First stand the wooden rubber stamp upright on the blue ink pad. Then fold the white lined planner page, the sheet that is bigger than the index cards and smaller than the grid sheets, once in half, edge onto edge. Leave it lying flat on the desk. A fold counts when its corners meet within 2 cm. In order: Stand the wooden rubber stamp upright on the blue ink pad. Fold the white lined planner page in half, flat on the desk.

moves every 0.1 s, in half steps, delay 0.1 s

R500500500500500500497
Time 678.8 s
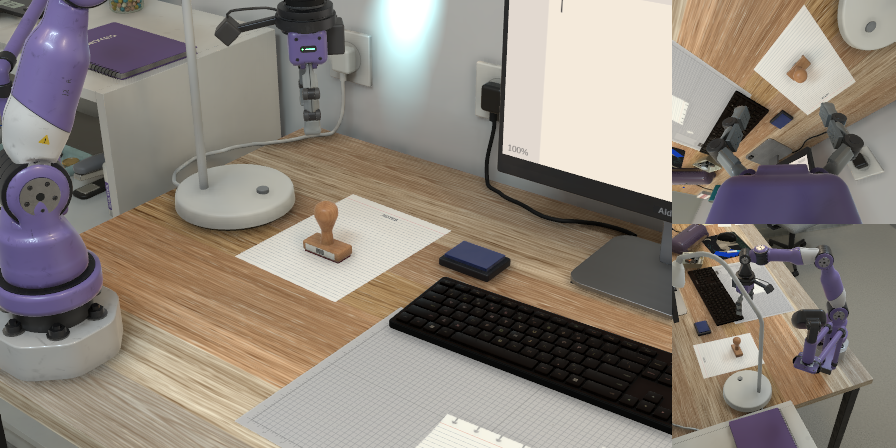C528 R486621558500600500492500600082

R500510504500500496500
R499526510501502490491
R497544518501502482500
R497562524502502474485
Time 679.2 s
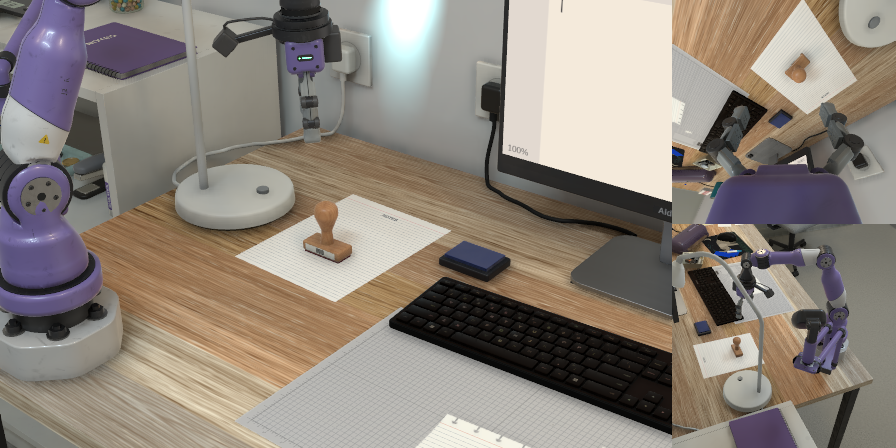C528 R486627560508600500493500600076

R498572528502504470500
R498570528502504470496
R497556522502502474500
R497538516503502482500
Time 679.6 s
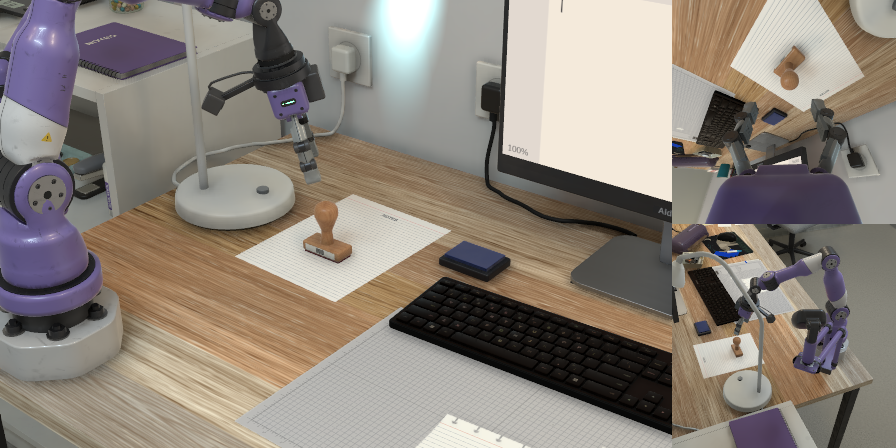C528 R486642566530596501495500600064

R497522510501500490500
R498510504500500496500
R500504502
hold
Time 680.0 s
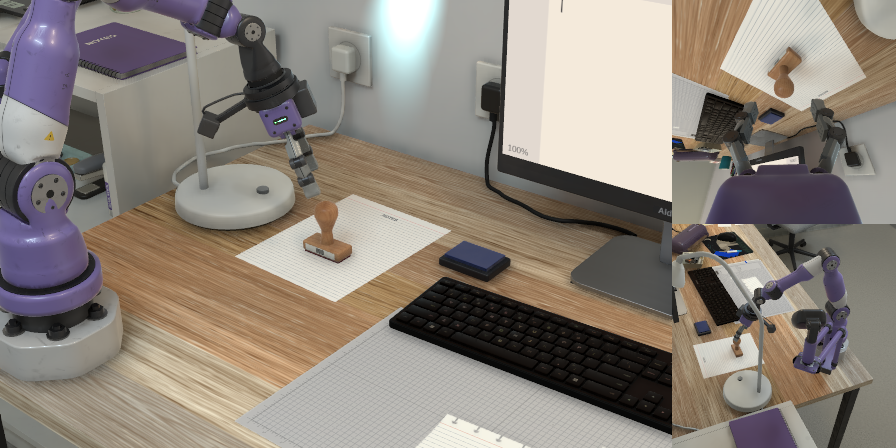C528 R485645567534594501496500600064

hold
R500502500500500500496
R506518500
R512536501500500500490
R516550501
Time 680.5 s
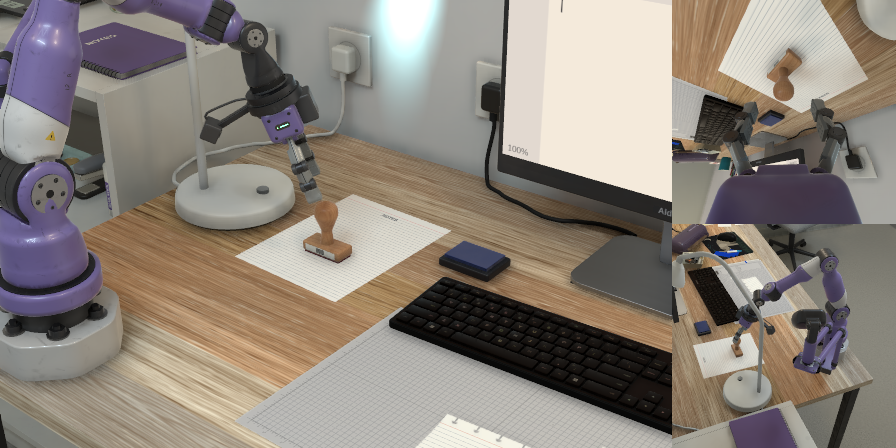C528 R487649568534594501495500600064

R518552499502500500484
R516546499
R512534501
R506518502
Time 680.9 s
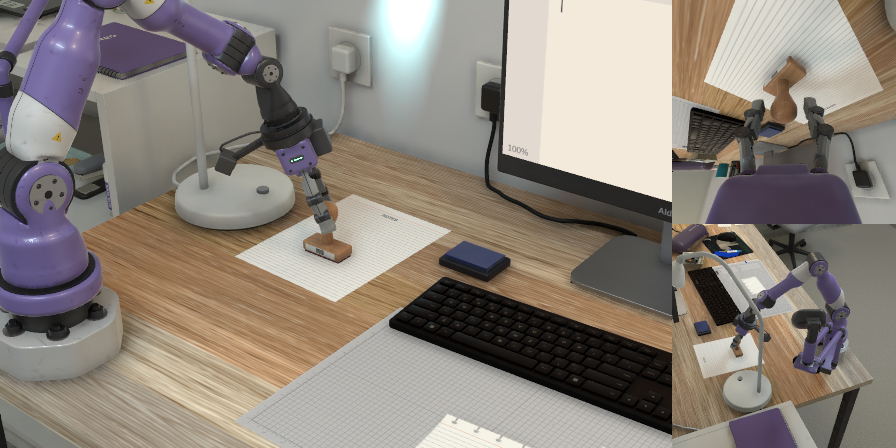C528 R490659568534594502496500600048

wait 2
R500500500500500500460
R500500500500500500460
R500500500500500500460
hold
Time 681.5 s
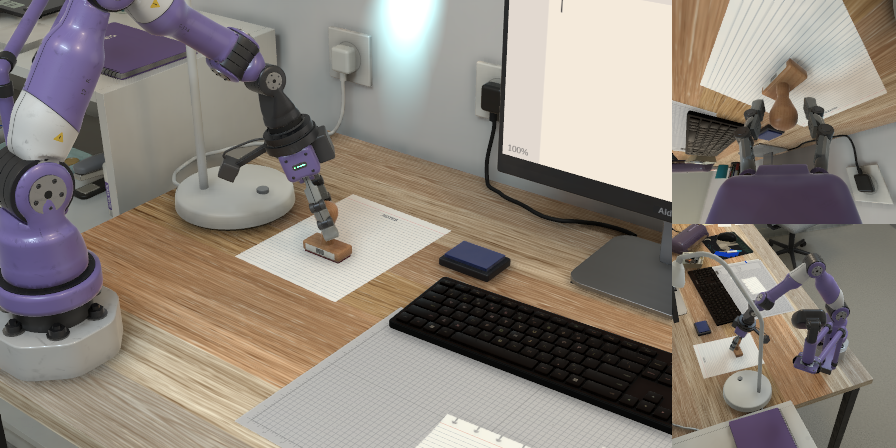C528 R490660568534594502496500600048

R500500500500500500460
R500500500500500500469
hold
hold
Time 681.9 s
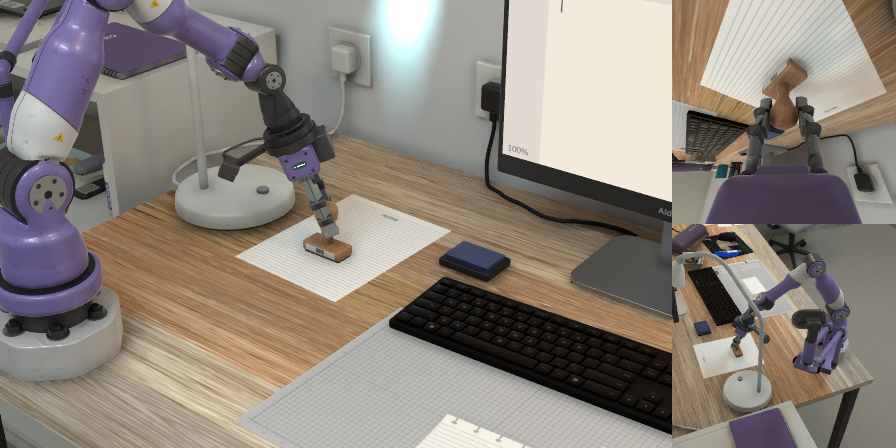C528 R490660568534594502496499600029

hold
hold
R500498500
R506480498
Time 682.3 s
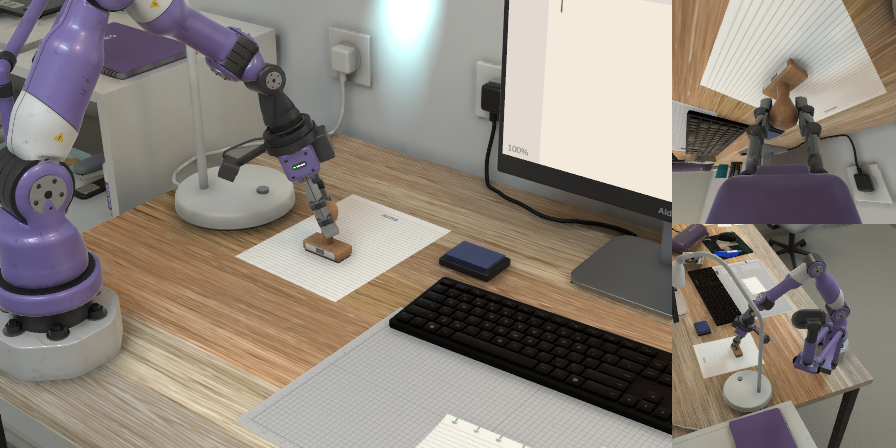C528 R490660568534594502496500600029

R510464497
R512458499
R510462497
R506476498
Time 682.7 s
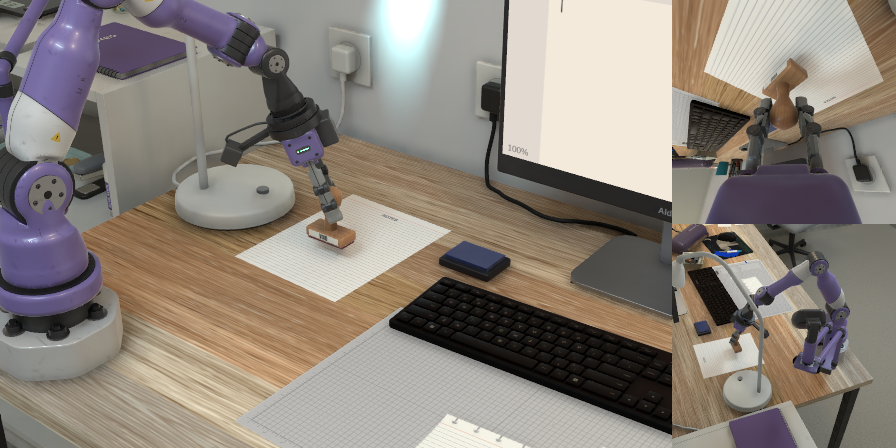C528 R492652567534594502495499600029

hold
hold
hold
R518498497
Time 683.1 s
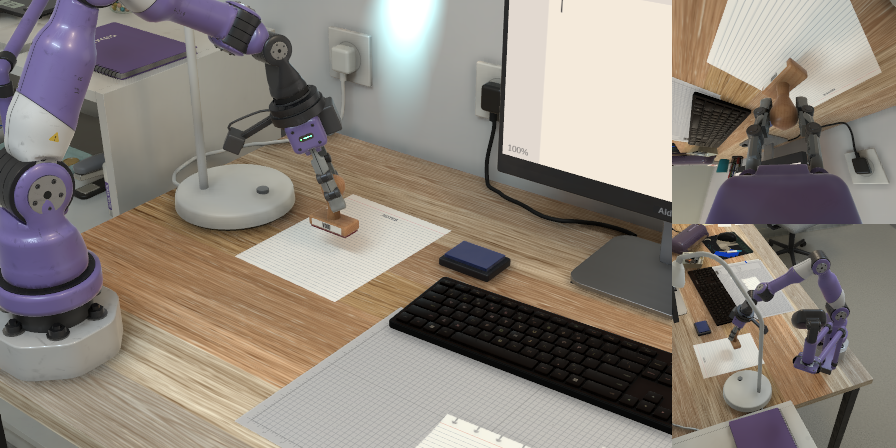C528 R493650567534594502496500600029

R538496492
R559496486
R577494483
R589492480
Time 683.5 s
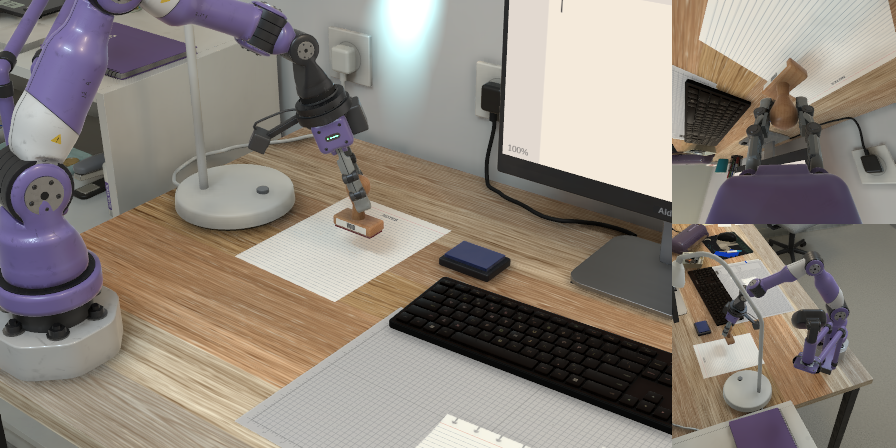C528 R505649564533594502496500600029

R593490480
R595490480
R593494480
R583504483
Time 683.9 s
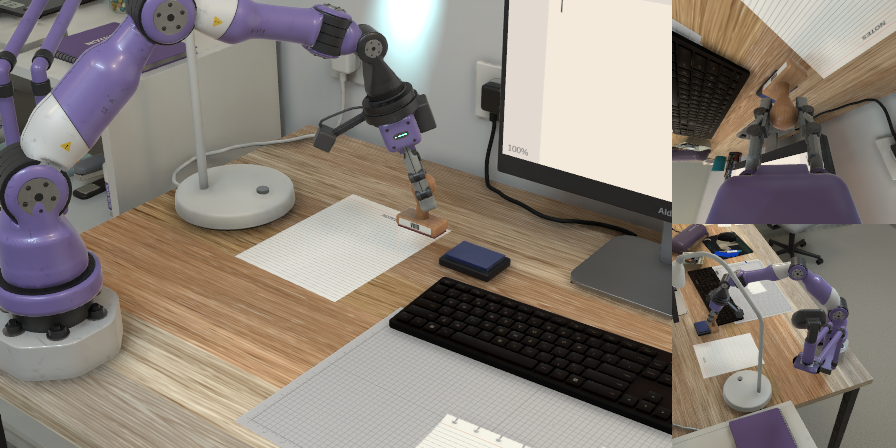C528 R526648560533594502496500600029

R569514486
R549518489
R530518494500498498500
R514512499
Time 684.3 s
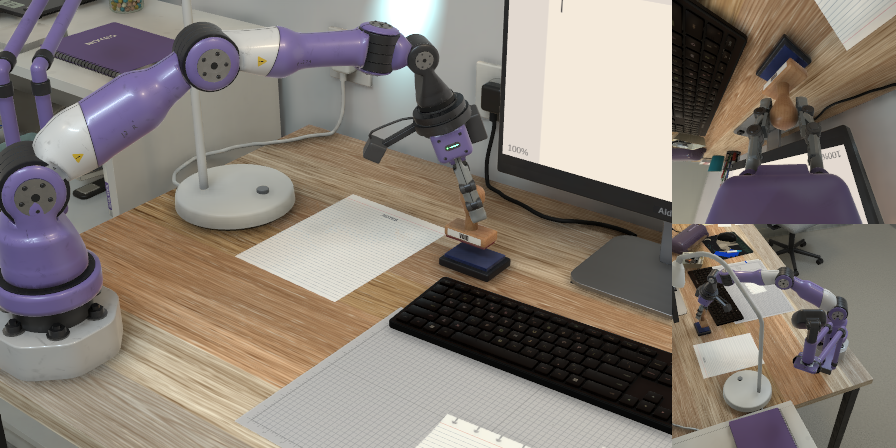C528 R537651557534594502495500600029

R506506500500500498500
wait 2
R500500500
hold
R500502500
R500508502
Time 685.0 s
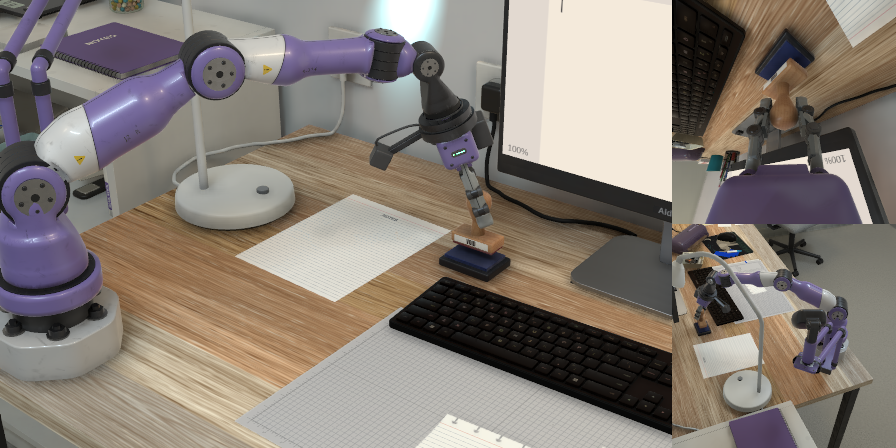C528 R538652557534594502495500600029

R498516502
R498518500
R500514500500502500500
hold
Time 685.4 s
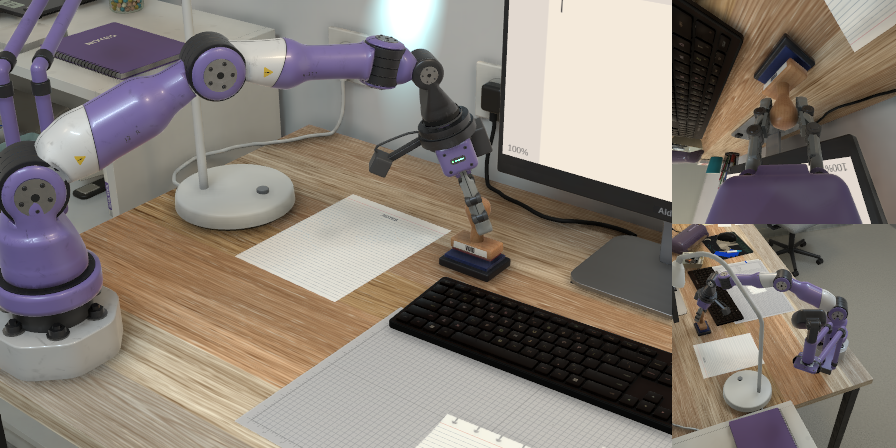C528 R538655557534594502495500600029

R498502500500500500527
hold
R500502500
hold
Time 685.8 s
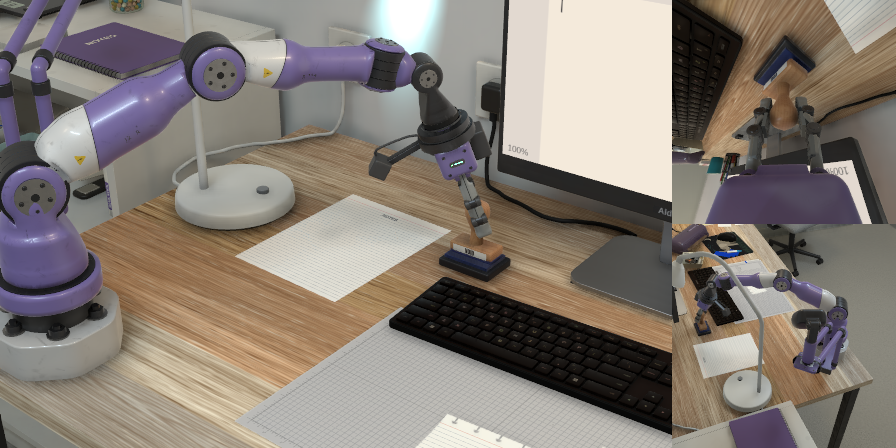C528 R538656557535594502496500600029

hold
hold
hold
hold
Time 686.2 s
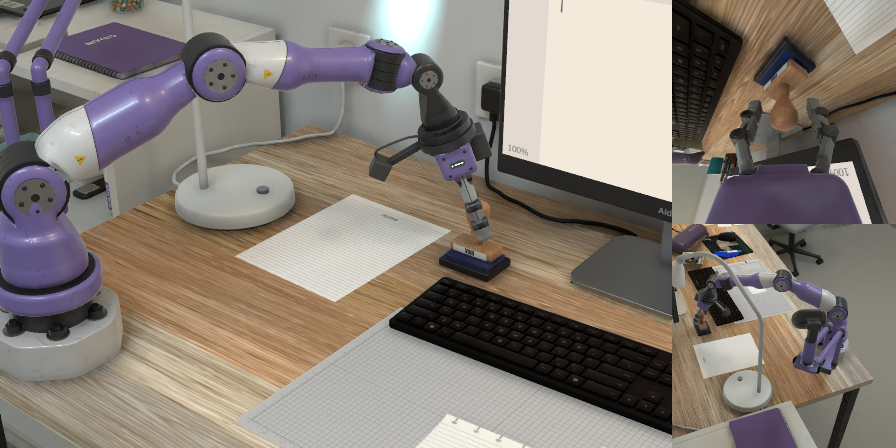C528 R538656557534594502496500600056

hold
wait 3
R494482500500500500503
R484460501500500500505
R472448506500502502500
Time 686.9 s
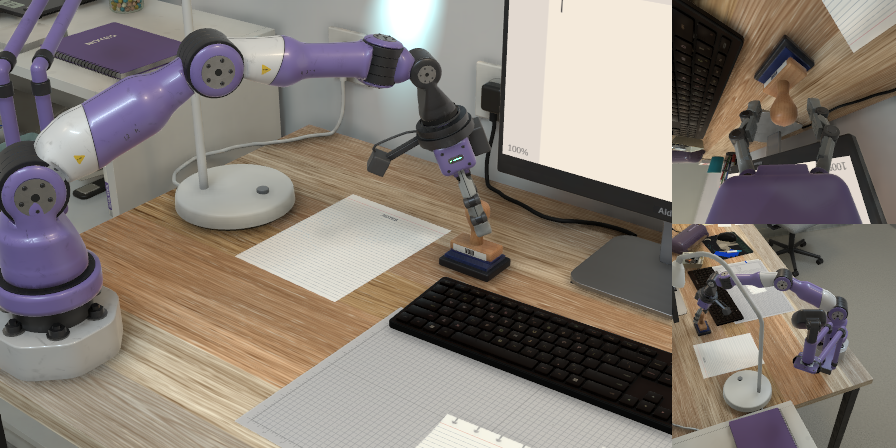C528 R536652557535594502496500600056

R463448514500508504500
R456468529502518508497
R449494543505528514491
R445510550505532516500
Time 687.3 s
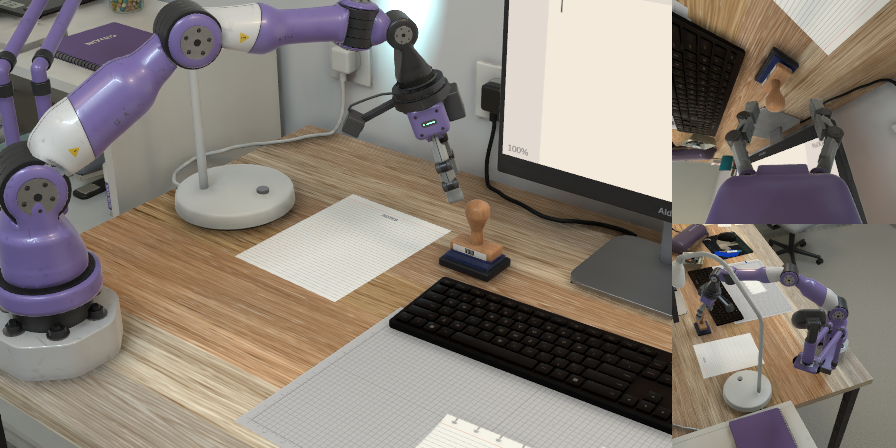C528 R526645563529596500509498600061

R445514554505532516486
R443514556505532516500
R443514556505534516495
R443514556505532516500
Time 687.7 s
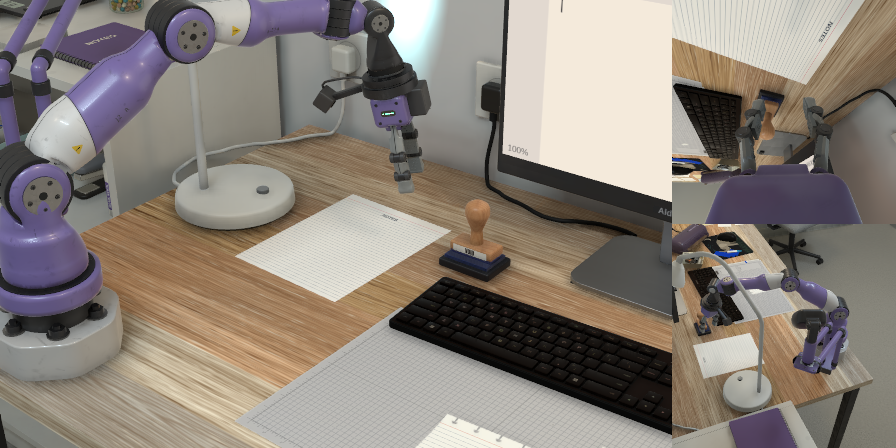C528 R514648576518598497534496594042

R445514554505532514495
R445514554505532514500
R447516555507532516495
R453524555507532516500
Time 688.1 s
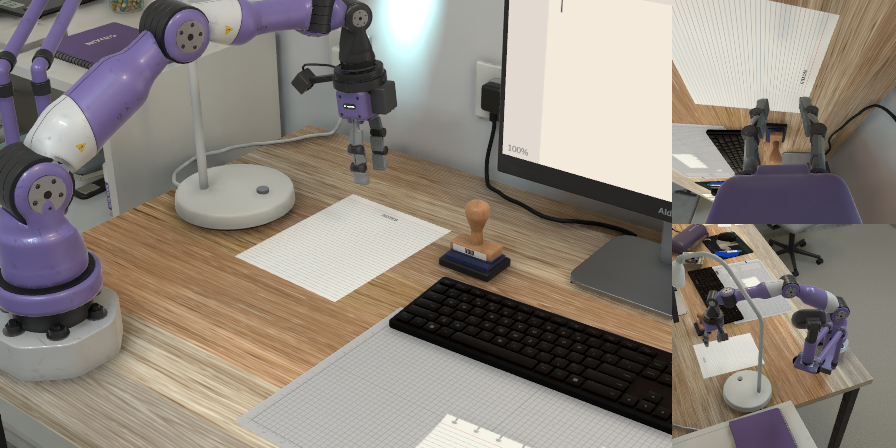C528 R502651588507600498556498583033

R461532553505530514494
R471548554502518508500
R479560555502504502497
R489554543
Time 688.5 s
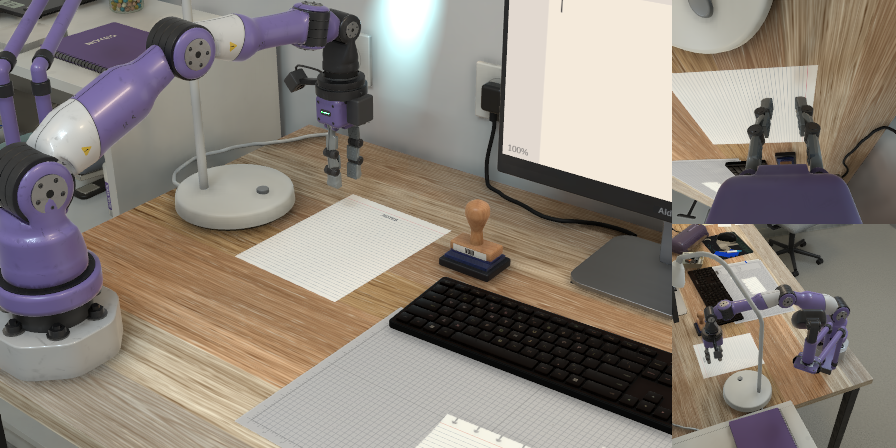C528 R495661600500600499568500574025

R498538526
R501520512502500500500
R500508506
hold
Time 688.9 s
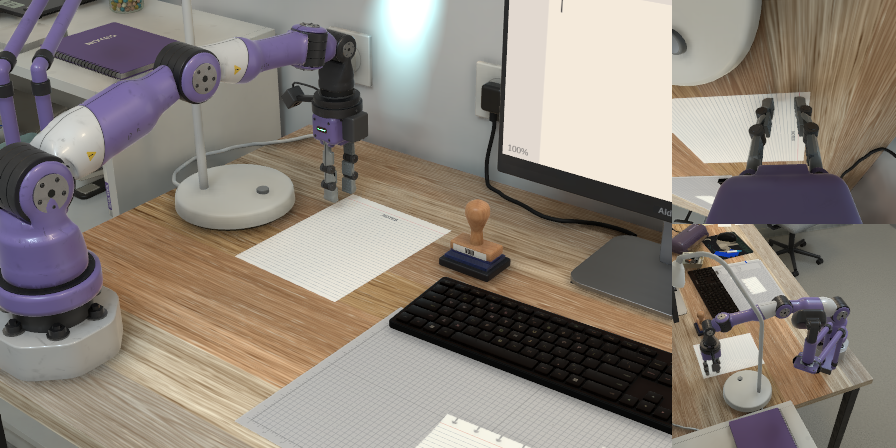C528 R494666604500600500568500574025

hold
hold
R502512498
R502522498
R500520500
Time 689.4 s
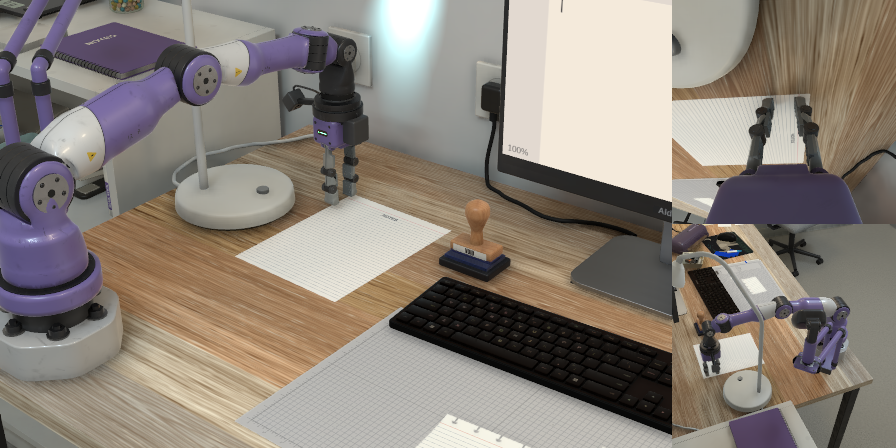C528 R494669603500600500568500574025

R500512500
R500512500500500500490
R500512500500500500490
R500512500500500500490
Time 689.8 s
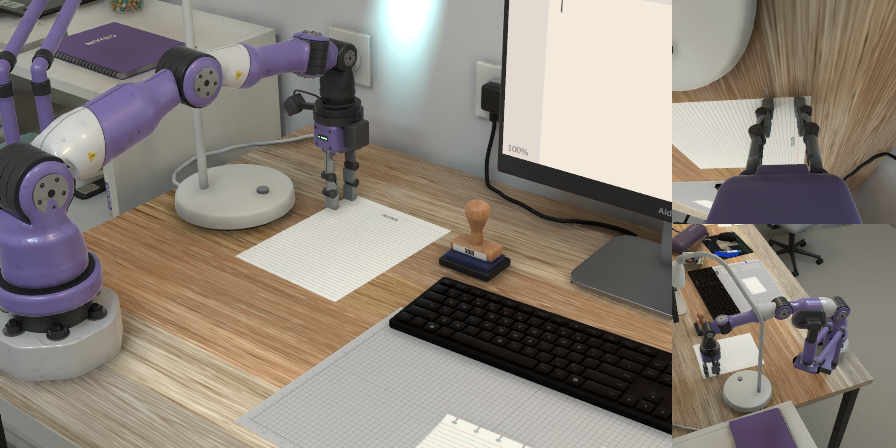C528 R494669603500600500568500574025

hold
hold
hold
R498512500500500502495
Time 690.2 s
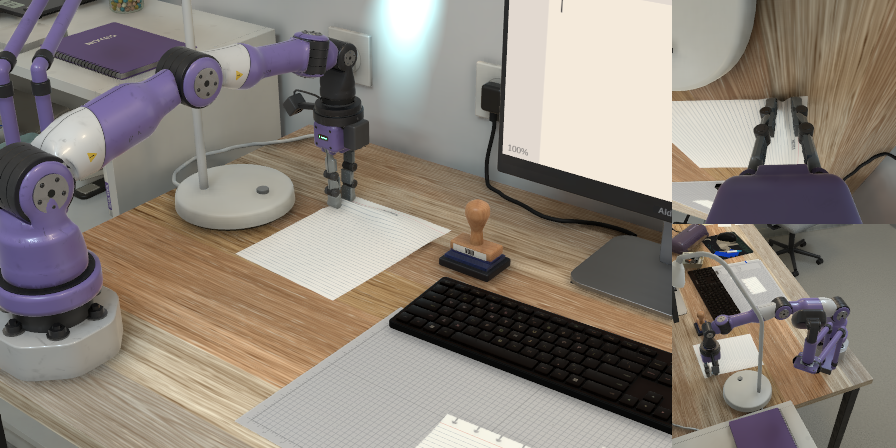C528 R495669604501600500568500574016

hold
R498512500500500500500
hold
hold
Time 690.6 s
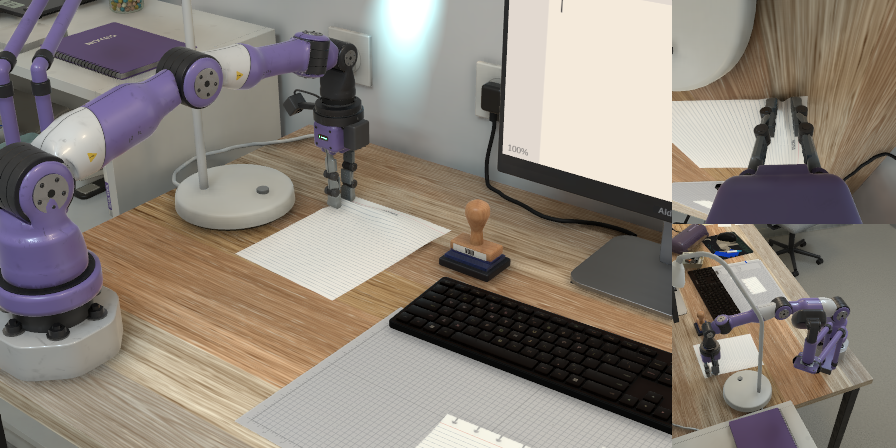C528 R494669604500600500568500574013

hold
R500512500500500500495
hold
hold
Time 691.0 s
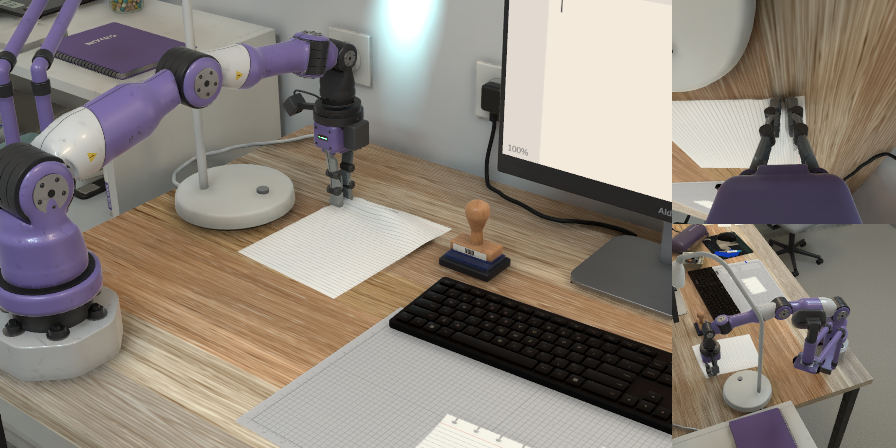C528 R494669604501600500568500573006

hold
hold
R498512498500500502495
hold
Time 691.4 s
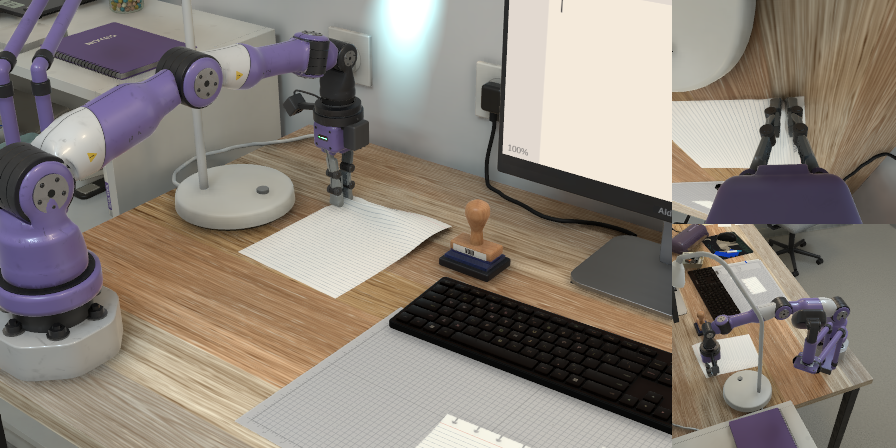C528 R494669604500600500568500573001

R500512500500500500500
hold
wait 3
R500492498502500498500
R500472498506498494500
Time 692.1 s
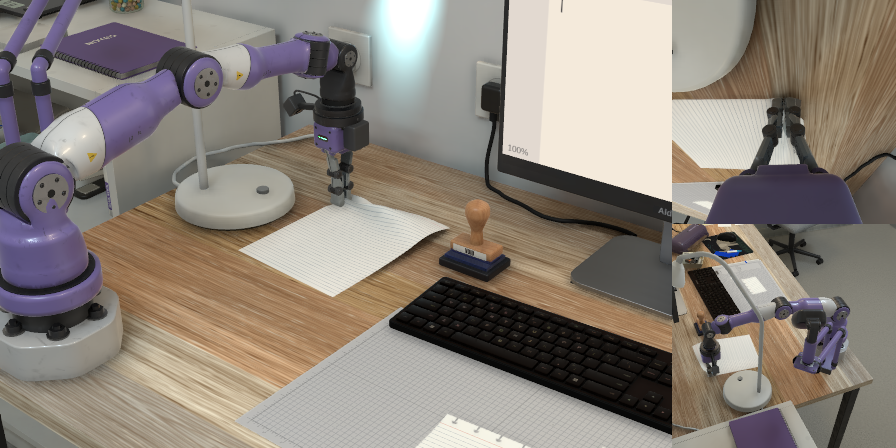C528 R494669603500600500568500573001

R500460500511496491500
R498462502518492493500
R496464502523486491500
R494466502527482488500
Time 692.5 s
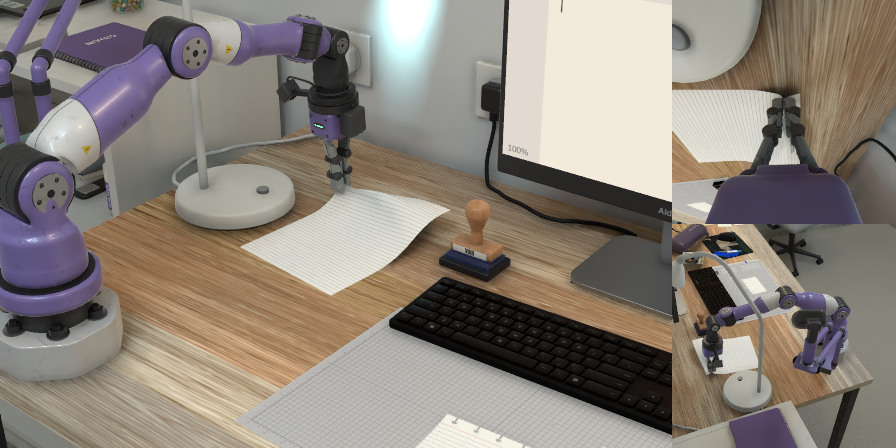C528 R494661604506599511564487576001

R494466504527482490500
R494466504527482490500
R494466504529482488500
R494468504529482488500
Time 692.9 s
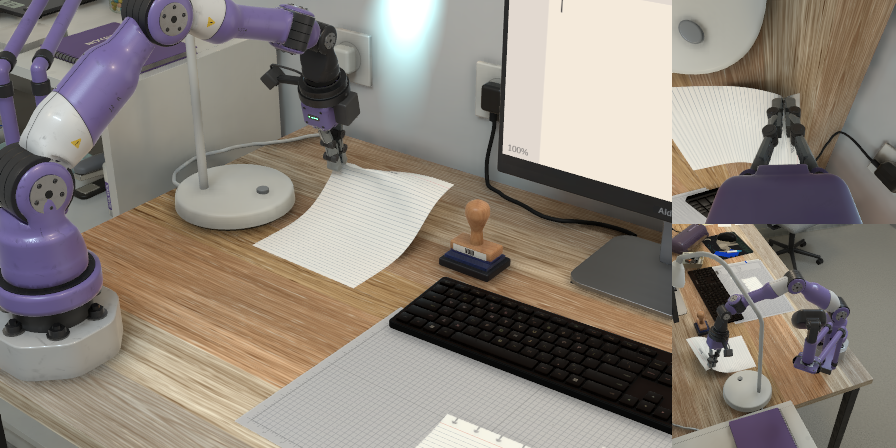C528 R493653605512593534551465579001

R494468504529480488500
R494466504527480488500
R494466504527482490500
R494466504529482490500
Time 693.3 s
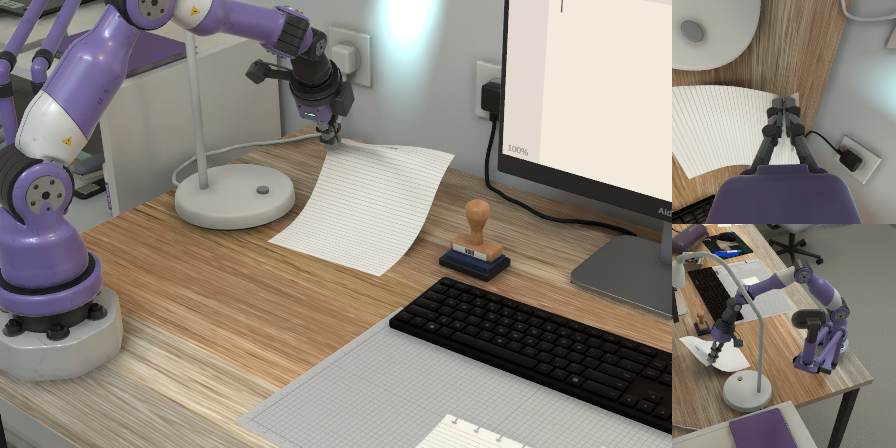C528 R491646606514582555535444575001

R492466504529480488500
R492466504529480488500
R494466502529482488500
R494466502527482488500
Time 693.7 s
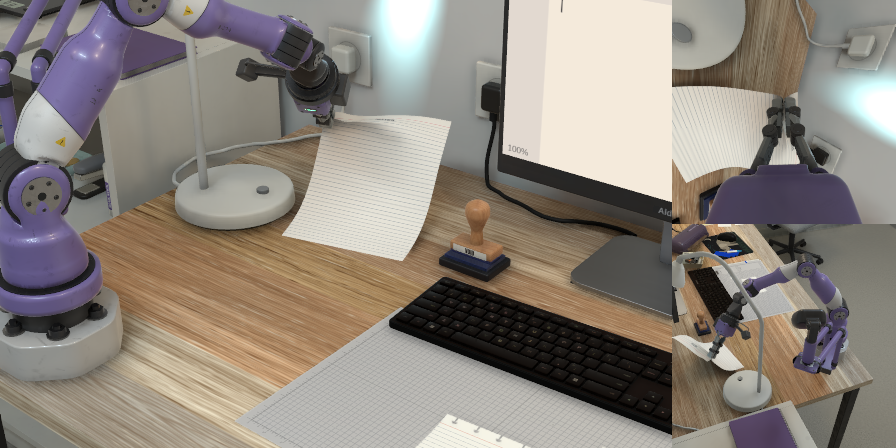C528 R490638606511566574519425564001

R494466504527482488500
R492466504529482488500
R492466502529480488500
R492466502529480488500
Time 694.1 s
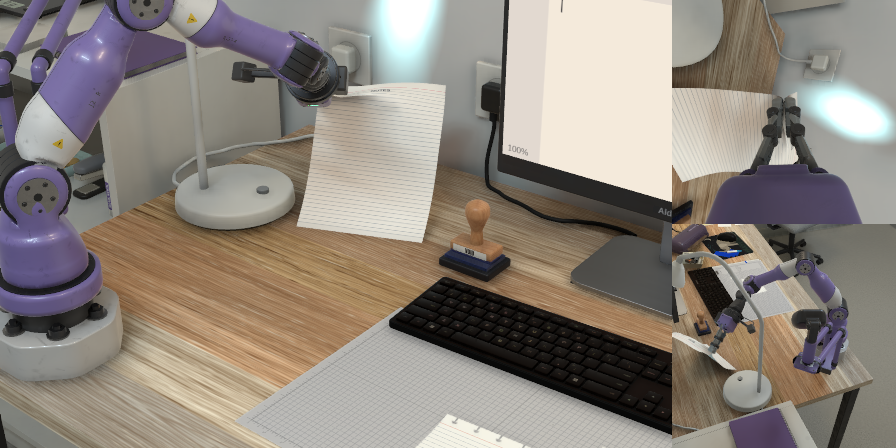C528 R488630607505547588503412547001

R492466502529482490500
R494470498527482490500
R497482484517486491500
R498496468508492494500
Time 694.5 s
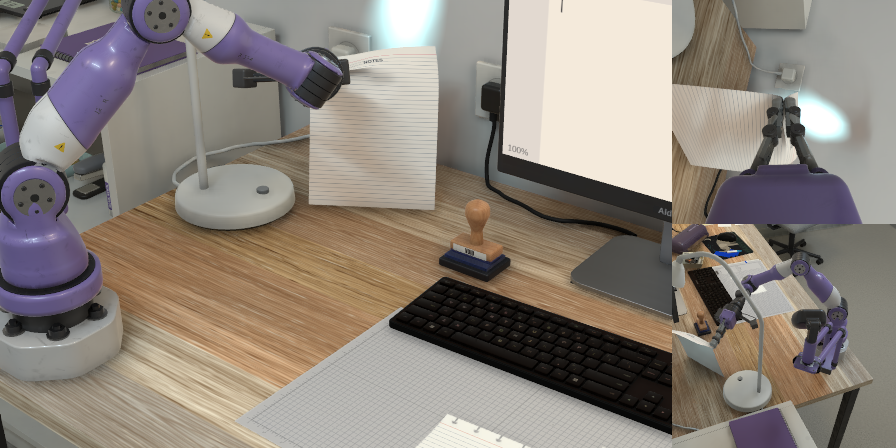C528 R487623607495528596490404528001

R501510454498498498500
R505518446490500499500
R503520456484500499500
R502520472476502499500
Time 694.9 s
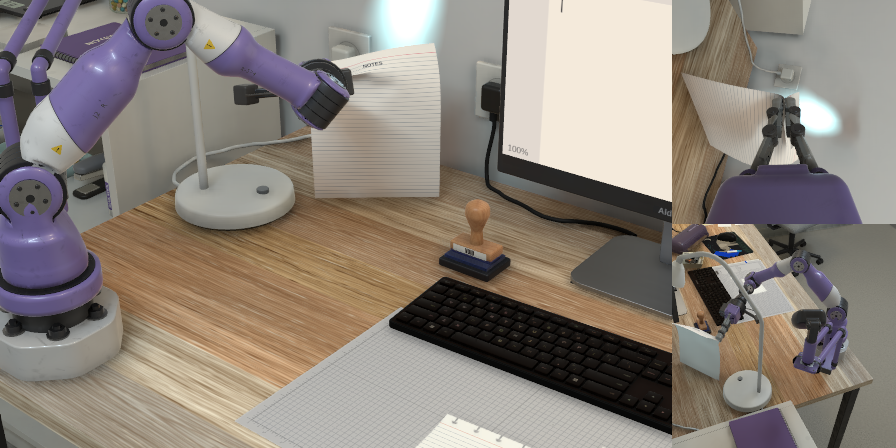C528 R487625597494530595487405529001

R501516488470502500500
R500510500466502500500
R498508506462504500500
R499510508462504500500
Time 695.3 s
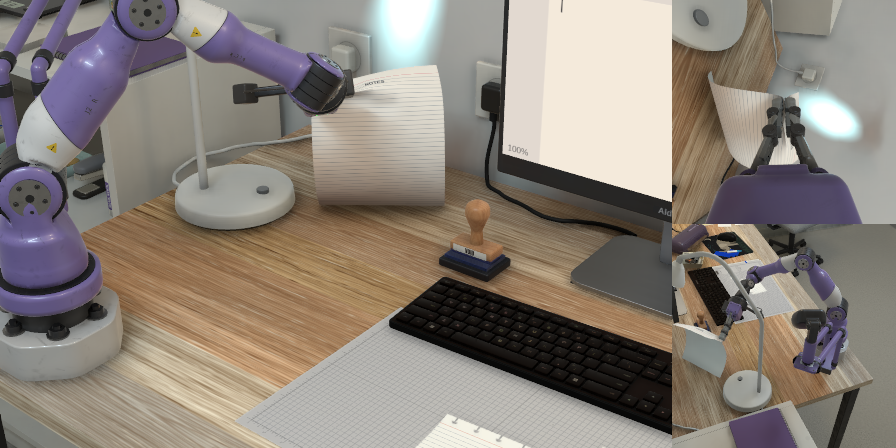C528 R487629594495552585488415552001

R499510510464502498500
R499510510464502498500
R499512510464502500500
R501514510464502500500
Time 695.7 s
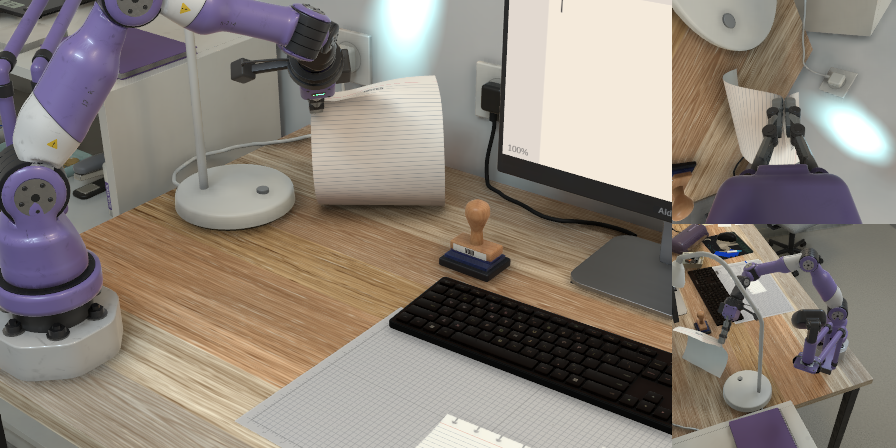C528 R487631596497574567489433574001

R501516510464502500500
R499518510464502500500
R499520510464500498500
R499520510464500498500
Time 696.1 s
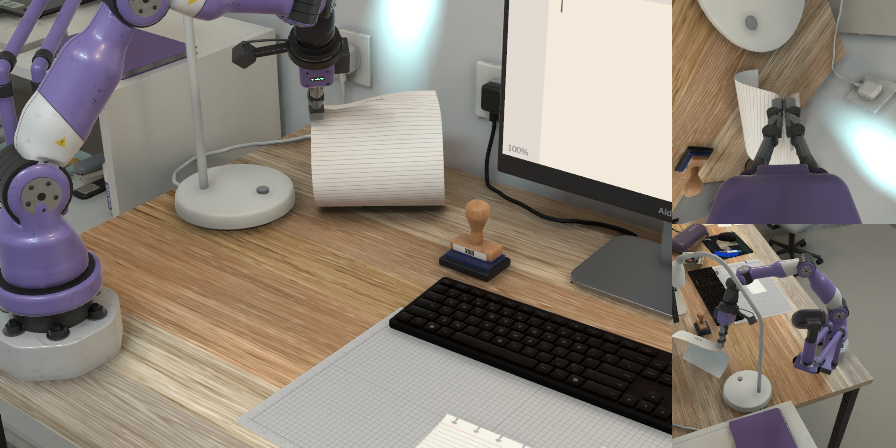C528 R487635599497590543490457590001

R499526510464502498500
R500532508464502498500
R502542506466500498500
R500552504468500496500
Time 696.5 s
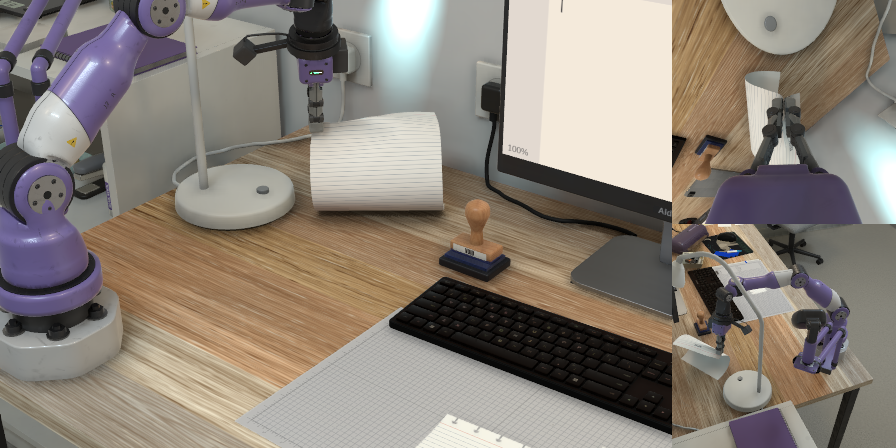C528 R487641601498599516491483598001

R498556502476500497500
R500554498486500497500
R502548496492500499500
R502538496
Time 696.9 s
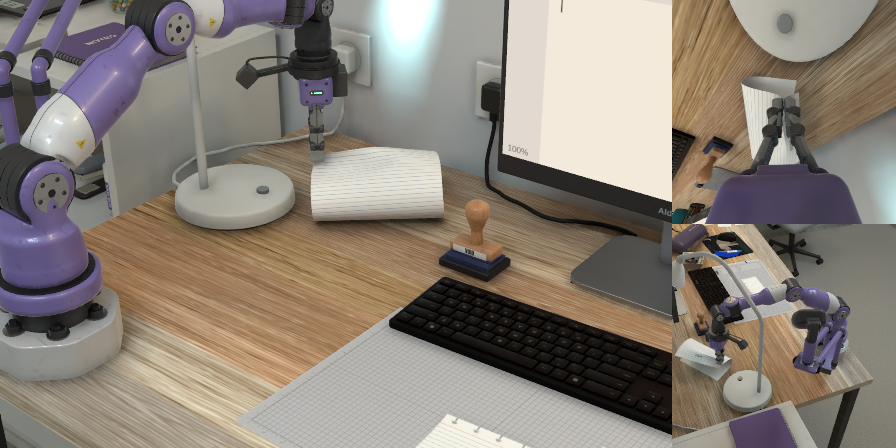C528 R487653601500600500491500600001

R502522496
R502510498
hold
hold
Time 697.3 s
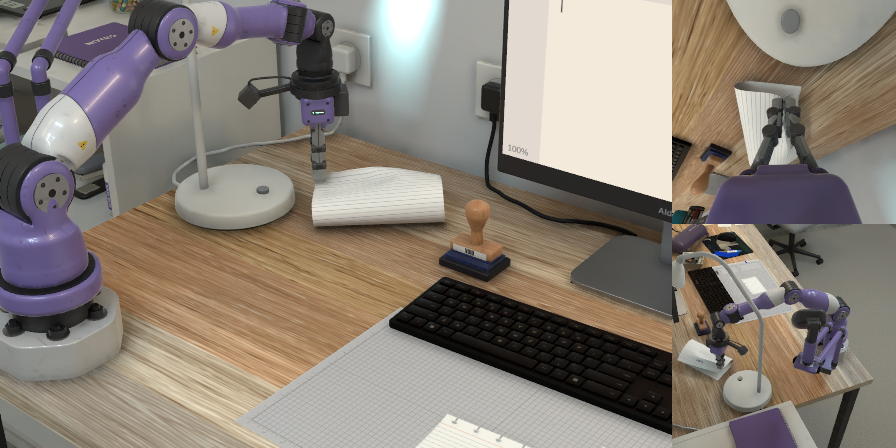C528 R487658600500600500491500600001

hold
R502514496500496500500
R503528490
R503534488500496500500
R503534488
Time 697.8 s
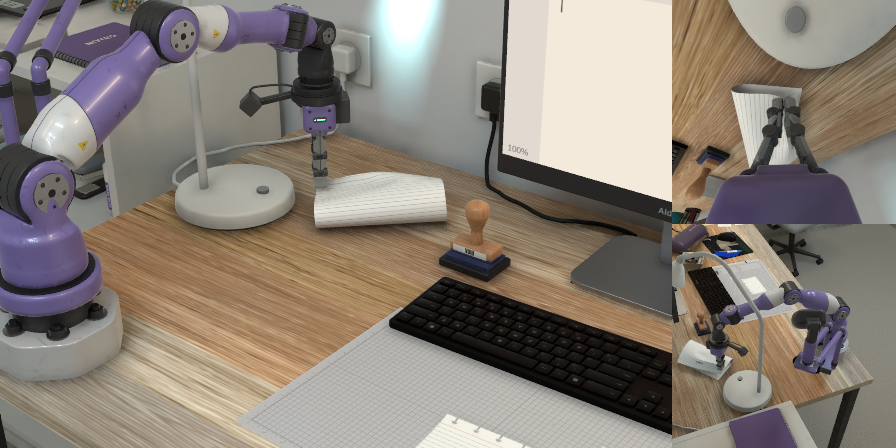C528 R487662599500600500488500599001

R503532488
R501528488
R500522492
R500516496500500500510
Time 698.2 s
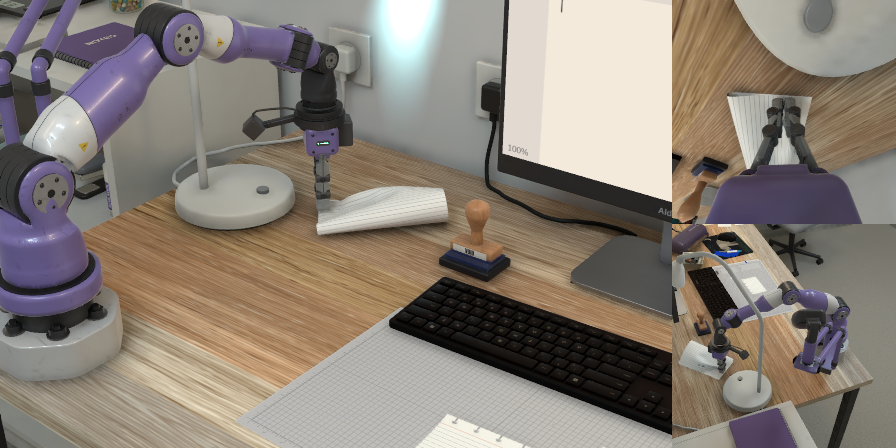C528 R488668596500600500488500599001

R500510498
R500508498500500500500
hold
R500508500500500500511
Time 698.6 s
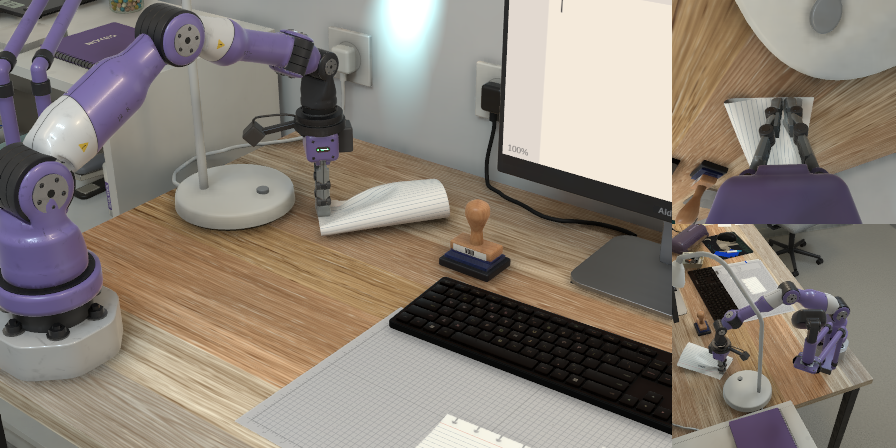C528 R488669596500600500487500599010

R498508504
R499506508498500500511
R499506510
R497506512500500500516
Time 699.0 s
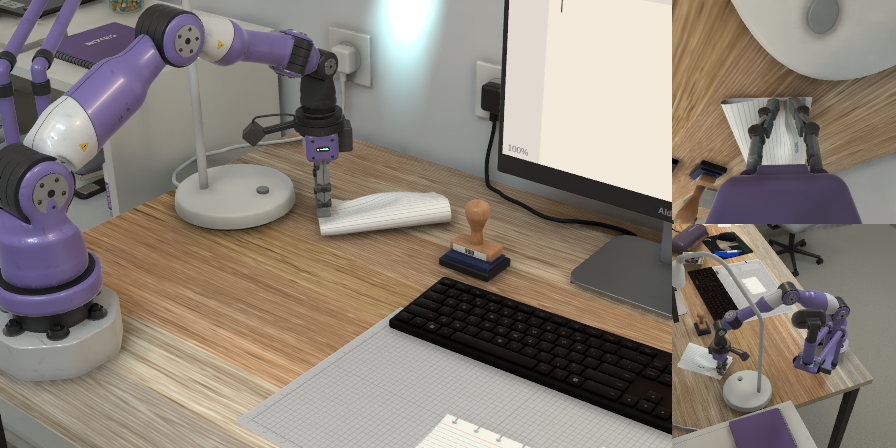C528 R488669597500600500487500599029

R497506512
R499504510504500502520
R501498510517500509500
R501490512533502516519
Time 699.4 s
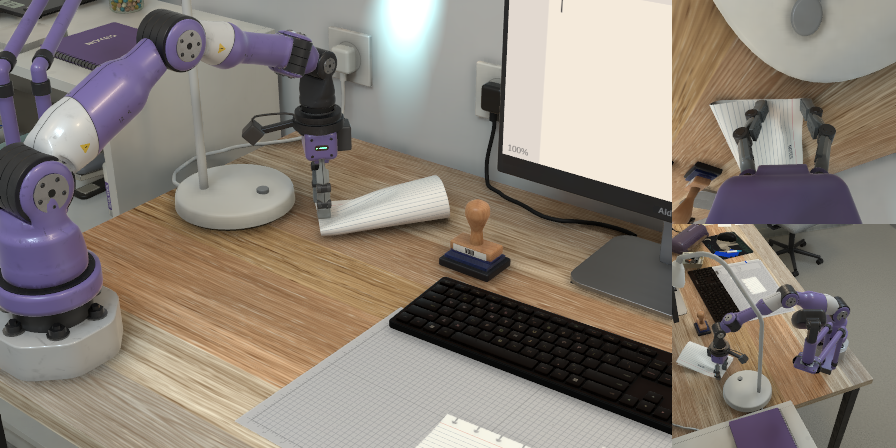C528 R488670599499600502487497599061

R501484512543502519500
R503484512550504523511
R503484512550506523500
R503484510543506519500
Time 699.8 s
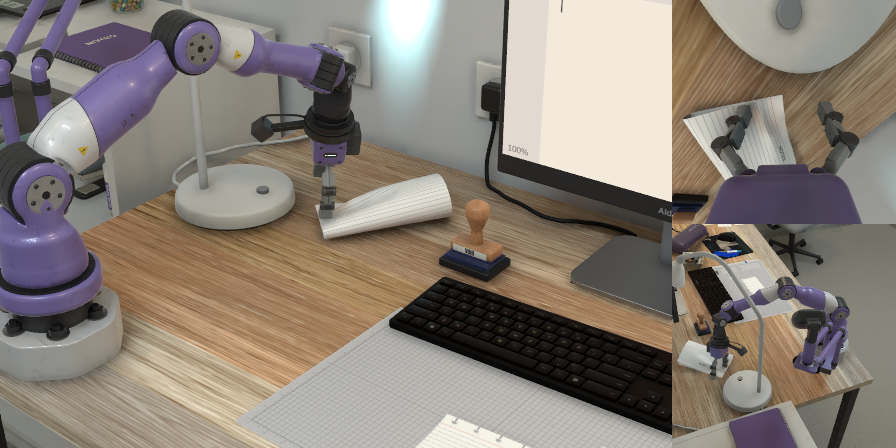C528 R488667602485592535493464593081

R502488506533504516500
R502494504521504511500
R502496502510502505500
hold
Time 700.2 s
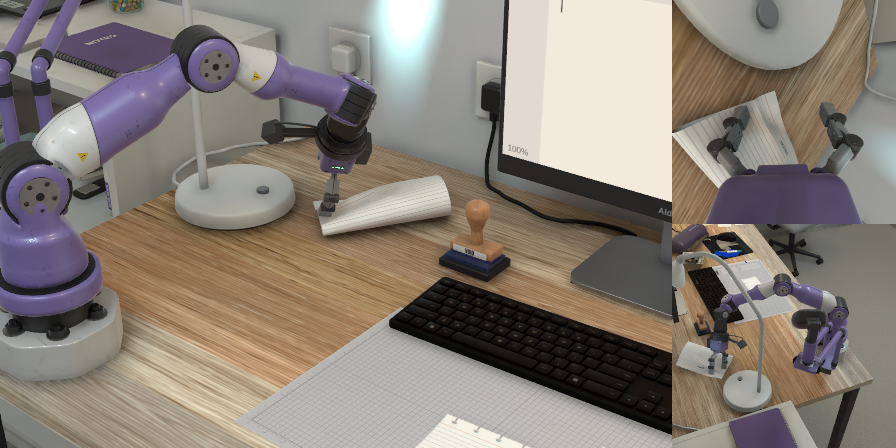C528 R488665603478581554500444583081

hold
hold
hold
R504500502500512500500
R510500501500526500500
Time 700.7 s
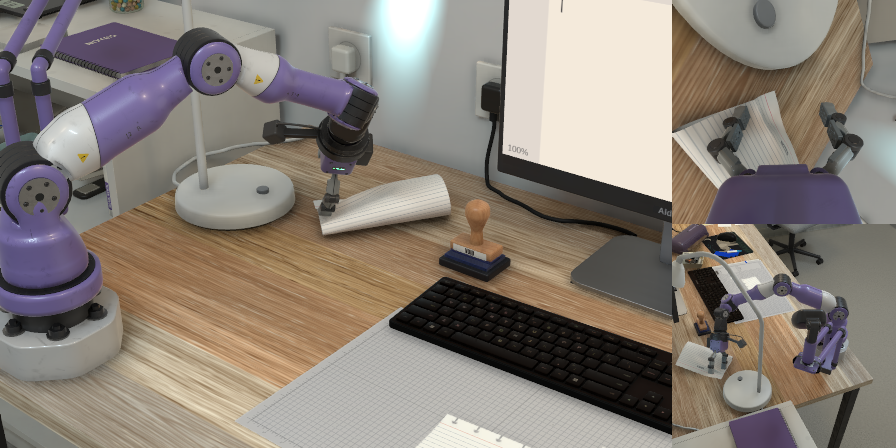C528 R489665603478580555502444583081

R516502501500544500500
R520500501500560500500
R524500495498570500500
R525500490498576500500
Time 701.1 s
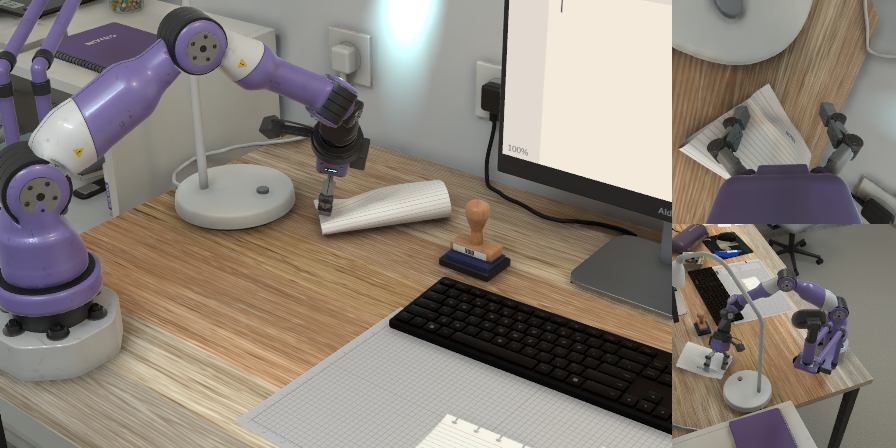C528 R493665604500580560533444576081

R525500488500580498500
R525500484500582498500
R521500479500582500500
R516500475498582500500
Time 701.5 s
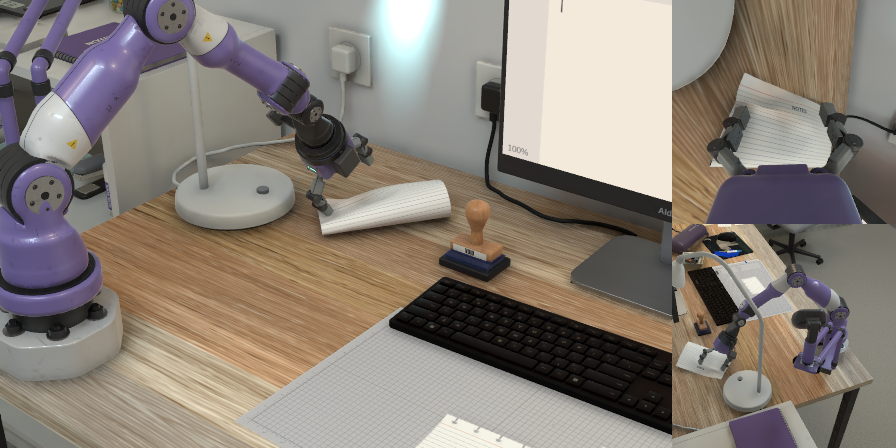C528 R498665600534580549571444543081

R512500475498584500500
R510500473500584500500
R506500474500578498500
R500500474498572500500
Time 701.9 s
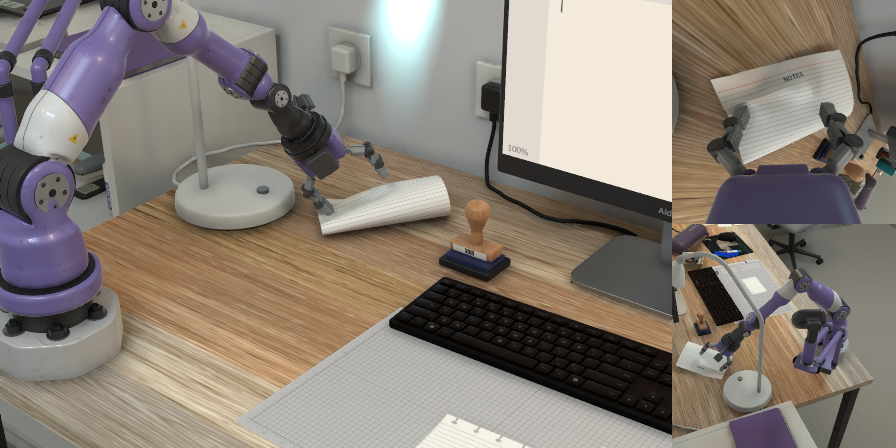C528 R501665594556580519582444493081

R497500478498564500500
R497502482500552500500
R497502488500534500500
R498500494498518500500
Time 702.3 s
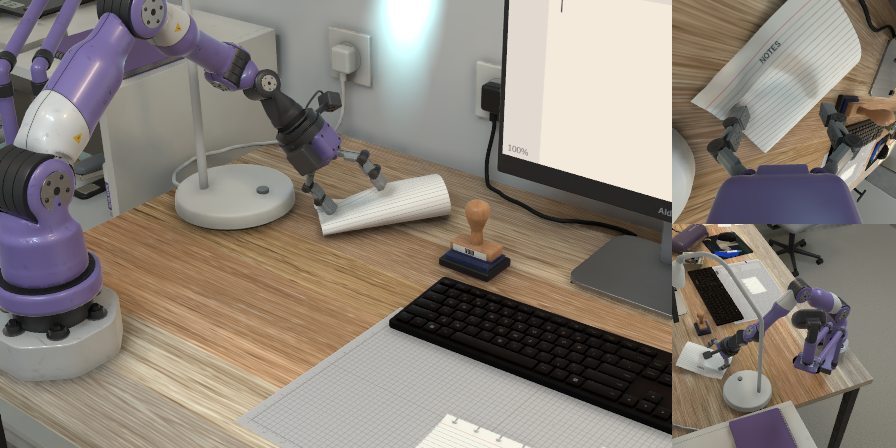C528 R500665590559580493571444458081

hold
hold
hold
hold
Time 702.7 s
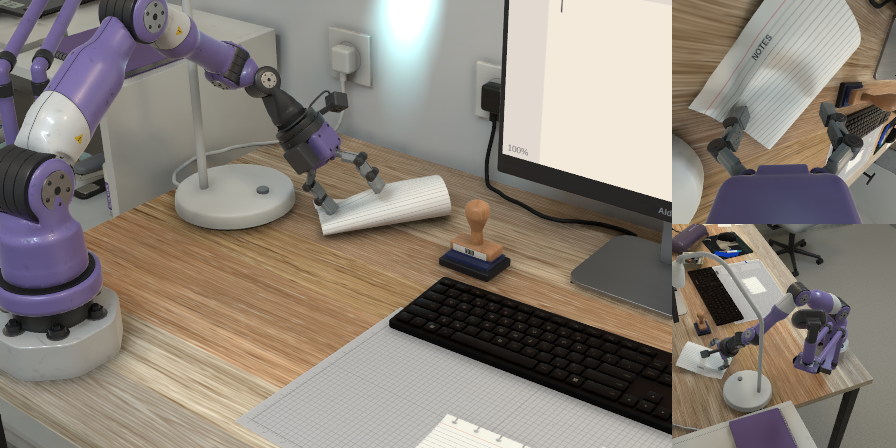C528 R500665589558580489569444455081

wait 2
R502510500504502508500
R504518498509502517500
R506520496514500527500
R508520496518498533500
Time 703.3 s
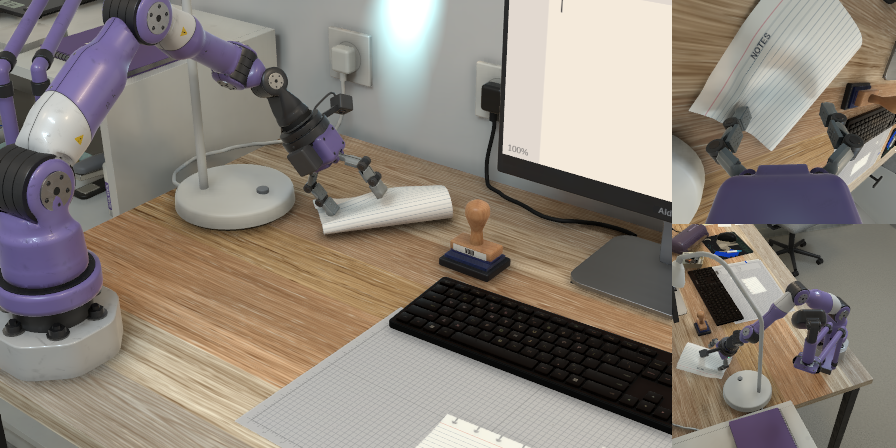C528 R501667589551586493574453452082

R508520498518496535500
R506518500518494535500
R506516502518492531500
R504516502516492527500
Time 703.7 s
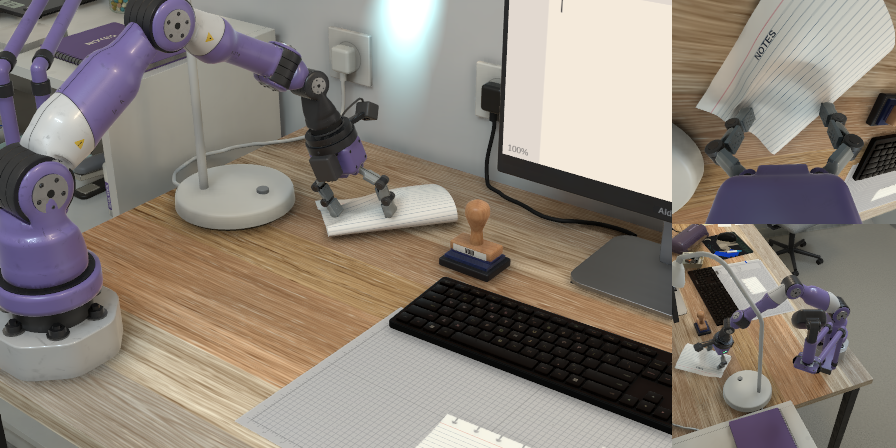C528 R502671589526596507584481450082

R502514502511494521500
R502512500509496515500
R502508500505498510500
R500508500502500506500
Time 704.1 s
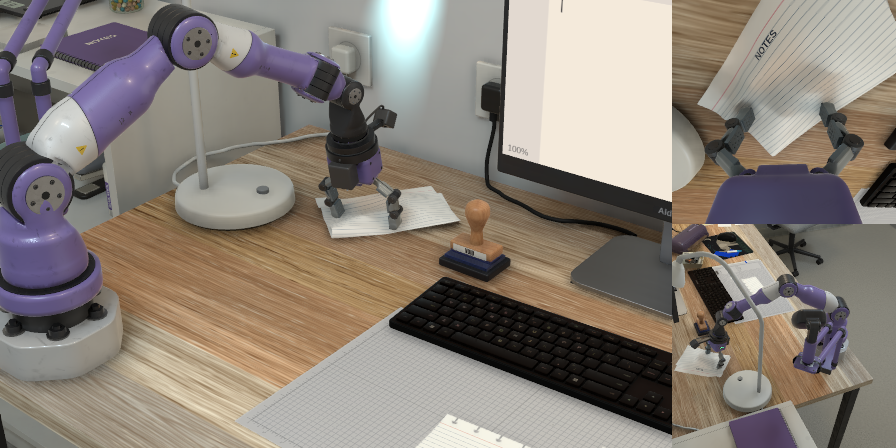C528 R503673589510598516588498453082

hold
hold
hold
hold
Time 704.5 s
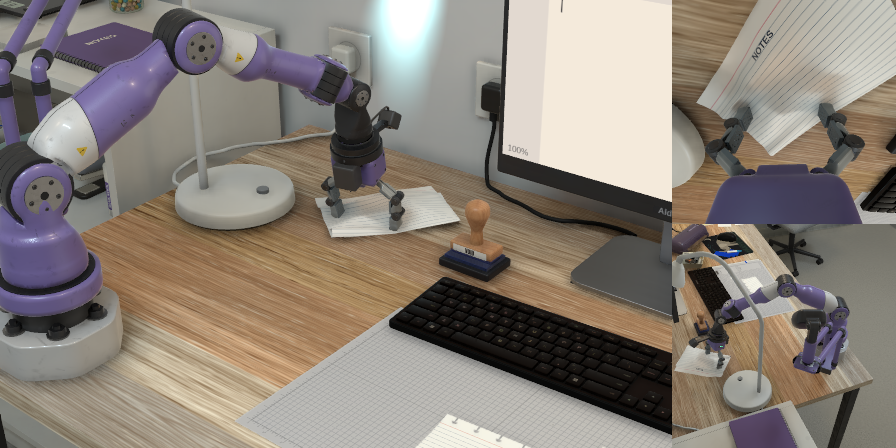C528 R503673589509598517588500453082

R498484500
R500464498500496502500
R503460492494478500500
R505472484488458501500
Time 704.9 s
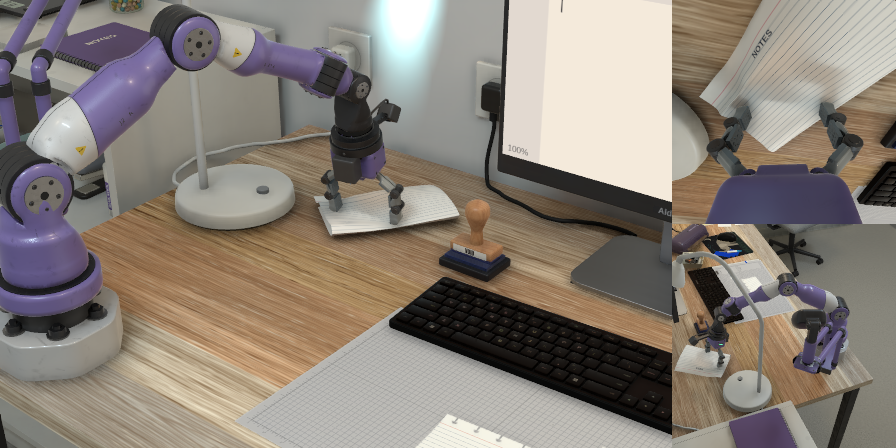C528 R503668588508598516590500456081

R509484481486448503500
R509496479484444503500
R509502479482442503500
R507508482484446503500
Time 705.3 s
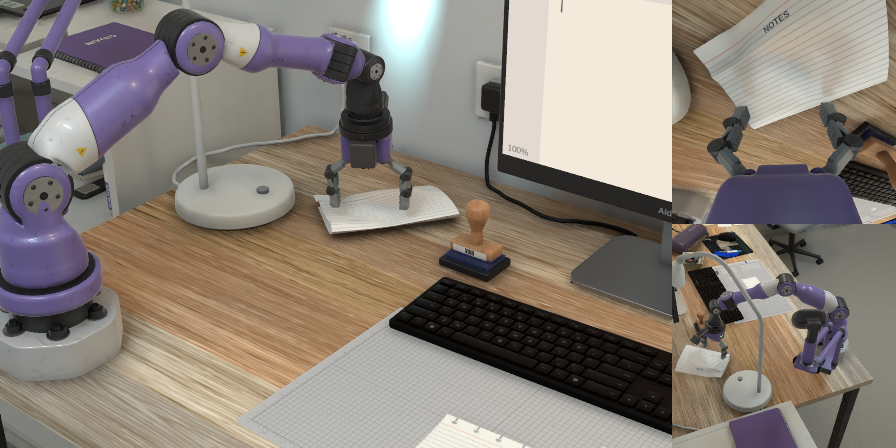C528 R505665584502600507600499495081

R505526488490464501500
R505540490494482500500
R504538494
R500526498
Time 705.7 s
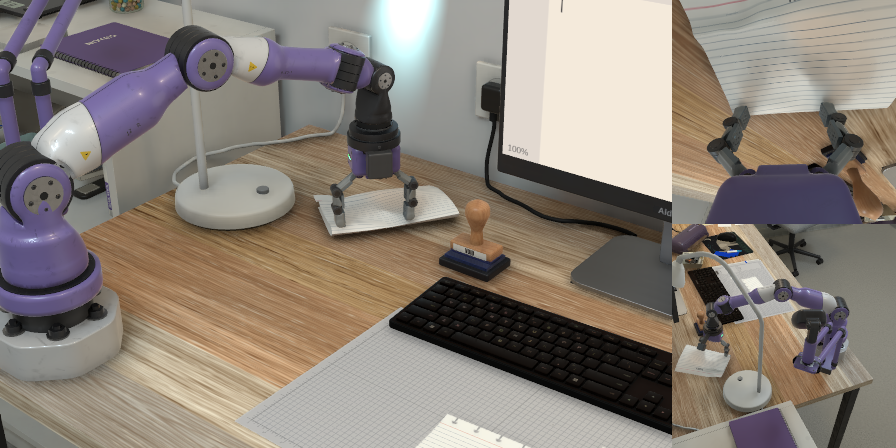C528 R506671581499600500598501519081

R500498500
R504476502
R522470505
R539476508
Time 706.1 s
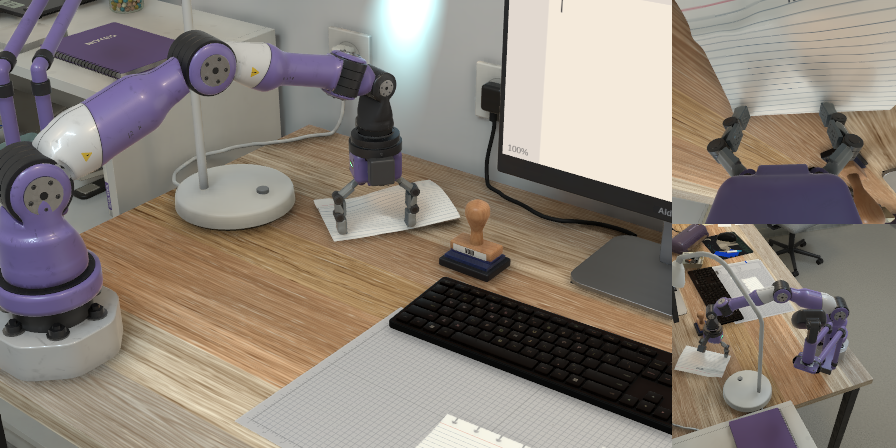C528 R507669581500600500598500519081

R532502506
R516530503
R506534502
R502526500
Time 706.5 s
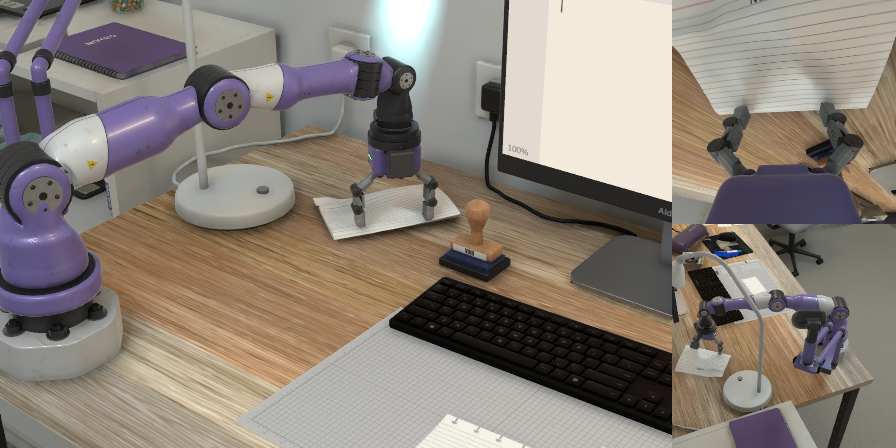C528 R513671582499600500598501519081

hold
R500508500
hold
hold
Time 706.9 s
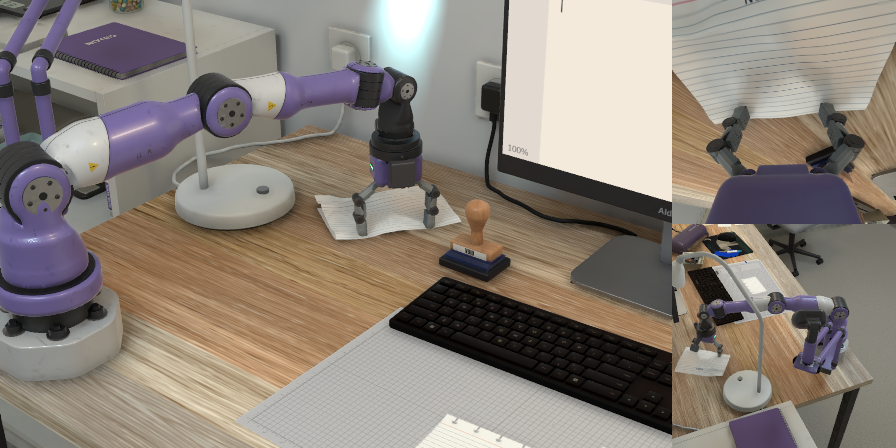C528 R513673582500600500598500519082

R496492498
R494474500502500498500
R491450515510498493500
R484436529517494489500
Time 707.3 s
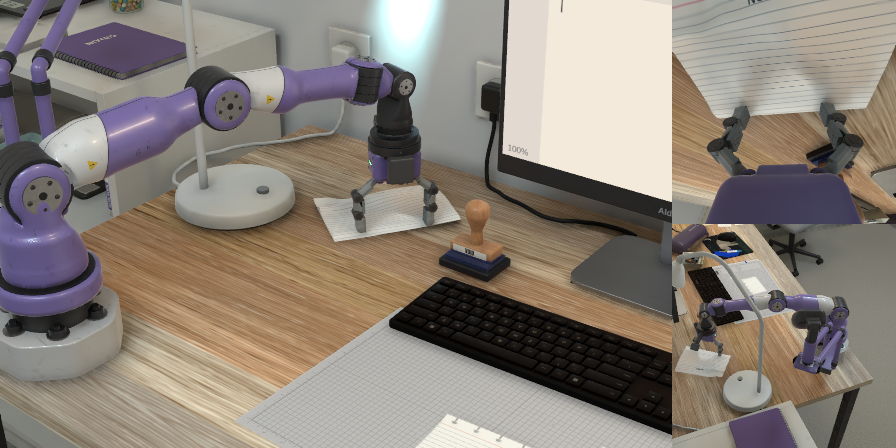C528 R512669583501600501598499519081

R479436541525492484500
R477446548529492484500
R480460537521494489500
R487474523514498493500
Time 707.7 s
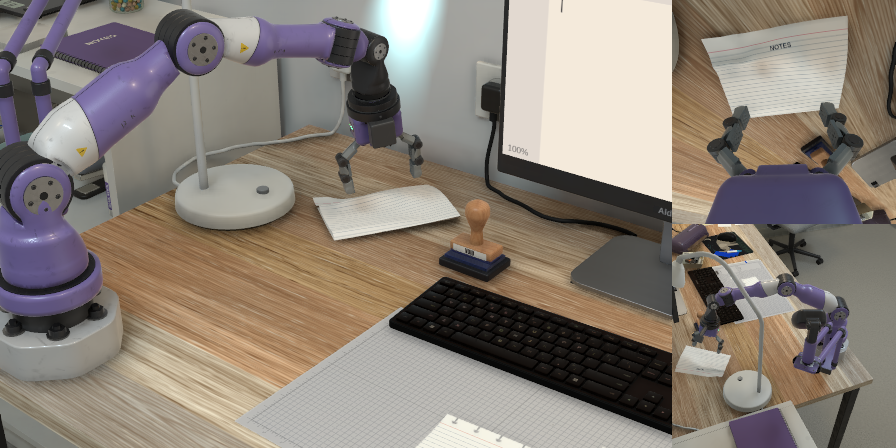C528 R508656592512597520596484522081

R495486512508500496500
R498496506504498498500
hold
R500500500
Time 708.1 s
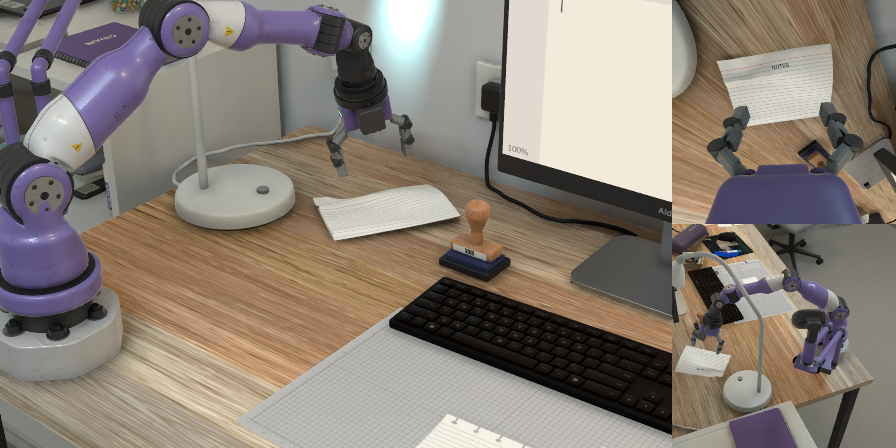C528 R506653594515596525595479523081

hold
hold
R499516488490500507500
R499534476479500511500
R500550466469500516500
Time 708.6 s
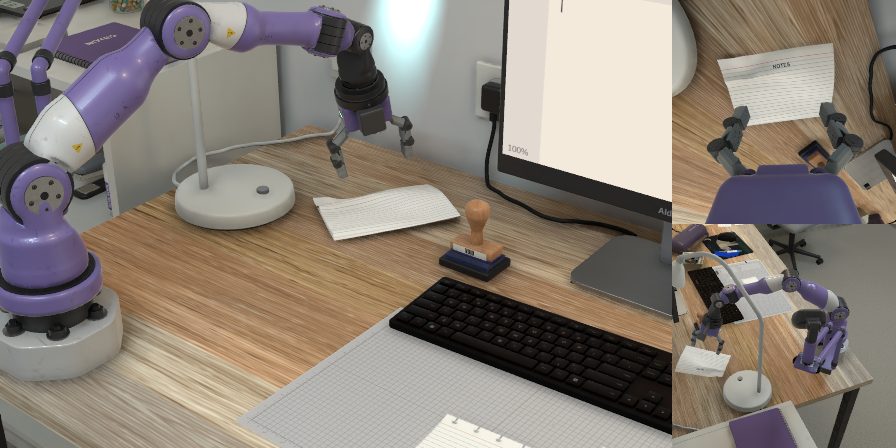C528 R506655593511597520596484524081

R500560462465500520500
R498560472477500513500
R497554486490500505500
R500542494
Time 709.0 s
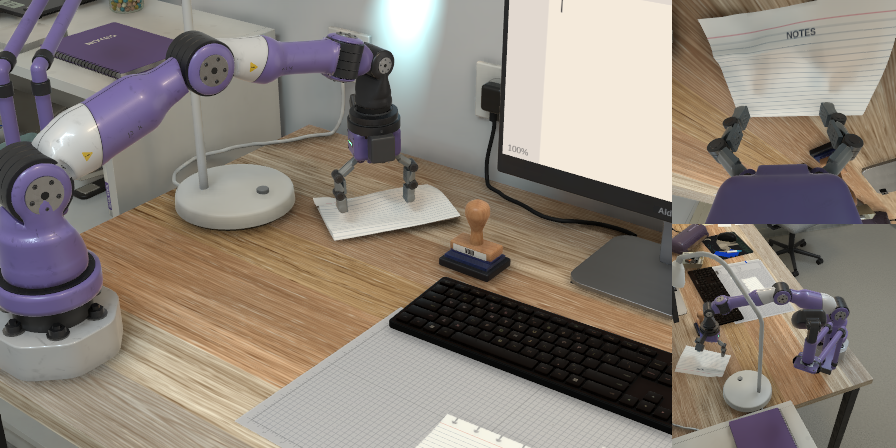C528 R506668586500600501597500525081

R500528498
R501514492500490500500
R503506484500478500500
R504506476500464500500
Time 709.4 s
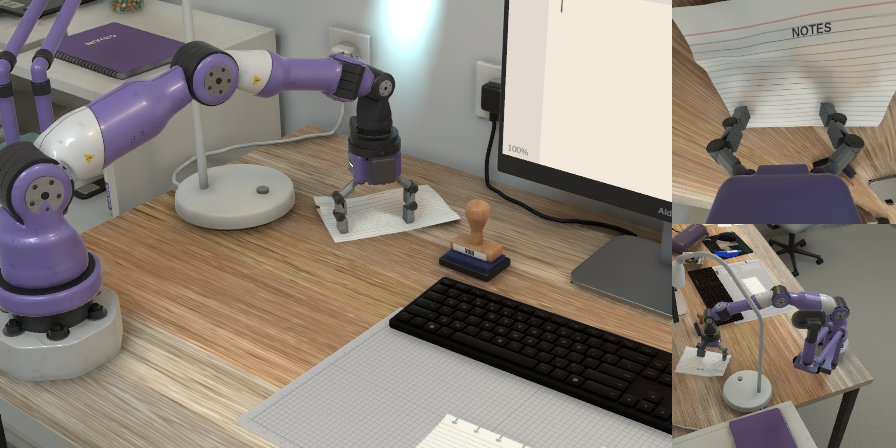C528 R506673585500600500595500531082

R504506468500452500500
R504506464500444500500
R504506464498438500500
R504506466498436500500
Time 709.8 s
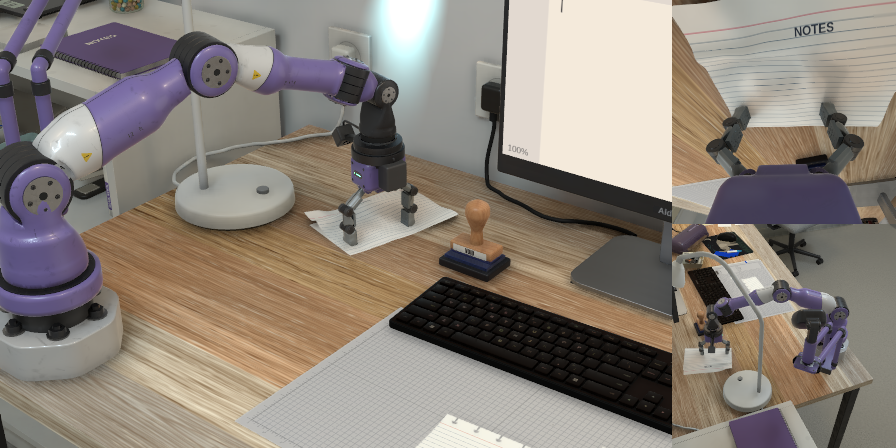C528 R507673578500600500577499564082

R504506468500434502500
R502506472500434502500
R501506476500436500500
R497506478498436500500
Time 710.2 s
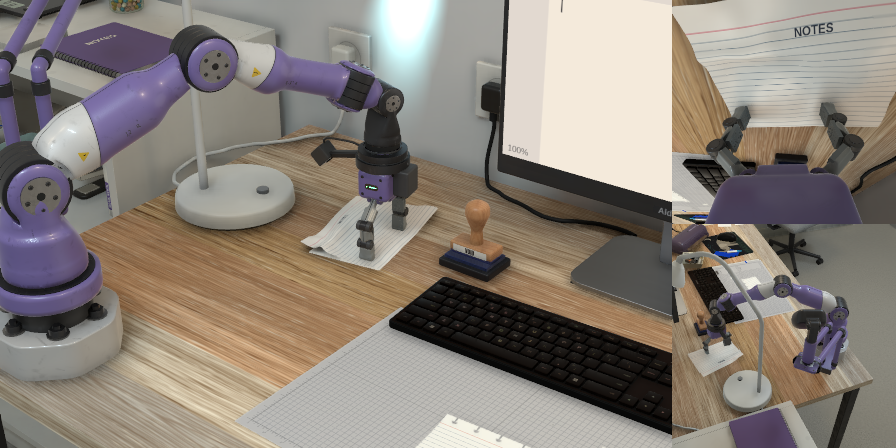C528 R508673572500600501538499593082

R495506480498434500500
R491506485500434500500
R487506487500434500500
R483506489498434500500
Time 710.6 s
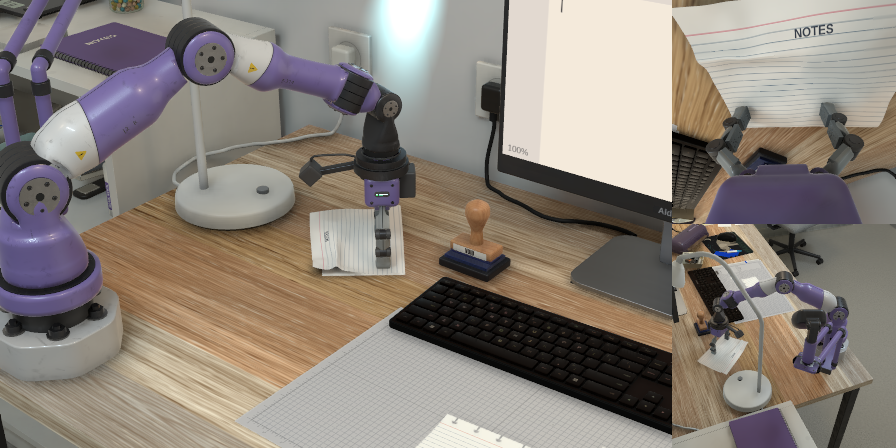C528 R507673568501600501489499599082

R479506491498436502500
R476506494500436502500
R470506496500434500500
R464506500500434500500
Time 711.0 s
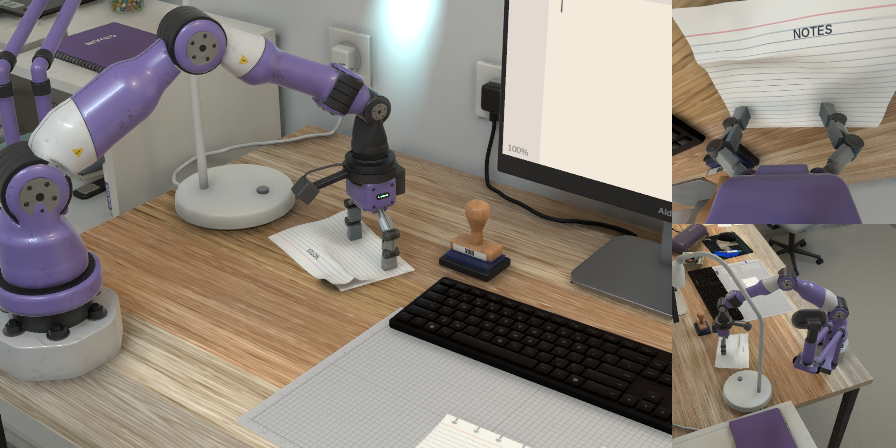C528 R503673566500600500444500583082

R460506502500434502500
R454506503500434502500
R448506507500434502500
R443506516500434502500
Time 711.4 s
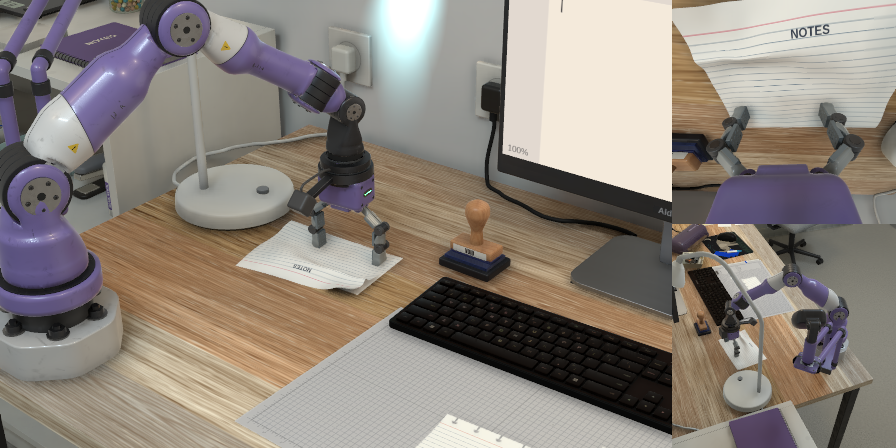C528 R494673567501600500411500545082

R437506522500436502500
R438506528500442502500
R444506532500448502500
R450506533500456502500
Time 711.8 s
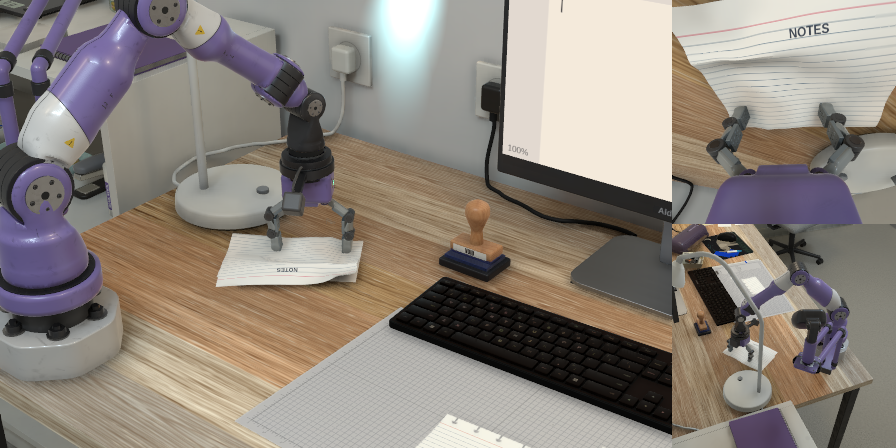C528 R481673572501600500400501501082

R456506533500466502500
R466506530500474502500
R475502522500480502500
R487482511
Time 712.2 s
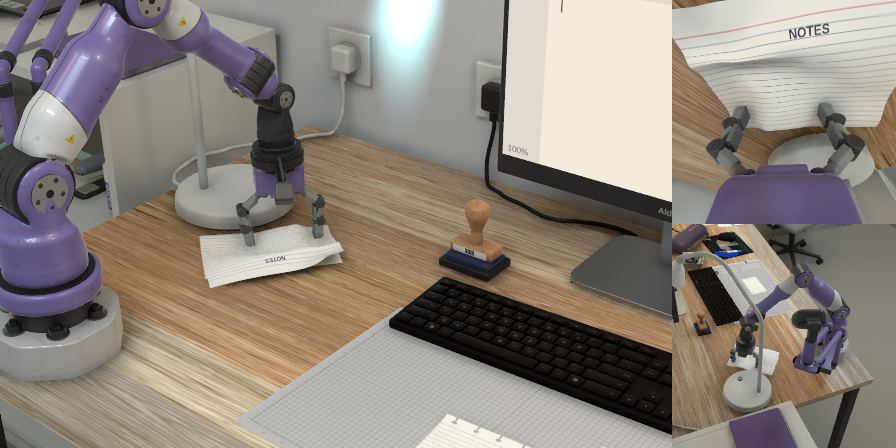C528 R473673579501600500403501478082

R494460502502500502493
R497452490504518506500
R497460480505536510489
R497474478507548514500
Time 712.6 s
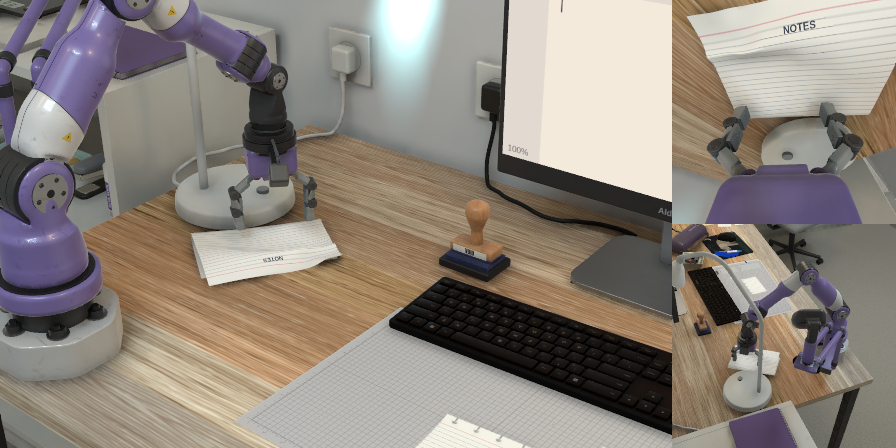C528 R472665578498600502401498485081

R497484476507556514482
R496490474507560514500
R496494472509560515490
R498494472509560515500
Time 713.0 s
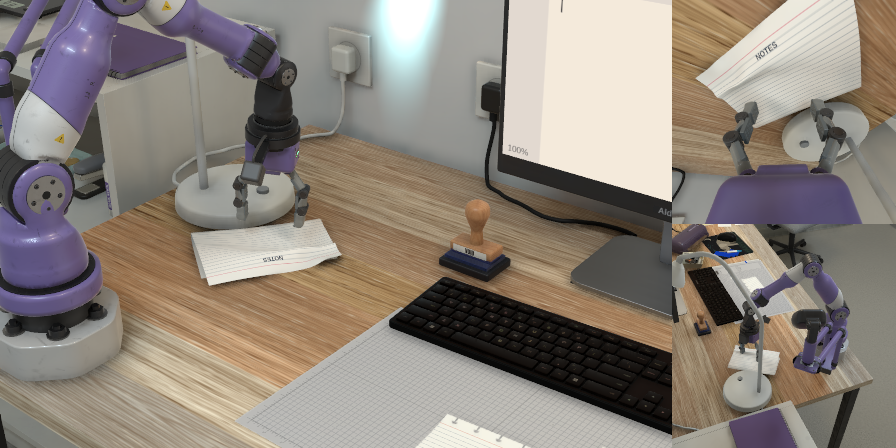C528 R471661572490599510405488527061

R498492472507560516492
R496492472507560516500
R496494472507560514492
R498496472507560514500
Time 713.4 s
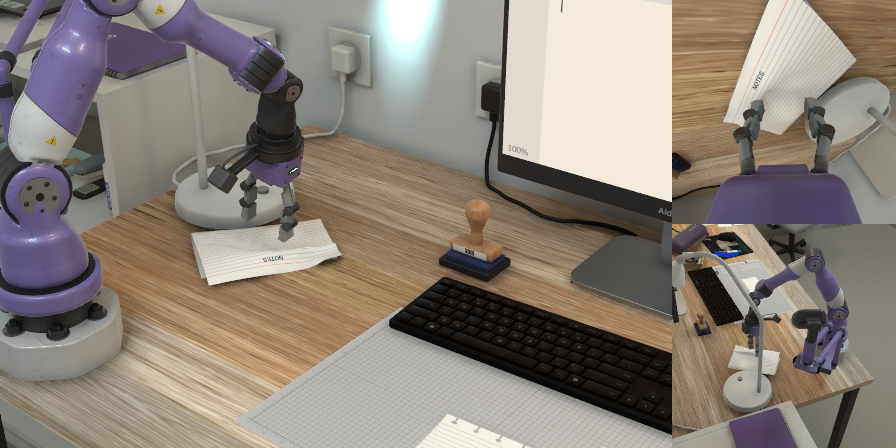C528 R470660566487596523429475566047

R500496474509560513492
R501500478509558513500
R501506478507552514500
R501518476502530508500
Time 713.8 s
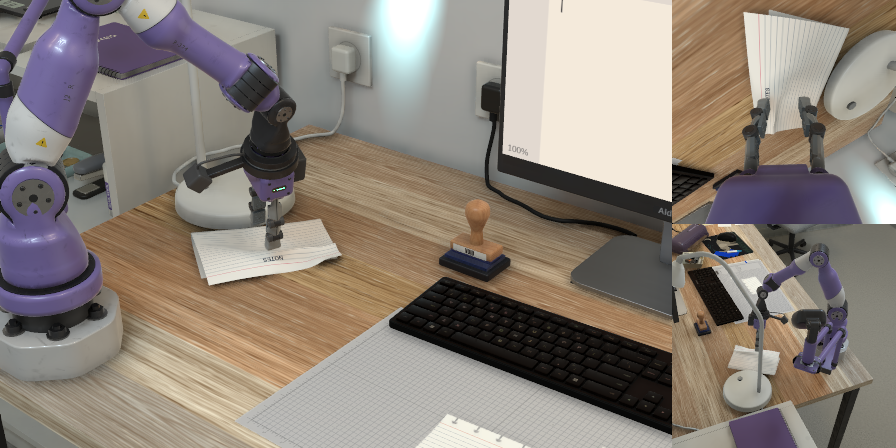C528 R470659560490593535468464588035

R503526476500508502500
R501520484
hold
hold
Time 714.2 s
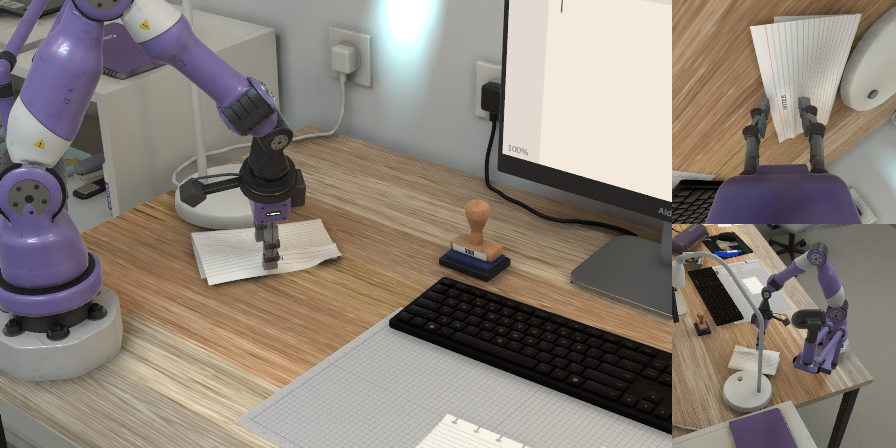C528 R471663556490593537476462590035

hold
R500512502
R500522502
R498520506
R497512512
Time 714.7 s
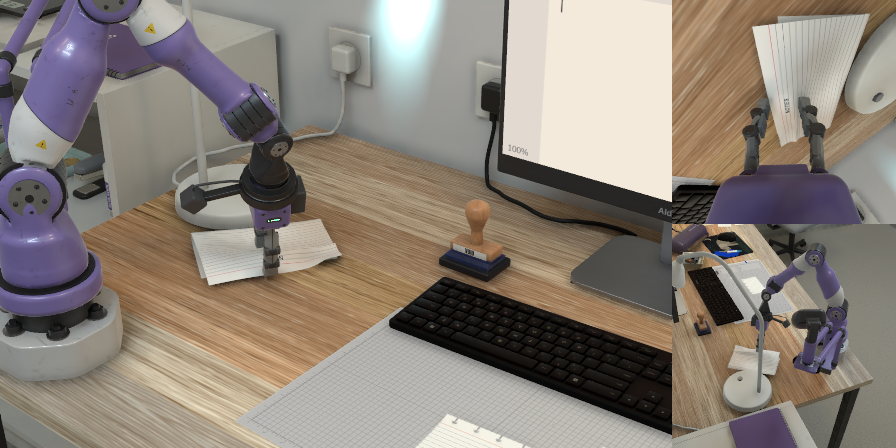C528 R471666557490593536476463590035

R495506516
R493504520
R493504522
R495504522
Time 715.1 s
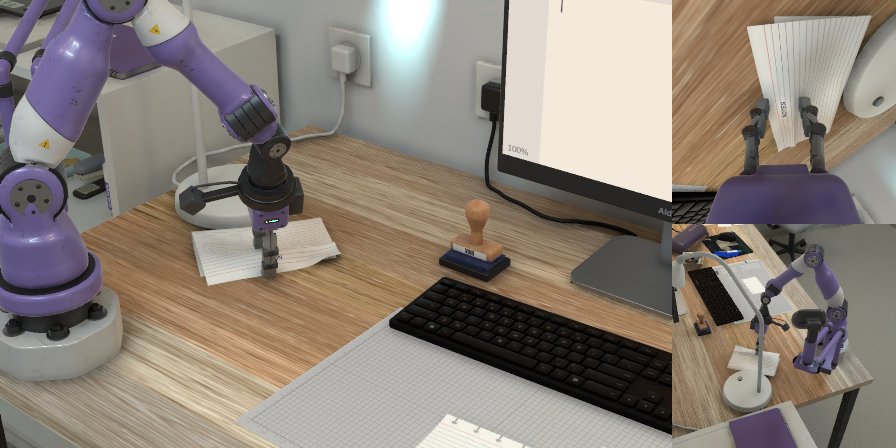C528 R469667560491593535476463590036

R495504522
R495504520
R497504514
hold
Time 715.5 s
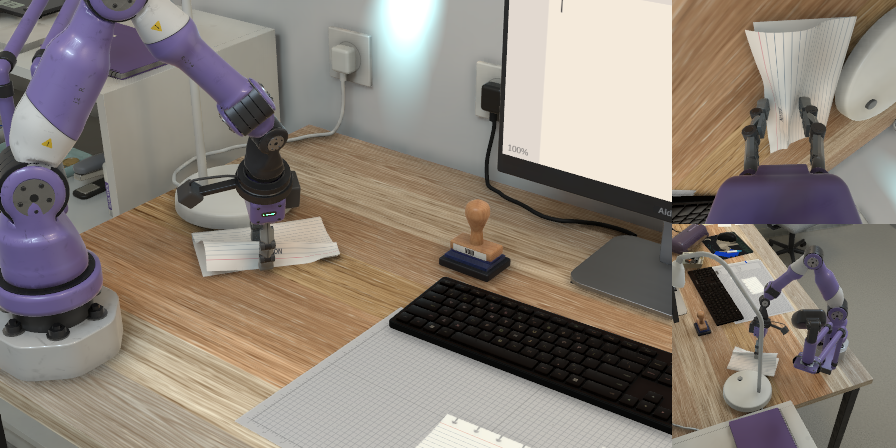C528 R469667564491593535476464590036

hold
hold
hold
R500506504492500497500
R498508506480500495500
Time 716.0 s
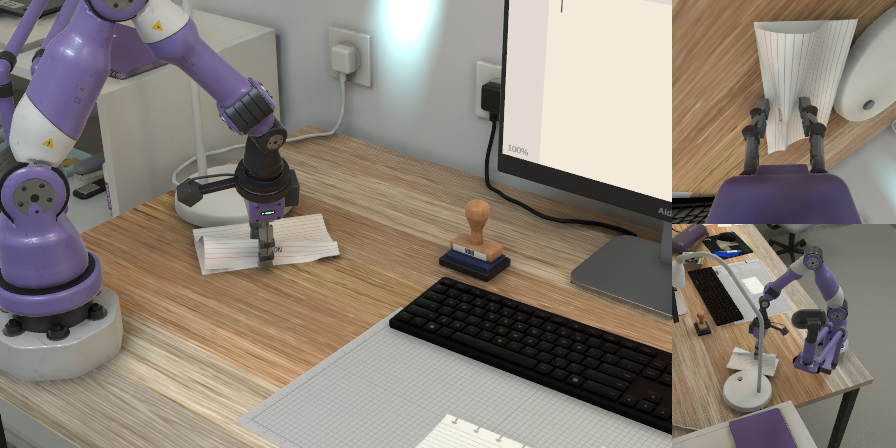C528 R468667564491593534476464590036

R499510508472500494500
R498510506467500492500
R498510506469500492500
R498510504475500492504
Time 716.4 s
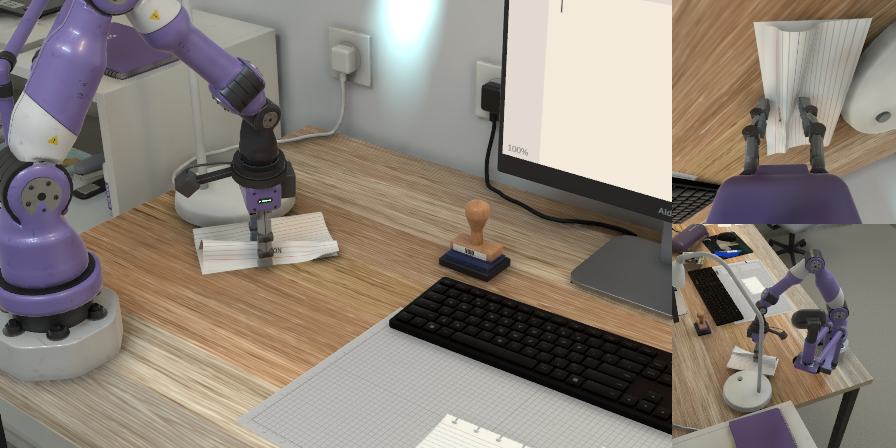C528 R468669566496599512475487596036

R498508502484500495500
R500506502492500499508
R500506502
R498506504500500500511
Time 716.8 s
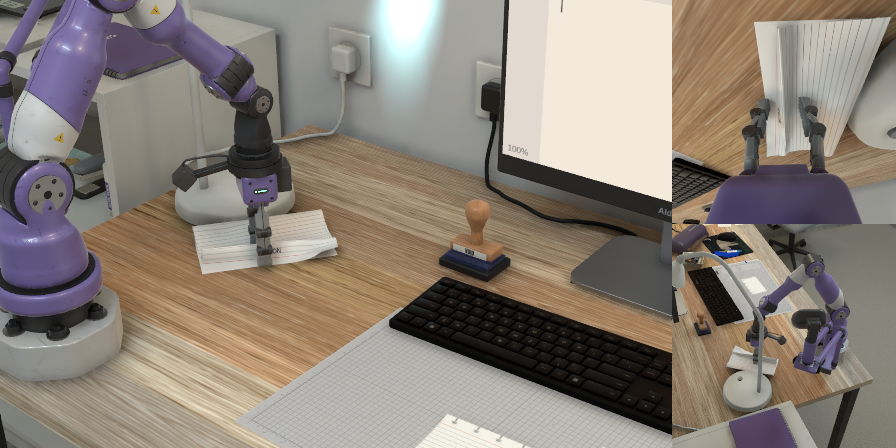C528 R468669567500600501475499597041

R498504504
R498504504
R498504504
R498504504
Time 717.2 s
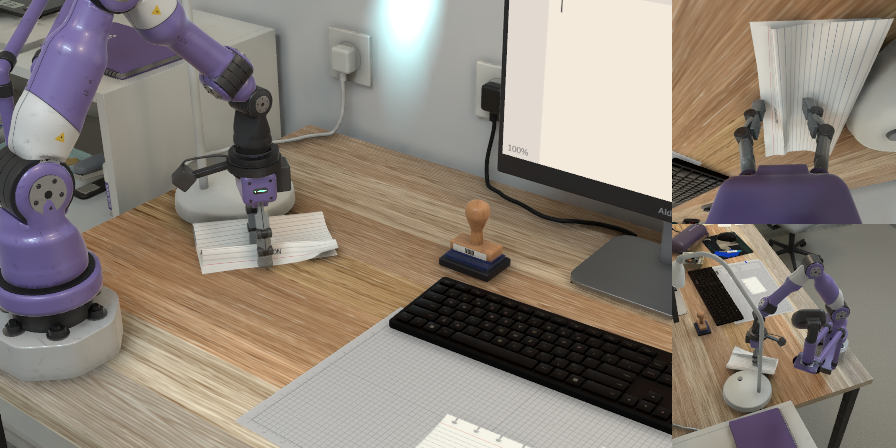C528 R468670568500600501475499597048

hold
hold
hold
R502504494500500500500
R503506486498500500500
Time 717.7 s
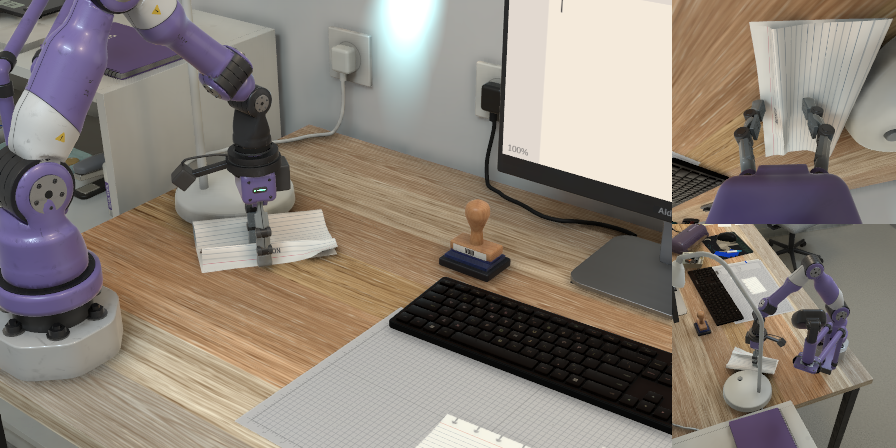C528 R468670568500600501475499597048

R506506476
R508506467498500500495
R508504467496500500500
R506504472494502498490
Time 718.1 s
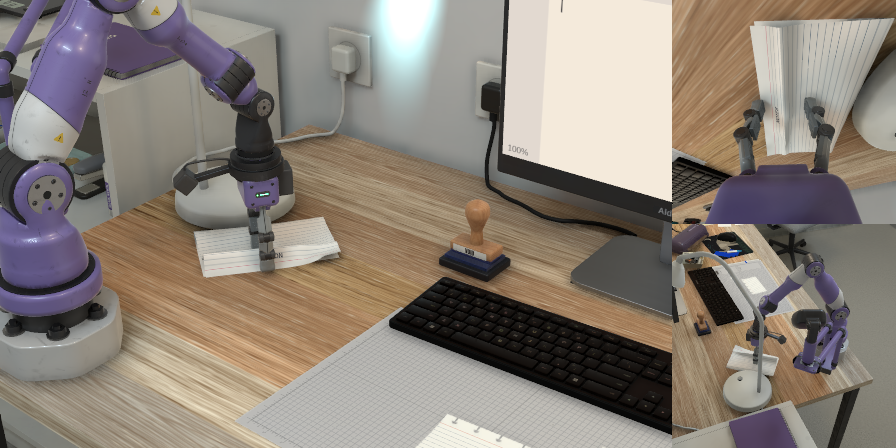C528 R469670563500600501474500597049

R503502484490502497490
R502500494488500497490
R500502500490500499488
R498504504492500500490
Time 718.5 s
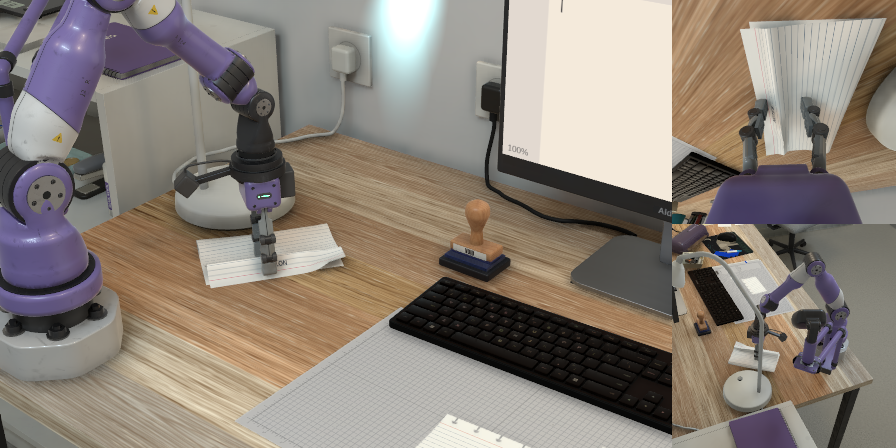C528 R470669561502600495475505597040

R496504504494500498490
R496502504496500498490
R498502504496500500500
R498502504
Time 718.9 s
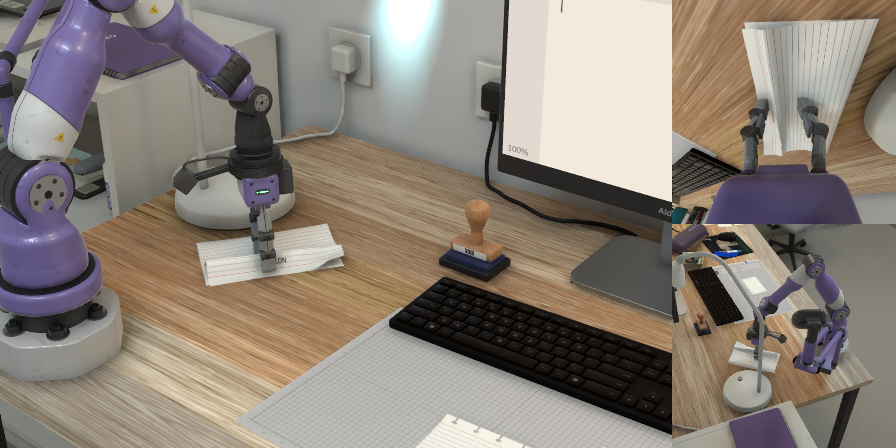C528 R469669562502600492474508596039

hold
R500502500502500500500
R502504496506500502492
R502506496510500503500
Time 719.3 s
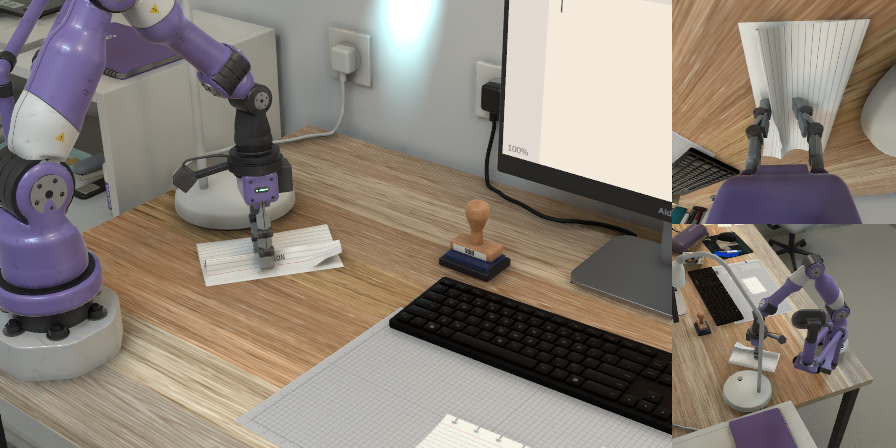C528 R469669563502600493474507596030

R500506496512502503500
R500506496510502503500
R500506498504500502506
R500506500502500500510
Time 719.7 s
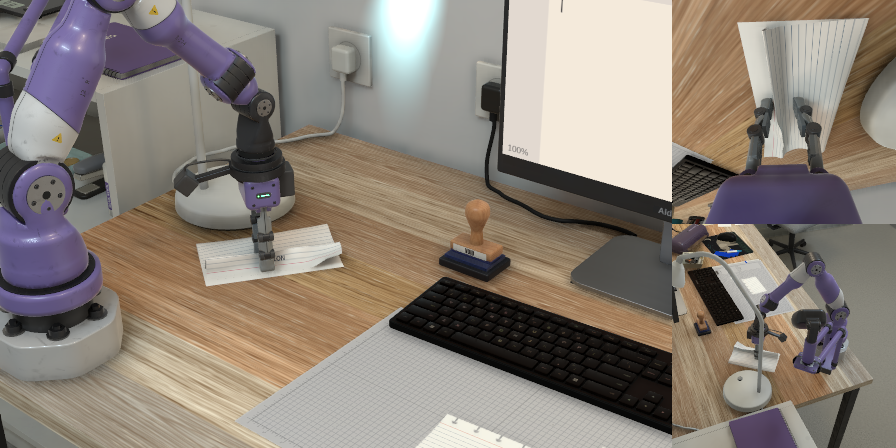C528 R469669562500600500475500597026

hold
hold
R500506500500500502497
R500504498500500502490
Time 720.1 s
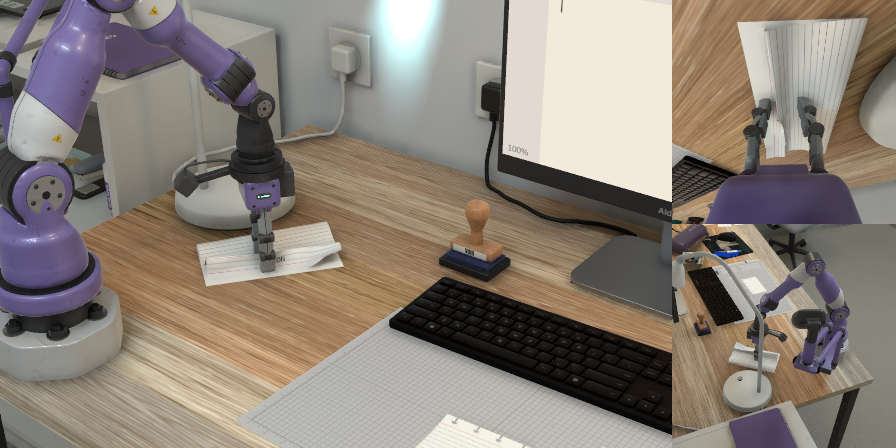C528 R469669562500600501475500597036

hold
hold
R500500500
hold
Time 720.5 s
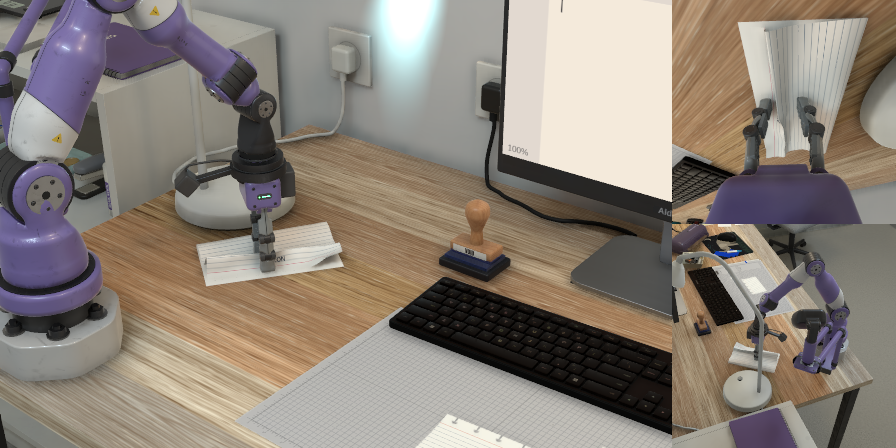C528 R469669562500600500475500597028

hold
hold
R500504500500500500507
R500506498500500500513
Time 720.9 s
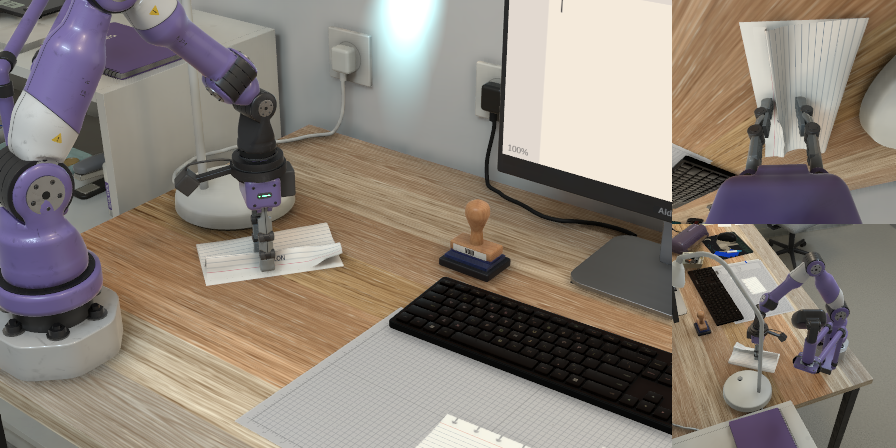C528 R469669562500600500475500597030

R500506496
R500506494500500500506
R500504496
R498504502502500502507
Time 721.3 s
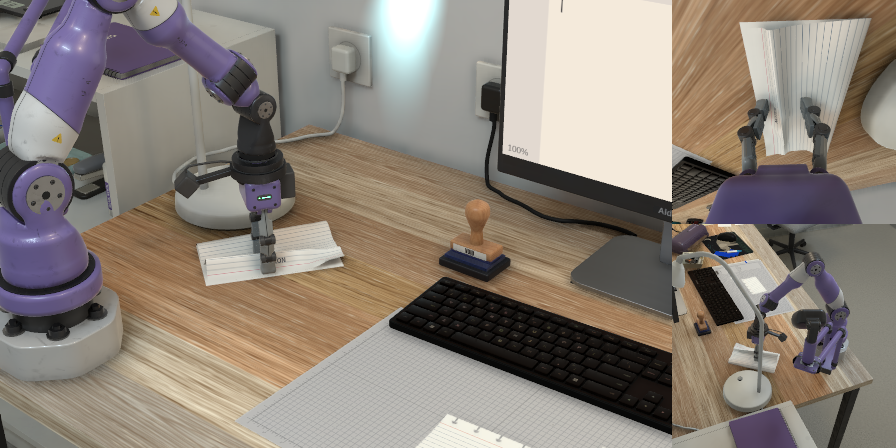C528 R469670562500600501474499597045

R498504504
R498504504500500500507
R498504506
R499502508502500500508
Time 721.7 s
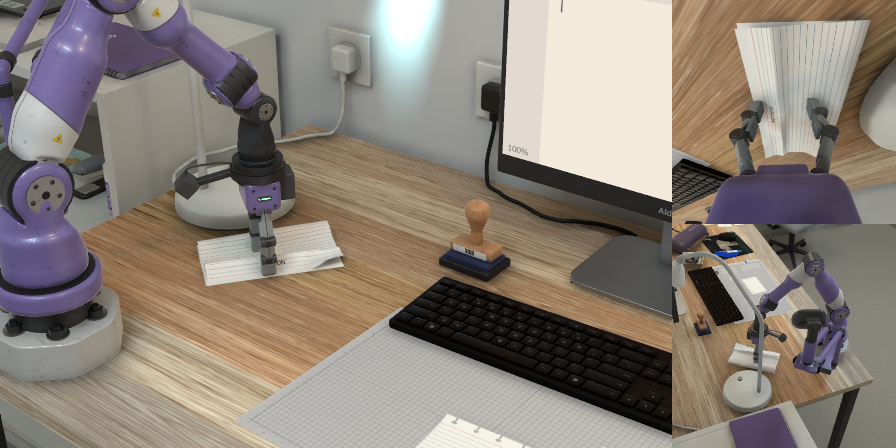C528 R469670563500600501474499597059

R499504508
R498504506
R498504506
R499504508
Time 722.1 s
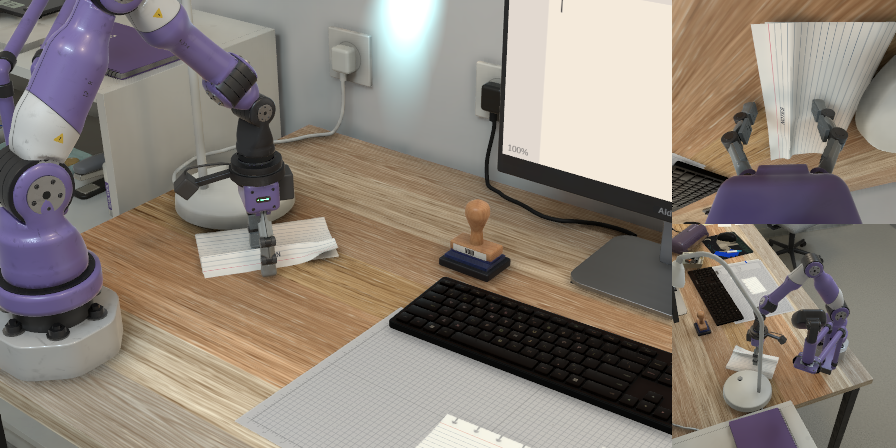C528 R469671564500600502474498597067

R498504506500500500500
hold
hold
R500504496500500500500
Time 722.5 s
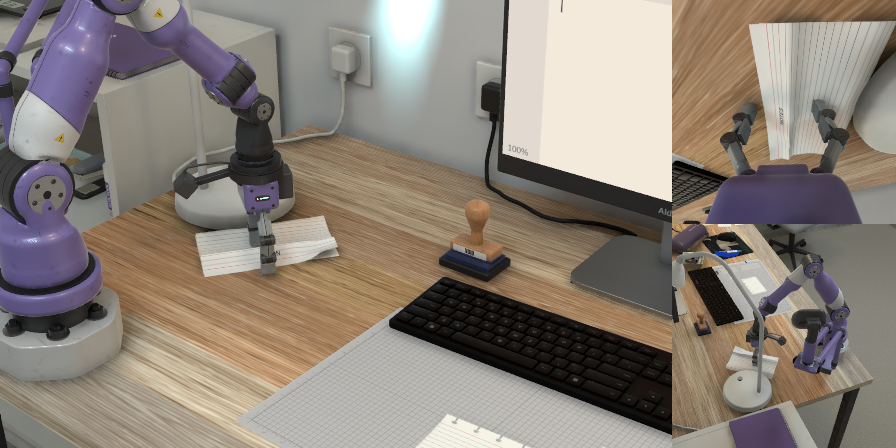C528 R468671565500600501474499597067

R503504488498500500500
R505504478
R506504472
R506504474
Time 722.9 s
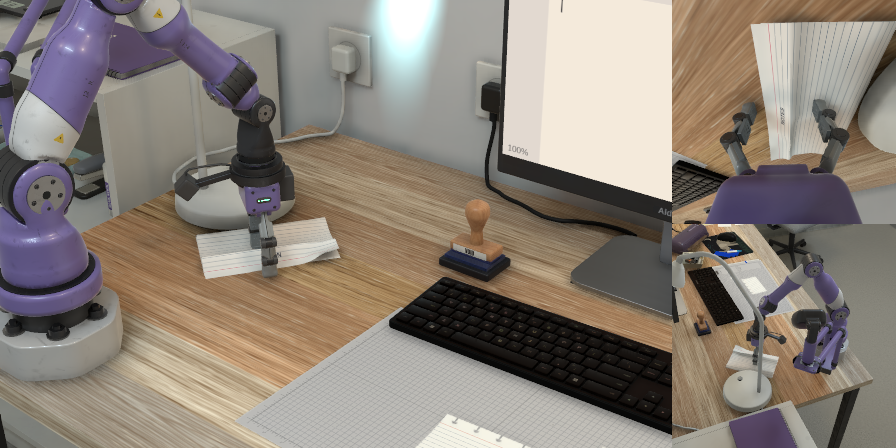C528 R469671562500600501474499597067

R505500478
R503484486
R506462494498500500490
R526448500
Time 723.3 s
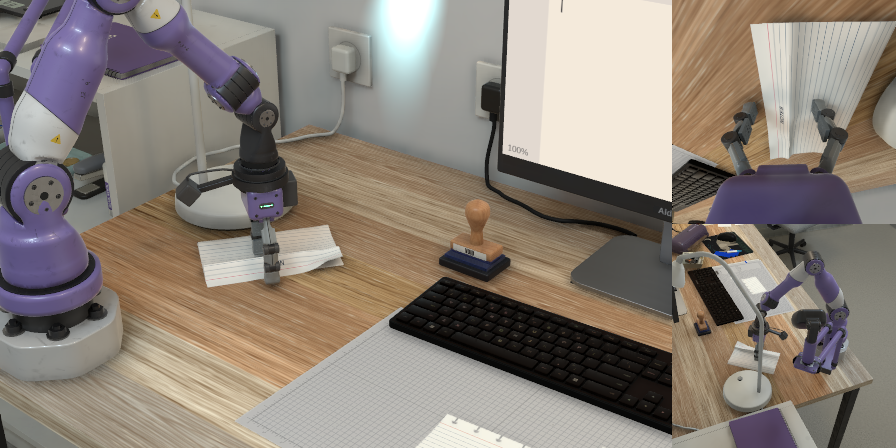C528 R470668558500600501474499597066

R550448505498500500475
R571464508
R581482507500500500487
R566492506
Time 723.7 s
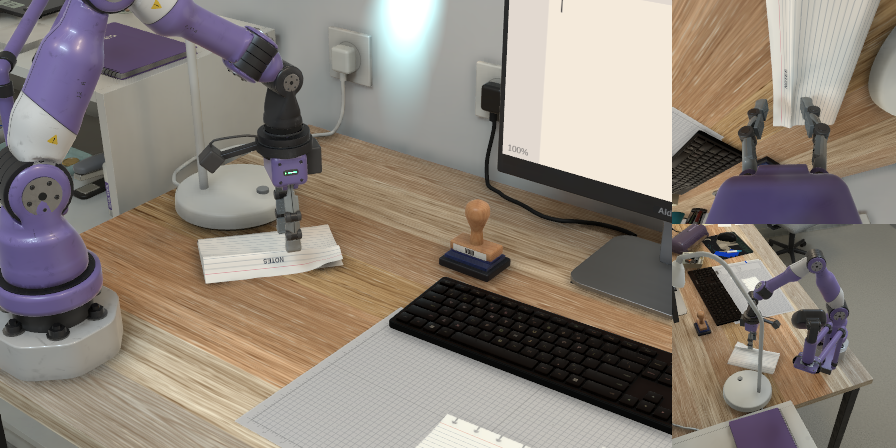C528 R482659560499600500474500597038

R546496505500500498500
R526498504
R510498501
hold
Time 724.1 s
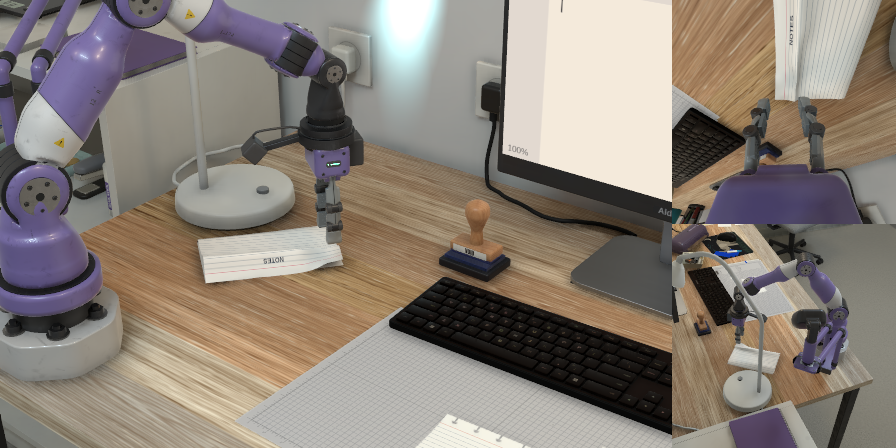C528 R491658560500600500474500597035

hold
hold
R500502492502490498503
R499502482504478496511
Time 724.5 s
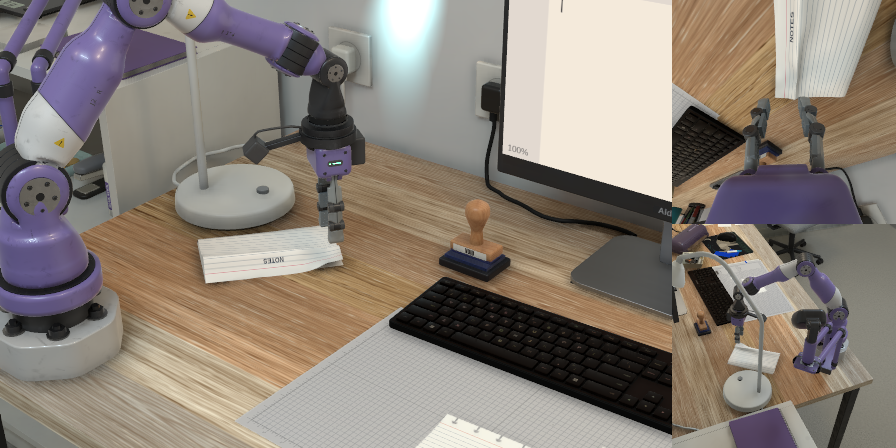C528 R491658560501600501471500596035

R496500472508464494500
R494500464510454493519
R493502458510448493500
R495502456509446491516
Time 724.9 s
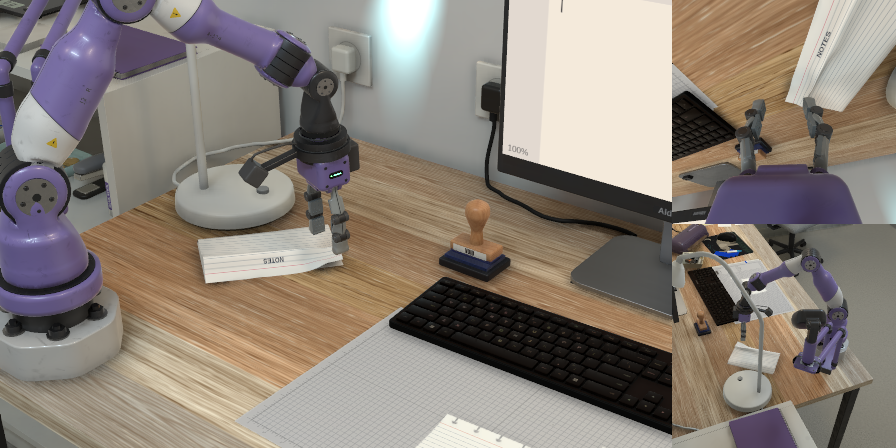C528 R490658552504600508442496581054

R495502456509444491500
R493502458509444491510
R491502458509444491500
R493502456509444491510
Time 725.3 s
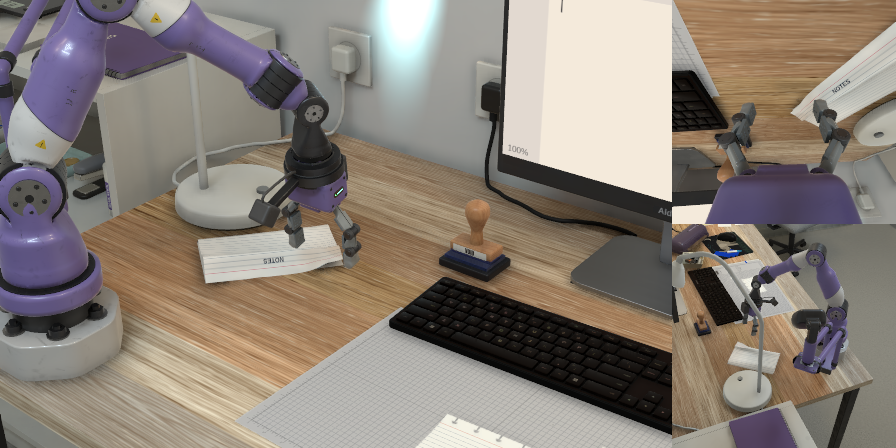C528 R489659542506598519413496549071

R493502458509448491500
R494502462507452492505
R496502472506464494500
R497502482504476498500
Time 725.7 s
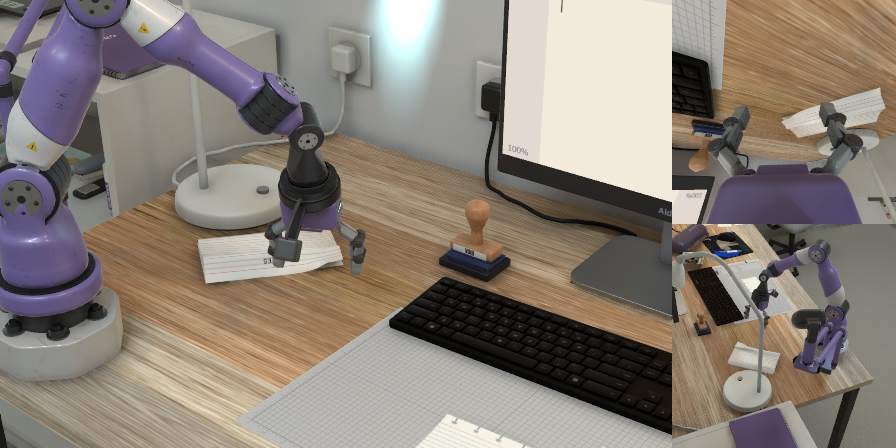C528 R487659534504596527401500515082

R500500492502488500500
R500500496500496500500
hold
hold
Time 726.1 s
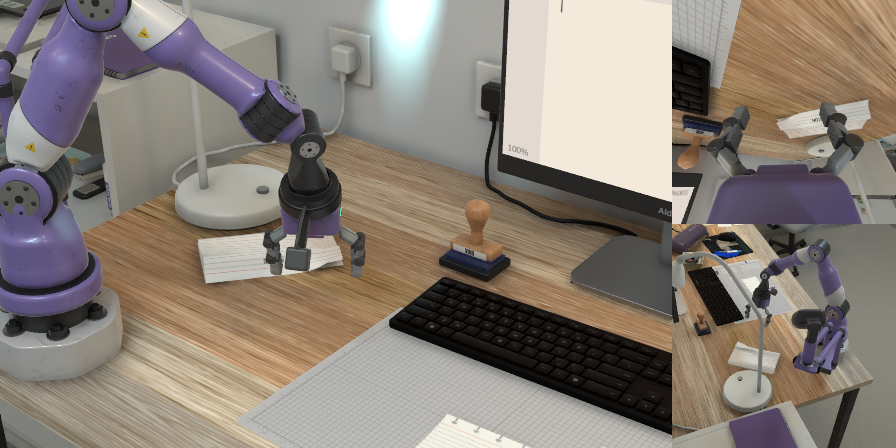C528 R487659533502596528400500509082

hold
R485502519494494498500
R466504538488488499500
R449506555482482499500
R440508568480478499500
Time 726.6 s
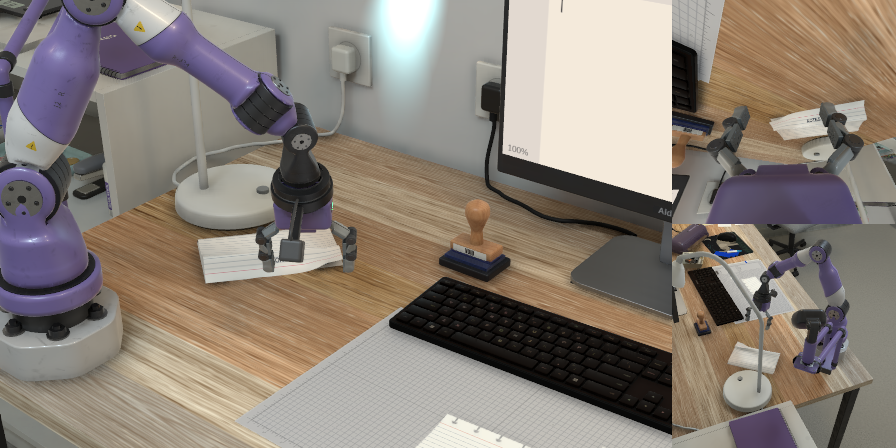C528 R482660539501598521400501503082

R434510574478476499500
R436512572478478499500
R448518561482482499500
R459528547488484501500
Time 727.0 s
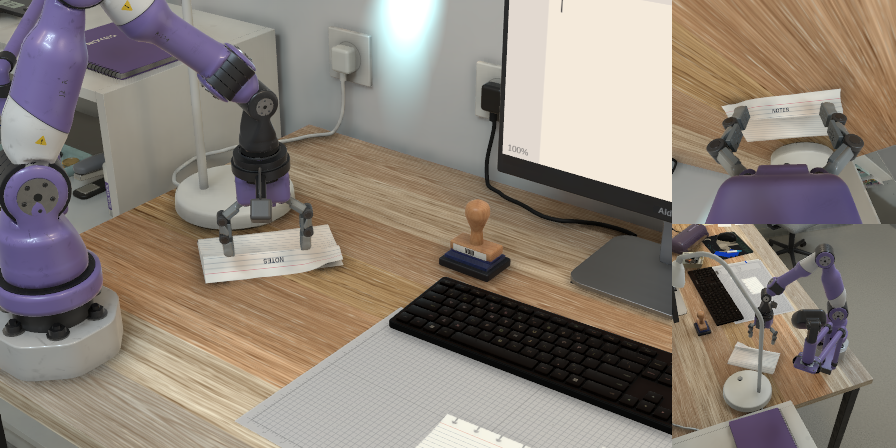C528 R468662554501600504401501486082

R478538525494492502500
R493544508498498502500
R500538502
R500526500
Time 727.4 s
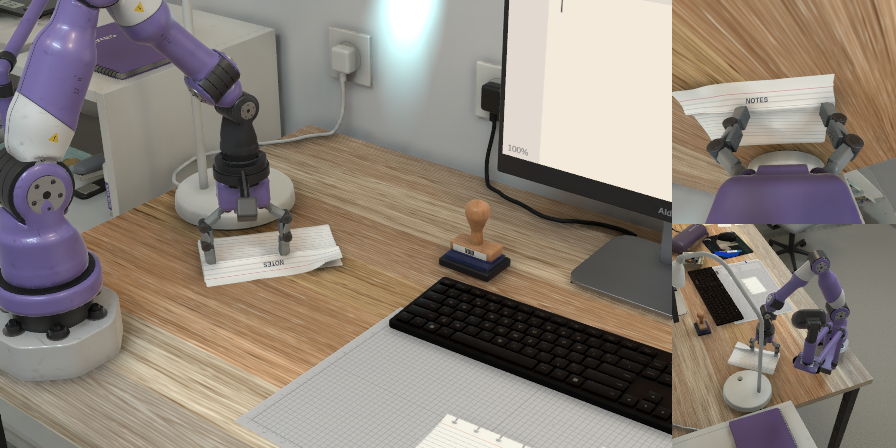C528 R464671559500600499402500480082

R500512500
hold
R498506498500500500500
hold
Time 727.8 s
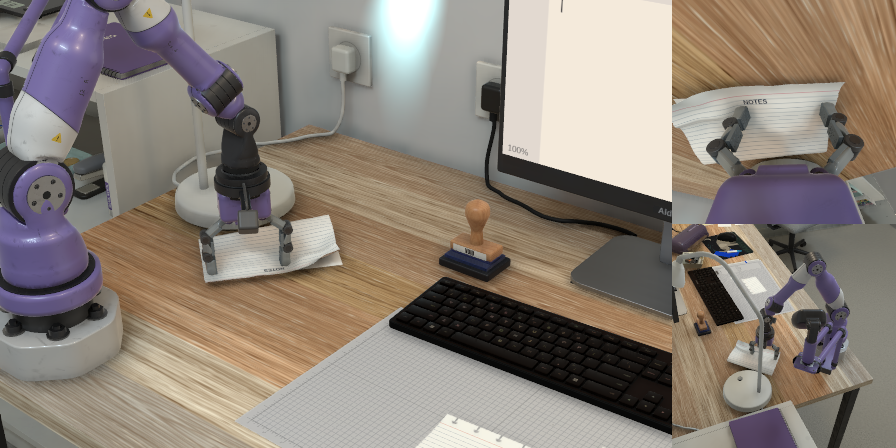C528 R464673559500600500402500480082

hold
R500482500
R504458496
R521446479506506502500
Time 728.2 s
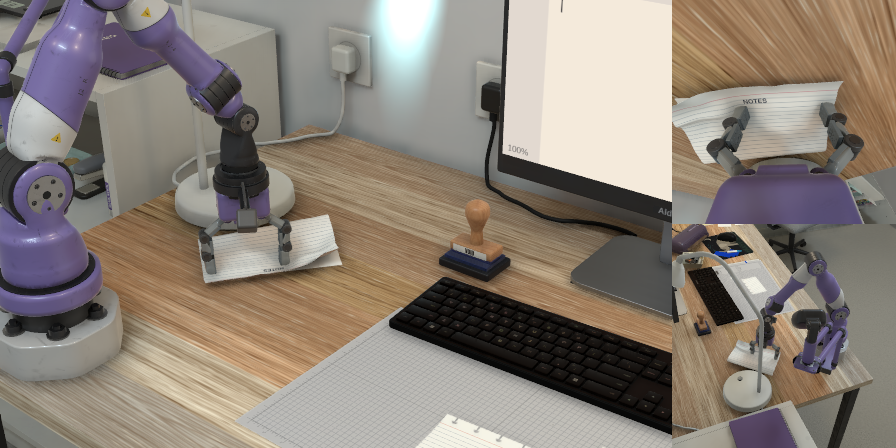C528 R464670559500600500402500480082

R537448458514514501500
R552464441518520501500
R562484430520522501500
R566494426522524501500
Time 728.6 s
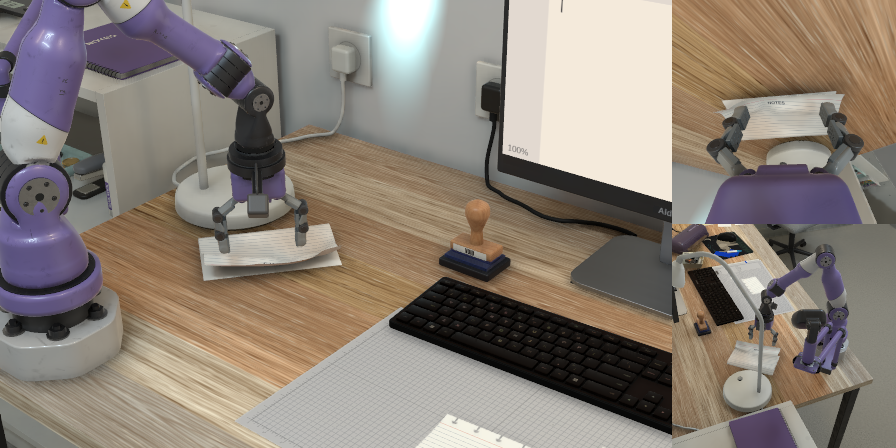C528 R474660549500599511400501492082

R564494428522524501500
R548494441516518501500
R534496460510512499500
R519498479506506500500
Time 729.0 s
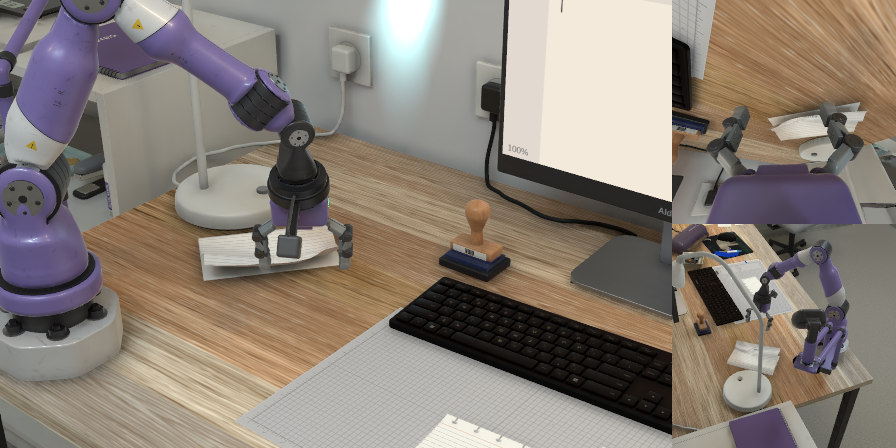C528 R485659535502597526400500507082

R509500491
R504500498500502500500
hold
hold
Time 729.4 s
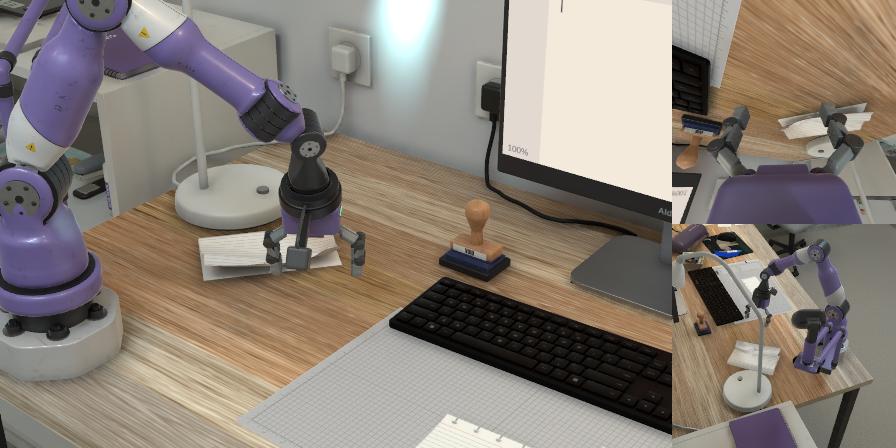C528 R487659533502596527400500509082

hold
R489502509498512502500
R477502517496526504493
R466502528494540506500
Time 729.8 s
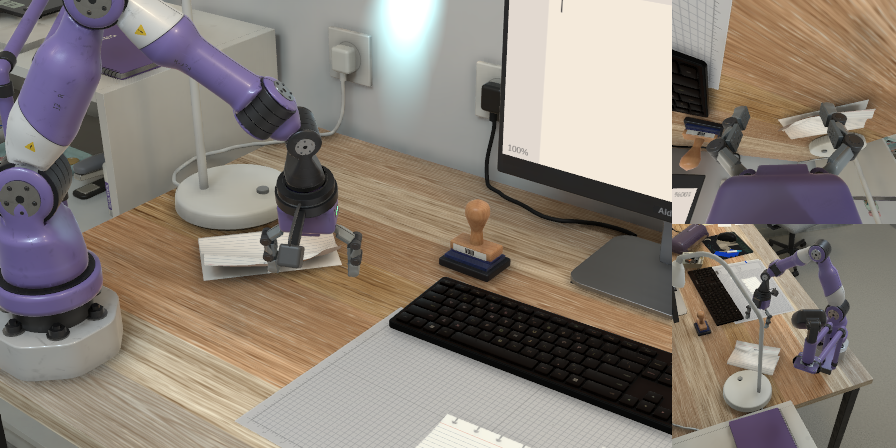C528 R485659535504597526402499519082

R458502535493550508489
R454502537491554511500
R454502537491554511484
R452502537493554510500
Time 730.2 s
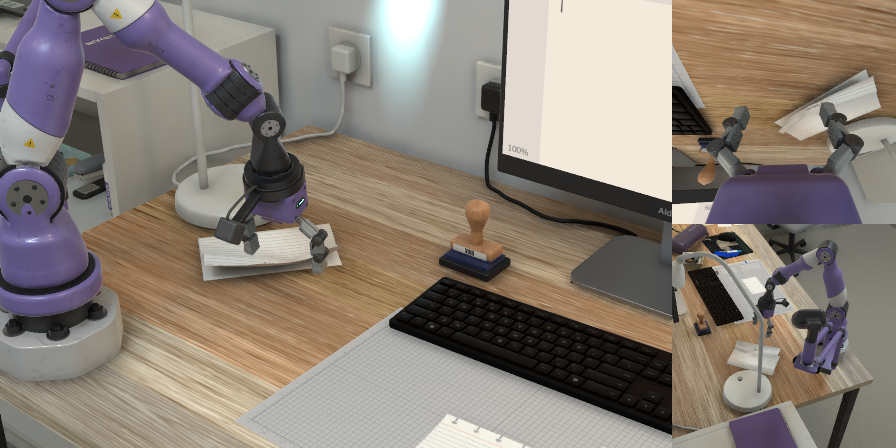C528 R475660543506598517418495556082

R452504537493554510480
R454504539493554510500
R454502539493554510475
R452502537493554510500
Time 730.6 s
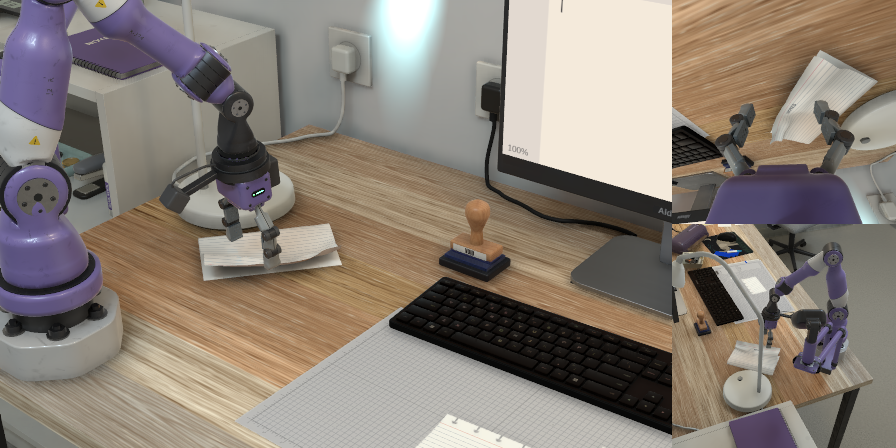C528 R465660552504600509448495585058

R454504537493552510495
R462510530495546508500
R469518524496536506500
R481532515498520506500
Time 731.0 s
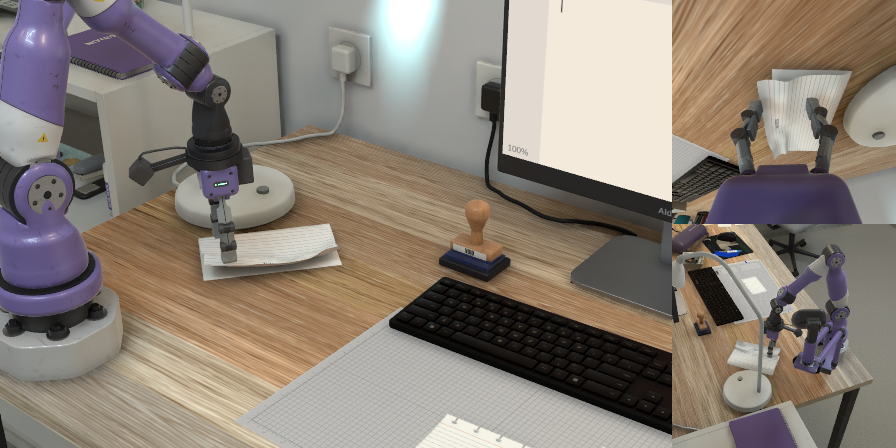C528 R456663559501600503481497598054

R494540506500506504494
R500534500
R500522500500500500494
R498510504
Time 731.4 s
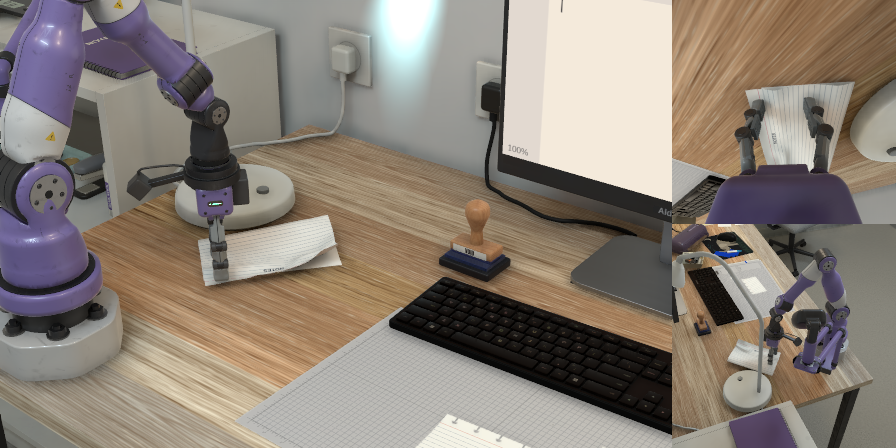C528 R455669559499600502484498599045

R499508508502500500490
R499506508
R499506510
R499506510
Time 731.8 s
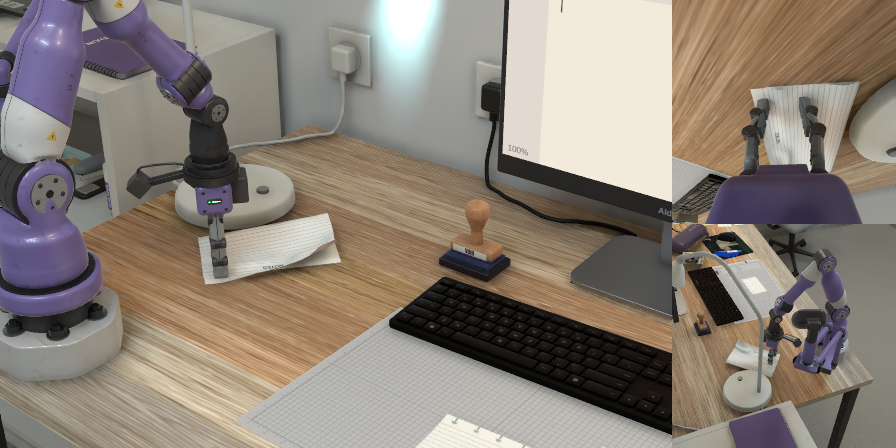C528 R455669560500600501484499599036

R499506508
R498506506
R498502504502498500503
R498488502
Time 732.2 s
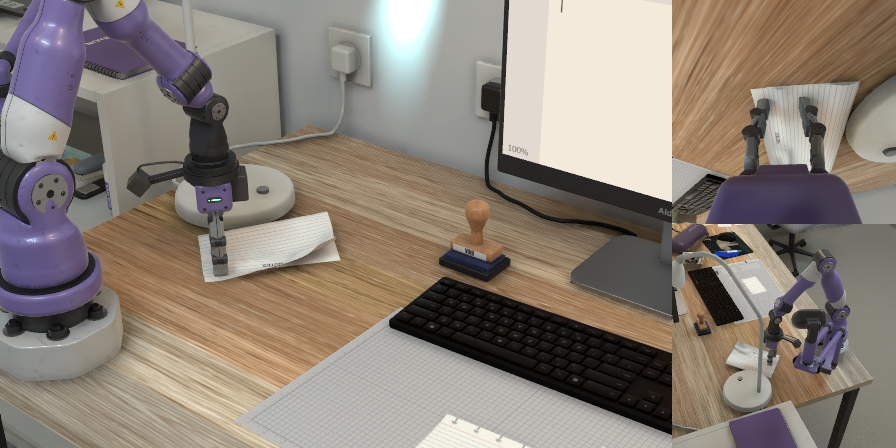C528 R455669561500600501484499599035

R504468502502500502510
R522454503
R542452503502500500505
R564472504
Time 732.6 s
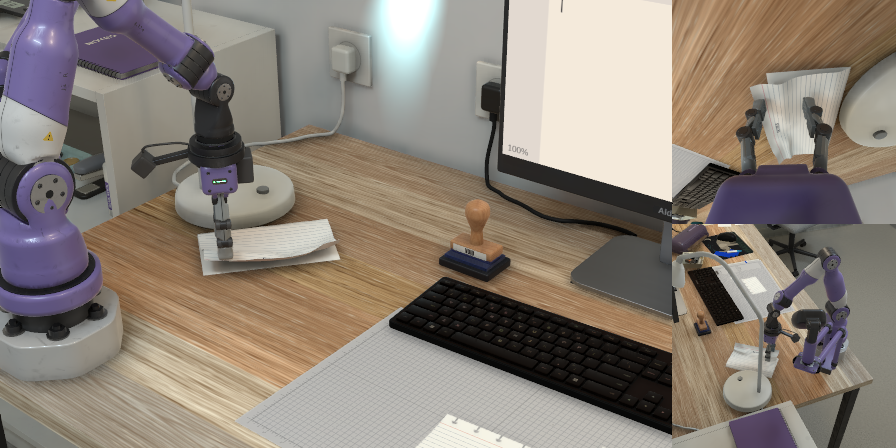C528 R459660562499600503484497599049

R580494503500500500503
R586502505
R582504505
R564504504
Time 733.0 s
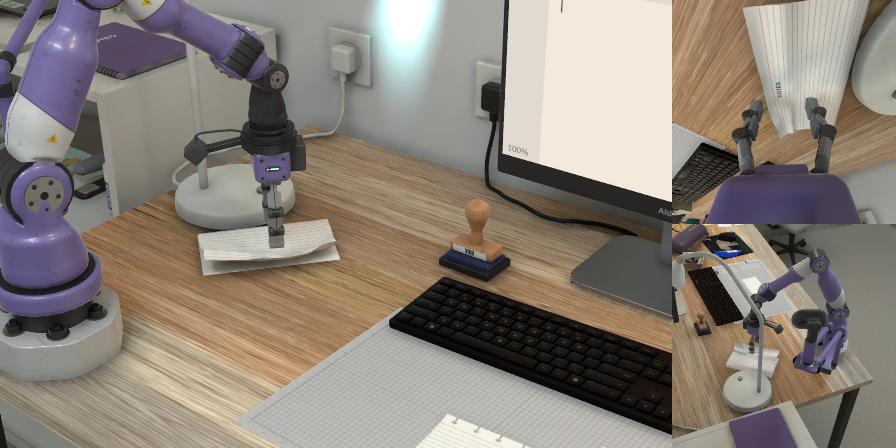C528 R477660563499600503484497599052

R544502503
R524500501
R510500499
R504500500
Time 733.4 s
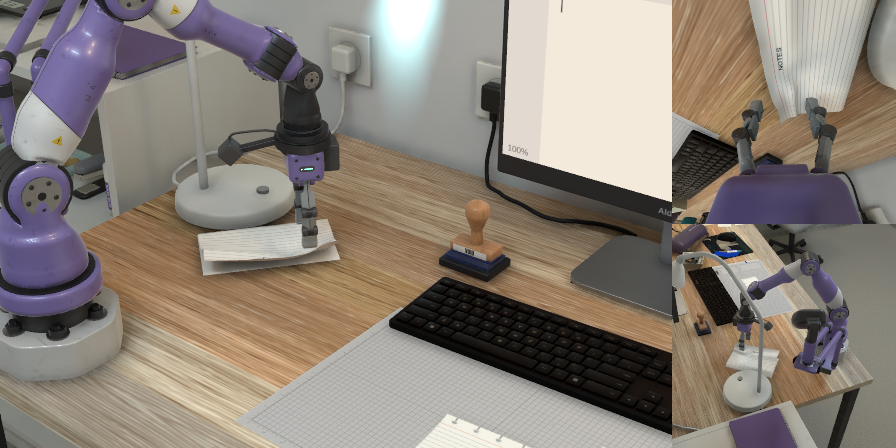C528 R484660563499600503484497599052

hold
hold
R486498497510498501497
R472494494524494504488
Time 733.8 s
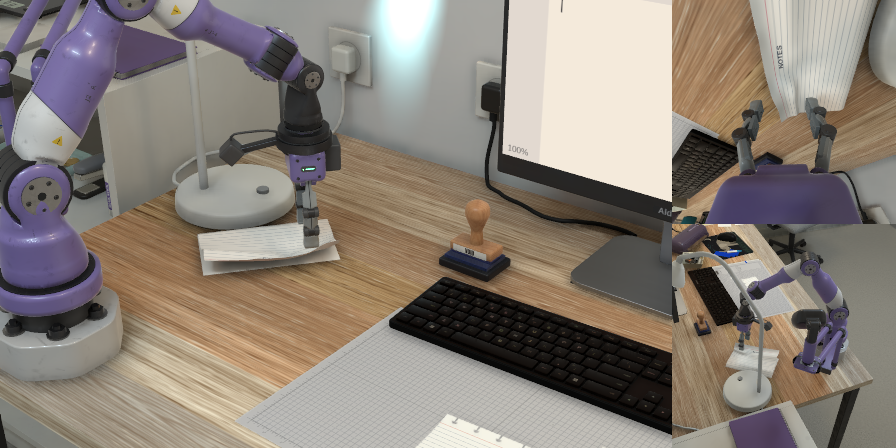C528 R482660563499600506483494598052

R459492491535490508500
R453492489541488509484
R459502493535492508500
R474516496522494507500
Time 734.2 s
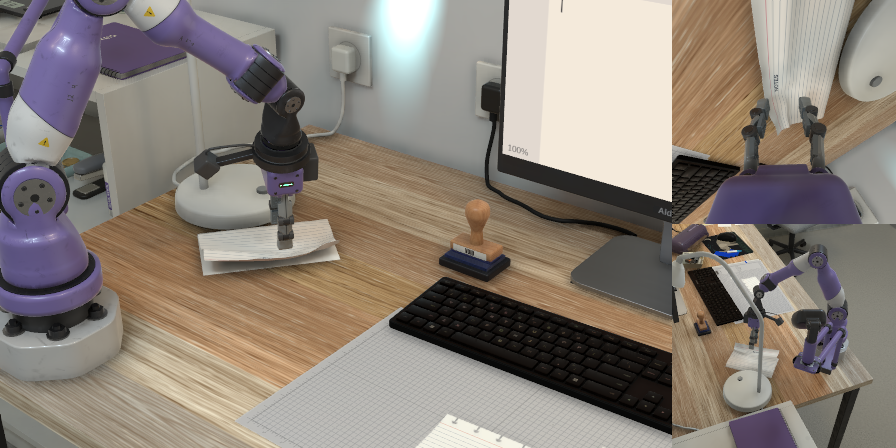C528 R473659561492594532477467592036

R488530497510496503500
R496536496
R498530498
R500518500
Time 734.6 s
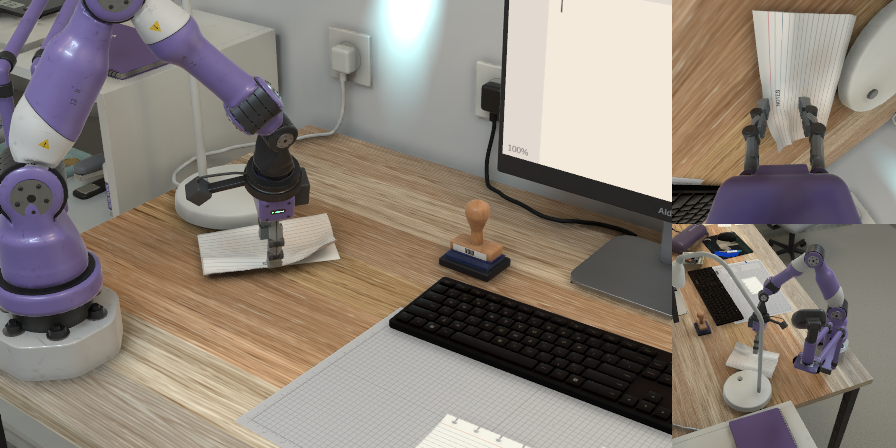C528 R472666560490593536476463590036

R500510500
hold
R500502500
hold
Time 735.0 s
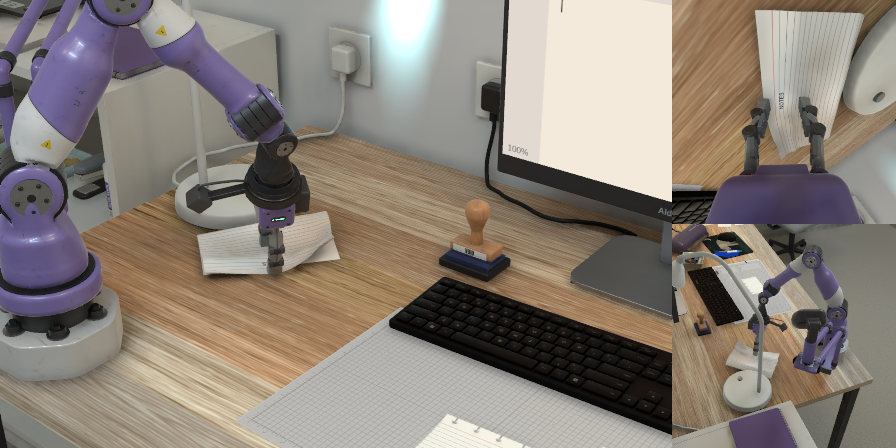C528 R472667560491593536476463590036

hold
R498502506
R497502514
R495502516
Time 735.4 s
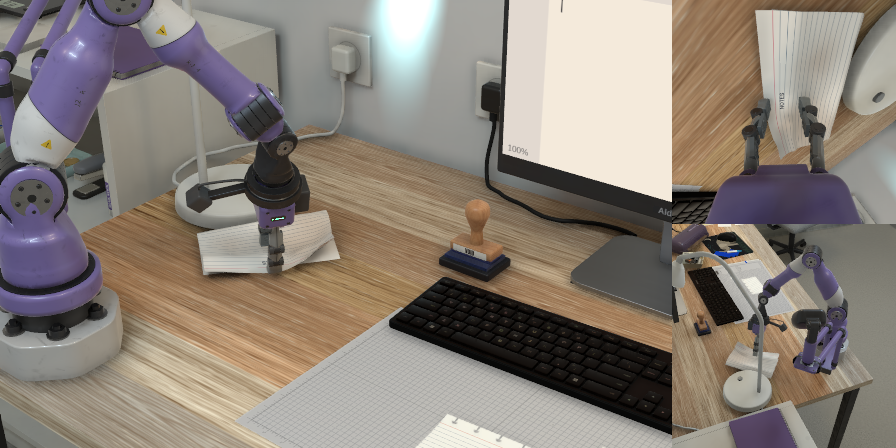C528 R471667562491593536476463590036

R495502516
R495502516
R497502514
R499502508
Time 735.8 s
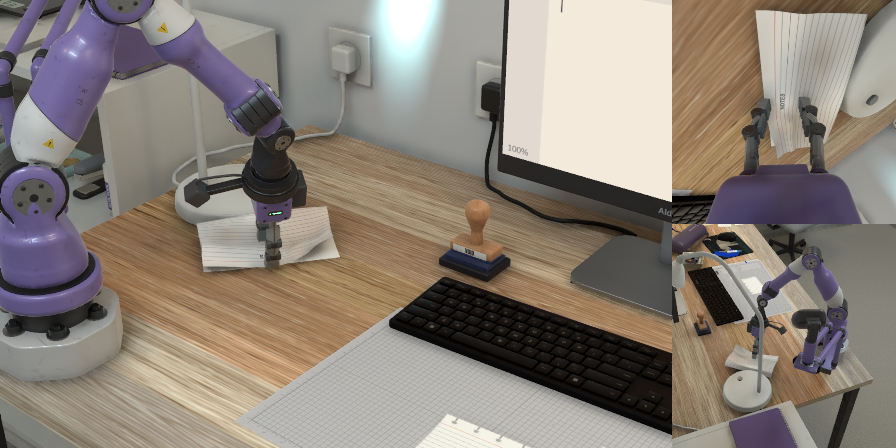C528 R471667565491593536476463590036

R498502504
hold
R500502502
hold
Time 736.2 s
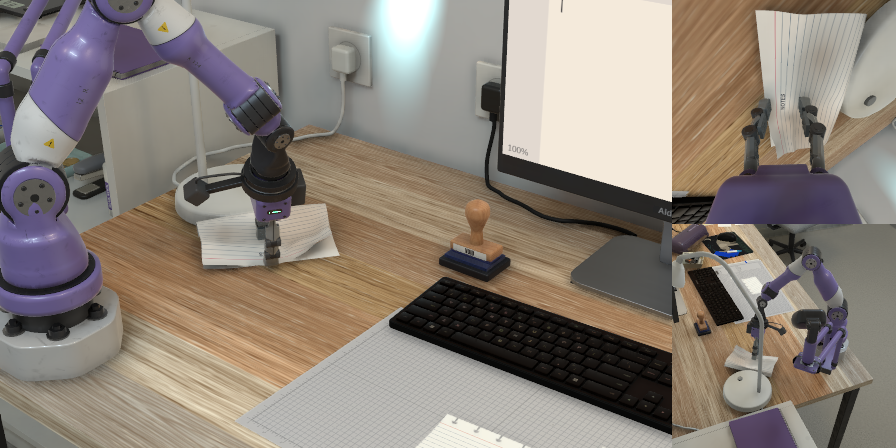C528 R470667565491593536476463590036

hold
R500500500500500500515
hold
hold
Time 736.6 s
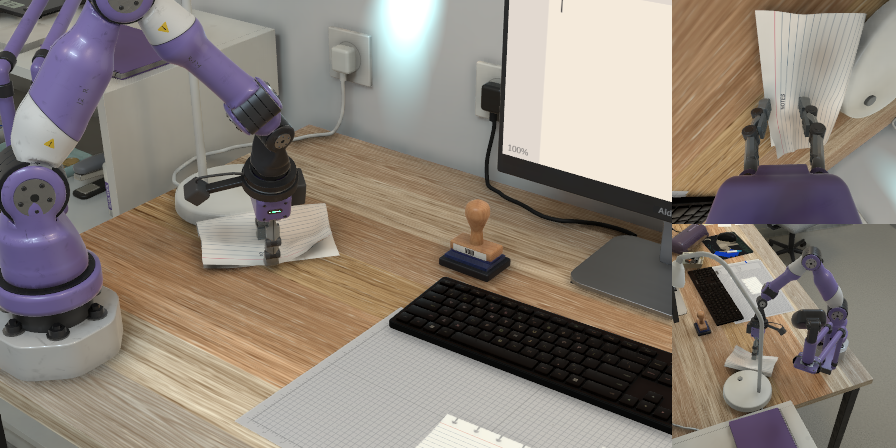C528 R470667565491593536476463590036

hold
hold
hold
R500500500500500500508
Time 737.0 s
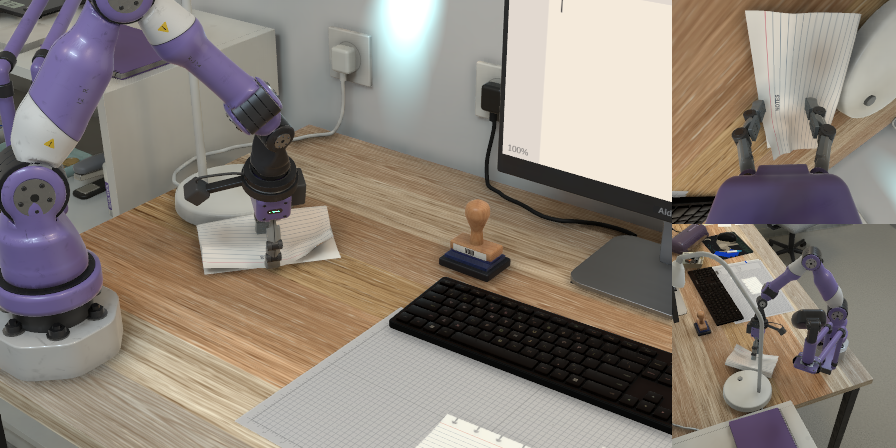C528 R470667565491593536476463590051

hold
hold
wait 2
R500502502498500500500
R500504502494500498500
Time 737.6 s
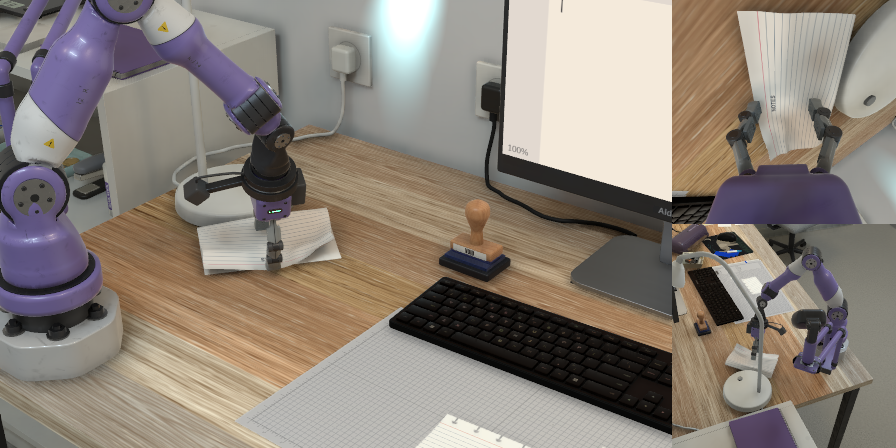C528 R470667566491593536476463590059

R498506502490500497503
R498506502488500497500
R498506504490500497500
R500506502492500499500
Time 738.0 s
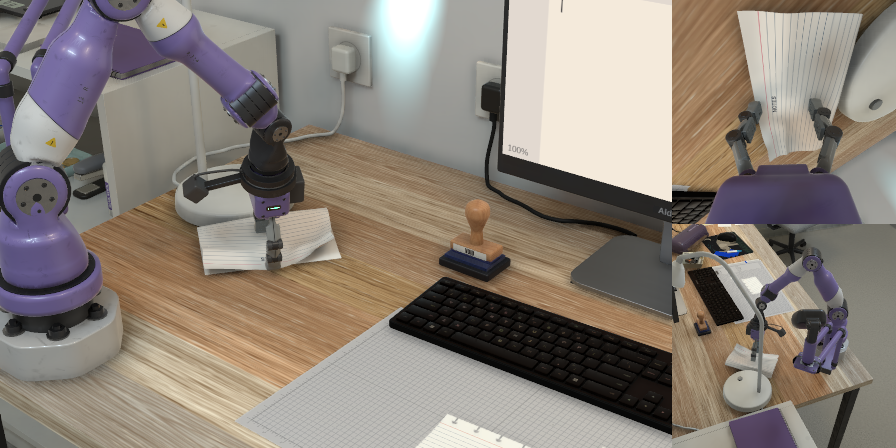C528 R470668566493596528476471593060

R500504502494500500500
hold
hold
hold
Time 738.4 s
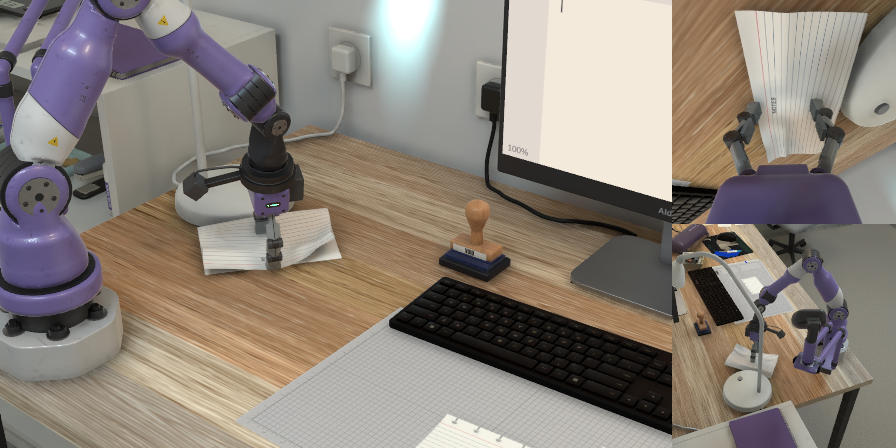C528 R470668566493597524475475594062

R500502498496500498492
R500504496490500497500
R500506496484500495500
R500506498482500495490
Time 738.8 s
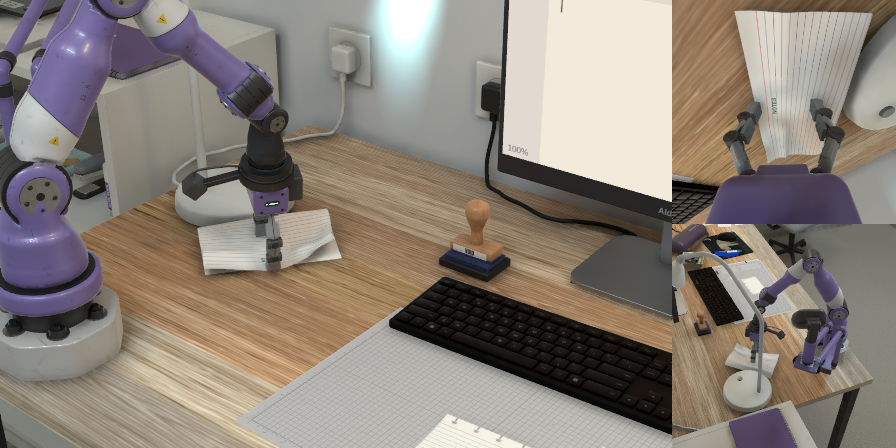C528 R470669566495598517475482595062

R500506500482500495500
R500508502482500495500
R500510502486500497500
R500510502490500497500
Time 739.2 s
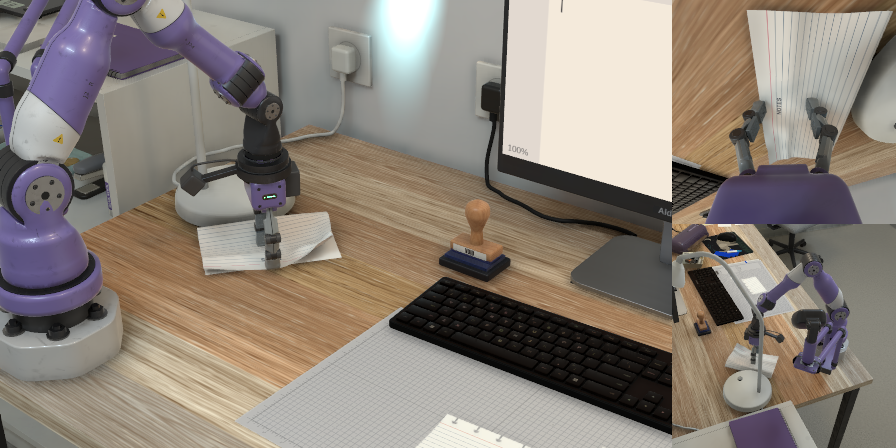C528 R470670566499600503475496597054

hold
R500508498498500500490
R500508498
hold
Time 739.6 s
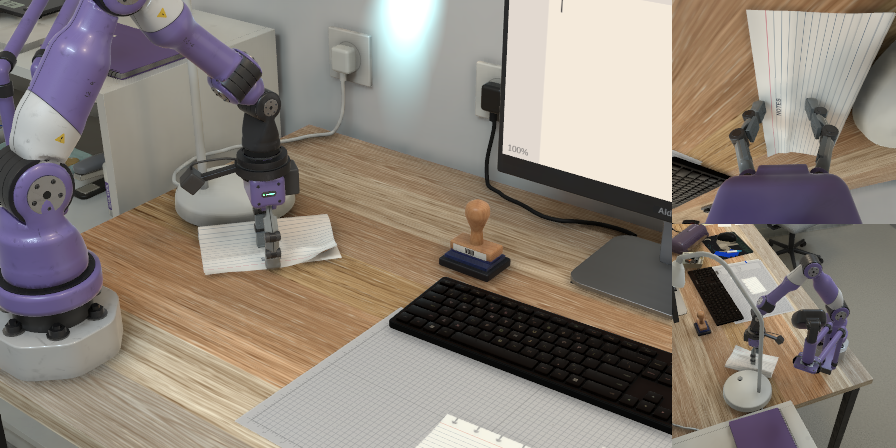C528 R470670566500600501474499597054

R500508498498500500510
hold
R500510498498500500506
hold
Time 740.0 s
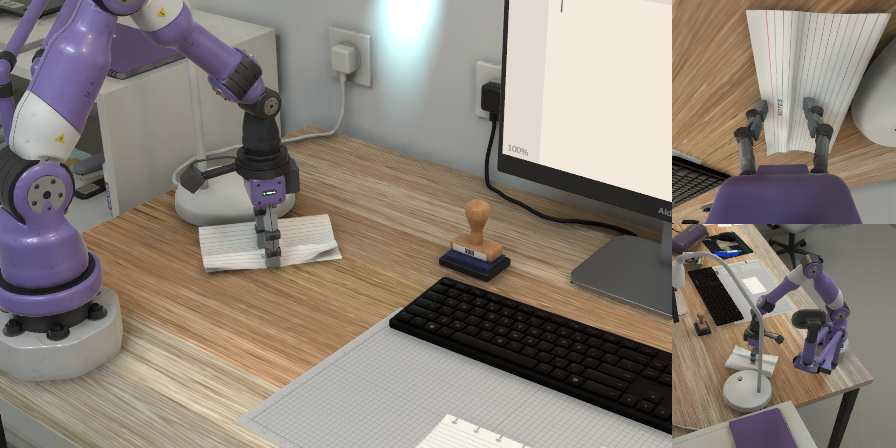C528 R470670566500600502474498597047

hold
R498510498
hold
hold
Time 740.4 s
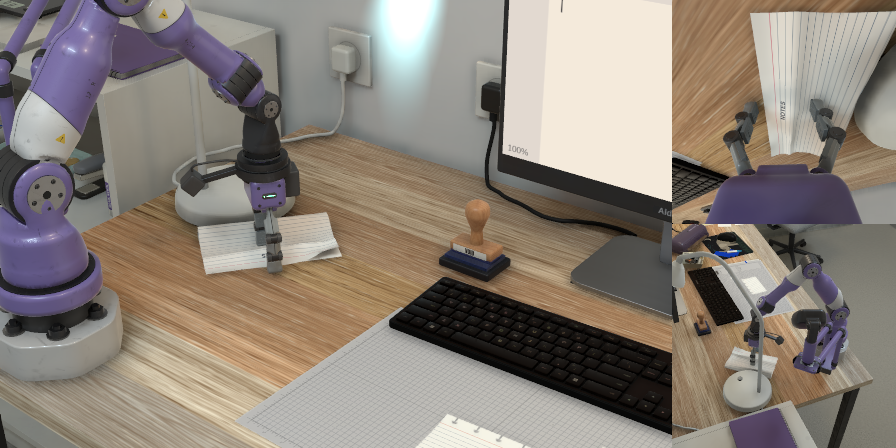C528 R470670566500600501474499597058

hold
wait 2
R500500500500500500500
hold
hold
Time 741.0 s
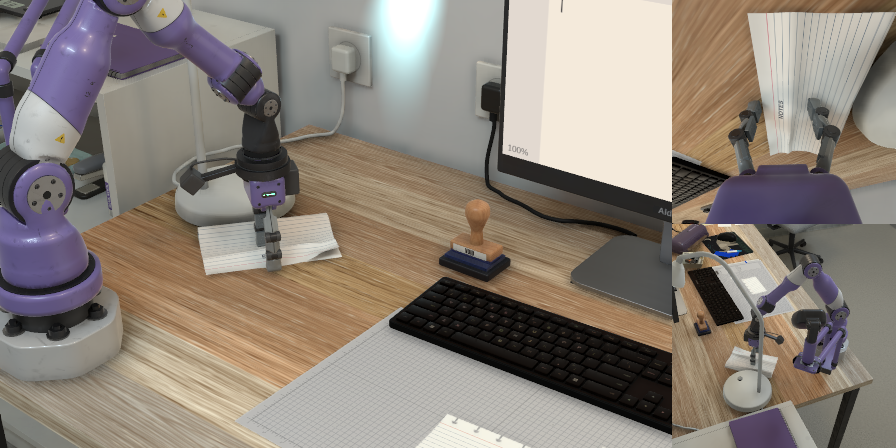C528 R470670566500600502474498597055

hold
hold
R498504498
R498506498498500500495
hold
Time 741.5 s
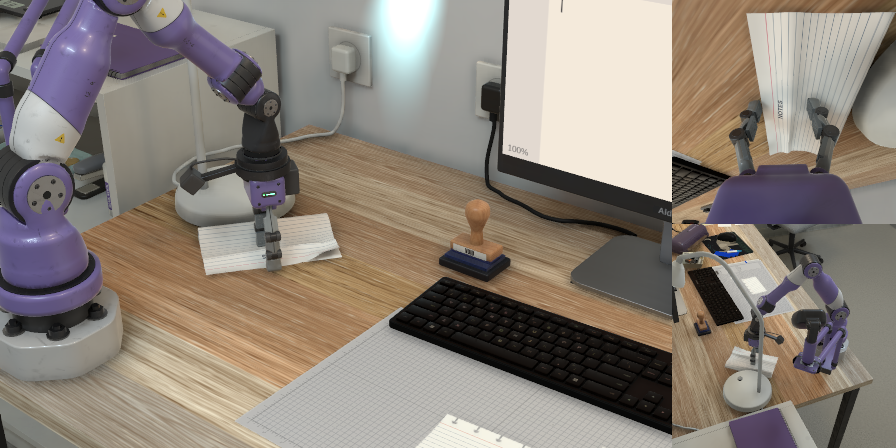C528 R470670566500600502474499597056

hold
R498506498
hold
R498508498498500500495
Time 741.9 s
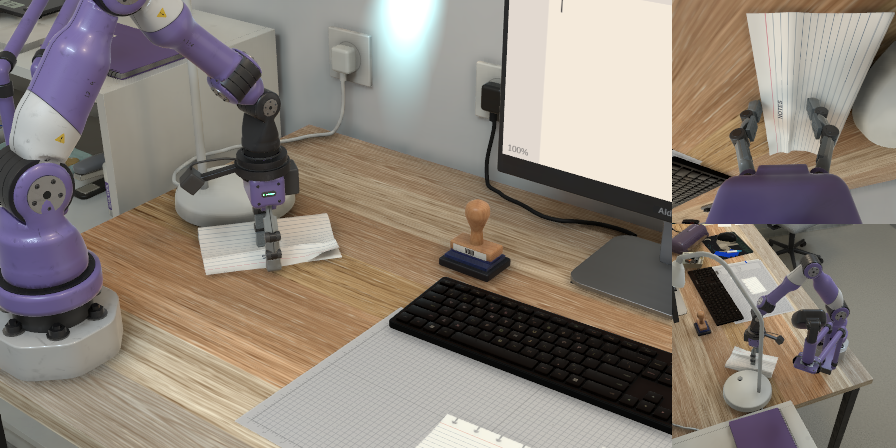C528 R470670566500600501474499597053

R498508498498500500490
R498508496498502500490
R500508492498502502490
R499508490498500502500
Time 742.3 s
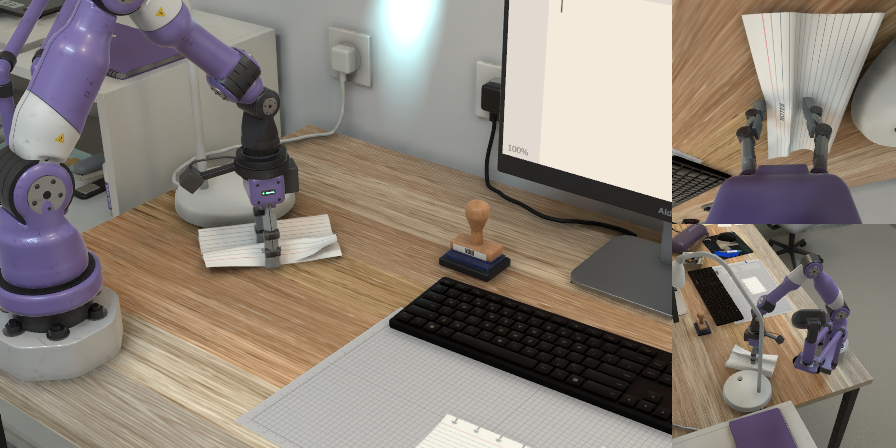C528 R470669566500600502475498597042

R500508492
R500508492
R499508490
hold
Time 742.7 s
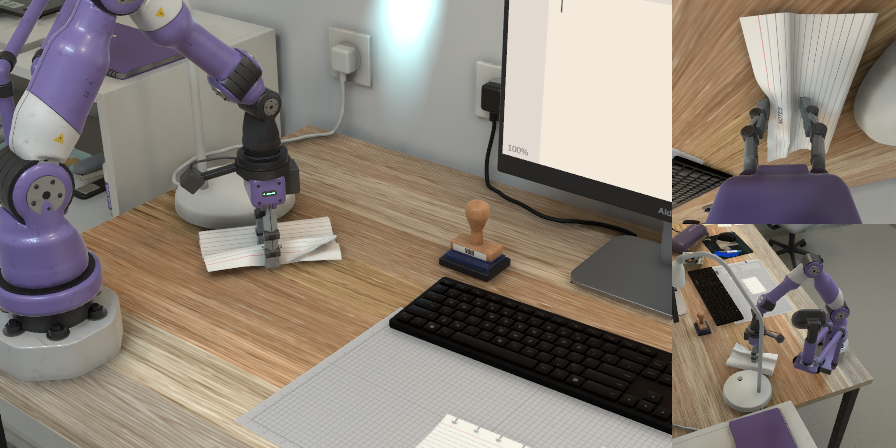C528 R471669565500600502474498597038

hold
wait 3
R500506496498500500510
R500504496498500500519
R500504494
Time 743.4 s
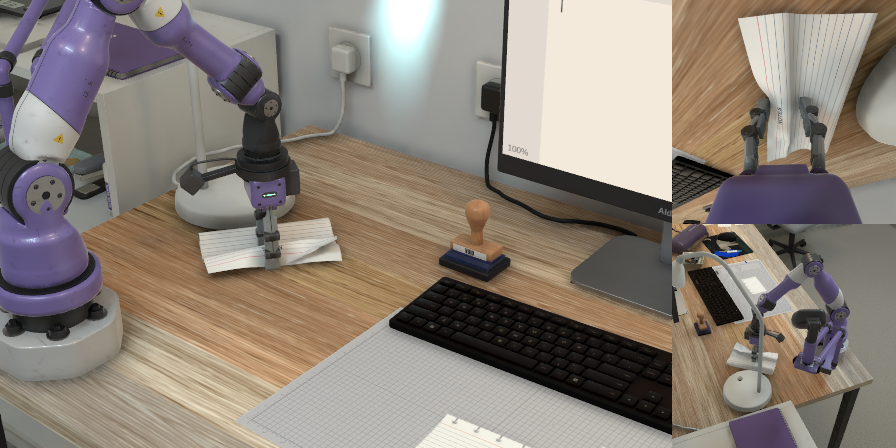C528 R471669564500600502474498597037

R500504492498500500524
R501504490
R503504490
R501496492
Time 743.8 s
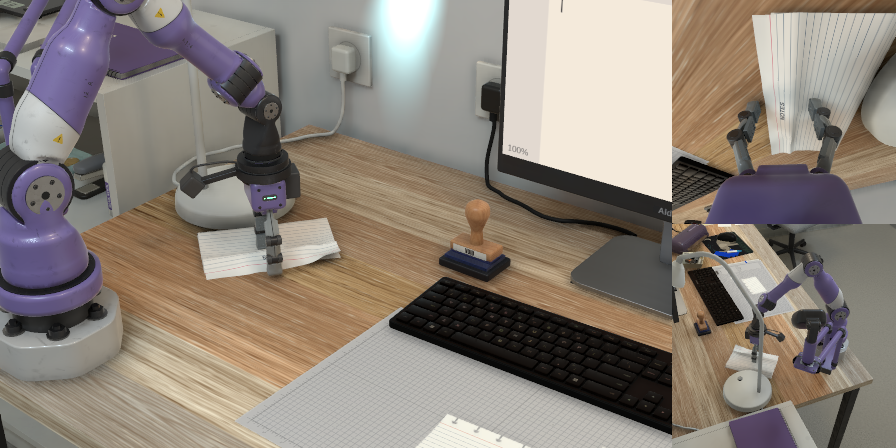C528 R471670562500600501474499597062

R502490494
R502478496
R502464496
R511456485502500502500
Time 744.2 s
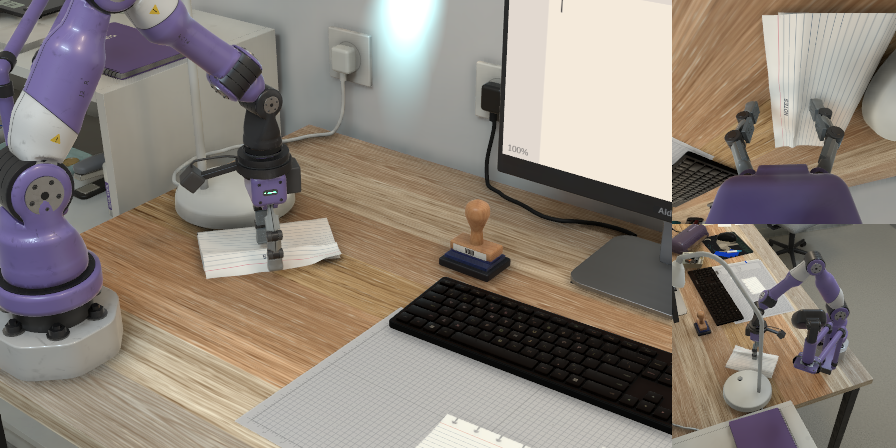C528 R471665561500600501474499597062

R520456473506500502500
R522470471506500502500
R518486475506500502500
R511496485
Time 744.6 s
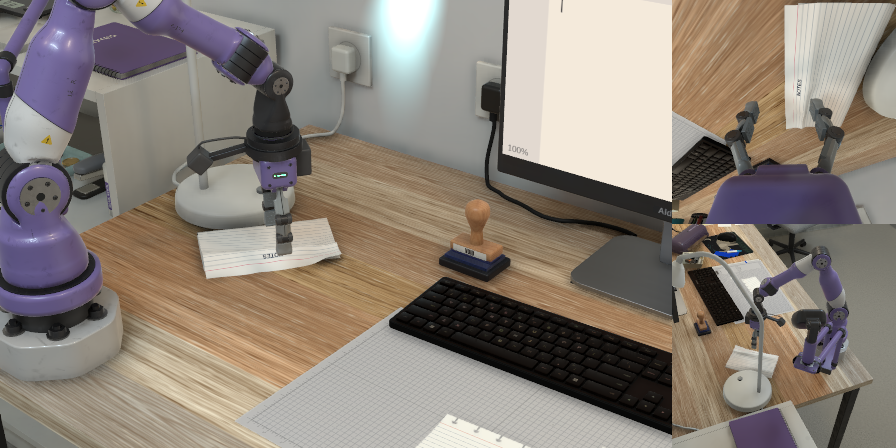C528 R476658555498600506474493596062

R504500494
R502500498
hold
hold
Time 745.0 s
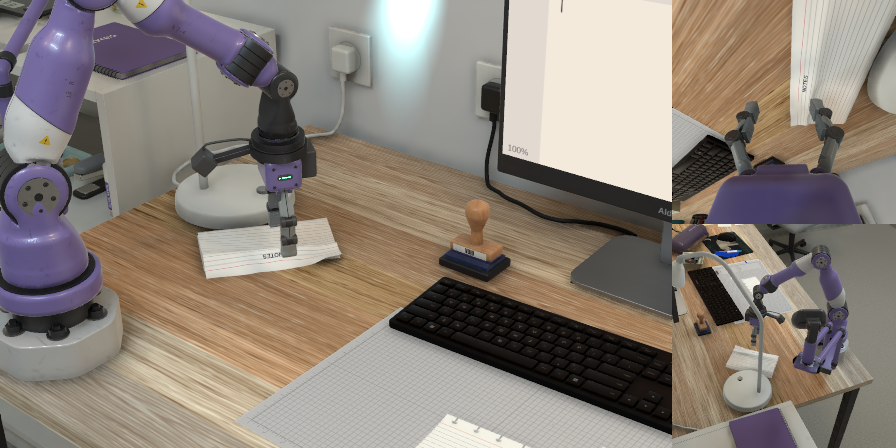C528 R476658554498600506475493596062

hold
R503500492502488498503
R509502483504476496505
R513502477505464492500
R514502471507452490509
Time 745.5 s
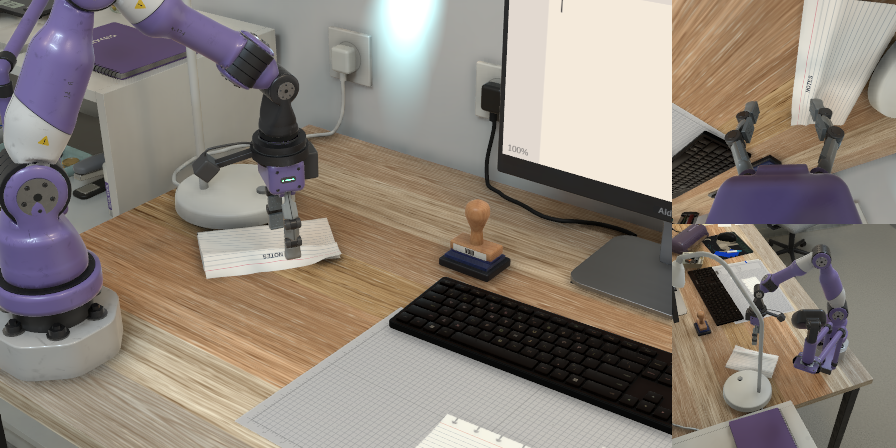C528 R478658552500600508462492592062

R516502469507448490500
R516502469507448490505
R516502467507448490500
R516502467507448490504
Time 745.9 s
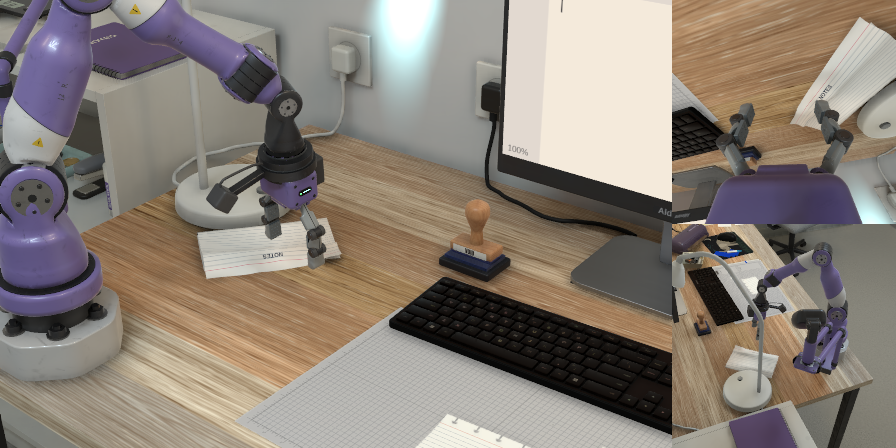C528 R481659545503599515429491570073

R516502469507448488500
R516502469507448488504
R516502469507450490500
R514502469505452490500
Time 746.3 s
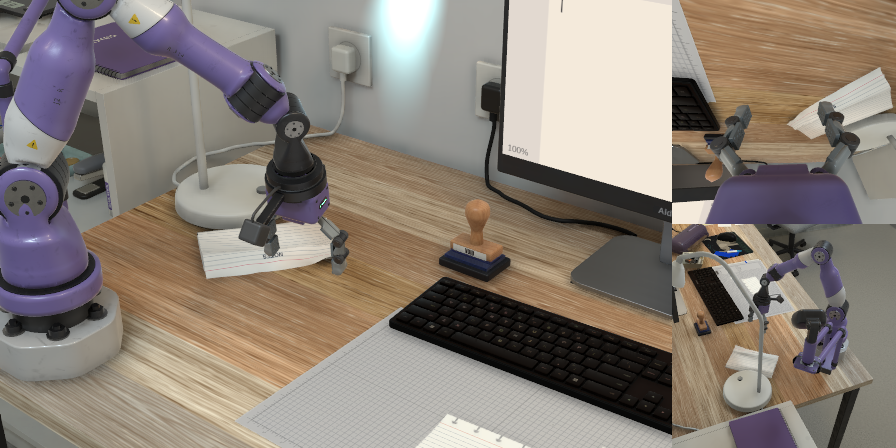C528 R485659538504597523407496536080

R512500475503462492500
R507500486504474496500
R503500492502486498500
R502502496500494498500
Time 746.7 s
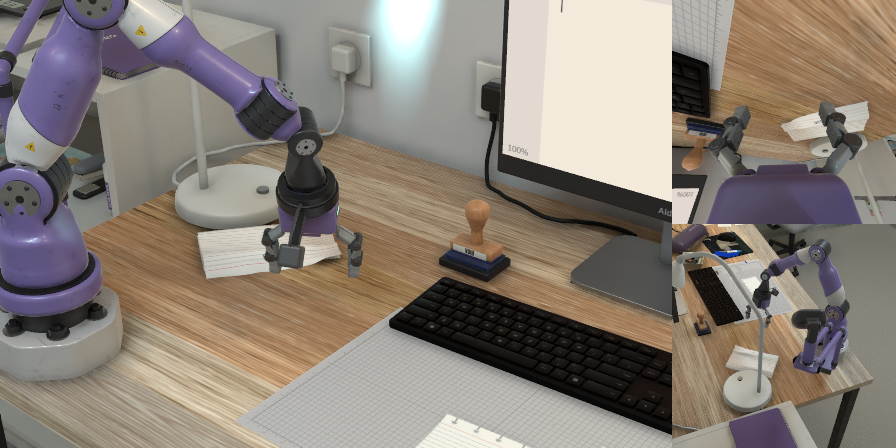C528 R487659533502596527401499511080

hold
R500500500
hold
hold
R484500507496500500500
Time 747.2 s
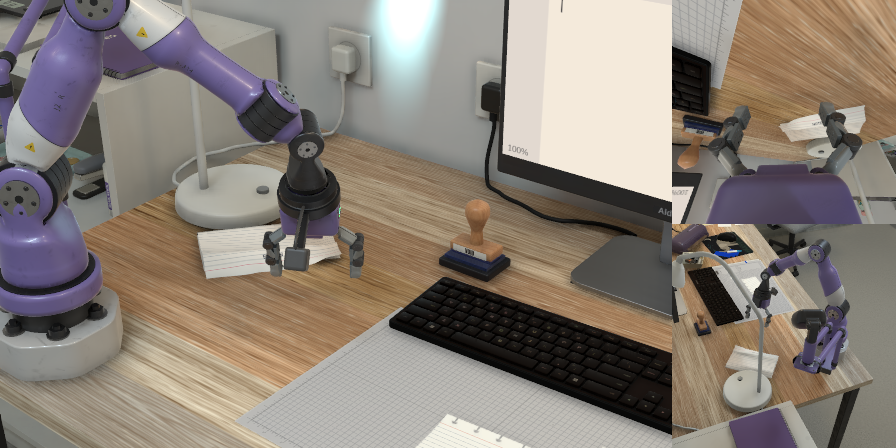C528 R487659533503596527400500509080

R467498516488500501500
R451494525482500501500
R440494532478500503500
R434494534476500503500
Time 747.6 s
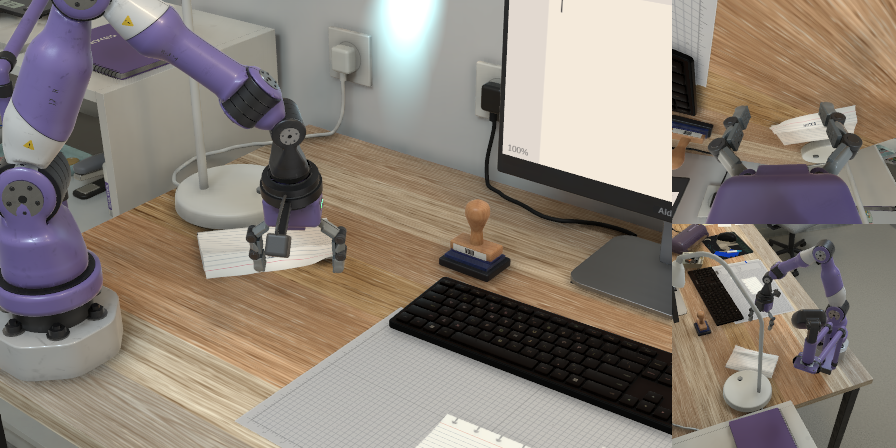C528 R479659537502599517400501509080

R436494530476500503500
R449496523482500503500
R467498516490500503500
R483500509494500502500
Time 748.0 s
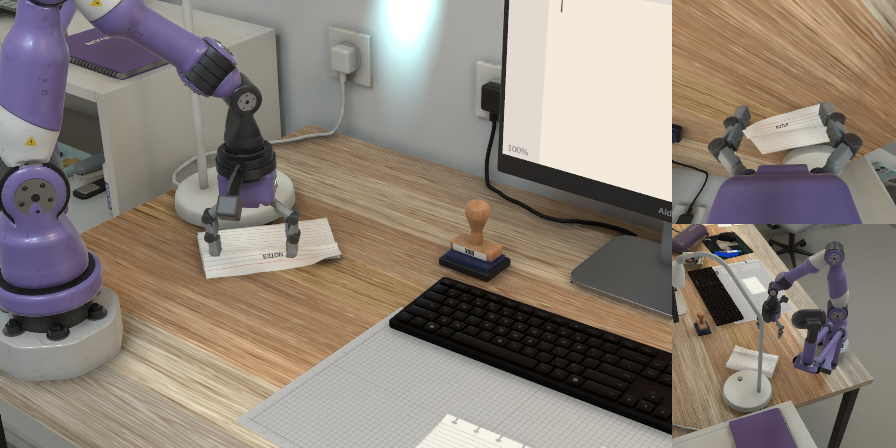C528 R466657543501600502400501509080

hold
R498500500
hold
hold
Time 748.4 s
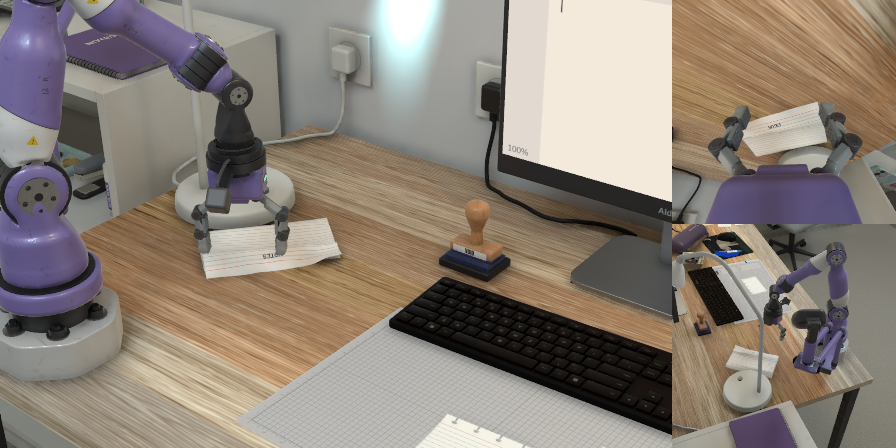C528 R465657544500600500400500509080

hold
hold
hold
hold
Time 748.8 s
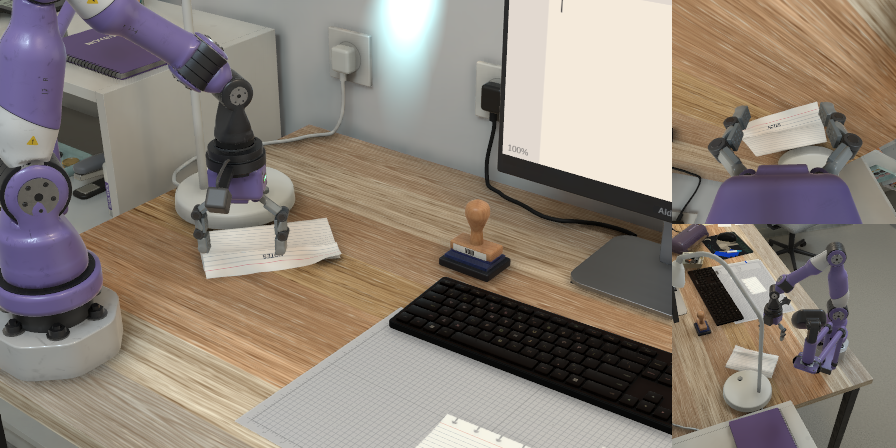C528 R465657544500600500400500509080

hold
hold
hold
hold
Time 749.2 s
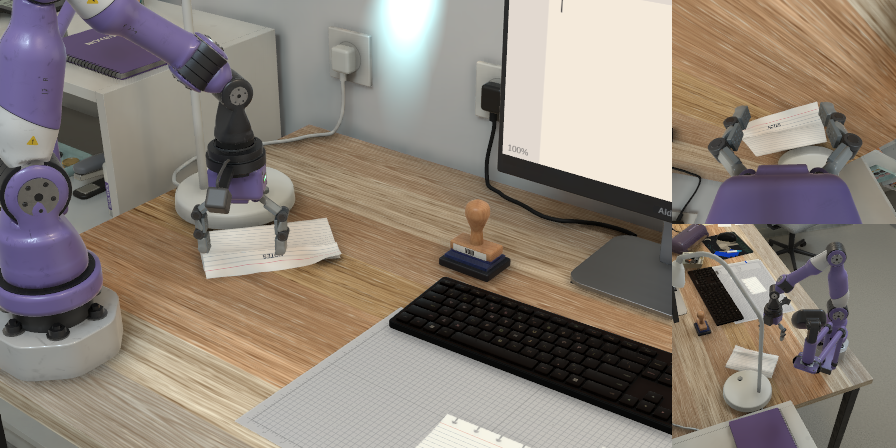C528 R465657544500600500400500509080

done
